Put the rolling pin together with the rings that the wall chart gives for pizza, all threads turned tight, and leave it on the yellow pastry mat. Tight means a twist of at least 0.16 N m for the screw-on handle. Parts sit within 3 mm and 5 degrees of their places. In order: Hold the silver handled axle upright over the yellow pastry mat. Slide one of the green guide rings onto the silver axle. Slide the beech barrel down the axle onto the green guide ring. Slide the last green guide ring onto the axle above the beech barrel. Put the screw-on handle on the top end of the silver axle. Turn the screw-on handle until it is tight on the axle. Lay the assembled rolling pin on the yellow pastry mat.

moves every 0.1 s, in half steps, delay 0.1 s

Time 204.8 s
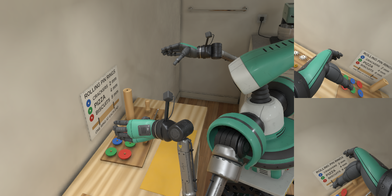C530 R523595510411532468459472587096t515488623i521606624m504606625r487607622l472604602e634631549 L480620414472545585596507528096t515512623i521394624m504394625r487393622l472396602e533680350

hold
R503494499 L501494498
R503482497e499490496 L503482499e492492510
R503466497e502476492 L503468497502500501500e491480516
R504452495501500503500e506462487 L503454497e493468517
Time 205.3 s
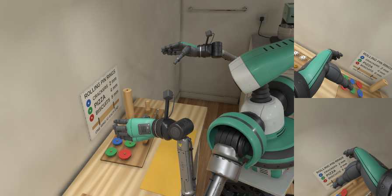C530 R523593509411532468459473587096t515488623i521606624m504606625r487607622l472604602e634630548 L481617414472545585596507528096t515512623i521394624m504394625r487393622l472396602e532679351

R503448497e506456487 L503450497e492456512
R503440499e507450485 L503440499e489448509
R500448500e506450487 L502446501e494450506
R500454500e508454488 L499454502e501456504
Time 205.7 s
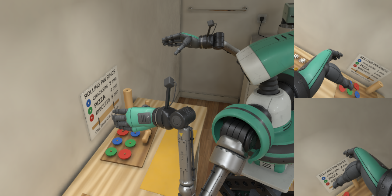C530 R524581509411532468459472587096t515488623i521606624m504606625r487607622l472604602e635621546 L481606413472544585596507528096t515512623i521394624m504394625r487393622l472396602e530670354

R499456502e508456488 L499456502e501458504
R499458502e508458490 L500458500e503460505
R499458502e508458490 L500456500e500458506
R500460500e508458490 L500458500e502460507
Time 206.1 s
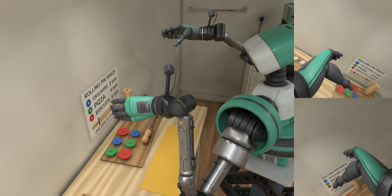C530 R523572509411532468459472587096t515488623i521606624m504606625r487607622l472604602e637612543 L481597413472544585596507528096t515512623i521394624m504394625r487393622l472396602e530661355

R499458502e506458489 L499456502e502460507
R499460502e505458491 L499458502e501460509
R499458502e505458491 L497458501e499460510
R497464501501500498500e503462490 L497460501e498464514
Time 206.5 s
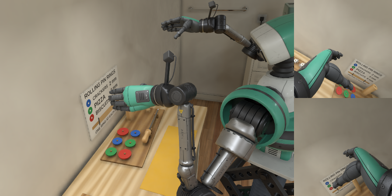C530 R523563509411532468459472587096t515488623i521606624m504606625r487607622l472604602e638603541 L481588413471544585596507528096t515512623i521394624m504394625r487393622l472396602e530652356

R497470503e504466493 L499468502e503470518
R497482503498500499500e504478495 L499482502e508484521
L499494502498500499500e505496518
Le499500510
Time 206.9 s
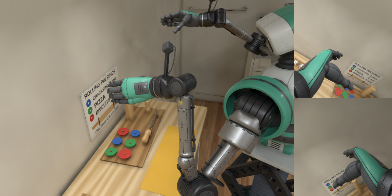C530 R523558510411532468459472587096t515488623i521606624m504606625r487607622l472604602e639596540 L481583414471544585596507529096t515512623i521394624m504394625r487393622l472396602e530646359

hold
R500498500
hold
B500501502
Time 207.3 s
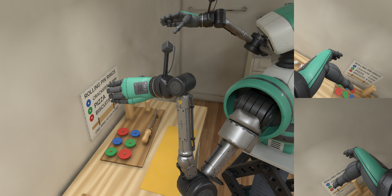C530 R523559510411532468459473587096t515488623i521606624m504606625r487607622l472604602e639596540 L480583414472545585596507528096t515512623i521394624m504394625r487393622l472396602e530646361

B502503512
B504506528
B506510545
B508513558
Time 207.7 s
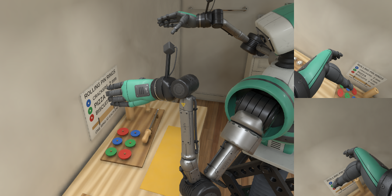C530 R517558505413532463454473585096t515488623i521606624m504606625r487607622l472604602e634596540 L480583406467545583594507533096t515512623i521394624m504394625r487393622l472396602e531646357

B510515567
B510516572
B509517573
B509516569
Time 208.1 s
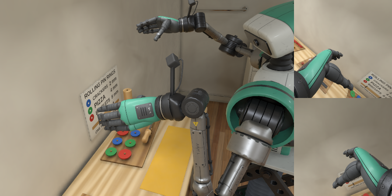C530 R496559481422532447439473574096t515488623i521606624m504606625r487607622l472604602e606596539 L478583377452545575586507551096t515512623i521394624m504394625r487393622l472396602e538646340

B508514560
B506511547
B504507532
B502503515
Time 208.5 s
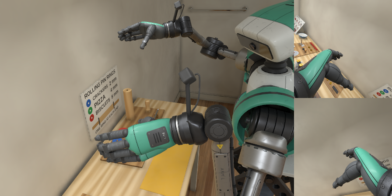C530 R482559458431532435428473563096t515488623i521606624m504606625r487607622l472604602e580596532 L481583353441545567577507564096t515512623i521394624m504394625r487393622l472396602e548646325

hold
hold
hold
hold
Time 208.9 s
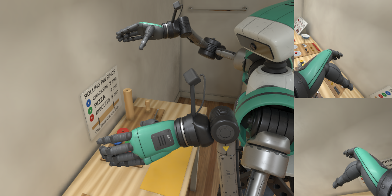C530 R482558457432532434427472562096t515488623i521606624m504606625r487607622l472604602e576596531 L483583352440545566576507565096t515512623i521394624m504394625r487393622l472396602e549646323

hold
hold
Li498500500m500512501r500507501l500501500
Li496500500m500543488r500533498l502518507
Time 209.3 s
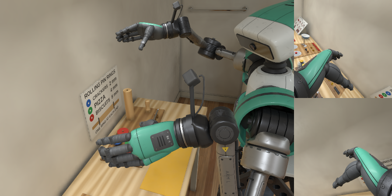C530 R482558456432532434427473562096t515488623i521606624m504606625r487607622l472604602e576596531 L482583351440545566576507565096t515512623i521394624m504394625r487393622l472396602e549646323

Li495500500m501558464r502561474l505549500
Lm502543455r502554453l507562474
Li498500500m502519466r504530452l505543455
Ll503514462
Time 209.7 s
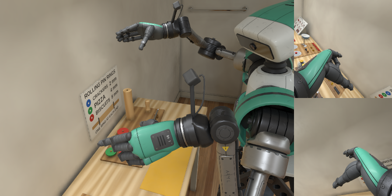C530 R482558456432532434427473562096t515488623i521606624m504606625r487607622l472604602e576596531 L483583351440545566576507565073t515512623i516396624m505454586r490458586l477457591e549646323

Lm500502493r500501491l501500480
Lm500500495r500500498
Rm500499500 Lm500500497r500499496l501500496
Ri498500500m500488501r500494501l500499500 Lr500500498
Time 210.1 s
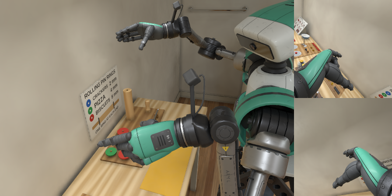C530 R482558456432532434427473562096t515488623i521606624m504606625r487607622l472604602e576596531 L483583351440545566576507565072t515512623i515395624m506456575r490461569l479461561e549646323

Ri496500500m500457488r500467498l502482507 Lr500500498l500500499
Ri495500500m502442464r502439474l505451500 Lr500500499
Rm502457455r502445453l507438474
Ri498500500m502481466r504470452l505457455
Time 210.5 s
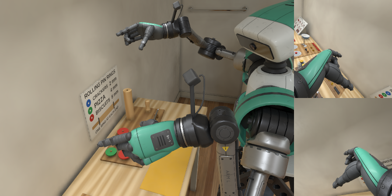C530 R482558456432532434427473562076t515488623i517605624m505553602r486555608l474567608e576596531 L483583351440545566576507565072t515512623i515394624m506456574r490460567l479461559e549646323

Rr502493474l503486462
Rm500498493r500499492l501500480
Rm500500495r500500495
R502500501t500505501i500495501r500501495l501500496 L497502501t500495501i500504501
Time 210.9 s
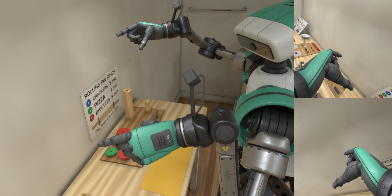C530 R482558456432532434427473562072t515488623i515605624m506543576r490539571l479539562e576596531 L483583351440545566576507565072t515512623i515394624m506456574r490460566l479461559e549646323

R504502499497498497500t500510501i500490501 L493508502501500498500t500490502i500510502
R507504498493498496500t500512501i500488501 L484518505502502494500t500489501i500512501
R509508499488496492500t500513500i500487500 L470528507503502490500t500487500i500513500
R515512499485494489500t500512500i500487500 L458540512504502487500t500490500i500511500
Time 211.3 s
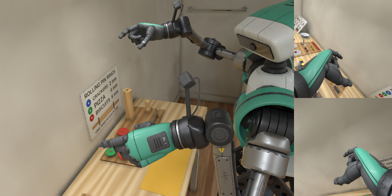C530 R483559456433531432426476562055t515499624i516594625m506544574r490540566l479539559e576596531 L480585352441546567576504564055t515501625i516407626m506456574r490460566l479461559e550647324

R520516496480490485500t500513500i500487500 L447552514506504481500t500489500i500512500
R525520495476488482500t500514500i500487500 L437564520505504478500t500488500i500511500
R527524494473488481500t500512500i500488500 L431572524505504477500i500508500m500500499r500499499
R528526492471488478500t500510500i500490500 L433578533504506476500t500501500i500501500m500500499
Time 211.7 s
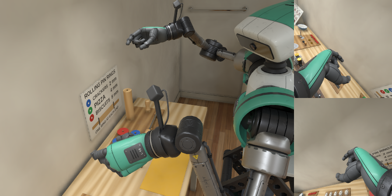C530 R488562455442527424420494559030t515515624i516577625m506544574r490540566l479539559e579599533 L469597356450551570578492562034t515487625i516421625m506456574r490460566l479461559e550647324

R530526493469486477500t500508500i500496500 L436580540502508475500t500499500i500501500m500501500
R530524493469486477500t500502500i500496500 L442580549499508477500t500492499i500510499m500500499
R530526493469486477500t500503500i499498500 L448578557499508479500t501476496i502524495m500500497r500500497l500500498
R530526493471486478500t500506499i500492499r500500499 L456578566497510478500t500499500i500498500m500500501r500500501l500500501
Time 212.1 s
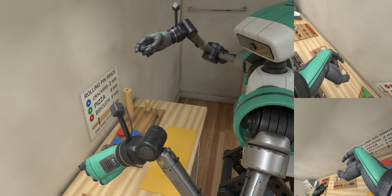C530 R494567453453518414416519550018t515523624i516570625m506544574r490540566l479539559e582604535 L457615364463558572578477558024t515481624i516428625m506457573r490459565l479461559e548646324

R530526493471486478500t500501500i500499500r499500500 L462578572494512479500m500500502l500500501
R529524495469488477500t501507499i501493499r500500499 L467576576494512481500r500500502
R527522496469488479500t500499500i500503500r500500501 L474572580493512483500
R525520500469490479500i499503500 L481570584490514484500
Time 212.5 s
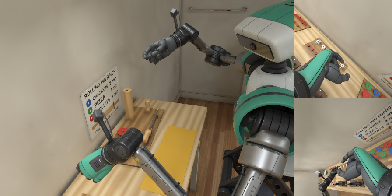C530 R500572451463505407417542536011t516528624i516564625m506544574r490540566l479539559e587609537 L450631379478565572579468553028t515483624i515423625m506457574r490460566l479461560e542644327

R522516505469490479500 L488568589488516484500t500501500
R520512511466492481500 L496566591486516485500
R517508514466496483500 L501564595485518487500
R513506517466498483500 L507560597485518489500
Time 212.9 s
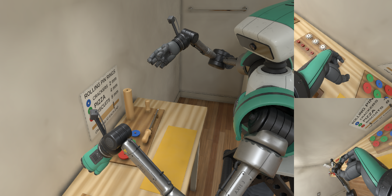C530 R505575453468488406422560519015t515526624i515568625m506544574r490540567l479539559e592614538 L448646397494573568580463547029t515484624i515423625m506457574r490460566l479461560e535644334

R510502520466498483500 L513558597484520491500
R510500522466498483500 L517556596482520492500
R512498523466500483500 L523554598481520494500
R512500521466500483500 L529550600480522498500
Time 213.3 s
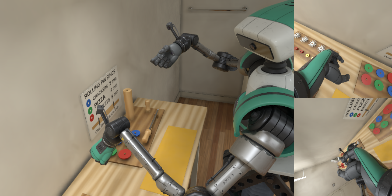C530 R507575457466469411431572502015t515526624i515568625m506544574r490540567l479539559e598619539 L451659416509581558584463540029t515484624i515423625m506457574r490460566l479461560e529645346

R510500520466500483500 L533546599477522499500
R510498520464500482500 L538542598477524499500
R510498522464500482500 L541540595477524501500
R510500522466500483500 L543538594475524505500e485492565
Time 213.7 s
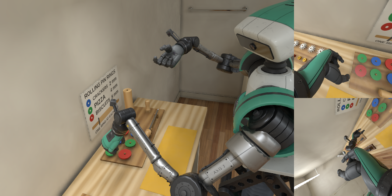C530 R509574462460453421441579483015t515526624i515568625m506544574r490540567l479539559e604622540 L459669436518589542589467531029t515484624i515423625m506457574r490460566l479461560e525645359

R510500522466500483500 L544534590475524507500
R509502524466502483500 L546530586474524508500
R506506527464502482500 L549526581476524509500
R502510532466504483500 L550522579475524513500
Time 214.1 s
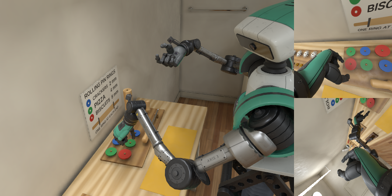C530 R510574468453440435451579463015t515526624i515568625m506544574r490540567l479539559e611624540 L468677454520596522595476520029t515484624i515423625m506457574r490460566l479461560e522644373

R498512537466506483500 L549518575475524513500
R497514541466508483500 L549516570474524515500
R493518546466508483500 L545512567475524517500
R491520548466508483500 L545510563477524520500
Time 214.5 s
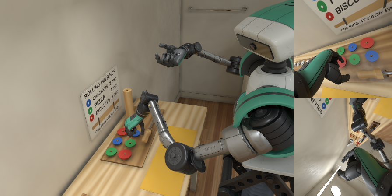C530 R510576477442433453458573446015t515526624i515568625m506544574r490540567l479539559e618626540 L478681468512599501599488507029t515484624i515423625m506457574r490460566l479461560e523642387

R488522549466510483500 L542504560477522520500
R490520549466510483500 L541502555477520520500e509476556
R490520549466510483500 L540498553478520522500e506468552
R490520549466510483500 L537498548480520523500e505466548
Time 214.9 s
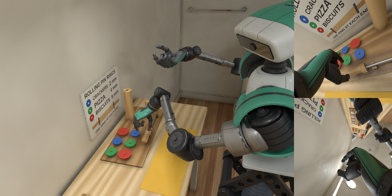C530 R507581488431432474463563432015t515526624i515568625m506544574r490540567l479539559e624628539 L486682480496598483600502492029t515484624i515423625m506457574r490460566l479461560e526638400

R488518549468510483500 L535496543481520521500e510466547
R488520549468510483500 L530498537483516520500e511470544
R488518551466510483500 L524498531487514515500e513476538
R490520551466510483500 L518500523490510511500e512482529
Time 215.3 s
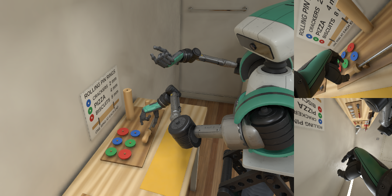C530 R504585499422437495465550421015t515526624i515568625m506544574r490540567l479539559e628628539 L491681488479594472596515478029t515484624i515423625m506457574r490460566l479461560e528631410

R490522549466510483500 L512498514493506508500e506484519
R491528548466510483500 L508500509496504505500e503490511
R492532546466512483500 L503498503
R493536546468512481500
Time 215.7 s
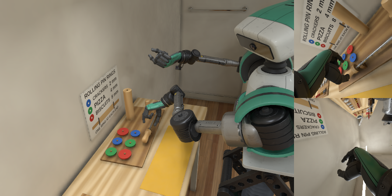C530 R502591510415449515465533413015t515526624i515568625m506544574r490540567l479539559e632626539 L493681491473591469594519473029t515484624i515423625m506457574r490460566l479461560e530628414

R496542545468512481500
R498546546468512481500
R498550544468514481500
R498552544468514481500 L500500500
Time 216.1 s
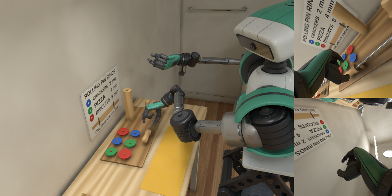C530 R501600521412466532460517410015t515526624i515568625m506544574r490540567l479539559e635622540 L493681491473591469594519473029t515484624i515423625m506457574r490460566l479461560e530628414

R498554544468514481500
R498552546468514481500
R498552546468514481500
R498552546466514481500
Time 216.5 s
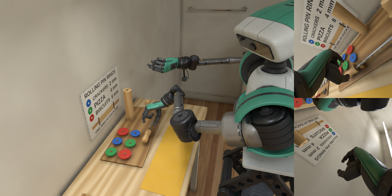C530 R501612530412487546453502412015t515526624i515568625m506544574r490540567l479539559e638618541 L493681491473591469594519473029t515484624i515423625m506457574r490460566l479461560e530628414

R497552547466514481500
R497552547468514481500
R497552547468514483500
R498552544468512483500
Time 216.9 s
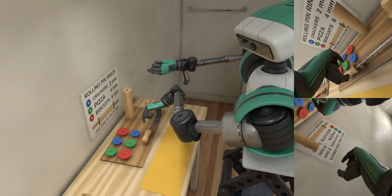C530 R500624540417511555444489418015t515526624i515568625m506544574r490540567l479539559e637614542 L493681491473591469594519473029t515484624i515423625m506457574r490460566l479461560e530628414

R502552540468512481500
R503550537468514481500
R504548533466514481500
R507550525466514483500
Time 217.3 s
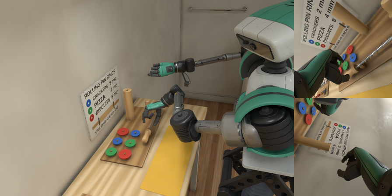C530 R500636548425534557435478427015t515526624i515568625m506544574r490540567l479539559e635610543 L493681491473591469594519473029t515484624i515423625m506457574r490460566l479461560e530628414

R508550520466512483500
R512552514466512483500
R511548512467512485500
R511552510468514483500
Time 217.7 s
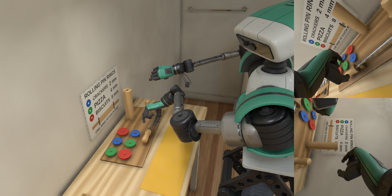C530 R502647552435556552426470439015t515526624i515568625m506544574r490540567l479539559e633607544 L493681491473591469594519473029t515484624i515423625m506457574r490460566l479461560e530628414

R511552510466514483500
R511550512466514483500
R510550509465512484500
R509550511465512484500
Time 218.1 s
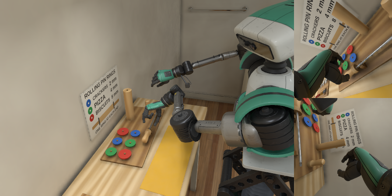C530 R505659554447574542417467454015t515526624i515568625m506544574r490540567l479539559e631606544 L493681491473591469594519473029t515484624i515423625m506457574r490460566l479461560e530628414

R511550512465512484500
R511550512466514483500
R509548511465514484500
R508542509465512484500
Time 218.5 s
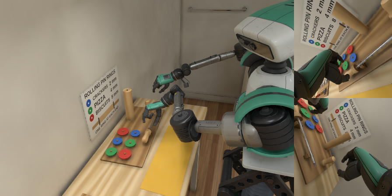C530 R507670556460588526410467470015t515526624i515568625m506544574r490540567l479539559e628606545 L493681491473591469594519473029t515484624i515423625m506457574r490460566l479461560e530628414

R506538506464512486500
R503530503464512488500
R502524501464512488500e479510500
R501516498470510490500e481504500
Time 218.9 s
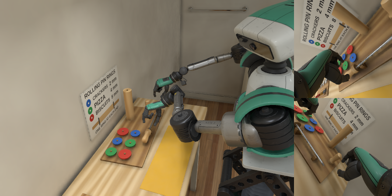C530 R508678556469595505406470486015t515526624i515568625m506544574r490540567l479539559e624609545 L493681491473591469594519473029t515484624i515423625m506457574r490460566l479461560e530628414

hold
R501502498
hold
hold
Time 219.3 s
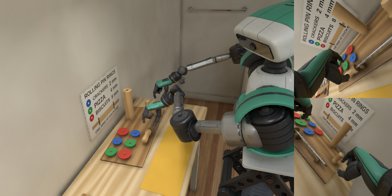C530 R509679556473596497404472492015t515526624i515568625m506544574r490540567l479539559e622610545 L493681491473591469594519473029t515484624i515423625m506457574r490460566l479461560e530628414

hold
R499504497484506497500
R497508495470510495500
R497512495463512492500
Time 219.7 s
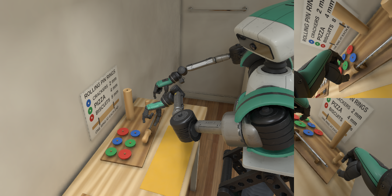C530 R509680555474596491404473496015t515526624i515568625m506544574r490540567l479539559e621610545 L493681491473591469594519473029t515484624i515423625m506457574r490460566l479461560e530628414

R498512493463512492500
R498510493463512492500
R500512494465512491500
R498510493465512491500
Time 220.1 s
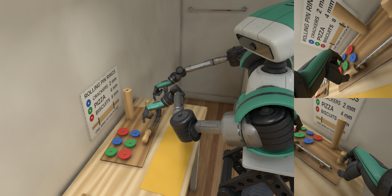C530 R508682553477592467403480511015t515526624i515568625m506544574r490540567l479539559e618613544 L493681491473591469594519473029t515484624i515423625m506457574r490460566l479461560e530628414

R499512491465512493500
R498512493465510493500
R500512494468510494500
R500510494475508494500
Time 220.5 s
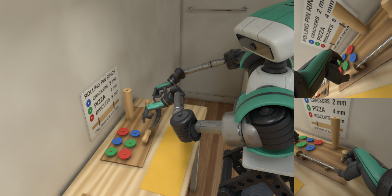C530 R508685551479582447403490522015t515526624i515568625m506544574r490540567l479539559e614617543 L493681491473591469594519473029t515484624i515423625m506457574r490460566l479461560e530628414

R499506496480506496500
R499504497487504496500
R501504498492504498500
R501502498496502499500
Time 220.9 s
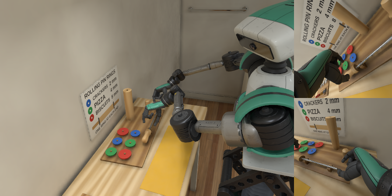C530 R508686550479575438404496527015t515526624i515568625m506544574r490540567l479539559e612619542 L493681491473591469594519473029t515484624i515423625m506457574r490460566l479461560e530628414

hold
hold
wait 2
R499504497t500501500r500500499 L499506497499500497500t500499500i500501500
R498512493t501506499i501494499m500500499r500500498l500500499e500518494 L496516494
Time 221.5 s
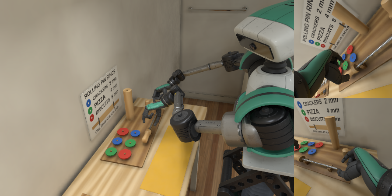C530 R508686550479575437404497528015t515526624i515568625m506544574r490540567l479539559e612620542 L493681491473591469594519473029t515484624i515423625m506457574r490460566l479461560e530628414

R495526488499500502500t500501500i500499500m500500501r500500499l500500501 L490528491499500497500
R494536486501500504500t500506499i500494499m500500499r500500499l500500499 L488540486499500497500
R490538480t499497501i499502501m500500501r500500501l500500501 L487546483499500496500
R491538476e492532487 L487548483
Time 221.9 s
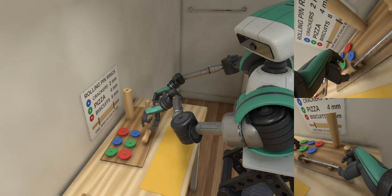C530 R507692547478574437404495528009t515530623i515564624m506544574r490540565l479539559e611624540 L492687488475591468595516472028t515483624i515424625m506457574r490460566l479461560e530630414

R491532476 L488542486501498498500
R494526481499500502500 L492534487
R495512488 L496520492
R499508491 L497512495
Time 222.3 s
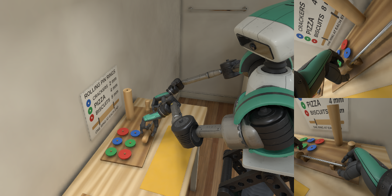C530 R505698543477574437404494528014t515527624i515567626m506544574r490540566l479539560e609629538 L489696486477592467595515473028t515483624i515424625m506457574r490460566l479461560e531633412

hold
hold
Rt500504500i500496500 Lt500497500i500502500
Rt500506500i500494500 Lt500495500i500505500
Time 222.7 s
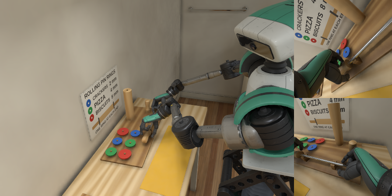C530 R505699542477574437404494528014t515527625i515567626m506544574r490540566l479539560e609630537 L489697485477592467595515473028t515483624i515424625m506457574r490460566l479461560e531634412

Rt500506500 Lt500495500
Rt501505500i501494500 Lt500495500i500505500
Rt500505500i501494500 Lt500496500i500504500
Rt500505500i501494500 Lt500496500i500504500
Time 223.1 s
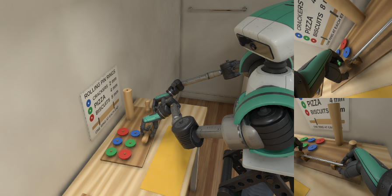C530 R505699542477574437404494528003t515533625i516560626m506544574r490540566l479539560e609630537 L489696485477592467595515473019t515477625i516429625m506457574r490460566l479461560e531634412

Rt500505500i501494500 Lt500496500i500505500
Rt500505500i501494500 Lt499495500
Rt500505500 Lt500495500i500505500
Rt500502499i500497499 Lt500499500i500505500
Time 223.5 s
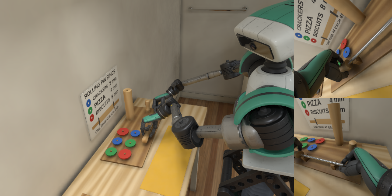C530 R505699542477574437404494528000t515539625i517553626m506544574r490540566l479539560e609630537 L489696485477592468595515473012t515472625i516434626m506457574r490460566l479461560e531634412

Rt501507497i501493497m500500499r500500499l500500499 Lt500496499i500504499
Rt501512495i502488495m500500497r500500497l501500497 Lt501489497i501510497m500500497r500500497l500500498
Rt501507497i501493497 Lt502482494i502515494l501500497
Rm500500497r500500497l501500497 Li502516494m500500497r500500497
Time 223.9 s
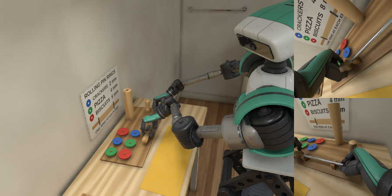C530 R505699542477574437404494528000t515540624i517551625m506544573r490540564l479539558e609630537 L489697485477592467595515473011t515471625i516436625m506456573r490460565l478461559e531634412

Rm500500497r500500497l500500497 Lt501482495i502517495m500500497r500500497l501499497
Rt501507498m500500497r500500497 Lm500500497r500500497
Rt501508498m500500497r500500497l500501498 Lm500500497r500500497l500500498
Ri501493498m500500497r500500497l501501498 Lm500500497r500500497l500500498
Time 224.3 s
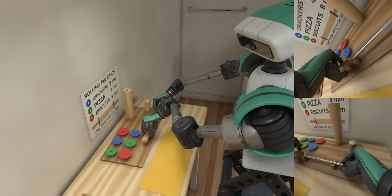C530 R505699542477574437404494528000t515540624i517550625m506544569r490540561l479539555e609630537 L489697485477592468595515473010t515471624i515436625m506456569r490460561l479460555e531634412

Rm500500497l500501498
Rt501509497i501492497m500500497r500501498l500501498 Lm500500497r500499497l500499498
Ri501491497m500500497
R500494500503500499500t501510497l500501499 L500496500m500500497l500499498
R500488500m500501498r499501499l500501499 L501494498503500499500
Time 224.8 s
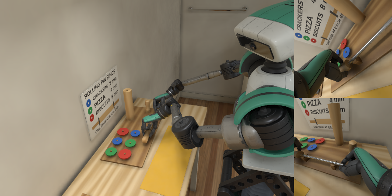C530 R505699542477574437404494528000t515540624i517551625m506544565r491540558l479541552e609630537 L489697485477592468595515473010t515471624i515436625m507456565r490459558l478459553e531634412

R501474498507500498500i502490496 L501488496507500498500m500499498r499499499l500499499
R504460495512500495500t501508497i501492497r499501499 L502484494512502495500
R508442490519500494500t501509497r500502499 L503480490518502495500
R509426484523500493500 L505478485525500493500
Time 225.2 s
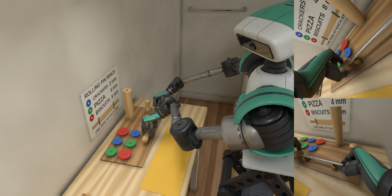C530 R505694542479578441404494527000t515540624i517550625m506545563r490541557l478542551e612626540 L489695485478593472595514473010t515471624i515436625m507455563r490458556l478458551e529634408

R511416474528500492500t502511496i502490496 L509480480530500491500e467508435
R511412466532502492500t502513496i502488496 L510484476533502490500
R512414458535502490500t502514495i502487495 L512488475535502490500
R510416451535500488500t502516495i503485494 L513490473535502488500
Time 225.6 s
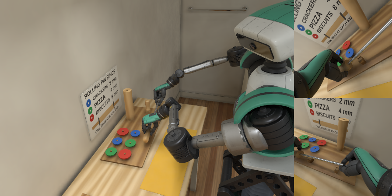C530 R507679538483589457404494527000t515540624i517550625m506545563r490543556l478542551e619612544 L491691482483598491596514476010t515471624i515436625m507455563r490458556l478458551e522636395

R510418444535500488500t502517493i503483492 L516490471535502488500
R510420438535502488500i503483493 L517490468537500489500
R510424430538502487500t503518493 L519492466538500487500
R510428423538502487500e464484501 L520494464536502486500e505512413
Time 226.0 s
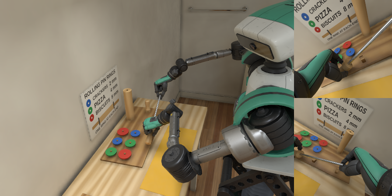C530 R510662528489598481404495526000t514541624i518550625m506545563r490543556l478542551e622605545 L495689477491598517597513478010t514471624i515436626m507455563r490458556l478458551e520640378

R510432417538500487500i502483492e446484499 L521494463535502488500e509508415
R509436413536500486500t503519493e428486496 L522496463537502489500e515508414
R509440406536502486500e407486489 L525498462537502489500e521510416
R509444402536502486500e389482479 L523496461537502489500e526506418
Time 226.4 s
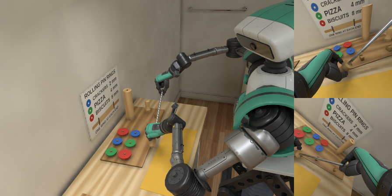C530 R512648513497600508404495526000t514540624i518549625m506545563r490543556l478542551e613602545 L499688471499591542597510480010t514470624i515436626m507455563r490458556l478458551e522643360

R507450399537500485500e375478464 L523496461535502488500
R505452394537500485500e365472448 L523494461536502486500
R506458391537502485500e360464427 L526496460538500487500
R505464388537502485500e367442411 L526496460538500487500
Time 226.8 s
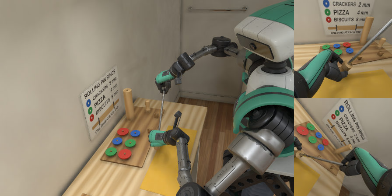C530 R514636494505594533404496526000t513541624i517550625m506545563r490543556l478542551e590597539 L505687464507577563598507481010t514470624i515436626m507455563r490458556l478458551e528643344

R505468386537500485500e381414392 L526496460537502489500
R505472386537500485500e397402370 L526496460537502489500
R505480394535502488500e420410365 L525500462535502488500
R504490404531502489500e442428368 L523504468531500489500
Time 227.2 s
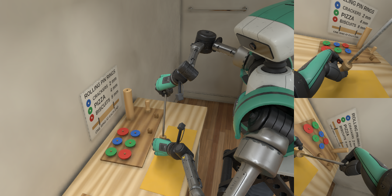C530 R516629472514582556404498527000t513541624i517550625m506545563r490543556l478542551e565581518 L510686456514557581598503481010t514470624i515436626m507455563r490458556l478458551e538644331

R502494423524502491500e462446383 L517504474526500492500
R503502440517500493500e478462407 L514506482519500494500
R502504461512500495500e487478435 L509506486514500496500
R501504477e493490462 L505506491e539518498
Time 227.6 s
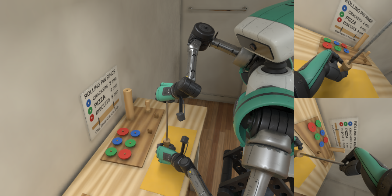C530 R516628456520569570404499528000t513541624i517550625m506545563r490543556l478542551e556569494 L515686451518540590598500481010t514470624i515436626m507455563r490458556l478458551e550647324

R499504489503500499500 Le525514500
L500502500
hold
hold
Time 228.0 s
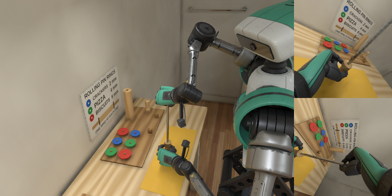C530 R516628453521566572404500528000t513541624i517550625m506545563r490543556l478542551e555568488 L516687450518537591598500481010t514470624i515436626m507455563r490458556l478458551e556650324

hold
hold
hold
L502498501
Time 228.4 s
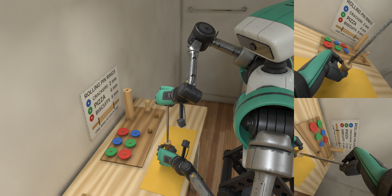C530 R516628453521566572404500528000t513541624i517550625m506545563r490543556l478542551e555568489 L516687450518537591598500481010t514470624i515436626m507455563r490458556l478458551e556650324

Rt503510497i501491497m500501498r500501498l500501498 L502496501
Rt502504499i500497499m500500499r500501499l500500499
Rm500499502r500499502l501499501
Rt502503498i501498499m500499505r500498504l501498503
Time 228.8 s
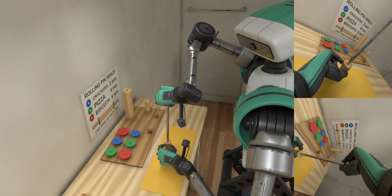C530 R516628453521566572404500528000t514540624i517550625m506545561r490544555l478542550e555568489 L516687450518537591598500481010t514470624i515436626m507455563r490458556l478458551e556650324

Rt501502499i501500500m500499506r500498505l501498505 Lt504483495i503517494r500499499
Ri500501500m500499507r500499505l500499505
Rt501506498i500497499
Rm500500503r500500501l500500501
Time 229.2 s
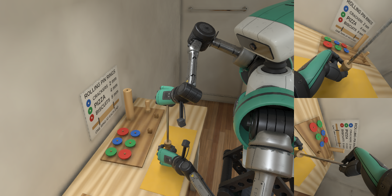C530 R516628453521566572404500528000t514539624i518550625m506543567r490541561l479540556e555568489 L516687450518537591598500481010t514470624i515436625m507455563r490457556l478458551e556650324

Ri501497499m500501501
Rr500500499l501500499
Rt501505498i501498499
Rm500500501
hold
Ri500499499
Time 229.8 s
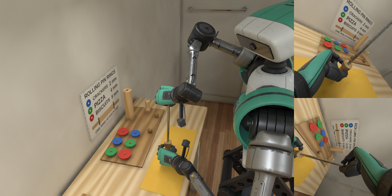C530 R516628453521566572404500528000t514538624i519548625m506544568r490541561l479540555e555568489 L516687450518537591598500481010t514471624i515436625m507455563r490457556l478458551e556650324

Ri500501500
Rt501505498
hold
Ri500501500
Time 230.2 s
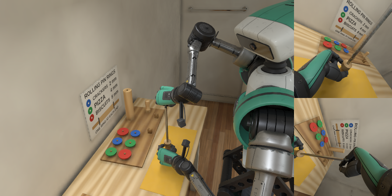C530 R516628453521566572404500528000t514538624i519548625m506544569r490541561l479540555e555568489 L516687450518537591598500481010t515471624i515436625m507455563r490457556l478458551e556650324

R500498500t501500499i500506501 L502502501
R500494500t500489501i498518503m500500503r500500502l500500502 L501504503
R500486500t500479501i498527503m500500505r500501503l500499504e506486496 L501506503497500501500
R502480501t500480500i497527501m500500505e510478495 L501508503496500501500
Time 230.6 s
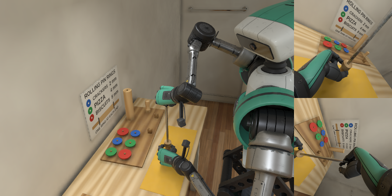C530 R516628453521566572404500528002t514533624i518556627m506544570r490541562l479540556e555568489 L516688450518537591598500481010t515471624i515436625m507455563r490457556l478458551e556650324

R501474496t501488500i498520499r500500502l500500502e509478492 L502510501495500503500
R499470491t501496500i499509498l500500501 L502510501495500503500
R490464486t501500500i500500498 L501510503495500503500
R480466483497502503500t500503500i499495499r500499501 L501512503496500501500
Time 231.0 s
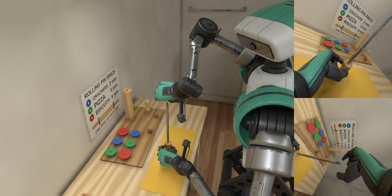C530 R516622452521566572404500528030t514517624i516579627m506544574r490541565l479539559e557564488 L516690450517540590598500481010t515471624i515436625m507455563r490457556l478458551e556650325

R464472488492504506500t500498500i499501499 L501510503496500501500
R445478495486506510500t500491500i500508499e492518504 L499508502495500503500
R427486510481508515500t500487500i500513499e489528515 L499508502
R412494524475512517500i500510500e496516518 L501508503
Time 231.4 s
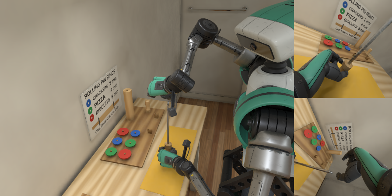C530 R507617449520572567405497531035t515513624i515581626m506544574r490541566l479539560e556564486 L516692451517543588598501481010t515471624i515436625m507455563r490457556l478458551e554651326

R403498534472514520500e499508515 L500506500
R400500535472512522500 L502508501t500482494
R401504533472512522500i500499500 L501508498498500499500
R405510534472512522500
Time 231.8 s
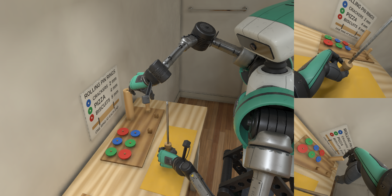C530 R487617455514585550409491541046t515505624i515589626m506544574r490541566l479539560e555568489 L516693451517543589598502481010t517471624i516436625m507455563r490457556l478458551e555651326

R414524531472512522500
R428540527472514522500
R445560520470514522500
R459576516470512522500 Lt498483495
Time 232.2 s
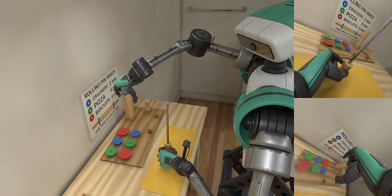C530 R471623460505595531415488552046t515505624i515588626m506544574r490541566l479539560e553575491 L516693451517544588598501481010t517470624i516436625m507455563r490457556l478458551e554651326

R468588513471512524500
R473594512472514522500
R475596511472514522500
R475596511472512522500e501552523
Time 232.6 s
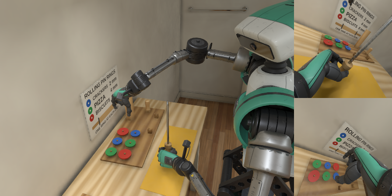C530 R464641462492599510423488562046t515505624i515588626m506544574r490541566l479539560e552586497 L516693451517544588598501481010t517471624i516436625m507455563r490457556l478458551e554651326

R475596511472512522500
R475596511470514520500
R475596511470514520500
R475596511472514520500
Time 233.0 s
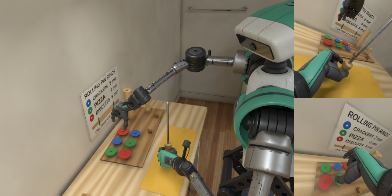C530 R458661463478597491431491572046t515505624i515588626m506544574r490541566l479539560e553598501 L516693451517544588598501481010t517471624i516436625m507455563r490457556l478458551e554651326

R476596509472512522500e510560503
R476594509472512520500e508558494
R478584510475512519500e508556490
R483572507478510516500e506552487
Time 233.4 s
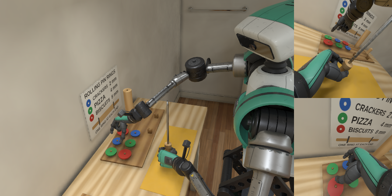C530 R452680464463590475438496579046t515505624i515588626m506544574r490541566l479539560e554611501 L516693451517544588598501481010t517471624i516436625m507455563r490457556l478458551e554651326

R486552504486508512500 Lt497483495
R491532503491504508500
R495516503494502504500
hold
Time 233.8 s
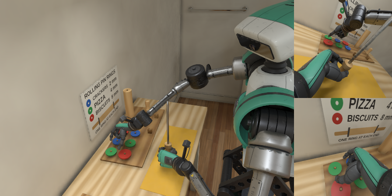C530 R450690465455584469442500582046t515505624i515588626m506544574r490541566l479539560e555620499 L516693451517544588598501481010t516471624i516437625m507455563r490457556l478458551e554651326

hold
L500508500
hold
hold
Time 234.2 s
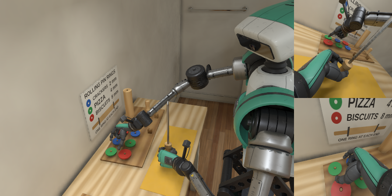C530 R450690465455583468442500582046t515505624i515588626m506544574r490541566l479539560e556620499 L516693451517544588598501480010t516471624i516437625m507455563r490457556l478458551e554651326

hold
L500506500
L500504500
L501502498
L501502498
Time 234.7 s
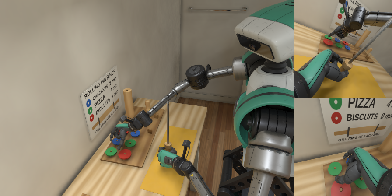C530 R450690465455583468442500582046t515505624i515588626m506544574r490541566l479539560e556620499 L516693451517544588598501481010t516471624i516437625m507455563r490457556l478458551e554651326

L500502500
L500502500
hold
hold
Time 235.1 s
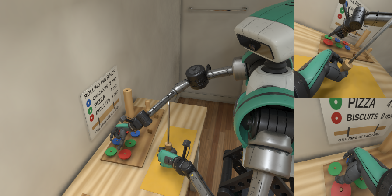C530 R449690465455583468442500582046t515505624i515588626m506544574r490541566l479539560e556620499 L516693451517544588598501481010t515471624i516437625m507455563r490457556l478458551e554651326

hold
hold
R497506497
R492514493
R485526487500502500500
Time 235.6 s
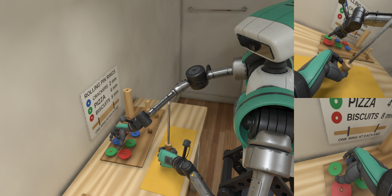C530 R449691465455583468442500582046t515505624i515588626m506544574r490541566l479539560e555620498 L516693451517544588598501481010t515471624i516437625m507455563r490457556l478458551e554651326

R480534483
R480534483
R483528486
R490520492e503524465
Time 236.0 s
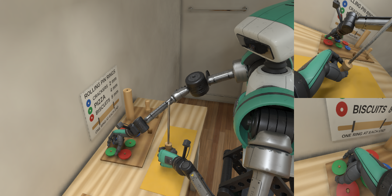C530 R445697462455583468443500582046t515505624i515588626m506544574r490541566l479539560e554625489 L516693451517544588598501481010t515471624i516437625m507455563r490457556l478458551e554651326

R495512496e506520481
hold
hold
hold
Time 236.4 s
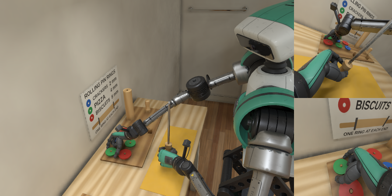C530 R444700461455583468443500582046t515505624i515588626m506544574r490541566l479539560e554628484 L516693451517544588598501481010t515471624i516437625m507455563r490457556l478458551e554651326

Rt500503500i500498500
Rt500506500i500496500
hold
Rt500505500i500496500
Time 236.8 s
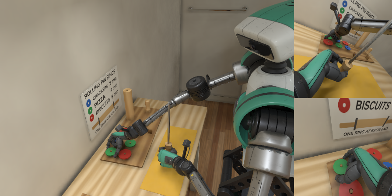C530 R444700461455583468443500582041t515509624i515585626m506544574r490541566l479539560e554628484 L516693451517544588598501481010t515471624i516437625m507455563r490457556l478458551e554651326

Rt500505500i500496500
Ri500496500
Rt500499500i500495500
Rt500502500i500498500
Rt501507500i501493500m500500498r500500499l500500499
Rt501514499i501490499m500500497r500500497l501500497
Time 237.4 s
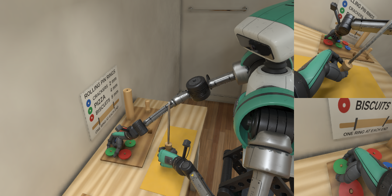C530 R444700461455583468443500582037t515510624i515581626m506544574r490541566l479539560e554628484 L516693451517544588598501481010t515471624i516437625m507455563r490457556l478458551e554651326

Rt501514499i501488499m500500497
Rt501515498i501487498m500500497r500500497l501501497
Rm500500497r500500497l501500497
Ri501487498m500500497l500500498
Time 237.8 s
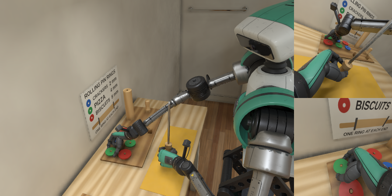C530 R444700461455583468443500582034t515513624i515580625m506544570r491540561l479540556e554628484 L516693451517544588598501481010t515471624i516437625m507455563r490457556l478458551e554651326

Rm500500497r499500497l500500498
hold
R500496500m500500497r500501497l500501498 L499502497503500499500
R500490500 L499504497
R500478500m500500497r500501498l500501498e505500516 L497504497507500498500
R500468500499498502500e506498527 L497504495509500499500
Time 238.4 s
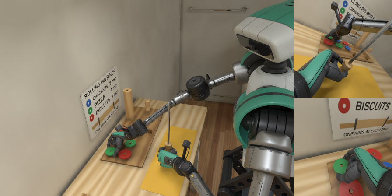C530 R444699461455583469443500582034t515513624i515580625m506544565r490541558l479540553e554628485 L516693451517543589598501481010t515471624i516437625m507455563r490457556l478458551e555651326

R503454503499496502500 L497504495509500499500
R504442506500492500500m500501499r500501499l500501499 L498504493507500498500
R510426509500484500500 L497504495507498498500
R517414512500476500500 L499504496
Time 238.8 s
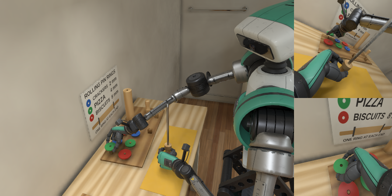C530 R445690461455583467441500581034t515513624i515580625m506544563r490542556l478541551e555626493 L516693450518537591598500480010t514471624i515437625m507455563r490457556l478458551e560654326

R524400516500468500500e522448589 L499502497503500499500
R525392519498464499500e525440584
R525388521498460499500e530438577
R527388519501460498500e531440567
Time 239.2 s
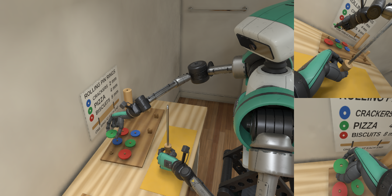C530 R449670464462583459426499567034t515513624i515580625m506545563r490542556l478542551e560616509 L516693450519535592598500480010t514471624i515437625m507455563r490457556l478458551e562655327

R532390519501460498500e530446556
R537396514498462499500e534452551
R549410510498468499500e539460548
R563430506498472499500e545470548
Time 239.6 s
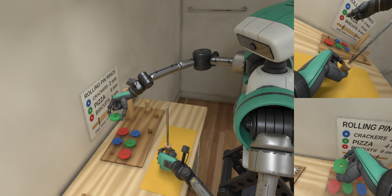C530 R456648468474583451411499545034t515513624i515580625m506545563r490542556l478542551e566605522 L516693449519535592598500480010t514471624i515437625m507455563r490457556l478458551e562655327

R580446501500476500500
R592460496500480500500
R597468492499484497500
R599468492499484497500
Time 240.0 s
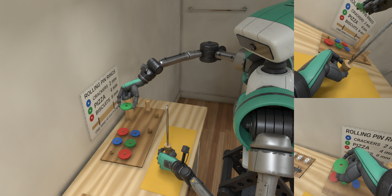C530 R472636468482583448405498530034t515513624i515580625m506545563r490542556l478542551e577600532 L516693449519535592598500480010t515471624i516437625m507455563r490457556l478458551e562655326

R599468492499482497500e566484536
R599470494499482497500e567484532 L500502500
R599470492499484497500e569484529
R597472492499484497500
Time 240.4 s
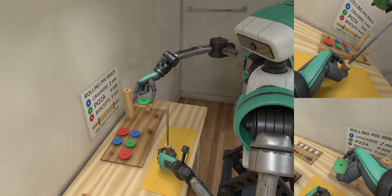C530 R493629467489583446402499519034t515513624i515580625m506545563r490542556l478542551e591598540 L516693449519535592598500480010t514471624i515437625m507455563r490457556l478458551e563654327

R588472493500484500500
R575478495500486500500
R554484496
R535488497499494497500
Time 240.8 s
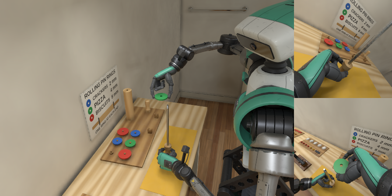C530 R512624465494583445400499509034t515513624i515580625m506545563r490542556l478542551e605596544 L516693450519535592598500480010t514471624i516437625m507455563r490457556l478458551e563655327

hold
hold
R498500499
R500500500
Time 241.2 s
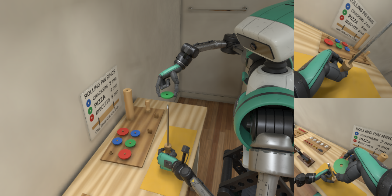C530 R516622465496583445400499507034t515513624i515580625m506545563r490542556l478542551e608596545 L516693450518535592598500480010t515471624i516437625m507455563r490457556l478458551e563655327

hold
hold
hold
R499500491
R498500480
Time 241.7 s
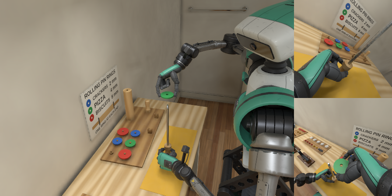C530 R516622465496583445400500506034t515513624i515580625m506545563r490542556l478542551e608596545 L516693450518535592598500480010t514471624i516437625m507455563r490457556l478458551e563655327

R498500466502500501500 Lt500482495
R498500455
R498500449502500501500
R496500453
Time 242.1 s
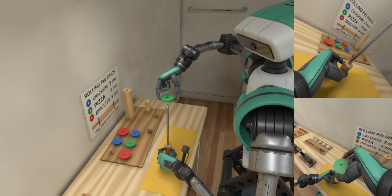C530 R516623457496584445400499506034t515513624i515580625m506545563r490542556l478542551e603596544 L516693450518535592598500480010t515471624i516437625m507455563r490457556l478458551e563655327

R497504465e470494490
R499506479e483494494
R501510492
R501510498
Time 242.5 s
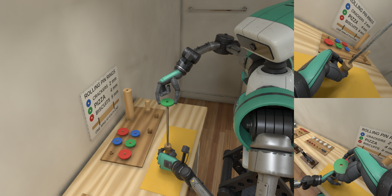C530 R515624451496584446400499506034t515513624i515580625m506545563r490542556l478542551e597595542 L516693450518535592598500480010t515471625i516437625m507455563r490457556l478458551e562655327

R500512500
R500510500
R500508500
R500506500
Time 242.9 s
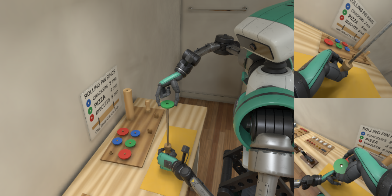C530 R516626451496584446400499506034t515513624i515580625m506545563r490542556l478542551e597596542 L516693450518535592598500480010t515471625i516437625m507455563r490457556l478458551e562655327

hold
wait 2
R499502502
R499504502502500501500t500514499r499501500
R499510502
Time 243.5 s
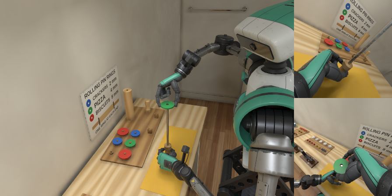C530 R516627451496584446400499506034t515513624i515580625m506545563r490542556l478542551e597596542 L516693450518535592598500480010t515471625i516437625m507455563r490457556l478458551e562655327

R500518500
R500536500
R500554500
R499576502
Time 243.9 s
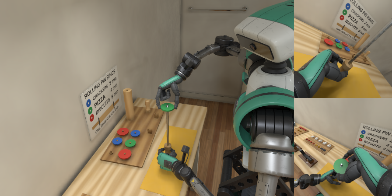C530 R515631451496584446400499506034t514513624i515580625m506545563r490543556l478542551e597598542 L516693450518535592598500480010t515471625i516437625m507455563r490457556l478458551e562655327

R499592502e503534499
R502602501e501538496
R502604501e500542494
R502604501
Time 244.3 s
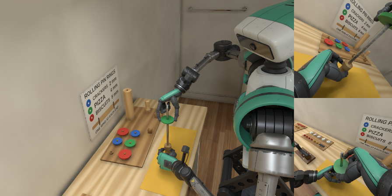C530 R515648451496584446400499506034t514513624i515580625m506545563r490543556l478542551e597605542 L516693450518535592598500480010t515471625i516437625m507455563r490457556l478458551e562655327

R499604502
R499600502
R500592500
R502572501
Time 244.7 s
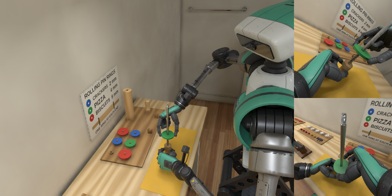C530 R515670452496584446400499506034t514513624i515580625m506545563r490543556l478542551e597615540 L516693450518535592598500480010t515471625i516437625m507455563r490457556l478458551e563655327

R502552501
R500530500e495508496
R500516500e494500498
Re498500499 Lt501482495
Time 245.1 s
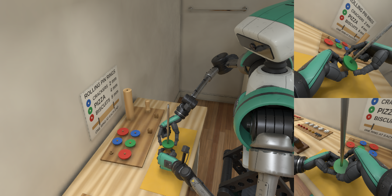C530 R516682451496584446400499506034t514513624i515581625m506545563r490543556l478542551e597621538 L516693450519535592598500480010t515471625i516437625m507455563r490457556l478458551e563655327

hold
hold
Rt501510499i501489499
Rt500503500i500496500
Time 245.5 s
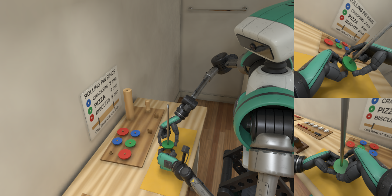C530 R515682451495584446400499507034t514513624i515581625m506545563r490543556l478542551e597620538 L516693450518535592598500480010t515471625i516437625m507455563r490457556l478458551e562655327

Rt500499500i500501500
Rt500499500i500501500
Rt500498500i500502500
Rt500498500i500502500
Rt500494500i500505500m500500502r500499501l500499501
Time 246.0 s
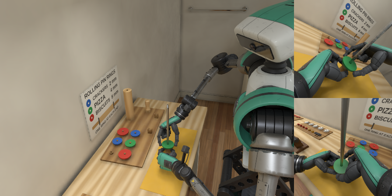C530 R515682452495584446400499507037t514511624i515583625m506545563r490543556l478542551e597620538 L516693450518535592598500480010t515471625i516437625m507455563r490457556l478458551e563655327

Rt500494500i500505500m500499506r500499502
Ri500503500m500498507r500498506l501498505
Rm500499507r500499504l501499504
Rm500500505l501498504
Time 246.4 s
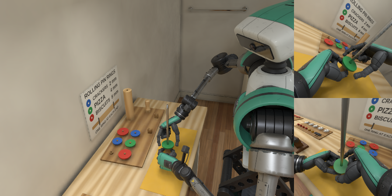C530 R515682452495584446400499507045t514506625i515588625m506543568r490541559l478540553e597620538 L516693449518535592598500480010t515471625i516437625m507455563r490457556l478458551e562655327

Rm500501504r500498503l501499503
R499500502r500498503
R499494508r500499503
R501488517t501501500l500500502
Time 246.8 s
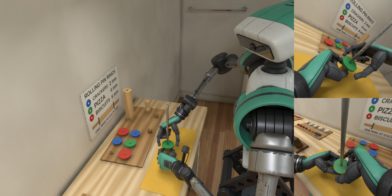C530 R515682452495584446400499507046t514505624i515588625m506544574r490539563l479539557e597620538 L516693449518535592598500480010t515471625i516437625m507455563r490457556l478458551e562655327

R503476530r500501501
R502468545498500499500r500501501
R499458563498502499500r500501501
R494456576496506499500t500498500i500502500
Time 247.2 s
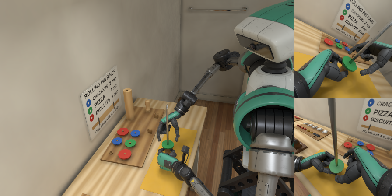C530 R516678458495584446400499507046t515505624i515588625m506544574r490540565l479539559e601616541 L516693449518535592598500480010t515471625i516437625m507455563r490457556l478458551e562655327

R486460588496512499500
R476468593496520501500
R464476598495526503500
R456482603495532503500
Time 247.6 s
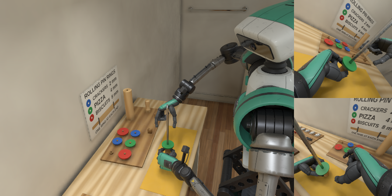C530 R513670475491583444401499515048t515504624i515590625m506544574r490540566l479539559e610608544 L516693449518535592598500480010t515471625i516437625m507455563r490457556l478458551e563655327

R453488607495536503500e516490503
R451490606494538504500
R451490606496538505500
R452490604497538503500
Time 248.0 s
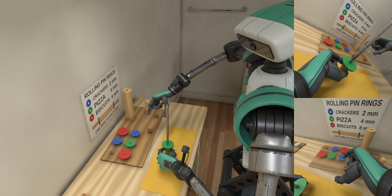C530 R503667496476580445408498538048t515504624i515590625m506544574r490540566l479539559e614607545 L516693449518535592598500480010t515471625i516437625m507455563r490457556l478458551e563655327

R452490602495538503500
R450490597494538504500
R449492593496540505500
R449492585496540505500
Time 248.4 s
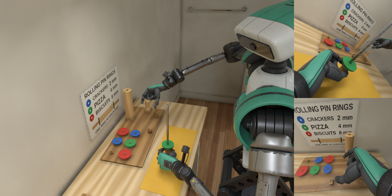C530 R492665518460577451421498562048t515504624i515590625m506544574r490540566l479539559e612608545 L516693449518535592598500480010t515471625i516437625m507455563r490457556l478458551e563655327

R450494576496540505500e466510493
R453496567496538505500
R457498555497534503500
R464498545497528503500
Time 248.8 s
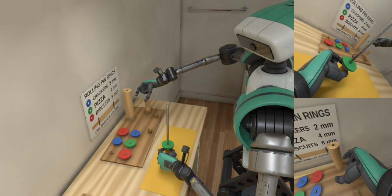C530 R482664534445574461441499581048t515504624i515590625m506544574r490540566l479539559e606610543 L516693450518535592598500480010t515471625i516437625m507455563r490457556l478458551e562655327

R475498532497522501500
R485498520499514502500
R491498508
R497500501500502500500
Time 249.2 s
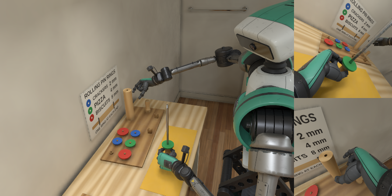C530 R476663542438572469455500589048t515504624i515590625m506544574r490540566l479539559e601613542 L516693450518535592598500480010t515471625i516437625m507455563r490457556l478458551e562655327

hold
hold
R500500500
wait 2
R494506498
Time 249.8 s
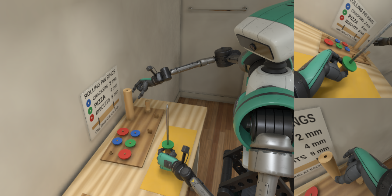C530 R475663542438572469455500590048t515504624i515590625m506544574r490540566l479539559e600613541 L516693449518535592598500480010t515471625i516437625m507455563r490457556l478458551e562655327

R487514494
R478524489
R471534486
R465540484
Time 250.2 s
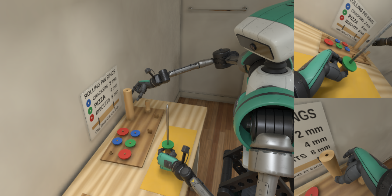C530 R472667541438572469455500589048t515504624i515590625m506544574r490540566l479539559e598614540 L516693449518535592598500480010t515471625i516437625m507455563r490457556l478458551e562655327

R464542482
R468536483
R473530487e469512479
R483520493
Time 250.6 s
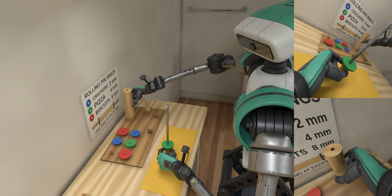C530 R465675537438572469455500589048t515504624i515590625m506544574r490540566l479539559e590619536 L516693450518535592598500480010t515471625i516437625m507455563r490457556l478458551e562655327

R491510495
R496504499
hold
Rm500499501
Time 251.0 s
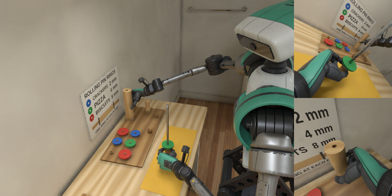C530 R463677537438572469455500589048t515504624i515590625m506544574r490540566l479539559e587620534 L516693450518535592598500480010t515471625i516437625m507455563r490457556l478458551e563655327

Rt500502500i500497500
Rt500504500i500495500
Rt500504500i500495500
Rt500504500i500495500
Rt500504500i500495500
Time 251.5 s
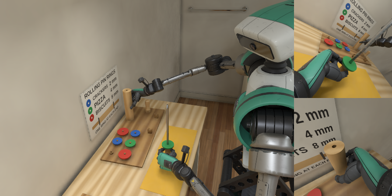C530 R463677537438572469455500590043t515507624i515586625m506543575r490540566l479539559e587620534 L516693449518535592598500480010t515471625i516437625m507455563r490457556l478458551e563655327

Rt500504500i500495500
Rt500504500i500495500
Rt500504500i500495500
Rt500503500i500495500
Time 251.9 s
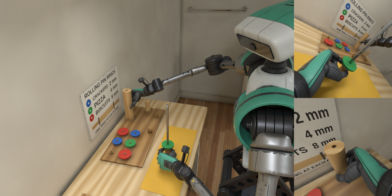C530 R463677537438572469455500590035t515511624i515580625m506543575r490540566l479539559e587620534 L516693449518535592598500480010t515471625i516437625m507455563r490457556l478458551e563655327

Rt500504500i500495500
Rt500499500i500495500
Rt500504500m500501499
Rt501511499i501490498m500500497r500500498l500501498
Rt501518497i502484496m500500497r500500497l501500497
Ri502484496m500500497r500500497l501501497
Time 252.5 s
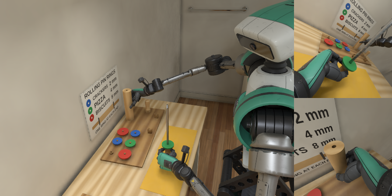C530 R463677537438572469455500590030t515514625i515575626m506543574r490540565l479539559e587620534 L516693450518535592598500480010t515471625i516437625m507455563r490457556l478458551e563655327

Rt501519497i502482496m500500497r500500497l501501497
Rm500500497r500500497
Rm500500497l500500498
Rm500500497r500501497l500500498
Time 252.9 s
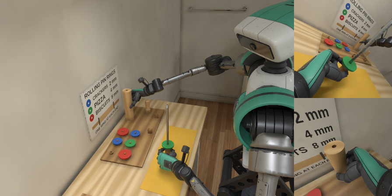C530 R463677537438572469455500590029t515515624i515574625m506543569r490540560l479540555e587620534 L516693450518535592598500480010t515471625i516437625m507455563r490457556l478458551e563655327

R500498500
R500494500m500500497r500501497l500501498
R500488500
R501478498499500502500
R501466498m500501498r500501499l500501499
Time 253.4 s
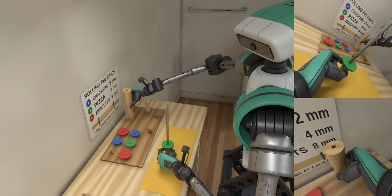C530 R463677537438572469455500590029t514515624i515574625m506543565r490541557l478541552e587620534 L516693450518535592598500480010t515471625i516437625m507455563r490457556l478458551e563655327

R504450495500498500500
R506436494500494500500
R508422488499490502500t503519497m500501499r499501499e519460521
R511412485500486500500
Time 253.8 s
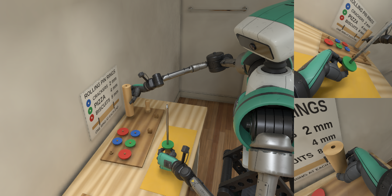C530 R464667535438572468454500589029t514515624i515574625m506544563r490542557l478542551e589616536 L516693450518535592598500480010t515471625i516437625m507455563r490457556l478458551e563655327

R516402478500480500500
R517394472500478500500
R521390469498476499500
R521386467498474499500e521452513 Lt500482494i502515495
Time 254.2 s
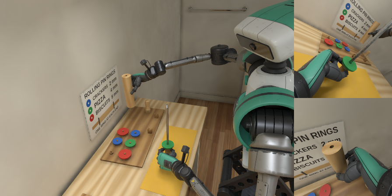C530 R467648531442572461444499583030t515515624i515574625m506545563r489543556l478542551e594608540 L516693450518535592598500480010t515471625i516437625m507455563r490457556l478458551e562655327

R522392463500472500500e518456510
R524398459500472500500e515464507
R527410450500474500500e515474505
R529422442500474500500e511478504
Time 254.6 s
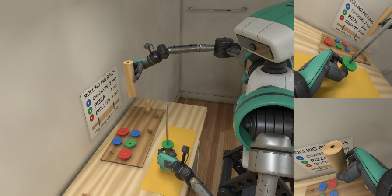C530 R472626523451572451429500571030t515515624i515574625m506545563r489543556l478542551e598599542 L516693450518535592598500480010t515470624i515436625m507455563r490457556l478458551e562655326

R533438431498476499500
R535450423498476499500
R540460416500478500500
R541468412500478500500
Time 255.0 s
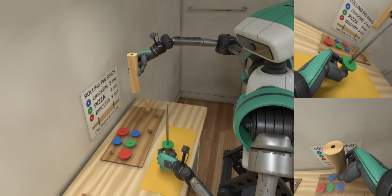C530 R479613509460572443418500557030t515515624i515574625m506545563r489543556l478542551e601596543 L516693450518535592598500480010t515470624i515436625m507455563r490457556l478458551e562655326

R542472409498478499500
R542472409498478499500
R542472409500478500500e500488500
R542472409500476500500e496486499
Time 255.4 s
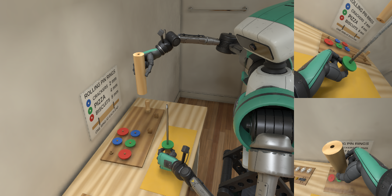C530 R488607491469572438410500544030t515515624i515574625m506545563r489543556l478542551e602594543 L516693450518535592598500480010t515470624i515436625m507455563r490457556l478458551e562655326

R543474407500476500500e490488497
R542472409500478500500e487490496
R538474416498480499500e485488495
R535478423498482499500
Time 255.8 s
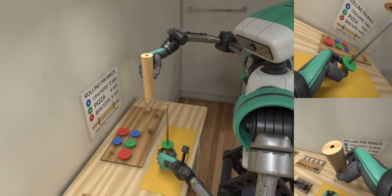C530 R498602471479572434404499530030t515515624i515574625m506545563r489543556l478542551e600592543 L516693450518535592598500480010t515470624i515436625m507455563r490457556l478458551e562655326

R529482436500484500500
R522484450500488500500
R516488465500492500500
R509492478498494499500
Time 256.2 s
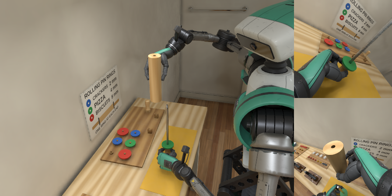C530 R504598458486572432402499519030t515515624i515574625m506545563r489543556l478542551e596589541 L516693450518535592598500480010t515470624i515436625m507455563r490457556l478458551e563655327

R506494489
hold
hold
hold
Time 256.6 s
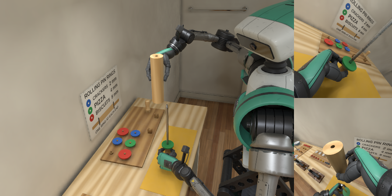C530 R506597454489572431401500516030t515515624i515574625m506545563r489543556l478542551e595589541 L516693450518535592598500480010t515470624i515436625m507455563r490457556l478458551e563655327

hold
R506500500
R516500497
R530500493498500499500
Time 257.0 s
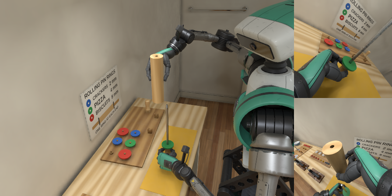C530 R506597455489572431401500516030t515515624i515574625m506545563r489543556l478542551e595589541 L516693450518535592598500480010t515470624i515436625m507455563r490457556l478458551e563655327

R539502491496500499500
R538504493496500499500
R527506496
R513506498498500499500
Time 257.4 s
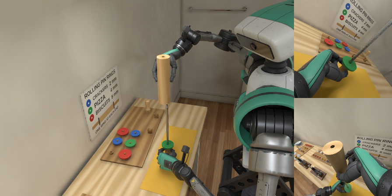C530 R513598453489570430401500516029t515515624i515574625m506545563r489543556l478542551e600590542 L516693450518535592598500480010t515470624i515436625m507455563r490457556l478458551e563655327

R504508499
R500510500
R500510500
R500510500
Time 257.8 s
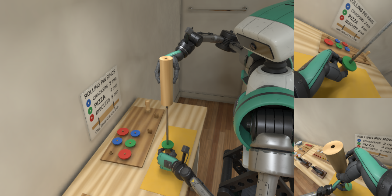C530 R515600453489570429401501516029t515515624i515574625m506545563r489543556l478542551e601591543 L516693450518535592598500480010t515470624i515436625m507455563r490457556l478458551e563655327

R500508500
R500506500
Rt504519497
R500500500
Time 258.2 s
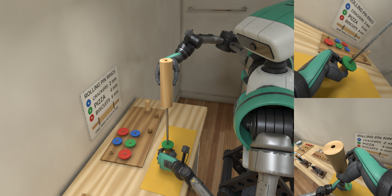C530 R515602453489570429401501516030t515515624i515574625m506545563r489543556l478542551e602592543 L516693450518535592598500480010t515470624i515436625m507455563r490457556l478458551e563655327

hold
hold
R500502500
R500508500
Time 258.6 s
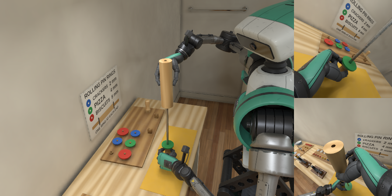C530 R515602453489570429401501516030t516515624i515574625m506545563r489543556l478542551e602592543 L516693450518535592598500480010t515470624i515436625m507455563r490457556l478458551e563655327

R502516501
R502526501t501519497e508504502
R502546501e510512503
R502570501e510522503
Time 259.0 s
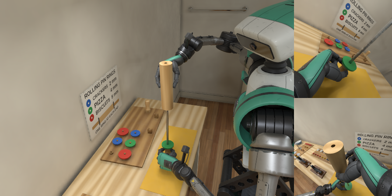C530 R515605453488570429401500516030t517515624i515574625m506545563r489543556l478542551e602593543 L516693450518535592598500480010t515470624i515436625m507455563r490457556l478458551e563655327

R500592500t498519497e508532502 Li503517495
R497590501e510532503
R500592500e508532502
R502594501e506534500
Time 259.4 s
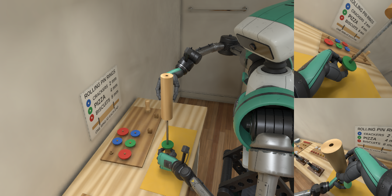C530 R515622453489570429401501516029t516515624i515574625m506545563r489543556l478542551e604598544 L516693450518535592598500480010t515470624i516436625m507455563r490457556l478458551e563655327

R502596501e504536499
R501592503500500500500
R502588501
R500580500
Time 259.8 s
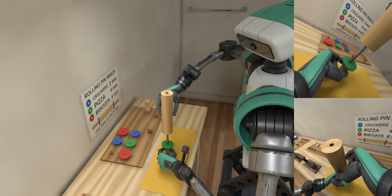C530 R515641453489570429401501516029t516515624i515574625m506545563r489543556l478542551e605605544 L516693450518535592598500480010t515470624i516435626m507455563r490457556l478458551e563655327

R500560500
R500540500
R500522500
R500512500
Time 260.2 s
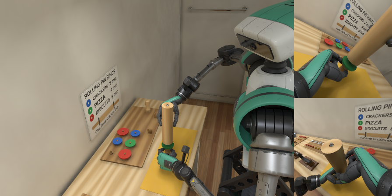C530 R515654453489569429401501516029t515515624i515574625m506545563r489543556l478542551e605612543 L516693450518535592598500480010t515470624i516435626m507455563r490457556l478458551e563655327

hold
hold
hold
R500502500
R500504500
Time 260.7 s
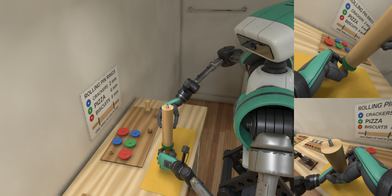C530 R515656453489570429401501516029t515515624i515574625m506545563r489543556l478542551e605613543 L516693450518535592598500480010t515470624i516435626m507455563r490457556l478458551e563655327

R502508501
R501508503
R499508502
R500506500
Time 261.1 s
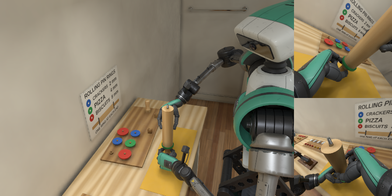C530 R515658453489570429401501516029t515515624i515574625m506545563r489543556l478542551e605613543 L516693449519535592598500480010t515470624i516435626m507455563r490457556l478458551e563655327

R500504500
hold
hold
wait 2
R500498500
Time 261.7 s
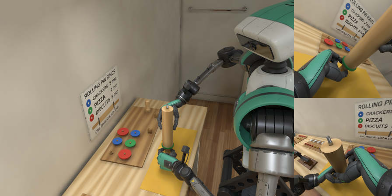C530 R515658453489569429401501516029t516515624i515574625m506545563r489543556l478542551e605614542 L516693449518535592598500480010t515470624i516435626m507455563r490457556l478458551e563655327

hold
Rt499518497
hold
R500498500
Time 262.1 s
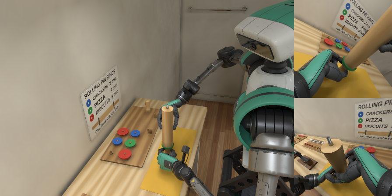C530 R515658453489570429401501516029t516515624i515574625m506545563r489543556l478542551e605613542 L516693449518535592598500480010t515470624i516435626m507455563r490457556l478458551e563655327

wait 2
Lt501484495
R500500500t500513498i501487498
Rt500504500i500496500
Rt500499500i500501500
Rt500498500
Rt500498500i501501500
Rt500498500i500502500
Rt500495500i500507500m500499502r500499502l500499501
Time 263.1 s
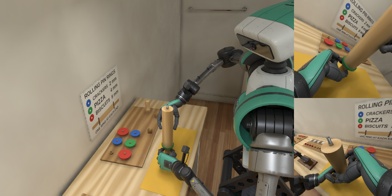C530 R515658453489570429401501516033t515513624i515577625m506545563r489543556l478542551e605613542 L516693449518535592598500480010t515470624i516435626m507455563r490457556l478458551e563655327

Rt500490500i500513500m500499506r500500504l501498503
Rt500492500m500498507r500499504l501497504
Rm500499507r500498506l501499505
Rm500500506
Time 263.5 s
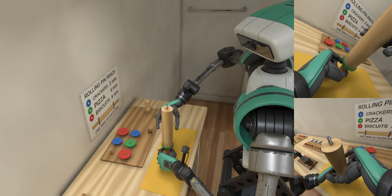C530 R515658453489570429401501516047t515504625i515589626m506543569r490542560l478539555e605613542 L516693449518535592598500480010t515470624i516435626m507455563r490457556l478458551e563655327

Rr500499505l500500503
Rr500500502
Rr500500502l500500502
R499500502
R501500509
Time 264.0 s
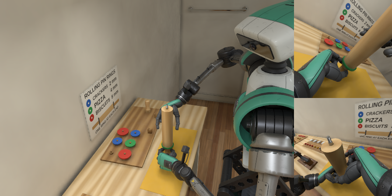C530 R515658453489570429401501516049t515503624i515590626m506544574r490540566l478539559e605613542 L516693449518535592598500480010t515470624i516435626m507455563r490457556l478458551e563655327

R504498520
R506492533502500501500l501500500
R506486546504500501500
R504484558504502499500
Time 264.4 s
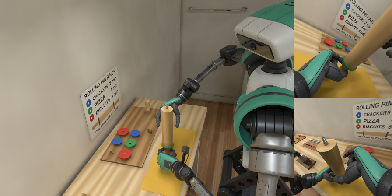C530 R516657458489570430401500516049t515503624i515590626m506544574r490540566l479539559e608612543 L516693449518535592598500480010t515470624i516435626m507455563r490457556l478458551e563655327

R499488563505504497500t500502500i500499500
R484504556507510498500t500505500i500496500r500500499
R467524544507516498500t500502500i500499500r501500500
R449546528508522496500t500505500i500494500r500500499
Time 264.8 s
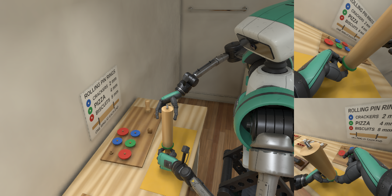C530 R514657470486573433402501521045t515506624i515587626m506544574r490540566l479539559e614607545 L516693449518535592598500480010t515470624i516435626m507455563r490457556l478458551e563655327

R435560519510526495500t500499500i500501500r500500501
R427566512512530495500e433544478
R424568513511530497500e431544473
R420566514509530497500
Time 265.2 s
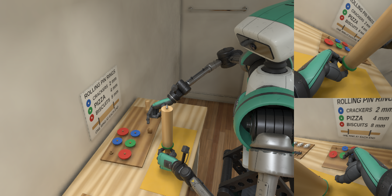C530 R500669474477578442408502539045t515506625i515588626m506544574r490540567l479539559e605614542 L516693449518535592598500480010t515470624i516435626m507455563r490457556l478458551e563655327

R419564516509530497500 Lt502484495i502518494
R417560517509530497500r500500499
R420558518509528497500
R430550515509526497500e440530451
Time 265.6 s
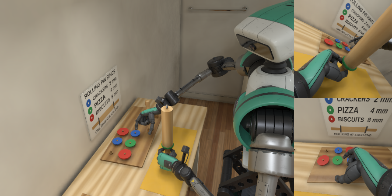C530 R483682478469582452418502557045t515506624i515588626m506544574r490540566l479539559e591623535 L516693449518535592598500480010t515470624i516436625m507455563r490457556l478458551e562655326

R442540511509520499500e449520456
R460528508506514500500
R475520505503510499500
R489508503
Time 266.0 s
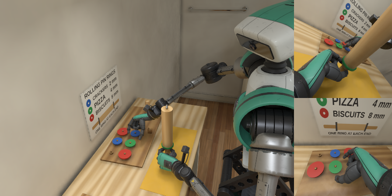C530 R473690480465584460425500566045t515506624i515588626m506544574r490540566l479539559e581628526 L516693449518535592598500480010t515470624i516436625m507455563r490457556l478458551e563655327

hold
hold
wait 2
R497506497
R492512493502500501500
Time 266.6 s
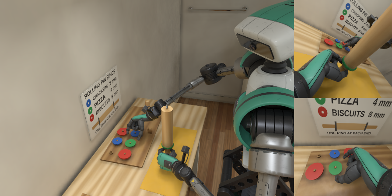C530 R472691480464585460426501568045t515506624i515588626m506544574r490540566l479539559e579629525 L516693449518535592598500480010t515470624i516436625m507455563r490457556l478458551e563655327

R487522487
R485530482
R485534482499500502500
R488528486
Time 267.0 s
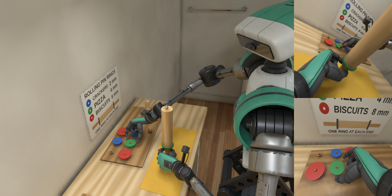C530 R469695478464585461426500568045t515506624i515588626m506544574r490540566l479539559e577631521 L516693449518535592598500480010t515470624i516436625m507455563r490457556l478458551e563655327

R492518491
R495508496
R498504499
hold
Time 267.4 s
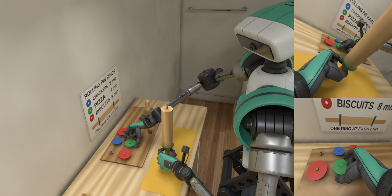C530 R467699476463584461426500568045t515506624i515588626m506544574r490540566l479539559e575634518 L516693449518535592598500480010t515470624i516436625m507455563r490457556l478458551e563655327

hold
Rt500502500i500498500
Rt500504500i500496500
Ri500496500
Rt500504500i500495500
Rt499504500i500495500
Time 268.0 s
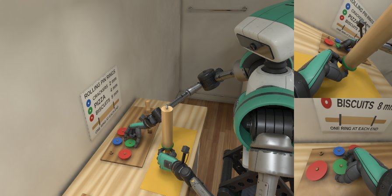C530 R467699476463584461426500568041t516508624i515585626m506544574r490540566l479539559e575634518 L516693449518535592598500480010t515470624i516436625m507455563r490457556l478458551e563655327

Rt499504500i500495500
Rt499504500i500495500
Rt500501500i500498500
Rt500506500i500494500m500500499r500500499l500500499
Rt500511499i501489499m500500497r500500497l500500497
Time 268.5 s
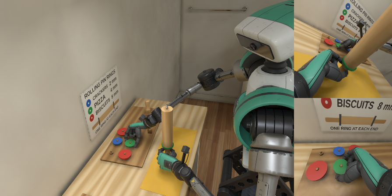C530 R467699476463584461426500568037t516510625i515580626m506544574r490540566l479539559e575634518 L516693449518535592598500480010t515470624i516436625m507455563r490457556l478458551e563655327

Rt500513499i501488498
Rt500515498i501487498m500500497r500500497l501500497
Ri501486498m500500497r500500497
Rm500500497l501501498
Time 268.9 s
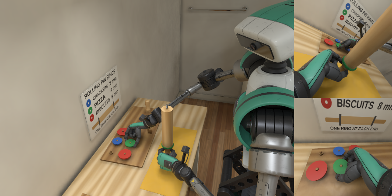C530 R467699476463584461426500568035t516511624i515579625m506544570r490540562l479539556e575634518 L516693449518535592598500480010t515470624i516436625m507455563r490457556l478458551e563655327

Rm500500497r500500497l500501498
hold
R501494498t500514499m500500497r500501497l500500498
R501488498
R498478499m500500497r500501498l500501498
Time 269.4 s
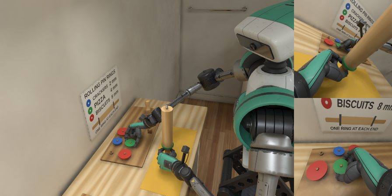C530 R468699476463584461426500568035t515511624i515578625m506544566r490540558l479540553e575634518 L516693449518535592598500480010t516470624i516436625m507455563r490457556l478458551e563655327

R498470499e497482510
R501458496e498476514
R502446492500496500500m500501499r499501499l500501499
R507434485499490497500
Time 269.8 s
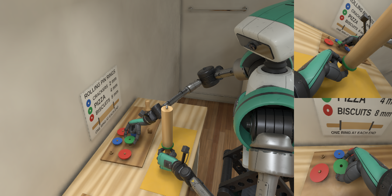C530 R468692475463584461426499567035t515511624i515578625m506544563r490541557l478541551e575631520 L516693449518535592598500480010t515470624i516436625m507455563r490457556l478458551e563655327

R509422478499486497500
R513410466500480500500r500502499e500456525
R517404461500476500500e498450525
R518400457500472500500e500450521
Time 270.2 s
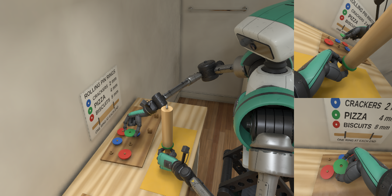C530 R470675470468584457419500559035t515511624i515578625m506545563r490542556l478542551e575624524 L516693449518535592598500480010t516470624i516436625m507455563r490457556l478458551e563655327

R516398457498472499500e499450516
R516396457498472499500
R518396457500472500500
R518396457500470500500
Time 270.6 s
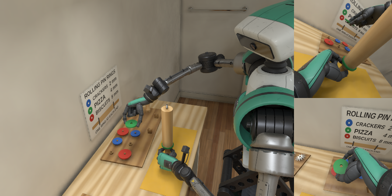C530 R474654461477584451409500542035t515511624i515578625m506545563r490543556l478542551e575614528 L516693449518535592598500480010t516470624i516436625m507455563r490457556l478458551e563655327

R518398457501472498500
R519400460499472497500e488452498
R522404463498472499500e494456500
R532422479500472500500e506468508
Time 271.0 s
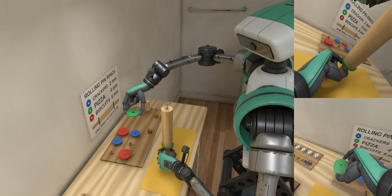C530 R479634452488585448403500523035t515511624i515578625m506545563r490543556l478542551e573605528 L516693449518535592598500480010t516470624i516436625m507455563r490457556l478458551e563655327

R546440494500472500500e523480520 Lt500484496
R564464517498474499500
R576478533498474499500
R583494544498474499500
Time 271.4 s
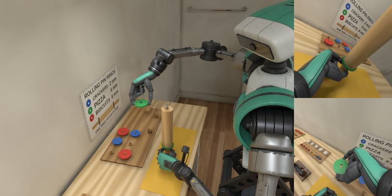C530 R490623452498584447400500504035t515511624i515578625m506545563r490543556l478542551e577600532 L516693449518535592598500480010t515470625i516436625m507455563r490457556l478458551e563655327

R584498546500474500500
R579500542501476498500
R568500537501478498500
R548500526499484497500
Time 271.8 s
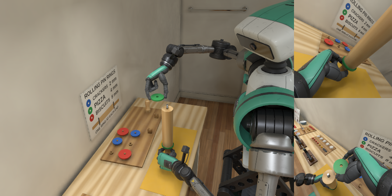C530 R507622461507585447401499486035t515511624i515578625m506545563r490543556l478542551e592602540 L516693449518535592598500480010t515470625i516436625m507455563r490457556l478458551e563655327

R530500518499490497500
R514502509
hold
hold
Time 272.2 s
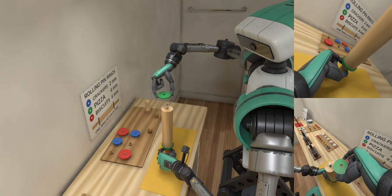C530 R512622464511584447402500480035t515511624i515578625m506545563r490543556l478542551e599602543 L516693449518535592598500480010t515470625i516436625m507455563r490457556l478458551e563655327

R499500502500500500500
hold
hold
hold
R501500492
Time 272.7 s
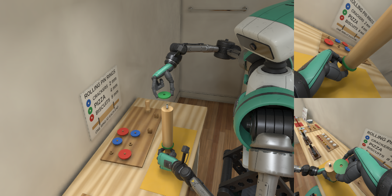C530 R512622464511584447402500480035t515511624i515578625m506545563r490543556l478542551e599602543 L516693449518535592598500480010t515470625i516436625m507455563r490457556l478458551e563655327

R502500480
R505500466502500501500
R508500456e481492494
R509502452e479492493
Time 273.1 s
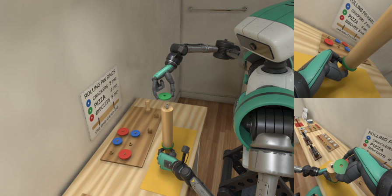C530 R513622461511585448402500480035t515511624i515578625m506545563r490543556l478542551e597602542 L516693449518535592598500480010t515470625i516436625m507455563r490457556l478458551e563655327

R507504458499500502500e485494495
R505508472e489500496
R502510486
R502512494
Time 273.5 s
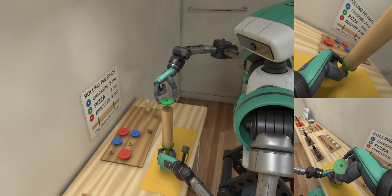C530 R514623452510585448402499480035t515511624i515578625m506545563r490543556l478542551e594601541 L516693449518535592598500480010t515470625i516436625m507455563r490457556l478458551e563655327

R501508498
hold
hold
hold
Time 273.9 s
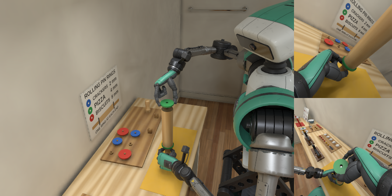C530 R515625451510585448402499480035t515511624i515578625m506545563r490543556l478542551e594602541 L516693449518535592598500480010t515470625i516436625m507455563r490457556l478458551e562655326

R500502500
R499504502502500501500
R499506502
R502508501
R502512501
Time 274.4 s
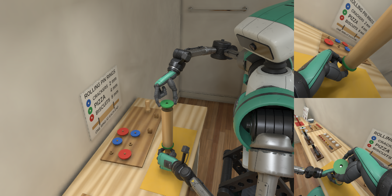C530 R514626452510585449402499480035t515511624i515578625m506545563r490543556l478542551e594602541 L516693449518535592598500480010t515470625i516436625m507455563r490457556l478458551e562655326

R500512500
R499512502
R500514500
R500514500
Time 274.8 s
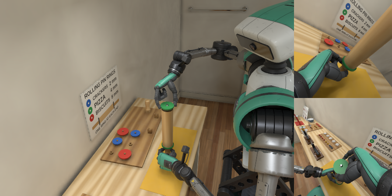C530 R515628452510585449402499480035t515511624i515578625m506545563r490543556l478542551e594603541 L516693449518535592598500480010t515470625i516436625m507455563r490457556l478458551e562655326

R500512500501500498500
R500510500
R500508500
hold
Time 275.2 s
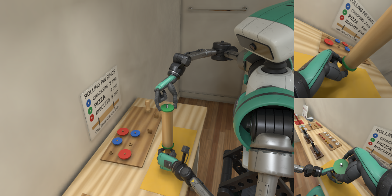C530 R515631452511585449402500480035t515511624i515578625m506545563r490543556l478542551e594604541 L516693449518535592598500480010t515470625i516436625m507455563r490457556l478458551e562655326

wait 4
Rt501507500i501493500
Rt499500500i500499500
Rt500499500i500501500
Rt500499500i500502500
Rt500498500i500502500
Rt500497500i500502500
Rt500494500i500507500m500499504r500498504l500498503
Rt500497500m500500506l500499503
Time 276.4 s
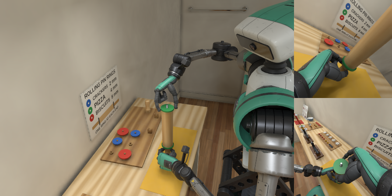C530 R515631452511585449402500480041t515508624i515582626m506545563r490543556l478542551e594604541 L516693449518535592598500480010t515470625i516436625m507455563r490457556l478458551e562655327

Rm500500506r500498507l501498506
Rm500500506l501500504
Rm500499505r500500504l500500503
Rm500499504r500500502l500500502
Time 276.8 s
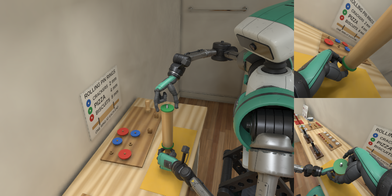C530 R515631452510585449402500480046t515505624i515588626m506544571r490540563l479540557e594604541 L516693449518535592598500480010t515470625i516436625m507455563r490457556l478458551e562655326

R498498506t500494500i500506500r500500502
R496494513t500489500i500512500r500500502
R493490529t500485499i500515499l500500501
R492484546498500499500t500488498i500511498
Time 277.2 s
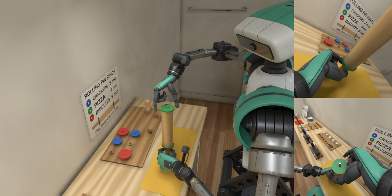C530 R514631454510585449402500480059t515497625i515598626m506543574r490541565l478540558e595604541 L516693449518535592598500480010t515470625i516436625m507455563r490457556l478458551e562655326

R490478558l501499501
R489476561498500499500
R489480553
R492488537
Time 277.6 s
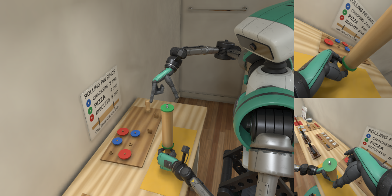C530 R512626465511585448402500480072t515488623i515606624m506543574r490541566l479539559e599603543 L516693449518535592598500480010t515470625i516436625m507455563r490457556l478458551e562655326

R495492522
hold
hold
hold
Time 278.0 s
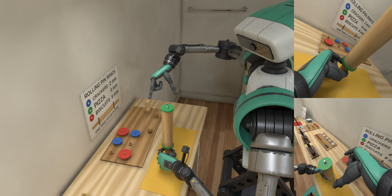C530 R511625469511585448402500480072t515488623i515606624m506543574r490541566l479539559e601603543 L516693449518535592598500480010t515470625i516436625m507455563r490457556l478458551e562655326

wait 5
Ri502500500m500500507
Ri505500500m499504525
Ri507501500m499529544
Ri507501500m500553541
Rm501552524
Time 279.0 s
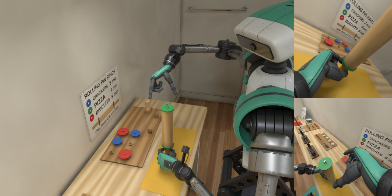C530 R511625469511585448402500480075t515488623i520606624m505549602r490541566l479539559e601603543 L516693449518535592598500480010t515470625i516436625m507455563r490457556l478458551e562655326

Rm502536506
Rm501517500
hold
hold
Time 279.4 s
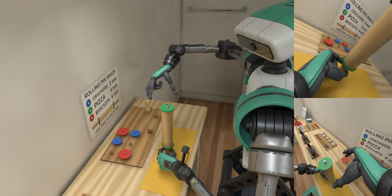C530 R511625469511585448402500480096t515487623i524606624m506604625r490541566l479539559e601603543 L516693449518535592598500480010t515470625i516436625m507455563r490457556l478458551e562655326

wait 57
Lt501483494
hold
hold
hold
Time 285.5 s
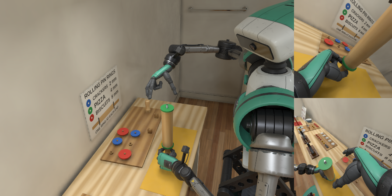C530 R511625469511585448402500480096t515488623i524606624m506606625r490541566l479539559e601603543 L516693449518535592598500480010t515470624i516436625m507455563r490457556l478458551e562655326

hold
R498504508t500510501i500491501m500495500
R494512519502500501500t500516501i500485501m500489500
R490522539506502502500t500517501i500485501m500487500
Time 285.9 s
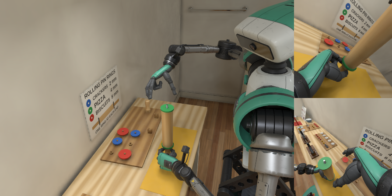C530 R511626470511585448402500480094t515493624i524600625m506604625r490541566l479539559e601603543 L516693449518535592598500480010t515470624i516436625m507455563r490457556l478458551e562655327

R487530555510502501500t500515500i500487500m500488500
R484538570514502502500t500513500i500487500m500488500
R480546582518502504500t500505500i500494500m500488500e516500503
R479550590518502502500t500504500i500495500m500489500e514500502
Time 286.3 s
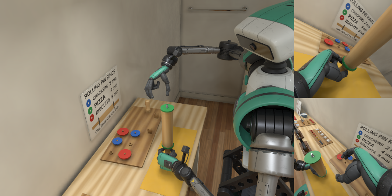C530 R508632482509589454402500481057t515512624i524582625m506587625r490541566l479539559e604605544 L516693449518535592598500480010t515470624i516436625m507455563r490457556l478458551e562655327

R479550592518504502500t500503500i500497500m500495500e512504502
R479554590518504504500t500501500i500499500m499500500e504506501
R477552589518502504500t500506500i499497500m500498500r500500499l500500499
R477550591518502504500t500500501i500499500m500499500r500499500l500500501
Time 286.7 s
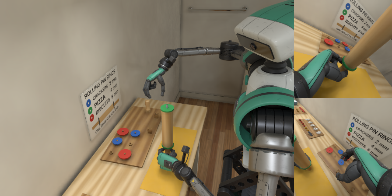C530 R503644501506594466401500483051t515514624i524579625m506581625r490541566l479539559e606605544 L516693449518535592598500480010t515470624i516436625m507455563r490457556l478458551e563655327

R477548591520504504500t500505500i500497500m500496500r500500499l500500499
R479550590520504502500t500498500i500501500m500499500r500500501l500500501
R479552590518504502500t500499500i500501500
R477552589518502504500i500501500m500501500
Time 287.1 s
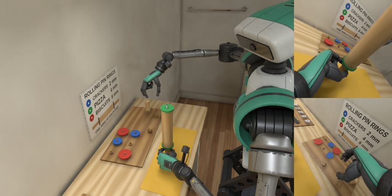C530 R499654521504597478401501485046t515517624i524578625m506577625r490540566l479539559e605607544 L516693449518535592598500480010t515470624i516436625m507455563r490457556l478458551e562655326

R477552589520502504500
R477550589520504504500
R479550586518504504500
R482544576516502503500
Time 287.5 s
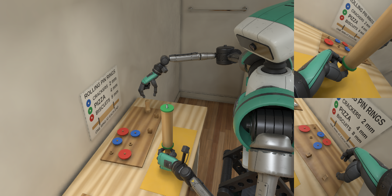C530 R494665540501600490401500488048t515516625i524578625m506578625r490540566l479539560e601611542 L516693449518535592598500480010t515470624i516436625m507455563r490457556l478458551e562655326

R483536564514502502500e476506490
R488524544510502501500
R493514529508502502500
hold
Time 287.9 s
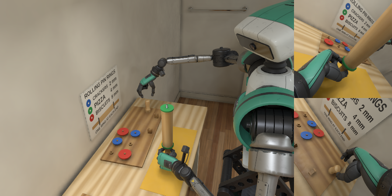C530 R491672552500600498401500489048t515515625i524578625m506578625r490540566l479539560e596612540 L516693450518535592598500480010t515470624i516436625m507455563r490457556l478458551e563655327

R499502504
hold
R500500500
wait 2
R500508500
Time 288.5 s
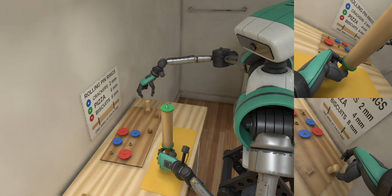C530 R490673553500600500401499489048t515515625i524578625m506578625r490540566l479539560e596613540 L516693449518535592598500480010t515470624i516436625m507455563r490457556l478458551e563655327

R498518499
R496536499501500498500
R496546499
R498550499
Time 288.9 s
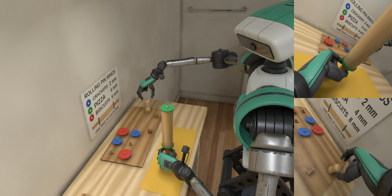C530 R490678553500600500401500489048t515515625i524578625m506578625r490540566l479539560e595614539 L516693449518535592598500480010t515470624i516436625m507455563r490457556l478458551e563655327

R500542500
R500528500
R500516500
hold
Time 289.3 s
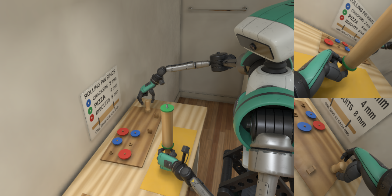C530 R490685553500600500401500489048t515515625i524578625m506578625r490540566l479539560e593618538 L516693450518535592598500480010t515470624i516436625m507455563r490457556l478458551e563655327

Lt501484496
hold
R500500500t500505500i500495500m500495500
hold
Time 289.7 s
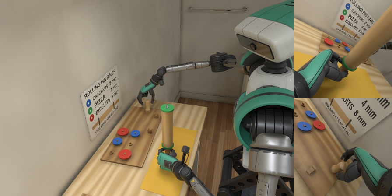C530 R490686553500600500401500489048t515516625i524578625m506578625r490540566l479539560e593618537 L516693449518535592598500480010t515470624i516436625m507455563r490457556l478458551e563655327

Rt500505500i500495500m500495500
Rt500505500i500495500m500495500
Ri500495500m500495500
Rt500504500i500495500m500495500
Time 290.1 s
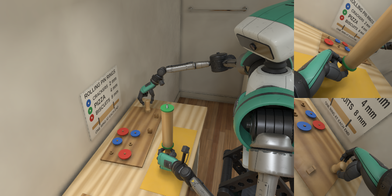C530 R490686553500600500401500489034t515522625i524571625m506571625r490540566l479539560e593618537 L516693449518535592598500480010t515470625i516436625m507455563r490457556l478458551e563655327

Rt500505500i500495500m500495500
Rt500505500i500495500m500495500
Rt499500500i500499500m500498500
Rt500508498i499497499m500497499r500500499l500500499
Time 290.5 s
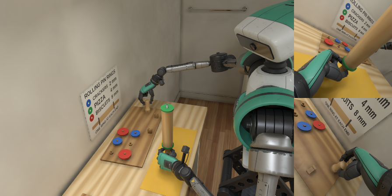C530 R490686553500600500401500489027t515525625i524566626m506566626r490540566l479539560e593618537 L516693449518535592598500480010t515470625i516436625m507455563r490457556l478458551e563655327

Rt501517495i499494498m500494497r500500497l501500497
Rt502523493i499490497m500491496
Rr500500497l501500497
Ri498489497m500489496r500500497l501500497
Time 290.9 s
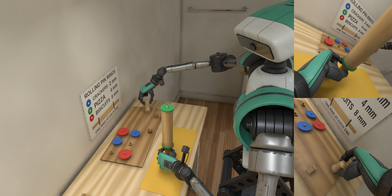C530 R490686553500600500401500489024t515527624i524566625m506566625r490540564l479539557e593618537 L516693449518535592598500480010t515470625i516436625m507455563r490457556l478458551e563655327

Rr500500497
Rr500500497l500500498
Rr500500497l500500498
R500496500
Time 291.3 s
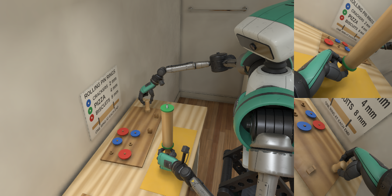C530 R490686553500600500401500489024t515527624i524566625m506566625r490540560l479539554e593618537 L516693449518535592598500480010t515470625i516436625m507455563r490457556l478458551e563655327

R500490500r500501497l500501498
R501478496500498500500
R503464490500494500500
R507450479500488500500
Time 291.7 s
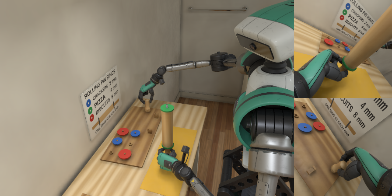C530 R490683552500600500401500488024t515527624i524566625m506566625r490541557l479540552e593618538 L516693449518535592598500480010t515470625i516436625m507455563r490457556l478458551e563655327

R510442463500480500500t502521494r499501499l500501499e521474513
R515438446500474500500
R520436433500466500500
R522436425498462499500r500502499l500501500
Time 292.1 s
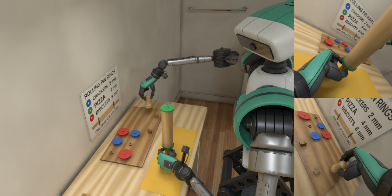C530 R493671544500600501404500473024t515527624i524566625m506566625r490541556l478541551e597613540 L516693449518535592598500480010t515470625i516436625m507455563r490457556l478458551e563655327

R523436423498460499500
R523436421498460499500
R523434421498460499500
R523434421498460499500
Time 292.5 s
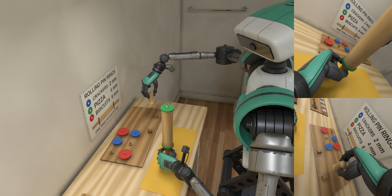C530 R497658528500600500415500448024t515527624i524566625m506566625r490543556l478542551e601610542 L516693449518535592598500480010t515470625i516436625m507455563r490457556l478458551e563655327

R521436421499458497500e492480499
R521436421499458497500
R521434421498460499500
R523436421498460499500
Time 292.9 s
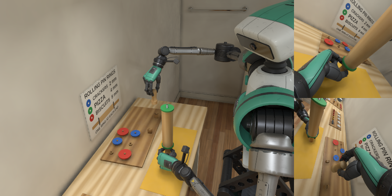C530 R502645512500600500433500425024t515527624i524566625m506566625r490543556l478542551e599606542 L516693449518535592598500480010t515470625i516436625m507455563r490457556l478458551e563655327

R523434421500460500500
R523436421500460500500
R521434423498460499500
R521436423499460497500
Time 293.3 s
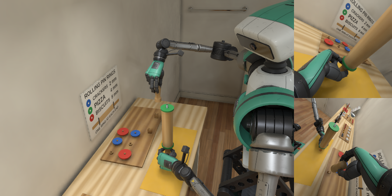C530 R507632496499600500457500410024t515527624i524566625m506566625r490543556l478542551e594604541 L516693449518535592598500480010t515470625i516436625m507455563r490457556l478458551e563655327

R523436423499460497500e457472482
R523436423500460500500e453472476
R523436423500460500500e454476474
R521434421498462499500
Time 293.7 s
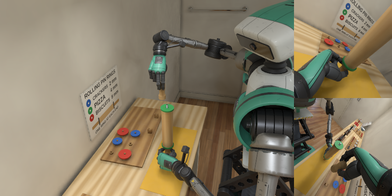C530 R512618480499600501485500401024t515527624i524566625m506566625r490543556l478542551e585599537 L516693449518535592598500480010t515470625i516436625m507455563r490457556l478458551e563655327

R523438423499462497500
R519440428500460500500
R513452435500460500500
R506470443498460499500
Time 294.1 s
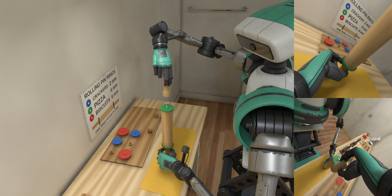C530 R516606464500600500513500401024t515527624i524566625m506566625r490543556l478542551e574594530 L516693449518535592598500480010t515470625i516436625m507455563r490457556l478458551e562655326

R496484453498460499500
R489498463500462500500e458488453
R485506468500462500500e461490452 Lt500483495
R482508471500460500500e460492447
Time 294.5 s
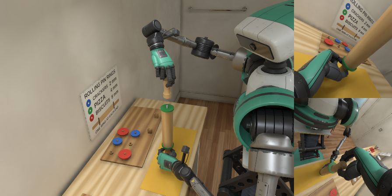C530 R515603455500600500540500408024t515527624i524566625m506566625r490543556l478542551e565591520 L516693449518535592598500480010t515470625i516436625m507455563r490457556l478458551e563655327

R482510471500460500500e463494446
R484510472500464500500e470492450
R485508474500468500500e480480458
R489506482500474500500e484476465
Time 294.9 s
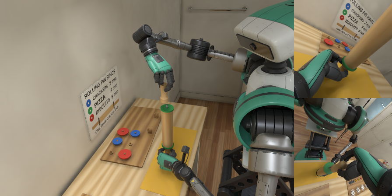C530 R512605449500600500563499423024t515527624i524566625m506566625r490543556l478542551e557590509 L516693449518535592598500480010t515470625i516436625m507455563r490457556l478458551e563655327

R493502489502482501500e491478476
R496502494502490501500e496490486
hold
hold
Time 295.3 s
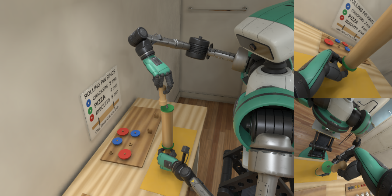C530 R511606447500600500572500431024t515527624i524566625m506566625r490543556l478542551e555586504 L516693449518535592598500480010t515470625i516436625m507455563r490457556l478458551e562655326

hold
R500500500
hold
hold
hold
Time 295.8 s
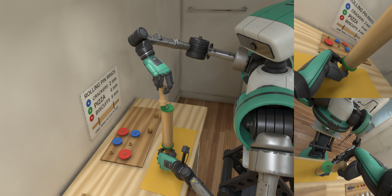C530 R511606447500600501572500431024t515527624i524566625m506566625r490543556l478542551e555586504 L516693449518535592598500480010t515470625i516436625m507455563r490457556l478458551e563655327

R506500506498500499500
R513502511e510492520
R519504519498500499500e517488531
R523506520498500499500e521492534
R518508516e515502526
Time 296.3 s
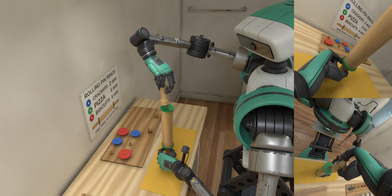C530 R513607449500600500572500431024t515527624i524566625m506566625r490543556l478542551e557585507 L516693449518535592598500480010t515470625i516436625m507455563r490457556l478458551e563655327

R510510508e508510515
R501512503e501510504
R498510499t503521494i499489497m499489496
R500508500
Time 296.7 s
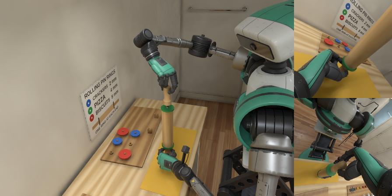C530 R515609451501600499572499431024t515527624i524566625m506566625r490543556l478542551e559586511 L516693449518535592598500480010t515470625i516436625m507455563r490457556l478458551e563655327

R502514501
R500512500
R500512500
R500510500
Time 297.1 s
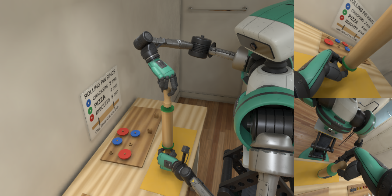C530 R515611451501600499572499431024t516527624i524566625m506565625r490543556l478542551e559587511 L516693449518535592598500480010t515470625i516436625m507455563r490457556l478458551e563655327

R500506500
hold
hold
R498504499
R498504499500504500500
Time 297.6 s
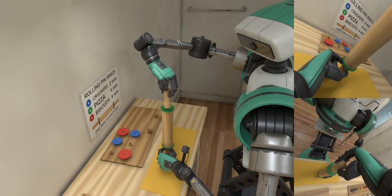C530 R516612451500600499572499431024t516527624i524566625m506565625r490543556l478542551e559588512 L516693449518535592598500480010t515470625i516436625m507455563r490457556l478458551e563655327

R500504500500526500500
R499504502500552500500e530502543
R499504504501582498500
R499504502499606497500e568496577
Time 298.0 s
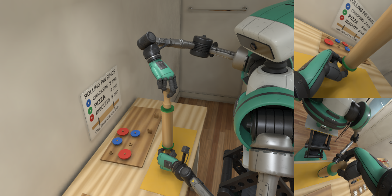C530 R515612450500600499553499415024t516527624i524566625m506565625r490543556l478542551e562588516 L516693449518535592598500480010t515470625i516436625m507455563r490457556l478458551e563655327

R499504502499618497500
R502504501500620500500e583474567
R500504500500618500500
R500504500498618499500e567450532
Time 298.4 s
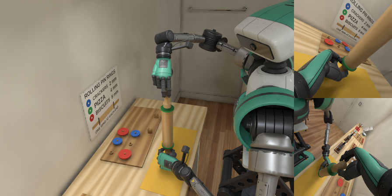C530 R515612451500600500475500403024t516527624i524566625m506565625r490543556l478542551e576585529 L516693449519535592598500480010t515470625i516436625m507455563r490457556l478458551e562655327

R500504500498614499500
R500504500499610497500
R501504498501610498500e511432478
R499504497501612498500
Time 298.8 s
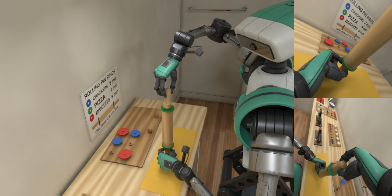C530 R516613451501600498414500449024t516527624i524566625m506565625r490543556l478542551e586574533 L516693449518535592598500480010t515470625i516436625m507455563r490457556l478458551e563655327

R498502499503616499500
R497502501503618499500e461428424
R497502501503618499500
R498502499503620499500e450442400
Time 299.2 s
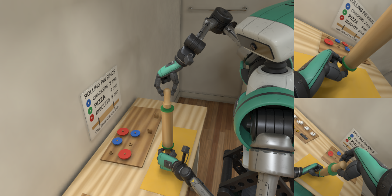C530 R515613451501600498404501527024t516527624i524566625m506565625r490543556l478542551e582560523 L516693449519535592598500480010t515470625i516436625m507455563r490457556l478458551e563655327

R500502500503620499500
R500502500503620499500e451474398
R500502500503620497500e458484402
R500502500501618496500e472478398
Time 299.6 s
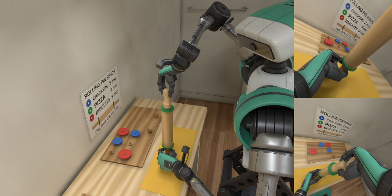C530 R515613451500600498456502590024t516527624i524565625m506565625r490543556l478542551e572551503 L516693449519535592598500480010t515470625i516436625m507455563r490457556l478458551e563655327

R500500500501618496500e484476400
R498500499501618498500e472508432
R498500499503604499500e459540472
R499502502501582498500t501519495i498491498m500491497e471530484
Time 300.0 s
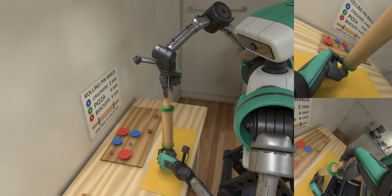C530 R515613450500600498536501593024t516527624i524565625m506565625r490543556l478542551e567549485 L516693449519535592598500480010t515470625i516436625m507455563r490457556l478458551e563655327

R499502502501552498500t501509498i499496499m500496499e494504481
R502502501500522500500t501500500i500501500m500501500
Rt501499500
Rt501498500i500502500m500501500
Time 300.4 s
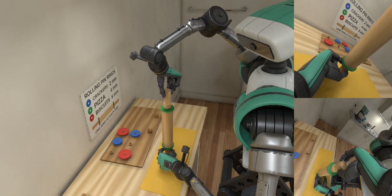C530 R516613451500600499563500578026t515525625i524567625m506567625r490543556l478542551e564552482 L516693449519535592598500480010t515470625i516436625m507455563r490457556l478458551e563655327

Rt500498500i500502500m500502500
Rt500496500i500504500m500504500
Rt500492500i500509500m500509500r500498504l501498502
Rt500487500i500514500m500514500l500499503
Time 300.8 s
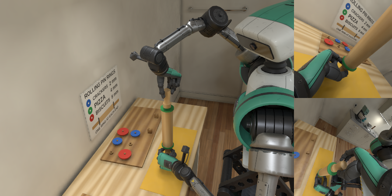C530 R515613451501600499563501578033t516522625i524570625m506570625r490543556l478542551e564552482 L516693449519535592598500480010t515470625i516436625m507455563r490457556l478458551e563655327

Rr500498507l501498505
Rt499494500r500500504l500499503
Ri499502500r500500502
Rr500500502l500500502
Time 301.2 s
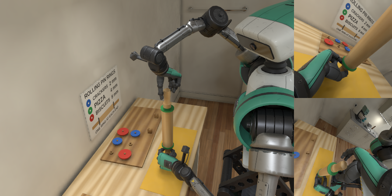C530 R515613451500600499563501578057t515510625i524583625m506583625r490541562l478539556e564552482 L516693449519535592598500480010t515470625i516436625m507455563r490457556l478458551e563655327

hold
Rr500500502
R500500500500482500500r500500502l500500502e496508511
R500500500500456500500
R500500500499426502500l501500501e526472511
R500498500499402502500e553442507
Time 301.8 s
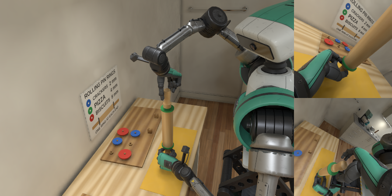C530 R515613451501600499551501586058t515510625i523583625m506583625r490541565l478539559e564553484 L516693449519535592598500480010t515470625i516436625m507455563r490457556l478458551e562655327

R502498501499388502500
R502498501499384502500
R499500502499382502500
R499500502499384502500
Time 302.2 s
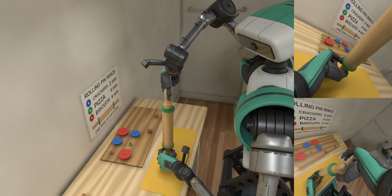C530 R516613450501600499479502598058t515510625i523583625m506583625r490541566l479540559e573545491 L516693449518535592598500480010t515470625i516436625m507455563r490457556l478458551e563655327

R499500502499384502500e545520601
R500500500499384502500
R501500498499384502500e546548603
R500502500497384501500
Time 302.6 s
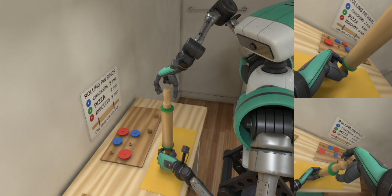C530 R515613451501600499413501550058t515510625i523583625m506583625r490541566l479540559e582548511 L516693449518535592598500480010t515470625i516436625m507455563r490457556l478458551e563655327

R499500502497386501500
R499500504497390501500e523576571
R499502502497394501500
R498502499497394501500e481600540
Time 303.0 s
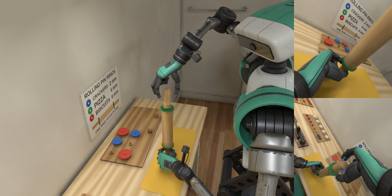C530 R516613451501600499404500471058t515510625i523583625m506583625r490541566l479540559e589562528 L516693450518535592598500480010t515470625i516436625m507455563r490457556l478458551e562655327

R497502501498392499500t500504500i500496500m501496500e455614521
R496502505498388499500t500510500i500490500m501490500
R497502503498384499500t500504500i500498500m500498500
R498500499498382499500t500499500i500499500m500499500
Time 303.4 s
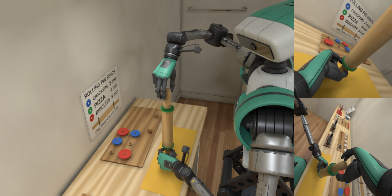C530 R515613451500600499451500413049t515514625i523579625m507579625r490541566l479540559e582582533 L516693450518535592598500480010t515470625i516436625m507455563r490457556l478458551e563655327

R501502496500382500500t500503500i500496500m500496500e424526442
R501502498499382502500i500495500m500495500
R501500498500390500500t500505500i500495500m500496500
R501500498500408500500t500505499m500497499
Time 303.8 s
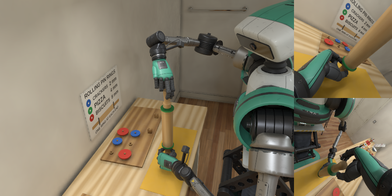C530 R515613451500600499531499405041t515518625i523574625m506574625r490541566l479540559e567588523 L516693449518535592598500480010t515470625i516436625m507455563r490457556l478458551e563655327

R500500500500436500500t501513497i500494499m500494498r500500498l500500498e460496447
R500500500503468499500t500501500i501500500m500499500r500499500l500499500
R500498500503490499500i500501500m500502501
Rt500494501
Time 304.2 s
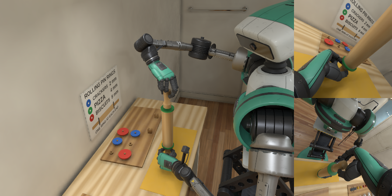C530 R515613451500600498572498430028t515526623i524570625m506570624r490540565l479539558e559589512 L516693449519535592598500480010t515470625i516436625m507455563r490457556l478458551e563655327

Rt500498500r500500501l500500501
Rt500505500i500496500m500495500
Rt500505500
Rt500505500i500496500m500495500
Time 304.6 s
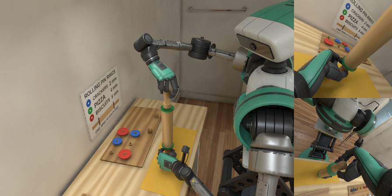C530 R515613451501600499572499431034t515522624i523571625m506571625r490540566l479539560e559589512 L516693449518535592598500480010t515470625i516436625m507455563r490457556l478458551e563655327

Rt500504500i500495500m500495500
Rt500499500m500499500
Rt500502499i500499499m500499499
Rt501512497i499497499m500496498r500501498l500501498
Rt502521494i499494498m499492497r500500497l501500497
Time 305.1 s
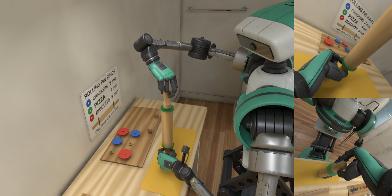C530 R515613451501600499572499431027t515524625i524566625m506567625r490540566l479539560e559589512 L516693449518535592598500480010t515470625i516436625m507455563r490457556l478458551e563655327

R500500500500508500500t502522494i499491498m499490497r500500497l501501497
R500500500500532500500i499490497m499489496r500500497l501501497
R499500502500562500500m500489496r500500497e536496550
R501500503500590500500r500500497l500500498
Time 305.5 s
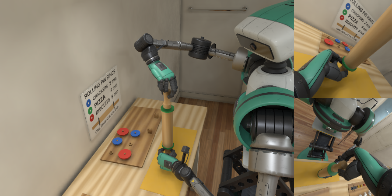C530 R515613450501600499566499424024t515528624i524567625m506567625r490540563l479540556e560589514 L516693449519535592598500480010t515470625i516436625m507455563r490457556l478458551e563655327

R501500503501610498500r500500497l500500498
R501500503501618498500e576484571
R500500500500618500500r500501497l500501498
R500500500500618500500e576454546
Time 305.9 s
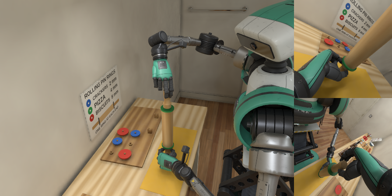C530 R515613451501600500500500400023t515528624i524566625m506566625r490540559l479540554e573587527 L516693449519535592598500480010t515470625i516436625m507455563r490457556l478458551e563655327

R501500498500618500500
R501500498500614500500r499501499l500501499
R501498498500612500500
R500498500500612500500
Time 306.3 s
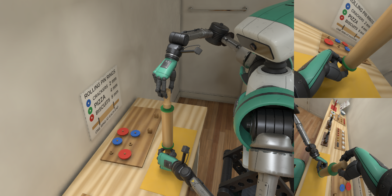C530 R516613451501600499427500432023t515528624i524566625m506566625r490541557l478541552e585577533 L516693449519535592598500480010t515470625i516436625m507455563r490457556l478458551e562655327

R498498499501614498500t503520494r500501499l500500499e485426455
R498498499501616498500
R498498499503618499500
R498498499503618499500e449438406
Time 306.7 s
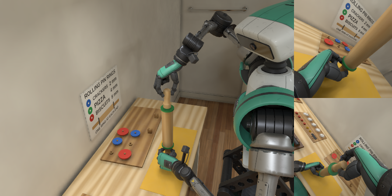C530 R516613451501600498400501505024t515527624i524566625m506566625r490542556l478542551e583563526 L516693449519535592598500480010t515470625i516436625m507455563r490457556l478458551e563655327

R498498499503618497500
R500498500503620497500e450462395
R500498500503620497500
R501496498503618497500e468474397
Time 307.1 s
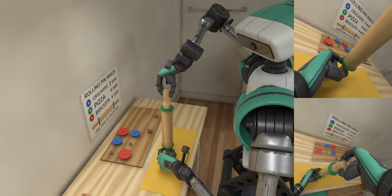C530 R515614451500600498437502578024t515527624i524566625m506566625r490542556l478542551e573553507 L516693450519535592598500480010t515470625i516436625m507455563r490457556l478458551e563655327

R501498498501618496500e484466394
R500496500501618496500e487478405
R501496498501612498500e468520450
R500496500501594498500
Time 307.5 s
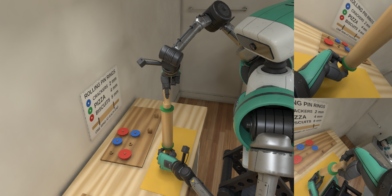C530 R515614451500600499516501599024t515527624i524566625m506566625r490542556l478542551e568548487 L516693449519535592598500480010t515470625i516436625m507455563r490457556l478458551e563655327

R499496502501570498500t503515496i499493498m500493497e482518484
R501498503500538500500t501504499i500498499m500498499
Rt500499500i500501500m500501500
Rt500499500i500501500m500501500
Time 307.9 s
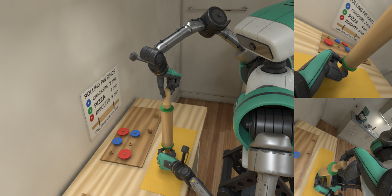C530 R515614451500600499562500578025t515527624i524566625m506567625r490542556l478542551e563553482 L516693450519535592598500480010t515470625i516436625m507455563r490457556l478458551e563655327

Rt500499500i500502500m500502500
Rt500498500i500503500m500502500
Rt500493500i500506500m500506500r500499502l500499501
Rt500488500i500512501m500511500r500499504l500499504
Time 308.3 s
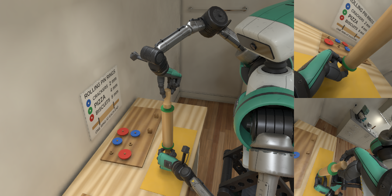C530 R515613451500600499563501578029t514525624i524569625m506569625r490542556l478542551e563552483 L516693449519535592598500480010t515470625i516436625m507455563r490457556l478458551e563655327

Rt501487500i499513500m500513500l500499503
Ri499509500r500499506l501499505
hold
Rt500499500r500499505l500500503
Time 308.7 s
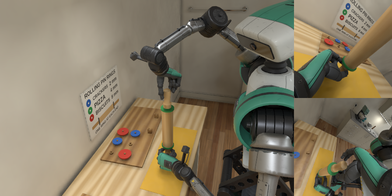C530 R516613451500600499563501578056t515511624i524582625m506582625r490541561l478540555e563552483 L516693449518535592598500480010t515470625i516436625m507455563r490457556l478458551e563655327

Rr500500502l500500502
Rr500500502
R500500500500496500500
R500500500500474500500l501500501e498508514
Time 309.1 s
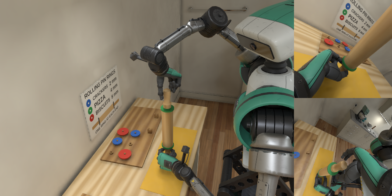C530 R515613451500600499563501578058t515510624i523583625m506583625r490540565l478540558e563552483 L516693449518535592598500480010t515470625i516436625m507455563r490457556l478458551e563655327

R498500499500444500500e509494518
R500500500499414502500e539456504
R500498500499394502500l500499501e558440510
R502498501499386502500
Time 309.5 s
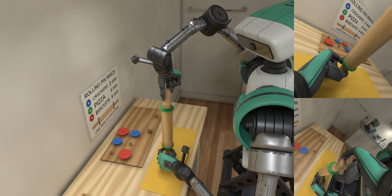C530 R515614451500600498531501595058t515510624i523583625m506583625r490540566l479540559e566549485 L516693450519535592598500480010t515471625i516436625m507455563r490457556l478458551e563655327

R502498501499384502500
R499498502499384502500
R499500502499382502500
R500500500499382502500
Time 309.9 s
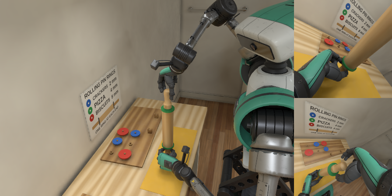C530 R515613451500600499452501588058t515510624i523583625m506583625r490540566l479539560e576545497 L516693449518535592598500480010t515470625i516436625m507455563r490457556l478458551e563655327

R502500501499384502500e546540605
R502502501499384502500
R500500500497384501500e539566593
R499502502498388499500
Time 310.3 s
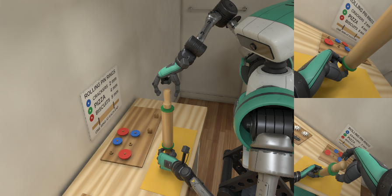C530 R516613450500600499403500523058t515510624i523583625m506583625r490540566l479539560e585552518 L516693449518535592598500480010t515470625i516436625m507455563r490457556l478458551e563655327

R497500503497392501500
R497502501497394501500e497590549
R497502501497396501500t500501500i500499500m500499500e472606533
R497502501498392499500t500507500i500493500m500493500e452606512
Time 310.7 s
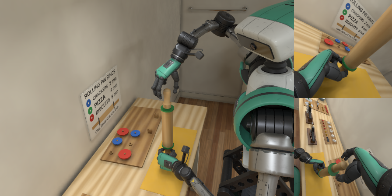C530 R516613450500600500415500447058t515510624i523583625m506583625r490540566l479539560e588568532 L516693449518535592598500480010t515470625i516436625m507455563r490457556l478458551e563655327

R497502503498386499500m500492500
R497502501498382499500t500507500i500497500m500497500r500500499l500500499
R498502499499382502500t500501500i500498500m500498500r500499500e427534451
R501500498499382502500t500503500i500495500m500496500r500499500
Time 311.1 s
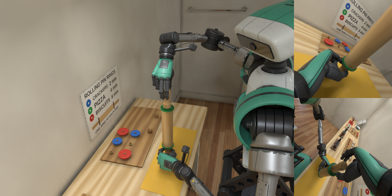C530 R515613451500600499478499403045t515517624i523577625m506577625r490540566l479539560e577586531 L516693450518535592598500480010t515470625i516436625m507455563r490457556l478458551e563655327

R501500498500382500500t500504500m500495500r500500501l501500500
R501500498500396500500i500499500m500498500r500501500e432504423
R501500498500418500500t501512498i500495499m500495498r500501498l500501499
R500498500502450501500t499500500i501500500m500499500r500501500l500500501
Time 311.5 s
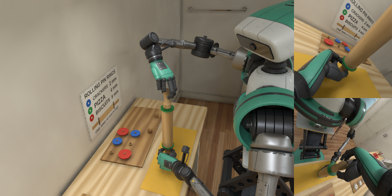C530 R515613451500600498555498416037t515521624i523573625m506573625r490540566l479539559e563590517 L516693449518535592598500480010t515470625i516436625m507455563r490457556l478458551e563655327

R500500500503478499500t500498500l500500501
Ri500501501m500502501r500500501
Rt500498500
Rt500501500m500499500
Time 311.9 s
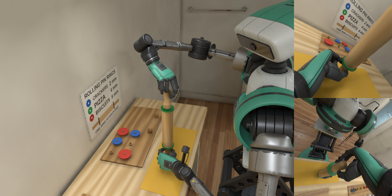C530 R515613451501600499572499431035t515522624i524573625m506572625r490541566l479539560e559589512 L516693449518535592598500480010t515470625i516436625m507455563r490457556l478458551e563655327

Rt500505500i500494500m500495500
Ri500494500
Rt500504500i500494500m500495500
Rt500501500i500493500m500495500
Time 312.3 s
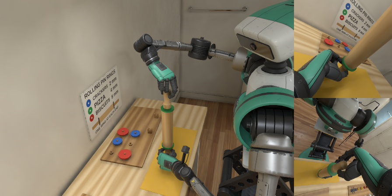C530 R515613451501600499572499431028t515525624i524567626m506568625r490541566l479539560e559589512 L516693449518535592598500480010t515470625i516436625m507455563r490457556l478458551e563655327

Rt500499500i500499499m500498500
Rt500507499i499496499m500498499r500500499l500500499
Rt501517496i499494498m500496498r500500497l500500497
Rt502523493i498490497m499492496l501500497
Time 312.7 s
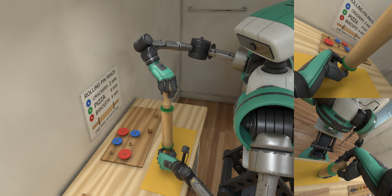C530 R515613451501600499572499431026t515525624i524565626m506566625r490541566l479539559e559589512 L516693449518535592598500480010t515470625i516436625m507455563r490457556l478458551e563655327

R500500500500518500500i498489496m499491496r500500497
R500500500500544500500t502521494i498487496m500489496r500500497l501501497e524496535
R501498503500574500500
R501498503500598500500i499488497r500500497l500500498
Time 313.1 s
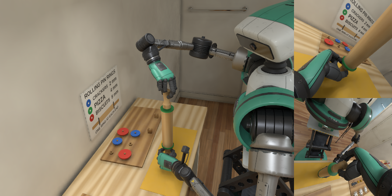C530 R515614450501600499557499418023t514527624i524565625m506566625r490541562l479540555e561589515 L516693449519535592598500480010t515470625i516436625m507455563r490457556l478458551e563655327

R501500503500614500500r500500497l500500498e576488577
R502500501501618498500
R500498500498618499500t504522494r500501497l500501498
R500498500498618499500e568454537
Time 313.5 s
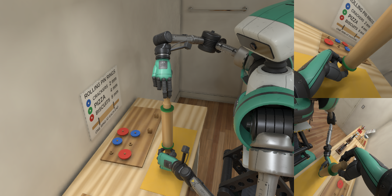C530 R515613451501600500482500402023t514527624i525564625m507566625r491540559l479540553e575586529 L516693450519535592598500480010t515470625i516436625m507455563r490457556l478458551e563654327

R500498500500616500500
R501498498500610500500t505522493r499501499l500501499
R501498498500608500500e516434484
R500498500501610498500
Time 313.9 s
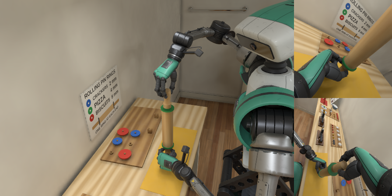C530 R515614451501600499417500445023t514527624i525564626m507566625r490542557l478541551e586576533 L516693449519535592598500480010t515470625i516436625m507455563r490457556l478458551e563655327

R498498499501614498500
R499498497503618499500e461428431
R499498497503618499500
R498498499503618499500e450440402
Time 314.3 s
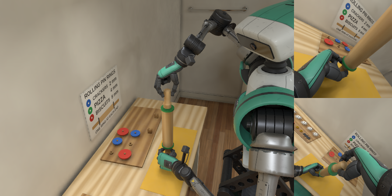C530 R516614451501600498402501522023t515527624i525564626m507566625r490542556l478542551e582563524 L516693450519535592598500480010t515470625i516436625m507455563r490457556l478458551e563655327

R498498499503618497500
R500496500503620497500e449468397
R502496501501620496500e457476400
R503496499501618496500e473470397
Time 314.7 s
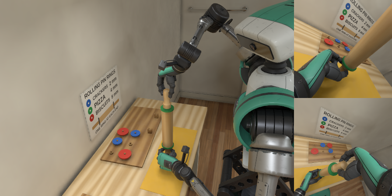C530 R515614451500600498451501587023t515527624i525564626m507566625r490542556l478542551e572553505 L516693449519535592598500480010t515470625i516436625m507455563r490457556l478458551e562655327

R501496498501618496500e486468394
R501496498501618498500
R501496498501608498500e464532463
R499496502501588498500t505522493m499490496r500501499
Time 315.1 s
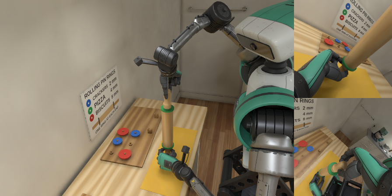C530 R515614450500600499532501595023t515527624i525564626m507566625r490542556l478542551e567549486 L516693449519535592598500480010t515470625i516436625m507455563r490457556l478458551e563655327

R499496504501560498500t503512497i498494498m499494498e490508480
R501498503498530499500t500501500i500499500m500499500r500499500
Rt499499500i500501500m500501500r500499500
Rt499499500i500501500m501502500
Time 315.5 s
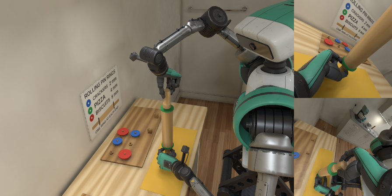C530 R515614451500600499564501577026t515525625i525565626m506566625r490542556l478542551e563552482 L516693449519535592598500480010t515470625i516436625m507455563r490457556l478458551e562654327

Rt500499500i500502500m500502500
R498500499t500498500i500503500m500503500
Rt500493500i500509500m500507500r500500503l500499501
Rt500489500i499513500m500512500r500499503l501498505
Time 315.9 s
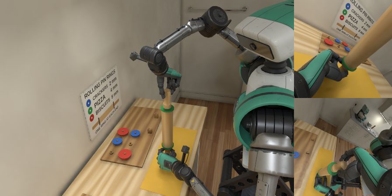C530 R515614451500600498563501577031t515523625i525568626m507569626r490542556l478542551e563552483 L516693449518535592598500480010t515470625i516436625m507455563r490457556l478458551e563655327

Rt500488500i499514500m500513500r500499507l500499504
hold
Rr500500504l500500502
Rr500500502
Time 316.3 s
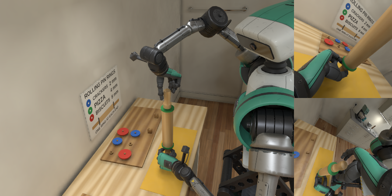C530 R515614451500600498563501577057t515511625i524583626m507583626r490540563l478540555e563552482 L516693449518535592598500480010t515470625i516436625m507455563r490457556l478458551e563655327

Rr500500502l500500502
Rr500500502l500500502
R500500500500488500500
R500500500500464500500e498508520
R500498500499436502500l501500501e515486518
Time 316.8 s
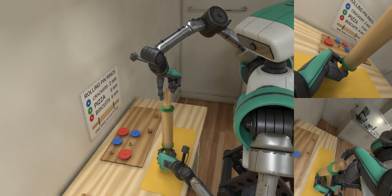C530 R515614451500600498558501581059t515510625i524584626m507584626r490540566l478540558e564552483 L516693449518535592598500480010t515470625i516436625m507455563r490457556l478458551e563655327

R500498500499408502500e545450504
R502498501501390503500l501499501e558442515
R504498501501384503500
R502500501499384502500
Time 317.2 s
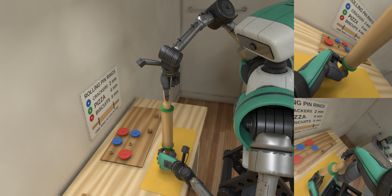C530 R515614450500600499495501600059t515510625i524584626m507584626r490540566l479539559e570545486 L516693449518535592598500480010t515470625i516436625m507455563r490457556l478458551e563655327

R499500502499384502500
R499500502499384502500
R500500500499384502500
R500500500497384501500e545546607
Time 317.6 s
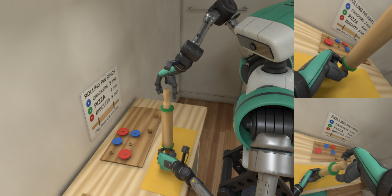C530 R515614451500600499423501564059t515510625i524584626m507584626r490540566l479539560e579546503 L516693450518535592598500480010t515470625i516436625m507455563r490457556l478458551e563655327

R500500500497382501500
R499500502499384502500
R499502502499390502500e527574574
R499502502497394501500
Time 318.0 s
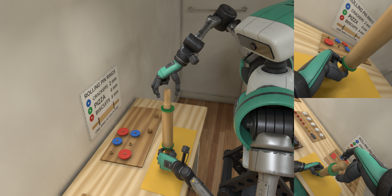C530 R516613450500600500401500486059t515510625i524584626m507584626r490540566l479539560e587557524 L516693449518535592598500480010t515470625i516436625m507455563r490457556l478458551e563655327

R497500501498394499500e490594545
R497500501498394499500t500502500i500499500m500497500e465614531
R497504503498390499500t500507500i500493500m500491500
R497504503498386499500t500511500i500490500m500489500
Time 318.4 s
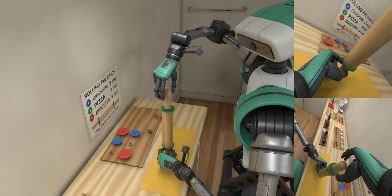C530 R516613450500600500437500422057t515511625i524583626m507582626r490540566l479539560e585576533 L516693449518535592598500480010t515470625i516436625m507455563r490457556l478458551e563655327

R498500499498382499500i500494500m500494500
R501500498498382499500t500504500i500495500m500496500
R501500498497382501500t500500499i500496499e421522432
R500500500499384502500t501507499i499493499m499495499r500500499l500500499
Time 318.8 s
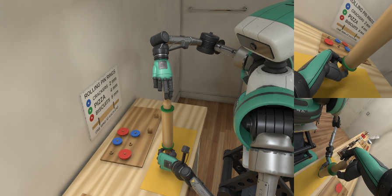C530 R515614451500600499515499401038t515520625i524574626m507573626r490540566l479539560e572588527 L516693449518535592598500480010t515470625i516436625m507455563r490457556l478458551e563655327

R500500500500402500500t500501500i500499500m499500500r500499500l500501500
R501500498503426499500i500501500m500501500r500500501l500500501e455496439
R501500498502458501500r500500501l500500501
Rt500499500
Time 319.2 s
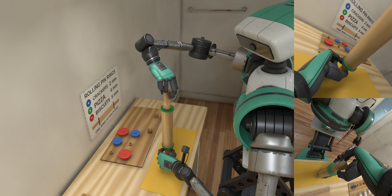C530 R515614451500600498570498429035t515522624i524572625m506572625r490540566l479539560e560589514 L516693449518535592598500480010t515470625i516436625m507455563r490457556l478458551e563655327

R499500502
hold
Rt500503500i500498500m500497500
Rt500505500i500495500m500495500
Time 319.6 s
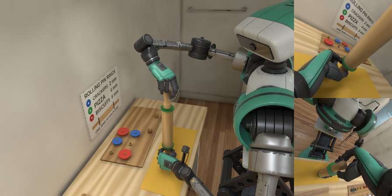C530 R515614451500600498572499431036t515521624i524572625m506572625r490540567l479539560e559589512 L516693450518535592598500480010t515470625i516436625m507455563r490457556l478458551e562655326

Rt500505500m500495500
Rt500505500i500495500m500495500
Rt499500500i500495500m500495500
Rt500501500i500499500m500499500r500500499
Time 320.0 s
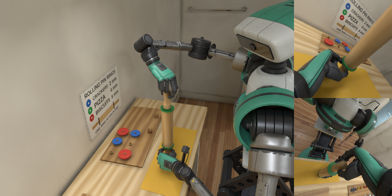C530 R515614451500600499572499431027t515525625i524567626m506567626r490540567l479539560e559589512 L516693449518535592598500480010t515470625i516436625m507455563r490457556l478458551e562655326

Rt501510497i499497499m500496498r500500498l500500499
Rt502520495i499494498m499494497r500500497l501500497
R500500500500504500500t502523493i499491497m499490496r500500497
R500498500501526498500r500500497l501500497
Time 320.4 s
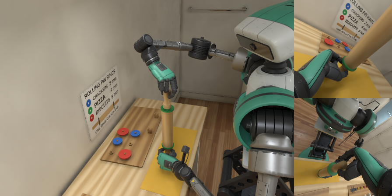C530 R515614451500600499572499430024t515527624i524566625m506566625r490540564l479539558e559589512 L516693449518535592598500480010t515470625i516436625m507455563r490457556l478458551e562655326

R500498500501552498500i499489497m500489496r500500497l501500497e528498538
R501500503500582500500r500500497
R501498503500604500500r500500497l500500498e570490577
R501498503500616500500
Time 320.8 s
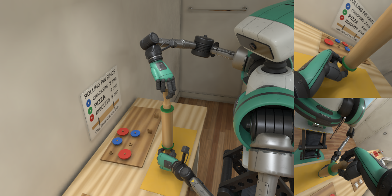C530 R515614451500600499536499407023t515528624i524565625m506566625r490540561l480539555e564589519 L516693449519535592598500480010t515470625i516436625m507455563r490457556l478458551e563654327

R502498501501618498500i498490497r500501497l500500498
R501498498500618500500e574464549
R501498498500618500500
R501498498500614500500r499501499l500501499e550438514
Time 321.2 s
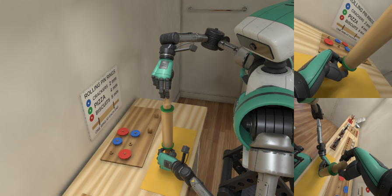C530 R515614451501600500455500410023t515527624i524565625m506566625r491540558l479539553e579584532 L516693449519535592598500480010t515470625i516436625m507455563r490457556l478458551e563655327

R500498500500610500500
R500498500500608500500
R498498499501610498500t503521493r500501499l500501499e490430461
R498498499501614498500
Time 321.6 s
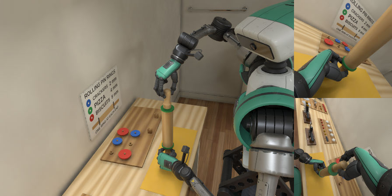C530 R516614451501600498405500468023t515527624i524565625m506566625r490541557l479540552e586572532 L516693450519535592598500480010t515470625i516436625m507455563r490457556l478458551e562655327

R498498499503618499500e460426424
R501496498503618499500r500502499l500501499
R500496500503618497500e447444399
R498496499503618497500
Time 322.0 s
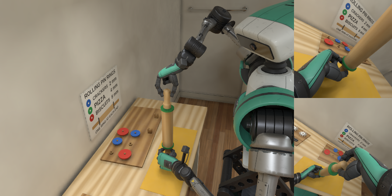C530 R515614451500600498412501547023t515527624i524565625m506566625r490543556l478542551e579558519 L516693449519535592598500480010t515470625i516436625m507455563r490457556l478458551e562655327

R498496499503620497500
R501496498503620497500e461476399
R503496499501618496500e479466395
R503496499501618498500e491468398
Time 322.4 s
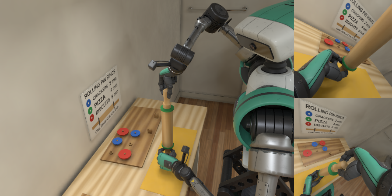C530 R515614451500600499476501597023t515527624i524565625m506566625r490543556l478542550e569552499 L516693450519535592598500480010t515470625i516436625m507455563r490457556l478458551e563655327

R501494498501618498500e474504431
R500494500501602498500e461538473
R499496502499580497500t504519494i498491497m500490496e473528485
R499498502499550497500t502509498i499496499m500495498e496502480
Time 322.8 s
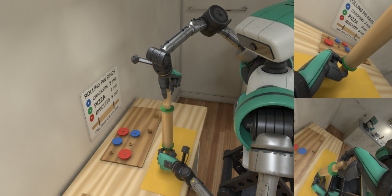C530 R515614450501600499550501586023t515527624i524565625m506566625r490543556l478542550e564552485 L516693449519535592598500480010t515470625i516436625m507455563r490457556l478458551e563655327

R502496501500522500500t499500500i500501500m500501500
Rt499499500
Rt500499500i500501500m500502500
Rt500498500i500502500m500502500
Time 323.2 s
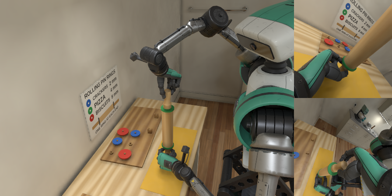C530 R516614451500600499564501577027t515525625i524567625m506568626r490543556l478542550e564552482 L516693449519535592598500480010t515470625i516436625m507455563r490457556l478458551e562655327

Rt500497500i500504500m500504500
Rt500491500i500509500m500508500r500498504l501498504
Rt500487500i500514500m500513500l500499503
Rt500489500r500498507l501498505
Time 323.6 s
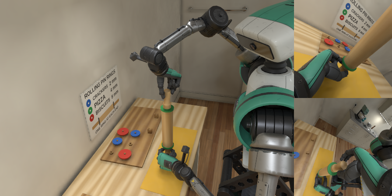C530 R515614451501600499563501577040t515519625i524574625m507574626r490542558l478541552e564552482 L516693449518535592598500480010t515470625i516436625m507455563r490457556l478458551e563655327

Rr500499504l500499503
Rr500500504
Rr500500502l500500502
Rr500500502
Rr500500502l501500502
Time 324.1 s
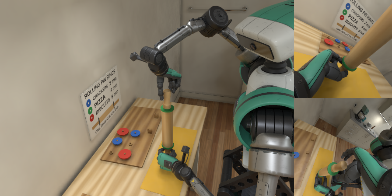C530 R515614451501600499563501577057t515510625i524583625m507583626r490541564l478539557e564552482 L516693449518535592598500480010t515470625i516436625m507455563r490457556l478458551e563655327

R500500500500482500500e496508513
R500500500500456500500r500499501l500500502
R500500500499426502500e525474512
R500498500499402504500l500500501e551446506
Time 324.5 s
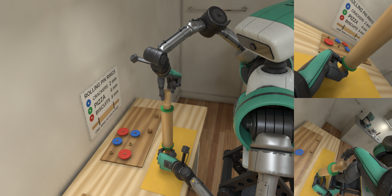C530 R515614451501600499546501589057t515510625i524583625m507583626r490540566l478539559e563553484 L516693449519535592598500480010t515470625i516436625m507455563r490457556l478458551e563655327

R503498499499386502500e557450527
R502498501499382502500
R499500502499384502500
R499500502499384502500
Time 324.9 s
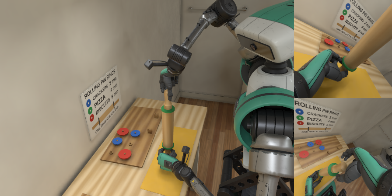C530 R515614450500600498469502595057t515510625i524583625m507583626r490540566l478539560e573544490 L516693449518535592598500480010t515470625i516436625m507455563r490457556l478458551e562655327

R500500500499384502500
R500500500499384502500
R500500500499384502500e543550607
R501500503499384502500
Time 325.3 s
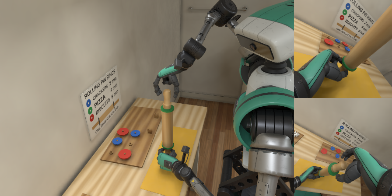C530 R515614450501600499409501541057t515510625i524583625m507583626r490540566l478539560e582549511 L516693449518535592598500480010t515470625i516436625m507455563r490457556l478458551e562655327

R499500502497386501500e537568586
R499502502497390501500
R497500501497394501500
R497502501497394501500e480606542
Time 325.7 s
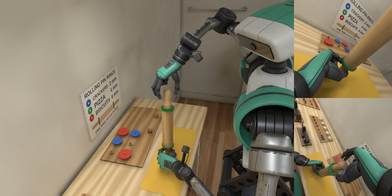C530 R516614450500600500407500463057t515510625i524583625m507583626r490540566l478539560e589562528 L516693449518535592598500480010t515470625i516436625m507455563r490457556l478458551e563655327

R497502503498392499500t500504500i499495500m500495500e457618524
R497504503498388499500t500510500i499490500m500494500
R497502501498384499500t500510500i500495500
R499500497498382499500t500504500i500495500m500494500
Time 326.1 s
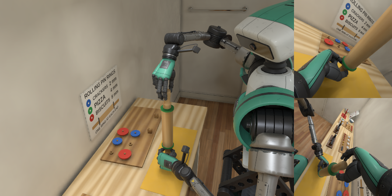C530 R515614451500600499460499408046t515516625i523576625m506578626r490540566l479539560e582582533 L516693450518535592598500480010t515470625i516436625m507455563r490457556l478458551e562655326

R501500498498382499500i500499500m500498500e424524442
R501500498500382500500t501504499i500496500m500497499l500500499
R500500500500390500500t500501500i500499500m500498500l501500500
R501502498500408500500t500503500i500498500m500497500
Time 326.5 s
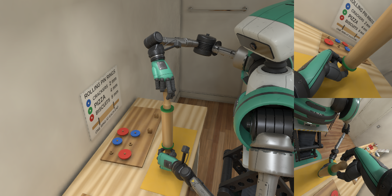C530 R515614451500600499541499409038t515521624i524573625m506574625r490540566l478539559e568588523 L516693449518535592598500480010t515470625i516436625m507455563r490457556l478458551e563654327

R500500500500436500500t501510498i499495499m500494498r500501498l500500499e460494447
R500500500503468499500t500501500i500499500m500499500r500501500l500499500
R499500502503490499500t500498500i500501500m500501500r500500501
Rt499495501l500500501
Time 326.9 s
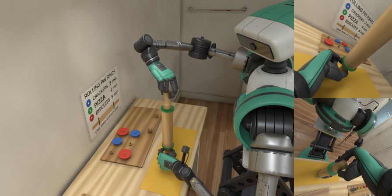C530 R515614450501600498572498431030t515525624i523570625m506570625r490541565l479539559e559589512 L516693449518535592598500480010t515470625i516436625m507455563r490457556l478458551e563655327

hold
Rt500504500i500496500m500496500 Lt500482494i502516495
R501498498t500506500
Ri500496500m500495500
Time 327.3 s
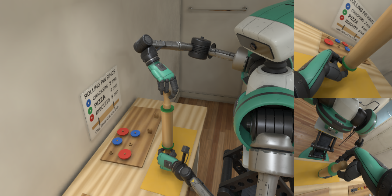C530 R515614451501600499572499431031t515524624i523570625m506570625r490540566l479539560e559589512 L516693449518535592598500480010t515470625i516436625m507455563r490457556l478458551e563655327

Rt500504500i500496500m500495500
Rt500499500i500496500m499500500
Ri500495500m500501500
Rt501508499i500498500m500497499r500500499
Rt502517496i499496499m500492498r500500497l500500497
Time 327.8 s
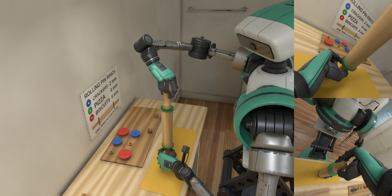C530 R515614451501600499572499431028t515524625i524565626m506568625r490540566l479539560e559588512 L516693449518535592598500480010t515470624i516436625m507455563r490457556l478458551e563655327

Ri499496498l501500497
Rt501515496i499494498r500500497
R500500500500510500500t501515496i499493498m500492497r500500497l501501497
R500500500500532500500r500500497
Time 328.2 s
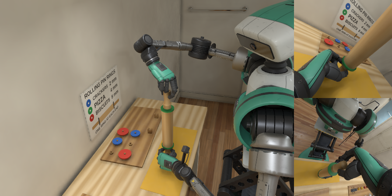C530 R515614451501600499572499431024t515527624i524566625m506567626r490540563l479539557e559588512 L516693449518535592598500480010t515470624i516436625m507455563r490457556l478458551e563655327

R499500502500562500500t502516496r500500497l500500498
R501500503500590500500t502517495i499492498m499491497r500500497l500500498e556494568
R501500503501608498500t502519494i499491497m499490496l500500498
R501500503501616498500t502521493i499490497m499489496r500501498l500501498
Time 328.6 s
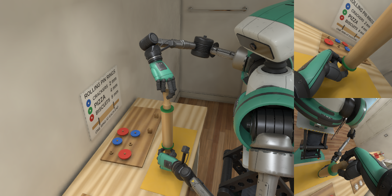C530 R515614450500600499540499408024t515527624i524566625m506567625r491540560l479540554e565589520 L516693449519535592598500480010t515470624i516436625m507455563r490457556l478458551e563655327

R500500500500618500500r499501498l500501498e577474561
R501498498500618500500
R501498498500616500500e561444526
R500498500500614500500r500501499l500501499
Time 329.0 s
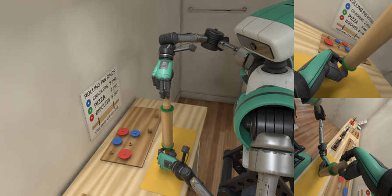C530 R515614451501600499460500409023t514528624i524565625m505566625r490541557l478541552e580583532 L516693450519535592598500480010t515470624i516436625m507455563r490457556l478458551e563655327

R500498500500610500500
R498498499500610500500e505428472
R499498497501612498500t504521493r500502499
R499498497503614499500
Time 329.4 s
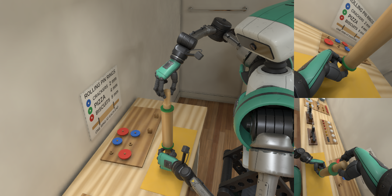C530 R516614451501600498407500464023t514528624i524565625m505566625r490542556l478542551e586571532 L516693450519535592598500480010t515470624i516436625m507455563r490457556l478458551e563655327

R498498499503616499500e454432420
R497496501503618499500
R500496500503620497500e447448399
R500496500503620497500
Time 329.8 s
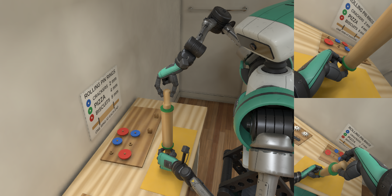C530 R515614451500600498410501543023t515528624i524566625m505566625r490543555l478542551e578557517 L516693450519535592598500480010t515470624i516436625m507455563r490457556l478458551e563655327

R500496500503618497500e452478400
R500496500501618496500e468474399
R501496498501618496500e482466393
R501496498501618496500e485476403
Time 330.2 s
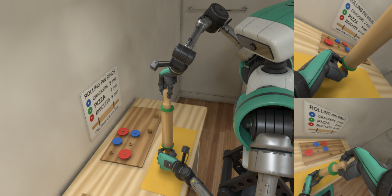C530 R515614451500600498472502596023t515528624i524566625m505566625r490543555l478542551e569551497 L516693450519535592598500480010t515470624i516436625m507455563r490457556l478458551e562655327

R501496498501614498500e470516444
R500496500501596498500e461542483
R499496504501572498500t502516496i498492498m500492497e480522485
R499496504500540500500t501505499i499497499m500497499
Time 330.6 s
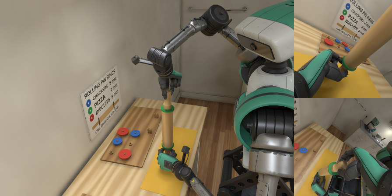C530 R515614450501600499548501588023t515528624i524566625m505566625r490543555l478542551e564553485 L516693449519535592598500480010t515470624i516436625m507455563r490457556l478458551e563655327

R502496501500516500500t500499500i500501500m500501500e504492487
Rt500499500
Rt500499500i500502500m500502500
Rt500499500i500502500m500502500
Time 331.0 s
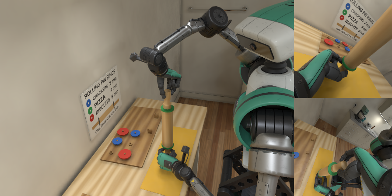C530 R515614451501600499563500577027t515525625i524567625m505568626r490543555l478542551e563552482 L516693449518535592598500480010t515470624i515436626m507455563r490457556l478458551e562655327

Rt500495500i500506500m500506500r500499501l500499501
Rt500489500i500511500m500510500r500499502
Rt500486500i500513500m501513500r500498506l501498505
Rr500499504l501499504
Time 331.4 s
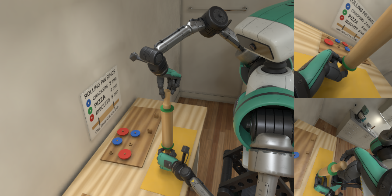C530 R515614451501600499563500578039t515520625i524574625m505574626r490542557l478541551e563552482 L516693449518535592598500480010t515470624i515436625m507455563r490457556l478458551e562655327

Rr500497504l501499506
Rr500498504
R500500500l500499504
Rl500500502
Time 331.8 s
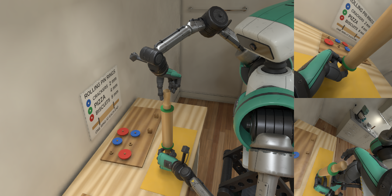C530 R515614451501600499563500578058t515510625i524583625m506583626r490539562l479539558e563552482 L516693449518535592598500480010t515470624i515436625m507455563r490457556l478458551e562655327

R500500500500496500500r500501501 Lt501483495
R500500500500476500500r500501501e496510520
R500500500499450502500r500501501
R500500500499420502500e534462507
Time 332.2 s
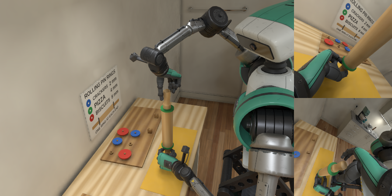C530 R515614451501600499558500581058t515510625i524583625m506583626r490540565l479539560e563553483 L516693449518535592598500480010t515470624i515436626m507455563r490457556l478458551e562655327

R500498500499400502500r500500501e556440503
R502498501499390502500
R502500501499388502500
R499500502499388502500
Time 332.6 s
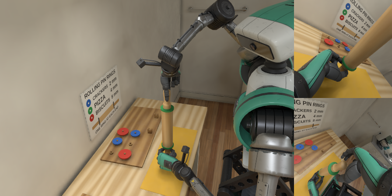C530 R515614450501600499496501600058t515510625i524583625m506583626r490540566l479539560e571545487 L516693449518535592598500480010t515470624i516436625m507455563r490457556l478458551e563655327

R499498502499388502500
R502500501499388502500
R502500501499388502500t500503500i500497500m500497500e545532601
R500500500499388502500t500508500i500491500m500491500
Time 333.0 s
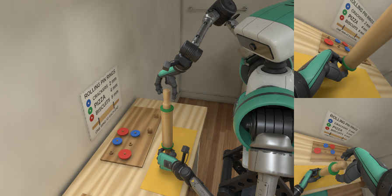C530 R515614451501600499425501567058t515510625i524583625m506583626r490540566l479539560e579547505 L516693449518535592598500480010t515470624i515436625m507455563r490457556l478458551e562655327

R500500500497388501500t500501500i500499500m500499500e543558596
R499502502497388501500t501507499i499497500m500497499r500500499l500500499
R499500502497388501500t500501500i500498500m500497500r499500500l501500500
R499502502497390501500t500504500i500495500m500495500
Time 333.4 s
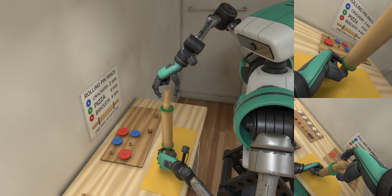C530 R516614450501600499400501492049t515514624i524578625m506579625r490540566l479539559e587558525 L516693449518535592598500480010t515470624i515436625m507455563r490457556l478458551e563655327

R497502501497394501500t500504500i500495500m500495500r500500501e485594539
R497502503498410499500i500497500e471594524
R497502503498430499500t500505499i500497499m500497499r500501500
R498500499498458499500t501513498i499494499m500493498r500500497l500500498
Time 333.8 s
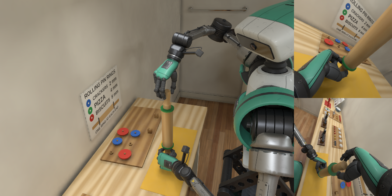C530 R516614451500600499431500428038t515519624i524573625m506573625r490540566l479539560e586576533 L516693449518535592598500480010t515470624i516436625m507455563r490457556l478458551e563655327

Rt500500501i499500500m500499500r500501500l499500500
Rt500497501i500502501m500502501r500500501l500500501
R502500501500500500500l500500501
hold
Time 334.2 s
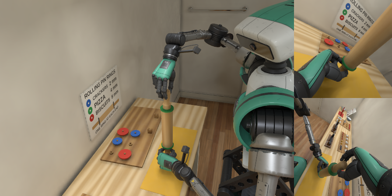C530 R515614450500600499445499416033t515523624i523571625m506571625r490540566l478539559e583580533 L516693449518535592598500480010t515470624i515436625m507455563r490457556l478458551e562655327

Rt500503500i500498500m500498500 Lt501481494i503520493
Rt500506500i500494500m500495500 Lt503472489i505529488
Rt500506500 Lt503470488i505530487
Rt500505500i500494500m500495500 Lt503469487i506531486
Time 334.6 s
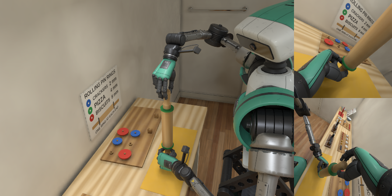C530 R515614451500600499446499416031t515524625i523570626m506570625r490540566l478539560e584580534 L516693449518535592598500480009t515470624i515436625m507455563r490457556l478458551e562655327

Rt500501500i500499500m500499500
Rt501511497i499494498m500495498r500500499l500500499
Rt502523492i499489496m499491496r500500497l501500497
Rt503532488i498485495m499486494
R500500500500502500500t503530488i498485495r500500497l501501497
R500500500500518500500i498484495m500485494r500500497l501500498
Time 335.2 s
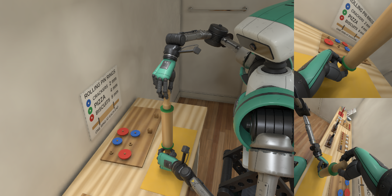C530 R515614451500600499445499416023t515528624i524566625m506567625r490540564l479539557e584580534 L516693450518535592598500480009t515469624i515436625m507455563r490457556l478458551e563655327

R500498500501540498500r500500497l500500498
R500498500501566498500r500500497l500500498
R500498500501584498500
R500498500501592498500r500501497l500501498e505438477
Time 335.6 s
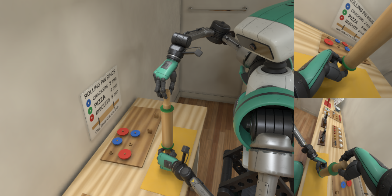C530 R515614451501600499421500439022t515528624i525565625m507567625r490540560l479540554e586576534 L516693450519535592598500480009t515469624i515436625m507455563r490457556l478458551e563655327

R501498498501594498500
R499498497502580501500
R498498499502564501500t504530489r500501498l500501498
R500498500501548498500
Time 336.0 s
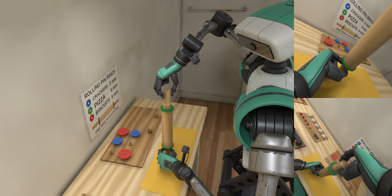C530 R515614451500600499400500494022t515528624i525565625m507567625r490541558l479541553e585565528 L516693450519535592598500480009t515469624i515436625m507455563r490457556l478458551e563655327

R500498500501540498500e486470470
R500498500500536500500t505530488r499501499
R500498500500534500500
R500498500501534498500
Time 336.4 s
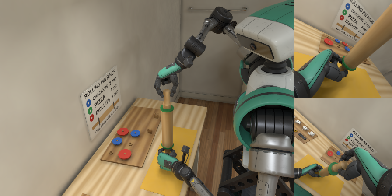C530 R515614451500600499403500523022t515528624i525565625m507567625r490542556l478542551e582559522 L516693450519535592598500480009t515469624i515436625m507455563r490457556l478458551e563655327

R500498500501534498500
R500498500501532498500
R500498500501532498500
R500498500500534500500
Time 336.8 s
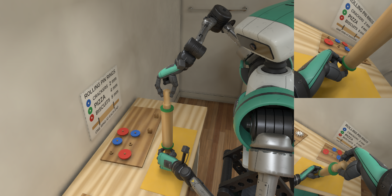C530 R515614451501600499411501545022t515528624i525565625m507567625r490542556l478542551e579556517 L516693450519535592598500480009t515469624i515436625m507455563r490457556l478458551e563655327

R500498500500534500500e487482468
R501498498501534498500
R500498500501532498500
R500498500500534500500
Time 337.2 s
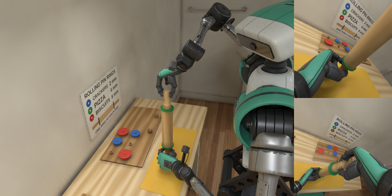C530 R515614451500600499424501565022t515528624i525565625m507567625r490542556l478542551e576553511 L516693450519535592598500480009t515469624i515436625m507455563r490457556l478458551e563655327

R500498500500534500500
R500498500501534498500 Lt502470488i506531486
R500496500501532498500
R500496500501532498500e490492472
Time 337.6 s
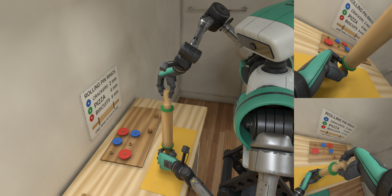C530 R515614451500600499442501581023t515528624i525565625m507567625r490542556l478542551e573552505 L516693450519535592598500480009t515469624i515436625m507455563r490457556l478458551e563655327

R500498500500534500500
R500498500500534500500t507530488i496484495r500501500
R500496500500534500500
R500496500501534498500
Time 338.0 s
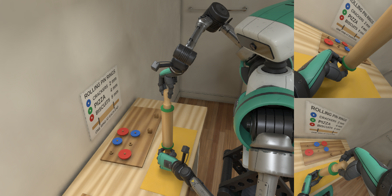C530 R515614451500600499462501593023t513528624i525565625m507567625r490543556l478542551e570551500 L516693450519535592598500480009t514469624i515436625m507455563r490457556l478458551e562654327

R500498500501534498500
R500498500498534499500e497490472
R500496500498534499500e504480468
R500496500500526500500t510530488i497486495
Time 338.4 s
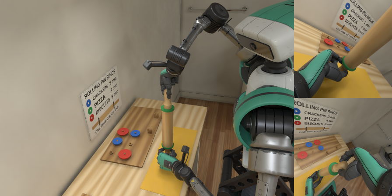C530 R515614451500600499485501599022t512528624i524564625m507568625r490543556l478542551e568551495 L516693450519535592598500480009t514469624i515436625m507455563r490457556l478458551e562654327

R500496500500518500500
R500498500500514500500
R500500500500498500500t512530488m499483493 L500500500500500500500
hold
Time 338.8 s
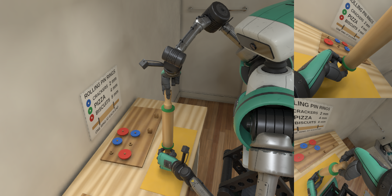C530 R515614451500600499497501600022t512528624i524563625m507568625r490543556l478542551e568550491 L516693450519535592598500480009t514469624i515436625m507455563r490457556l478458551e562654327

hold
hold
Lt504471488
Rt495511496m499494498
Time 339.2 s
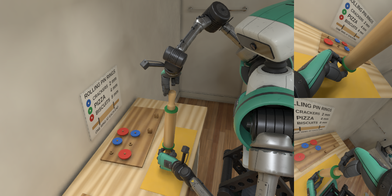C530 R515614450500600499493501600000t523547618i522556623m506554620r490543556l478542551e568550491 L516693449520534592598500479009t513470624i516437625m507455563r490457556l478458551e562654326

Rt495511496i500491498m500498501
Ri500491497 Lt505469488i505529487
Rt498513494i499488496m500496499
Rt498507497i499492497m500501500r500500501l500500501
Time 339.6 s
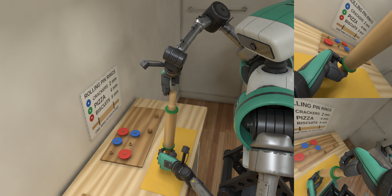C530 R515614450500600499494501600000t520549619i523557624m506551620r490543556l478542551e568550491 L516693449519534592598500480009t514471624i516437625m507455563r490457556l478458551e562654326

Rt496487504i500507501m500514504r500500503l500500503
Rt496467506i500518502m501528505r500498507l501498506
Rt496462505i502524501m500524504r500498508l501498506 Lt506468487
Ri500519500m500518501l501498505
Rr500499503
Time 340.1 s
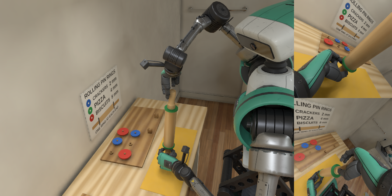C530 R515614451500600499494501600037t516522625i524573626m506575625r490541563l479540557e568550491 L516693449519535592598500480009t514470624i516437625m507455563r490457556l478458551e562654327

Rt500497500 L500498500
Rr500500501l500500501
hold
hold
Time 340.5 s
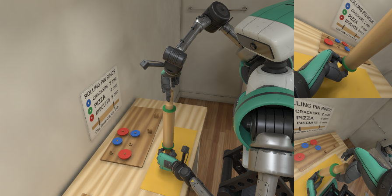C530 R515614450500600499494501600058t515510625i523583625m506583625r490540566l479539559e568550491 L516693449519535592598500480009t515470624i516437625m507455563r490457556l478458551e562654327

R500500500500486500500
R500500500500464500500
R500498500499438502500
R502498501499416502500e533496559
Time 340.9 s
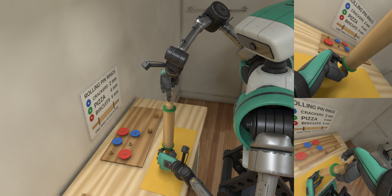C530 R515615450500600499482501598057t515511625i523583625m506583625r490540566l479539560e569549493 L516693449519535592598500480009t515470624i516437625m507455563r490457556l478458551e562654327

R501500503499404502500
R501500503499400502500i500499500e543514581
R502500501499398502500t500506500i500493500m500494500
R503500499499398502500t500511500i500489500m500489500
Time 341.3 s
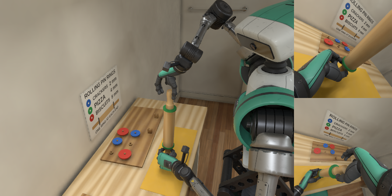C530 R515615451500600499427501568057t515511625i523583625m506583625r490540566l479539560e576550507 L516693449519535592598500480009t514470624i516437625m507455563r490457556l478458551e562654327

R500500500500400500500t501508499i500496500m500496499r500500499l500500499e542548585
R500500500500400500500t501518497i499493499m500494498r500500497l501500497
R500500500499400502500t502529492i499486497m500487496
R502502501497400501500t502527492i499485497m500486497r500500497l501501497e526562555
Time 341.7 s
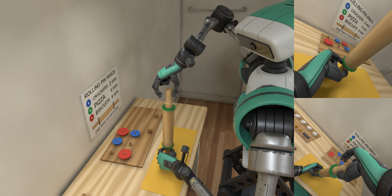C530 R515614451501600500400501503038t516522624i523574625m506575624r490540565l479539559e584560524 L516693450519535592598500480009t515470624i516437625m507455563r490457556l478458551e562654327

R499500502497410501500t501519494i499488498m499488498r500500497l501500497
R497498501497428501500t498478506i501509503m500508504r500500502l500500502
R498500499498454499500t497472508m500511504r500501503l500500503
R500500500500478500500t498472506r500501503
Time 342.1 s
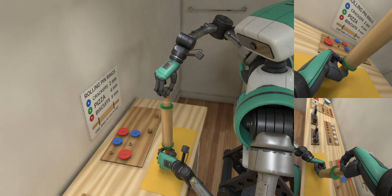C530 R515614451500600499418499443003t517544619i522561623m506563623r490540562l479539556e588571533 L516693450519535592598500480009t516470624i516437625m507455563r490457556l478458551e562654327

R501500498500494500500r500500502l500500502
Rt500497500
Rt500503500
hold
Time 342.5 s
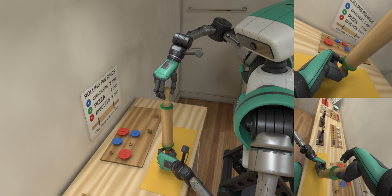C530 R515614451500600499423499436040t515517625i523572626m506572625r490541566l479539559e587573533 L516693449519535592598500480009t516470624i516437625m507455563r490457556l478458551e562654327

Rt500500499i500504500m500503500
Rt500493500i500509500m500509500
Rt500487500i500514500m500514500
Rt500484500i500516500m500516500
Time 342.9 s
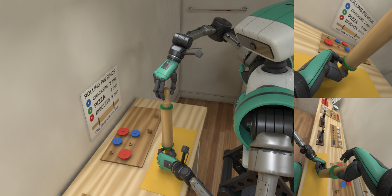C530 R515614451500600499423499436043t515518624i523576626m506576625r490540566l479539560e587573533 L516693449519535592598500480009t516470624i516437625m507455563r490457556l478458551e562654327

Rt500485500i500515500m500514500
hold
hold
hold
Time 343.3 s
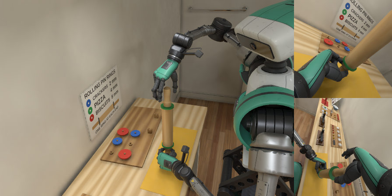C530 R515614451500600499423499436079t515500625i524594626m506594626r490540566l479539560e587573533 L516693450519535592598500480009t516470624i516437625m507455563r490457556l478458551e562654327

Rm500501500
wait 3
L501500498502500501500
L501500498504500501500
L501502496506500500500
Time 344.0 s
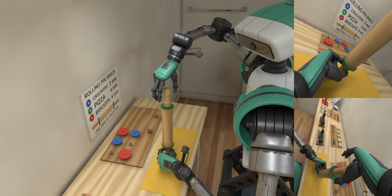C530 R515614451500600499423499436082t515498625i524595626m506595625r490540566l479539560e587573533 L516693449519534592598500480009t516470624i516437625m507455563r490457556l478458551e563654327

L499502496506500500500
L499502496506500500500
L499504496506500500500
L499504496506500500500
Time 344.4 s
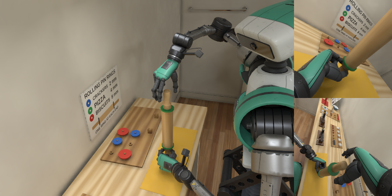C530 R515614450500600499423499436082t515498625i524595626m506595625r490540566l479539560e587573533 L516693449519530593598501479009t516470624i516437625m507455563r490457556l478458551e568657328

L501504498506498500500
L499504496
L501504496504500501500
hold
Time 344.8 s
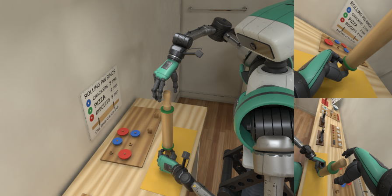C530 R515614451500600499423499436082t515498625i524595626m506595625r490540566l479539560e587573533 L516693448519526595598502480009t516470624i516437625m507455563r490457556l478458551e574659330

L501504498
hold
hold
hold
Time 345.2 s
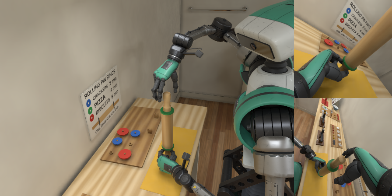C530 R515614450500600499423499436082t515498625i524595626m506595625r490540566l479539560e587573533 L516693448519525595598503480009t517470624i516437625m507455563r490457556l478458551e575660331

Lt502469487
hold
hold
R501498498t500502500i500498500m500497500
R500498494503500499500t500507500i500493500m500491500
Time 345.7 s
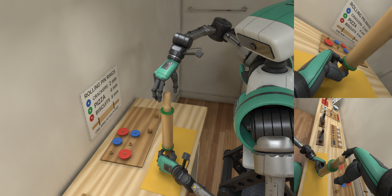C530 R515614450500600499423499436082t515498625i524595626m506595625r490540566l479539560e587573533 L516693448519525595598503480009t517470624i516437625m507455563r490457556l478458551e575660331

R499498489t500510500i500490500m500488500
R499496485504500499500t500510500i500490500m500494500
R499496483504500499500t500503500i500497500m500495500
R499496483504500499500t500502500i500497500
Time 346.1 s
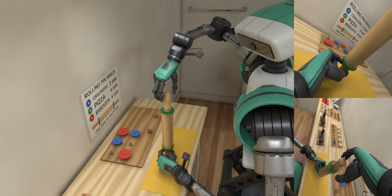C530 R515614448501600501423501436061t515509625i523584626m506585626r490540566l479539560e585572532 L516693448519525595598503480009t517470624i516437625m507455563r490457556l478458551e575660331

R498496487503500499500t500498500i500501500m500500499
R499496491503500499500t500504500i500498500m500498500r500500499l500500499
R499498496t500500499m500499500r500499500l501500500 L500504500
Rt500501500i500500499
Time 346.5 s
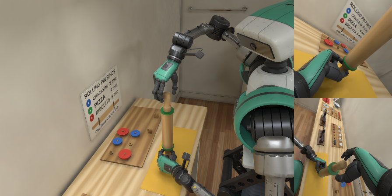C530 R515613446501600503423503436058t515510625i523583626m506583625r490540566l479539559e583570529 L516693448519525595598503480009t517470624i516437625m507455563r490457556l478458551e575660331

Rt500510499i500494499m500495499r500500499l500500499
Rt500503500i500499500m500499500r500501500l499500500 Lt501470488i505530486
Rt500509499i500496500m500495499r500501499l500500499
Rt500502500i500496500m500496500r500500501l500500501
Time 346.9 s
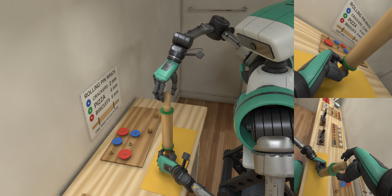C530 R515613446501600504423503436050t515515624i523580625m506580625r490540565l478539559e583570529 L516693448519525595598503480009t516470624i516437625m507455563r490457556l478458551e575660331

Rt500504500i500495500
Ri500495500m500496500
Rt500506500i500497500m500498500r500500499l501500500
Rt500501500r499500500
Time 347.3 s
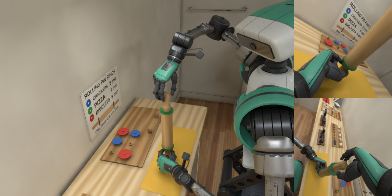C530 R515613446501600504423503436040t515519624i523574625m506574625r490540566l478539560e583570529 L516693448519525595598503480009t516470624i515437625m507455563r490457556l478458551e575660331

Rt500504500i500497500m500498500
Rt500510498i500494499m500494499r500500497l500500498
Rt500503500i500496500m500497500r501500500l500500501
Rt500502501i500496501m500497501r500500501l500500501
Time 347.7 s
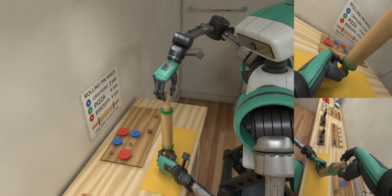C530 R515613446501600504423503436028t515527623i523570625m506571624r490540564l479539559e583570529 L516693448519525595598503480009t516470624i515437625m507455563r490457556l478458551e575660331

Rt500496501i500497501m500502501l500500501
Ri500495500 Lt500470488
Ri500493500
Ri500494500
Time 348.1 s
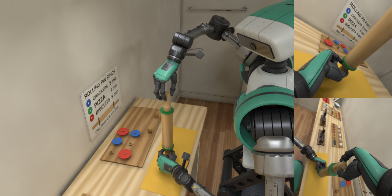C530 R515613446501600504423503436030t515523625i523565626m506572625r490540566l478539560e583570529 L516693448519525595598503480009t516470624i515437625m507455563r490457556l478458551e575660331

Ri500494500
Rt500506499i500497499m500497499
Rt501512498i499496498m500495499r500500497l501500497
Rm500495499
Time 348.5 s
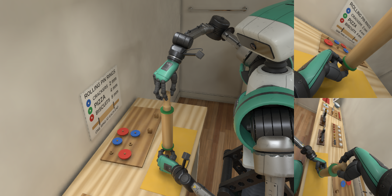C530 R515613446501600503423503436027t515524624i524561626m506571625r490540566l478539560e583570529 L516693448519525595598503480009t516470624i515437625m507455563r490457556l478458551e575660331

Rt501509498i499495498m500496499r500500497
Rt500507498i500495498m500494498r500500497l501500497
Rt500509498i499494499m500493498
Rt500510498i499495499m500493498r500500497
Rt500512497m500492498r500501497l500500498
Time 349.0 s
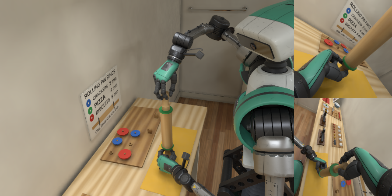C530 R515613446501600504423503436018t516530623i523557624m506569625r490540561l479539555e583570529 L516693448519525595598503480009t516470624i515437625m507455563r490457556l478458551e575660331

Rt500513497i500496499m500491498l500500498
Rt500509497m500493498r500500498
Rt500503499i500499500m500498499r500499501l500500501 Lt499470488i506531486
Rt499493502i500503501m500505501
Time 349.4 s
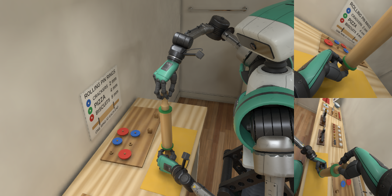C530 R515613446501600503423503436007t517537622i523553624m506564624r490540558l479539553e583570529 L516693448519525595598503480009t516470624i515436625m507455563r490457556l478458551e575660331

Rt499491502i500505501m500506501
Rt499493501i500505500m500505500
Rt500495500i500504500m500504500
Rt500493500i500508500m500506500r500500501l501500501
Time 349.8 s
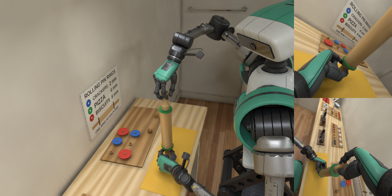C530 R515613446501600504423503436019t516529624i523557624m506570625r490539560l478539554e583570529 L516693448519525595598503480009t516470624i515437625m507455563r490457556l478458551e575660331

Rt499488500i500517501m500511501r500501503l501500502
Ri501516501m500508501r500501504l500500503
Rt499494501m500503501l500500504
Ri500504500m500498500r500500502l500500502
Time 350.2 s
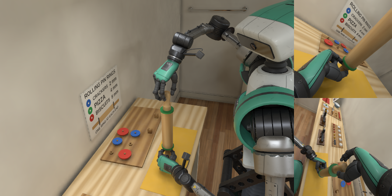C530 R515613446501600504423503436043t515518624i523573625m506580625r490540562l479539556e583570529 L516693448519525595598503480009t516470624i515437625m507455563r490457556l478458551e575660331

Ri500502500m500497500r500500502l500500502
Rr500500502
hold
hold
Lt498470488
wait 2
R499500502498500499500
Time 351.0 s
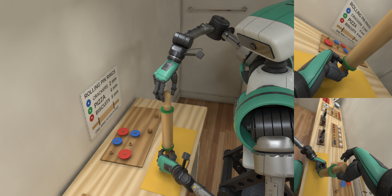C530 R515613446501600504423503436046t515516625i524577625m506577625r490540566l478539560e583570529 L516693448519525595598503480009t515470624i515437625m507455563r490457556l478458551e575660331

R498500506
R499500510496500501500
R500500513
R500502513496500501500
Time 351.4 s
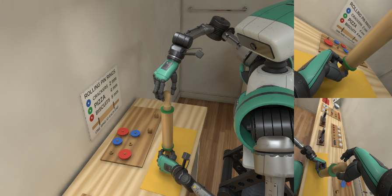C530 R515613447501600501423502436046t515516625i524577625m506577625r490540566l478539560e583571530 L516693448519525595598503480009t515470624i515437625m507455563r490457556l478458551e575660331

R499502508
hold
hold
Rt500503500i500498500m500497500
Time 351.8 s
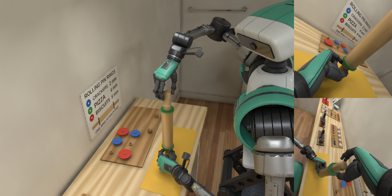C530 R515614448501600500423501436046t515516625i524577625m506577625r490540566l478539560e585572532 L516693448519525595598503480009t515470624i515437625m507455563r490457556l478458551e575660331

Rt500503499i500499500m500499499
Rt501510499i500496500m500495499r500500499l501500499
Rt500502500m500498500r499500500l501500500
Rt500506499i500497500m500497500r500500499l500500499
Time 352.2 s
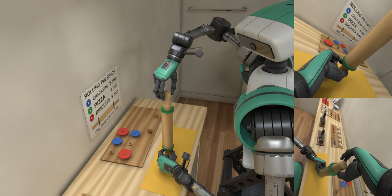C530 R515613448501600500423501436036t515523624i524574625m506574625r490540565l479539559e585572532 L516693448519525595598503480009t515470624i515437625m507455563r490457556l478458551e575660331

Rt500498500i500499500m500500501r500500501l500500501
Rt500498500
hold
hold
hold
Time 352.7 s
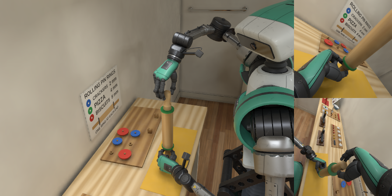C530 R515613448501600500423501436036t515521624i524573625m506573626r490540566l479539560e585572532 L516693448519525595598503480009t515470624i515437625m507455563r490457556l478458551e575660331

Rt500504500i500496500m500494499
hold
Rt500504500i500496500m500495500
Rt500504500i500496500m500496500
Rt500499500i500496500m500501500
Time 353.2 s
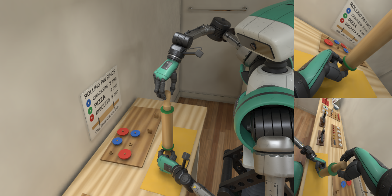C530 R515613448501600500423501436028t515525624i524568625m506568625r490540566l479539560e585572532 L516693448519525595598503480009t515470624i515437625m507455563r490457556l478458551e575660331

Ri500495500m500501500
Rt500505499i500499500m500497499l500500499
Rt501517496i499495498m500492497r500500497l500500497
Rt501518496m500492497l501500497
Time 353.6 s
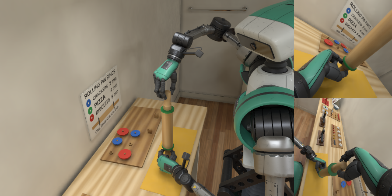C530 R515613448501600500423501436027t515525624i524566626m506567625r490540566l479539560e585572532 L516693448519525595598503480009t515470624i515437625m507455563r490457556l478458551e575660331

Rt502518495i499493497m500492497r500500497
Rt502518495i499491498m499491497r500500497l501501497
Rr500500497
Rt502518495m500490497r500500497l500500498 Lt497470488i506531485
Rt502519494r500500497l500500498
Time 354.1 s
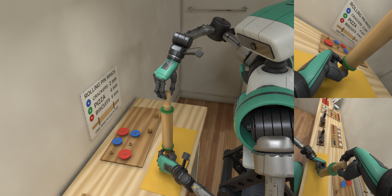C530 R515614448501600500423501436024t515527624i524566625m506566625r490540561l479540555e585572532 L516693448519525595598503480009t515470624i515437625m507455563r490457556l478458551e575660331

Rt502520494i498491497l500500498
Ri498490497r500501497l500501498
Rt502521494m499490496l500501498
Rm499489496
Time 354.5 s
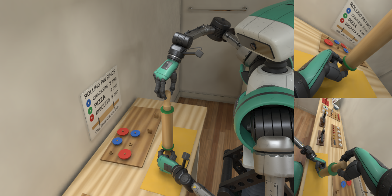C530 R515614448501600500423501436024t515527624i524566625m506566625r490540558l479540553e585572532 L516693448519525595598503480009t515470624i515437625m507455563r490457556l478458551e575660331

Rt502522493r499501499l500501499
R498498499500508500500t502523492i499489496
R498498499500522500500t502524492i499488496m500488495r500501499e504480493
R500498500500532500500r500502499
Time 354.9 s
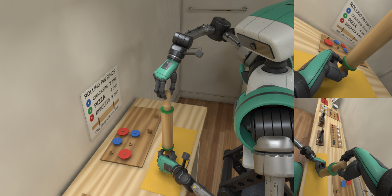C530 R515614448501600500421501439024t515527624i524566625m506566625r490542557l478542551e585572531 L516693448519525595598503480009t515470624i515437625m507455563r490457556l478458551e575660331

R500498500500536500500t504526491i498488496m500487495
R500498500500530500500
R498498499t507526491
Rm499486494
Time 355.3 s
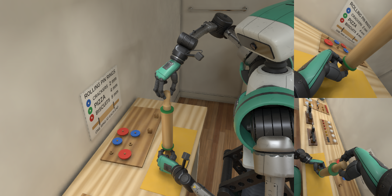C530 R515614448501600500410501457023t511527624i525565625m506567625r490543556l478542551e586567530 L516693448519525595598502479009t515470624i515437625m507455563r490457556l478458551e575660331

hold
Rt509526491
hold
R500498500500502500500 L501506498500498500500
R500496500
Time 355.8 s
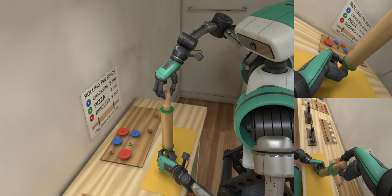C530 R515614448501600500410501457023t512527624i525565625m506567625r490543556l478542551e586567530 L516693448520525595598502479009t515470624i515437625m507455563r490457556l478458551e575660331

Rt510526490
hold
hold
R498496499500504500500
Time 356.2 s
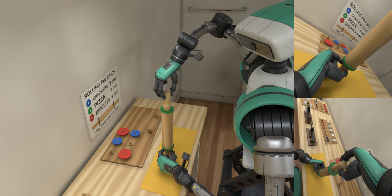C530 R515614448501600500410501457023t513528624i525565625m506567625r490543556l478542551e586567530 L516693448519525595598502479009t515470624i515437625m507455563r490457556l478458551e575660331

R498496499500508500500
R500496500500508500500
R500496500500508500500
hold
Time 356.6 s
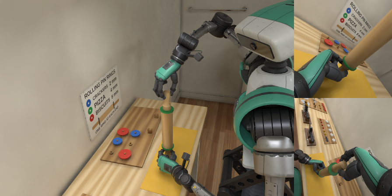C530 R515614448501600500408501460023t514528624i525565625m506567625r490543556l478542551e586567529 L516693448519524595598502479009t514470624i515437625m507455563r490457556l478458551e575660331

hold
L500500500500500500500
R500496500500502500500t509526491i497488496m500485494
L500500500
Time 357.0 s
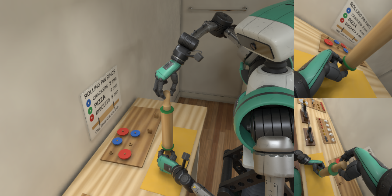C530 R515614448501600500408501462023t514528624i525565625m506567625r490543556l478542551e586566529 L516693448520524595598502479009t514470624i515436625m507455563r490457556l478458551e575660331

hold
L500498500500500500500
hold
hold
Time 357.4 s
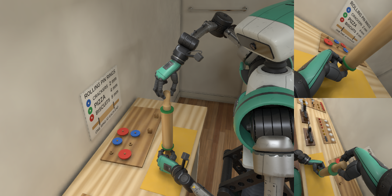C530 R515614448501600500407501462023t515527624i524565625m507566625r490543556l478542551e586566529 L516693448521524595598501478009t513469624i515436625m507455563r490457556l478458551e574659330

hold
L500498500500500500500
Lt501471489i506532485
hold
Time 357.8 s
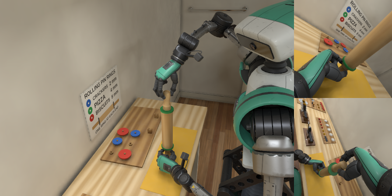C530 R515614448501600500407501462023t515527624i524565625m507566625r490543556l478542551e586566529 L516693448522525595597500478009t513469624i515436625m507455563r490457556l478458551e573659330

hold
hold
L502500501t500484495i503519494
Rt508525491m499486494 Lt500498500i500502500
Rt508524492i497489497m499487494 Lt500501500i500499500
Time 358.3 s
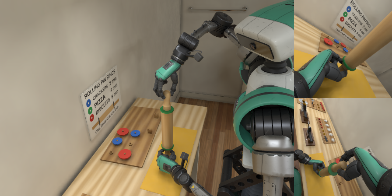C530 R515614448501600500407501462023t516527624i524565625m507566625r490543556l478542551e586566529 L516693448522524595597500478009t513469624i515435626m507455563r490457556l478458551e572659330

Rt504524492m499488495 Lt500502500
Rt500523493m500490496 Lt500502500i500498500
Rt497522493m500491496 Lt500503500i500497500
Rt496520494i499489497m500492497 Lt501508500i500492500m500501504r500502502l500501501
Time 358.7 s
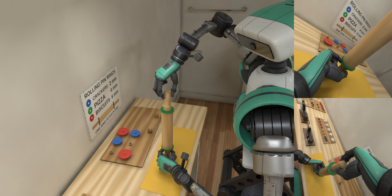C530 R515614448501600500407501463023t523527624i523566625m505564625r490543556l478542551e586566529 L516693448521524595598501478012t513471624i515434626m507455563r490457556l478458551e573659330

Rt496515496i499491498m501494498 Lt502513500i500488499m500501506r500502506l500500503
Rm501494497 Lt502512500m500500506r500500505l500501504
R500498500t497515496i499492498 Lm500500506r500500503l501503504
Li500498500m500500505r500500502l501502505
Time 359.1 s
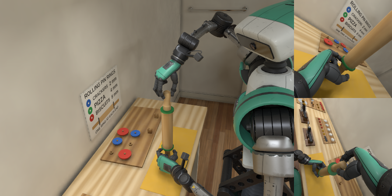C530 R515613448501600500407501463024t519527624i523566625m506565625r490543556l478542551e586566529 L516693448521524595598501478030t514484624i515422625m507456569r490459561l478459555e573659330

Lm500500504r500500502
Lr500500502
Lr500500502l500500502
L501500498r500500502
L499502491499498502500
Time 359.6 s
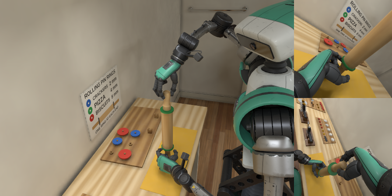C530 R515613448501600500407501463024t517527624i523566625m506566625r490543556l478542551e586566529 L516693448521524595598501478033t515486624i515421625m507456574r490459564l478461559e573659330

L497500482499496504500r500501501l501500500
L495492471r500501501
Rt499515496m500492497 L493482462
L491474455504500499500
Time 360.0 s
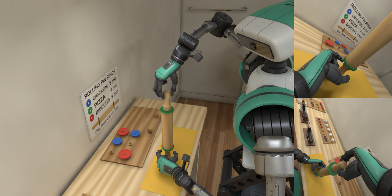C530 R515613448501600500407501463024t517527624i523566625m506566625r490543556l478542551e586566529 L515692445519525595598502480033t515486624i515421625m507456574r490460565l479461560e576658329

L489466455509500497500t501505500i500495500
L490460459516500497500t501511500i500489500
L491452470523500495500t500515500i500484500
L494444479528502492500t500517500i500484500
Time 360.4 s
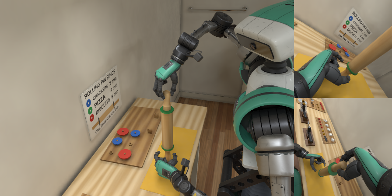C530 R515613448501600500407501463024t516527624i523566625m506566625r490543556l478542551e586566529 L513686436519520596598502480040t515491624i515416625m507456574r490460566l479461560e578654323

L494438486532502492500t500516499i500486499
Rt498515496i499493498 L494438487534502492500i500491498e529514520
L493442489534500492500t500505499e528516524
L496450492530500493500e521512519
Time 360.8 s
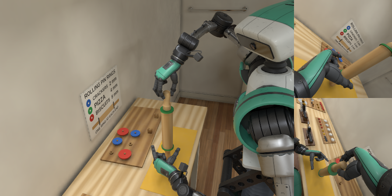C530 R515613448501600500407501463024t516527624i523566625m506566625r490543556l478542551e586566529 L512673432521498598598501479070t515511623i515396624m507456574r490460566l479461560e584655325

L497460495523500495500e512508514
L497472495516502497500e507506511
L499484497509502499500
L498492499504500499500
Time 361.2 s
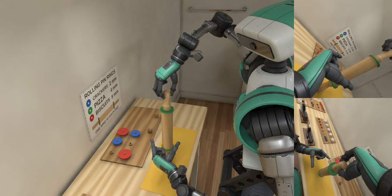C530 R515613448501600500407501463024t514527624i524565625m506566625r490543556l478542551e586566529 L511664431521480596598500479070t515512623i515399625m507456574r490460566l479461560e587657328

L500498500
Rt501515495
hold
hold
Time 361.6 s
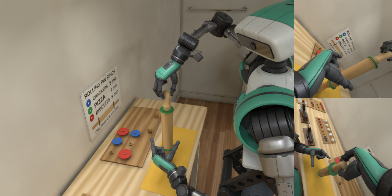C530 R515614448501600500407501463024t514527624i524565625m506566625r490543556l478542551e586566529 L511663431520478595598500479070t515512623i515399625m507456574r490460566l479461560e587657328

hold
Li501495499m499501504
Li504495499m499498520
Li506496499m498477542
Li507499500m500453544
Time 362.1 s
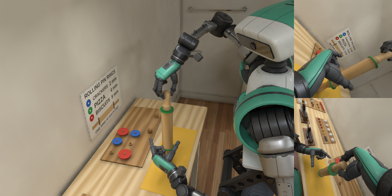C530 R515614448501600500407501463024t514527624i524565625m506566625r490543556l478542551e586566529 L511663431520478595598500479072t515512623i518395624m506457588r490460566l479461560e587657328

Rt502515496 Lm501442528
Lm502464509
Lm501480501
hold
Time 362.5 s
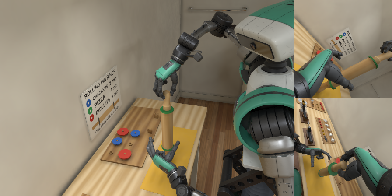C530 R515614448501600500407501463024t515527624i524565625m506566625r490543556l478542551e586566529 L511663431520479595598500479096t515512623i524394624m506400625r490460566l479461560e587657328

Lt500498501i500506501m500503500
L503498505t500493501i500511501m500511499
L505498512498500499500t500489502i500514501
L510496522t500486501i500512500m500511500
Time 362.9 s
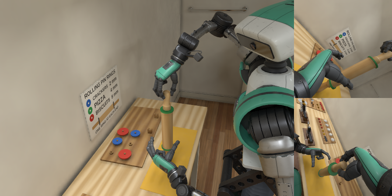C530 R515614448501600500407501463024t515527624i524565625m506566625r490543556l478542551e586566529 L511663432520479596598500479091t515509624i523403625m506403625r490460566l479461560e587657328

L513496532499500497500t500490500i500505500m500506500
L515494538499500497500i500504500m500505501
L514492542t500496498i500503500m500505500
L512492542498500499500t499500500i500504500m500504500
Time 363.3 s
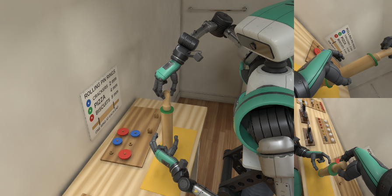C530 R515614448501600500407501463024t515527624i524565625m506566625r490543556l478542551e586566529 L513662438520479596598498479069t515496624i523412625m506411626r490460566l479461560e586659330

L510492539t500489501i500508500m500508499r500500498l500500498
L508492534t500497500i500501500m500501500r500500501l500499500
L506492527t501488500i500503500m500504500r500500499l500500499
L505496518t500503499i500497500m500497500r500500501l500500501
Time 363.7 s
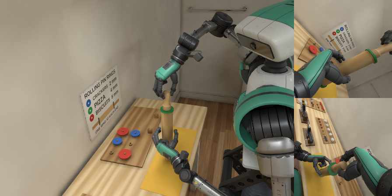C530 R515614448501600500407501463024t515527624i524565625m506566625r490543556l478542551e586566529 L515660446520480596598498479057t515489625i523417625m506417625r490460565l479461559e584661333

L503498509
Li500497500r500500501
Lt500502500
Lt500496500i500502500m500502500
Lt500494500i500505500m500505500
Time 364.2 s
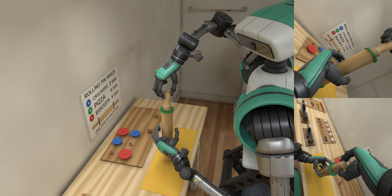C530 R515614448501600500407501463024t515527624i524565625m506566625r490543556l478542551e586566529 L516660448520480596598498479062t515492624i523415626m506415625r490460566l478461560e584661334

Lt500494500
Lt500495500i500505500m500505500
Lt500496500i500505500m500505500
Lt500496500i500505500m500505500
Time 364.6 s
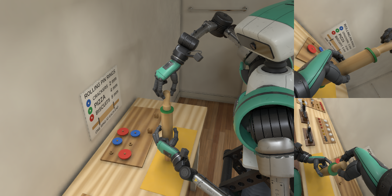C530 R515614448501600500407501463024t515527624i524565625m506566625r490543556l478542551e586566529 L516660448520480596598498479051t515485624i523420626m506420625r490460566l478461560e584661334

Lt500501500i501500500m500501500
L502498501t500491499i500504499m500503499r500500499l501500499
Lt501480497i499509499m500508498r500500497l501500497
Lt502471493i498514497m500513496
Lr500500497l501500497
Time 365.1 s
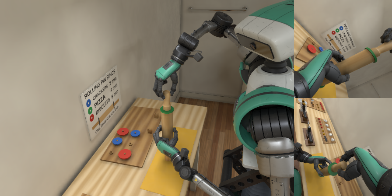C530 R515614448501600500407501463024t515527624i524565625m506566625r490543556l478542551e586566529 L516660448520480596598498479045t515482624i524423625m506423625r490460564l479461558e584661334

Lt503472493i499516497m500515496r500500497l501500497
hold
Lr500500497l500500498
Lr500499497l500500498
Rt501512497i499495498m500493497
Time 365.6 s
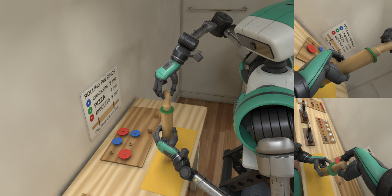C530 R515614448501600500407501463024t515526624i524565625m506566625r490543556l478542551e586566529 L516660448520480596598498479044t515482624i524423625m507424625r490460560l479461554e584661334

Rt500505499i500498499m500497499 Lr500499498l500499498
Rt500499500i500501500m500501500
Rt500499500i500501500m500501500
Rt500498500i500502500m500502500 Lr499499499l500499499
Rt500498500i500502500m500502500
Rt500495500i500506500m500506500r500499501l500500501
Rt500490500i500511500m500511500r500498503l501498503 Lr500498499l500499500
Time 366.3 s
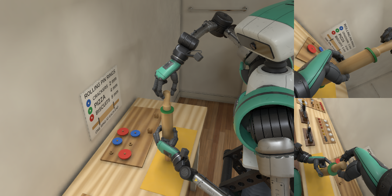C530 R515613448501600500407501463030t515524624i524568625m506569625r490543556l478542551e586566529 L516660448520480596598498479044t515482624i524424625m507424625r490459557l478459551e584661334

Rt500485500i500515500m500515500r500497504l501497504
Rt500485500i500516500m500515500r500499506l500499504
Rr500499504l500500502
Rl500500502
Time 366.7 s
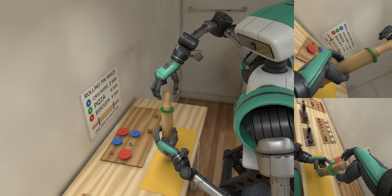C530 R515613448501600500407501463060t515509624i524584625m506584625r490540561l479539555e586566529 L516660448520480596598498479044t515482624i524424625m507424625r490457556l478458551e584661334

Rr500500502
Rr500500502l500500502
Rr500500502
Rr500500502l501500502
hold
R500492500
R500484500
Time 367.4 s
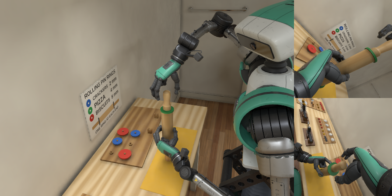C530 R515613448501600500407501463070t515504624i524589625m506589625r490540566l479539559e586566529 L516660448520480596598498479044t515482624i524424625m507424625r490457556l478458551e584661334

R502472501 L500498500
R504460501499500504500 L500496500t504471492
R508448501499500510500 L500490500
R512444502497500516500 L502486501
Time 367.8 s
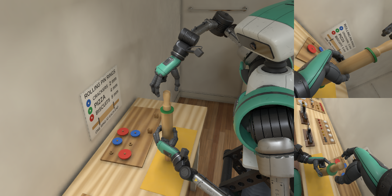C530 R515608448500600499407500463070t515504624i524589625m506589625r490540566l479539559e587565529 L516660448520480596598498479044t515482624i524424625m507424625r490457556l478458551e584661334

R520444504495500523500 L502484501497500501500
R525446506492500531500e553498524 L502482501495500503500
R526450504492500531500 L503484503490500505500
R524458504493500527500 L503486503485500508500
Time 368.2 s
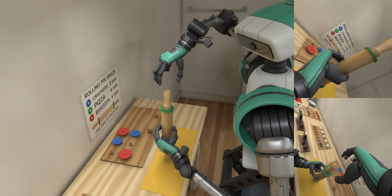C530 R518597449484599496408484463070t515504624i524589625m506589625r490540566l479539559e594564532 L516658448520482596598498479044t515482624i524424625m507423625r490457556l478458551e582660332

R516470503495500522500 L503490503477500512500
R510482503498500514500 L503496503470500514500
R504490501 L504500506468498515500
R503496499499500502500 L506500506466498514500
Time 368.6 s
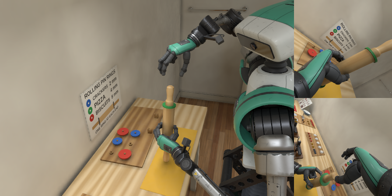C530 R521590450468595492412468464070t515504624i524589625m506589625r490540566l479539559e602565535 L516657449521499598598502479044t514482624i524424625m507423625r490457556l478458551e573655325

L508500507466498514500
L507502504463500515500t506471492m499514496
L507502504463500515500
L507502504465500516500
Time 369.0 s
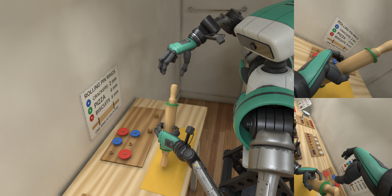C530 R521590450468594492413467464070t515504624i524589625m506589625r490540566l479539559e602565536 L517659450518524595598508479044t515482624i524424625m507423625r490457556l478458551e555644319

L506504506465498516500
L506506506463498515500
L508510507463500515500
L508512507465500516500
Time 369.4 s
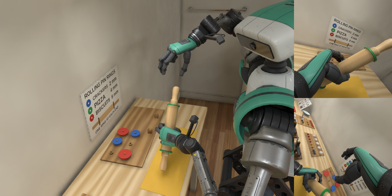C530 R521590450468594492413467464070t515504624i524589625m506589625r490540566l479539559e602565536 L518661451512549586597514478044t516482624i524423625m506424625r490457556l478458551e544638320

L508520507465500516500
L508524509466500514500e474514536
L508528509466498514500e474518540
L506530508465498516500
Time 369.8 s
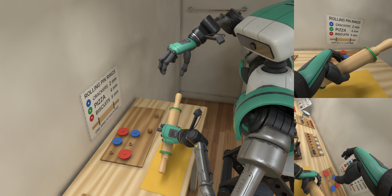C530 R521590450468594492413467464070t515504624i524589625m506589625r490540566l479539559e602565536 L519666451506570571595518475044t517482624i524423625m506424625r490457556l478458551e538639326

R500498500 L506532508463498515500
L506532508465498516500
L508532507466500514500t502471492
L508534507468500515500
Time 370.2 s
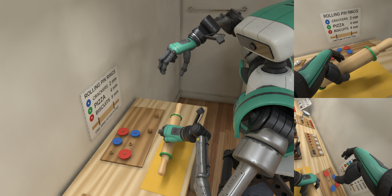C530 R521589450468594492413467464070t515504624i524589625m506589625r490540566l479539559e602565536 L520674453496586552593522471044t517482624i524423625m506424625r490457556l478458551e535645336

L506536508473498512500
L504538508477498512500
L503534503483500507500e498510527
L504528501490500505500e499506516
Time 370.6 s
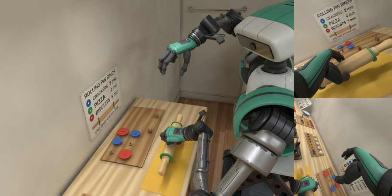C530 R521590450468594492413467464070t515504624i524589625m506589625r490540566l479539559e602565536 L520683453487593533591524467044t517482624i524423625m506424625r490457556l478458551e534650345

L502520501e502504507
L502516501e504504501
hold
L501500498t501471492m500513497
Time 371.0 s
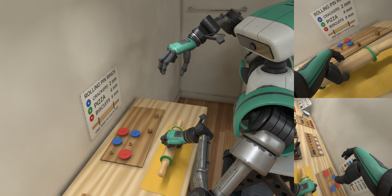C530 R521589450468594492413467464070t515504624i524589625m506589625r490540566l479539559e602565536 L521688454485595529591525466044t517482624i524423625m506424625r490457556l478458551e534651347

hold
hold
hold
hold
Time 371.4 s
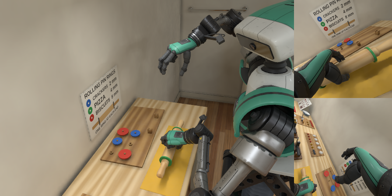C530 R521590450468594492413467464070t515504624i524589625m506589625r490540566l479539559e602565536 L521689453485595529591525466044t515482624i524423625m506424625r490457556l478458551e534651347

hold
hold
hold
hold
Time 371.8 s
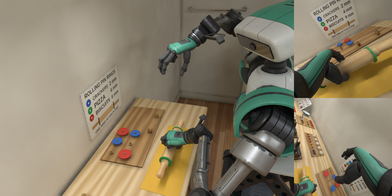C530 R521590450468594492413467464070t515504624i524589625m506589625r490540566l479539559e602565536 L521689453485595529591525466044t515482624i524423625m506424625r490457556l478458551e534651347

hold
hold
hold
hold
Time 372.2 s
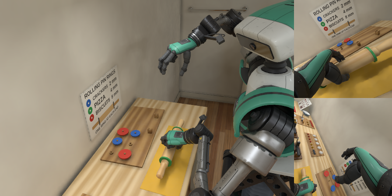C530 R521590450468594492413467464070t515504624i524589625m506589625r490540566l479539559e602565536 L521689453485595529591525466044t515482624i524423625m506424625r490457556l478458551e534651347

hold
hold
L500502500
L500510500
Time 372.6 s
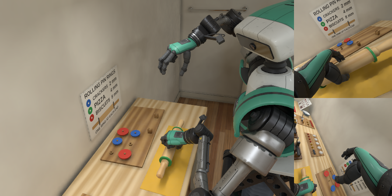C530 R521590450468594492413467464070t515504624i524589625m506589625r490540566l479539559e602565536 L521689453485595529591525466044t515482624i524423625m506424625r490457556l478458551e534651347

L502522501
L502528501500498500500
L503530499
L503526499
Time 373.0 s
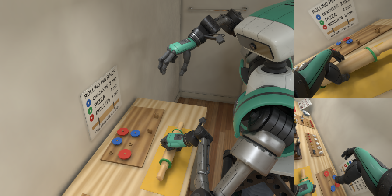C530 R521590450468594492413467464070t515504624i524589625m506589625r490540566l479539559e602565536 L520693454485595529591525466044t515482624i524423625m506424625r490457556l478458551e536652347

L501520498501500498500
L500514500
L500510500
L502506501
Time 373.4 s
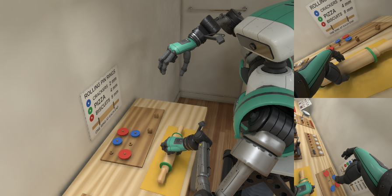C530 R521589450468594492413467464070t515504624i524589625m506589625r490540566l479539559e602565536 L521698453486595529591524467044t515482624i524423625m506424625r490457556l478458551e537653347

hold
L503502499
hold
Lm499514495
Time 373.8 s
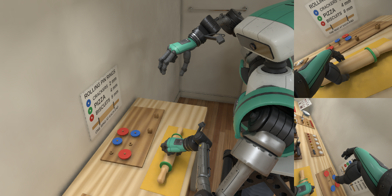C530 R521589450468594492413467464070t515504624i524589625m506589625r490540566l479539559e602565536 L521699454486595529591524467044t515482624i524423625m507424625r490457556l478458551e537653347

hold
hold
hold
hold
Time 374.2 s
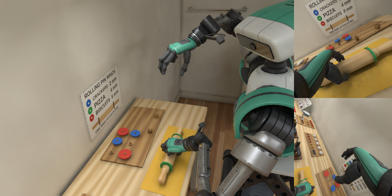C530 R521590450468594492413467464070t515504624i524589625m506589625r490540566l479539559e602565536 L521700453486595529591524466044t515482624i524423625m506424625r490457556l478458551e537653347

L500496500
hold
hold
hold
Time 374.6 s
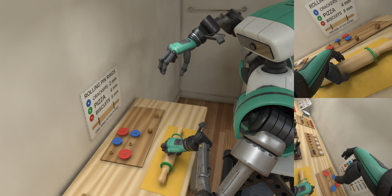C530 R521590450468594492413467464070t515504624i524589625m506589625r490540566l479539559e602565536 L521699453486595529591524466044t515482624i524423625m506424625r490457556l478458551e537653347

hold
hold
hold
hold
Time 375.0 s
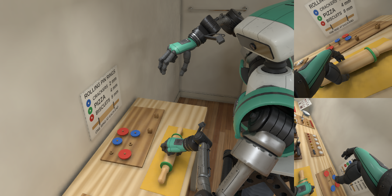C530 R521589450468594492413467464070t515504624i524589625m506589625r490540566l479539559e602565536 L521699453486595529591524466044t515482624i524423625m506424625r490457556l478458551e537653347

L500500500t502479496i499511499m500510498
Lt501494500i500503500m500503500
Lt500501500i500499500m500499500
L503500499t500501500i500499500m500499500
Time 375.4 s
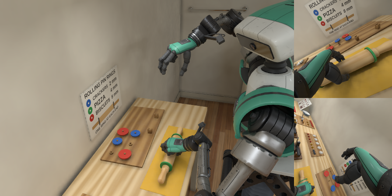C530 R521589450468594492413467464070t515504624i524589625m506589625r490540566l479539559e602565536 L521699454486595529591524467045t515483625i524423626m506423625r490457556l478458551e537653347

Lt500501500i500498500m500498500
Lt500502500i500498500m500498500
Lt500507500i500494500m500494500r500501502l500501501
Lt500511500i500489500m500489500r500503503l501502503
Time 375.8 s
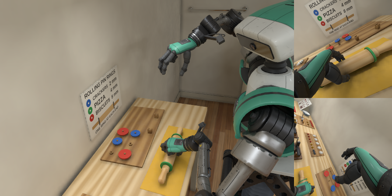C530 R521589450468594492413467464070t515504624i524589625m506589625r490540566l479539559e602565536 L521699453486595529591524467050t515485625i524420626m506421625r490457556l478458551e537653347

Lt500514500i500486500m500486500r500503505l501502506
Lt500509500i500492500m500491500r500501506l500500504
Ll500500502
Lr500500502l500500502
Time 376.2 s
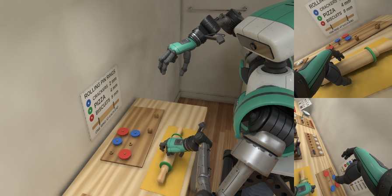C530 R521589450468594492413467464070t515504624i524589625m506589625r490540566l479539559e602565536 L521699453486595529591524466077t515499625i524407626m506407625r490460561l478460556e537653347

Lr500500502
Lr500500502
Lr500500502l501500501
Lr500500502
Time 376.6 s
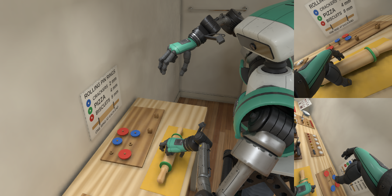C530 R521589450468594492413467464070t515504624i524589625m506589625r490540566l479539559e602565536 L521699453486595529591524466078t515500625i524407626m506407625r490460564l478460558e537653347

hold
Ll500501501
Lr500500501
hold
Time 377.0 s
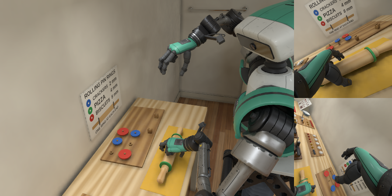C530 R521589450468594492413467464070t515504624i524589625m506589625r490540566l479539559e602565536 L521699453486595529591524467078t515500625i524407626m506407625r490460566l479461559e537653347

Lr500500501
L500500500
L500498500
L499492497
L500482494
L503470490
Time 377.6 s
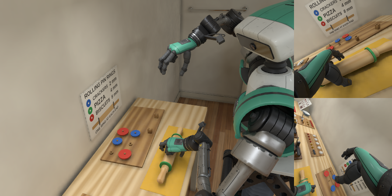C530 R521589450468594492413467464070t515504624i524589625m506589625r490540566l479539559e602565536 L521698453486595529591524467078t515500625i524407626m506407625r490460567l478461559e537653347

L509454486r500500499
L510440482
L511428480e486482485
L511424478e483480488
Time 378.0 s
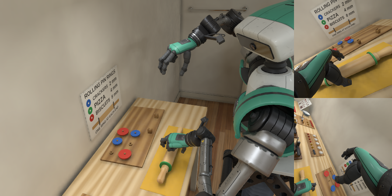C530 R521589450468594492413467464070t515504624i524589625m506589625r490540566l479539559e602565536 L522688450486595529591524467078t515500625i524407626m506407625r490460566l478461559e537651344

R500500500 L509426480e484482491
L508436482
L506454487
L505472491
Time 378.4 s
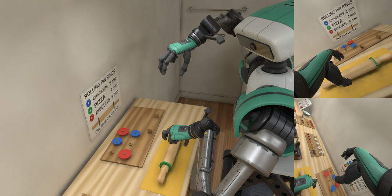C530 R521590450468594492413467464070t515504624i524589625m506589625r490540566l479539559e602565536 L524674446486595529591524467078t515500625i524407626m506407625r490460566l478461559e534648342

L503488497
hold
hold
hold
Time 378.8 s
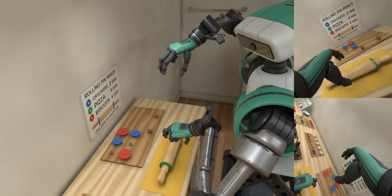C530 R521590450468594492413467464070t515504624i524589625m506589625r490540566l479539559e602565536 L525671446486595529591524467078t515500625i524407626m506407625r490460566l478461559e533647341

hold
hold
hold
hold
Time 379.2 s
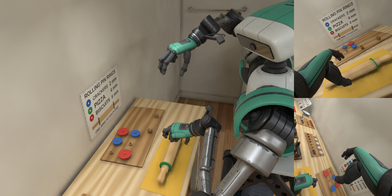C530 R521590450468594492413467464070t515504624i524589625m506589625r490540566l479539559e602565536 L525672446486595529591524467078t515500625i524407626m506407625r490460566l478461559e533647342

hold
hold
hold
hold
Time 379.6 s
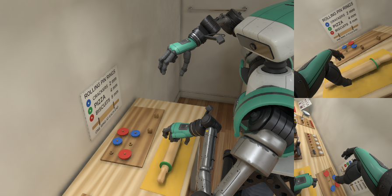C530 R521590450468594492413467464070t515504624i524589625m506589625r490540566l479539559e602565536 L525672446486595529591524467078t515500625i524407626m506407625r490460566l478461559e533647342

done
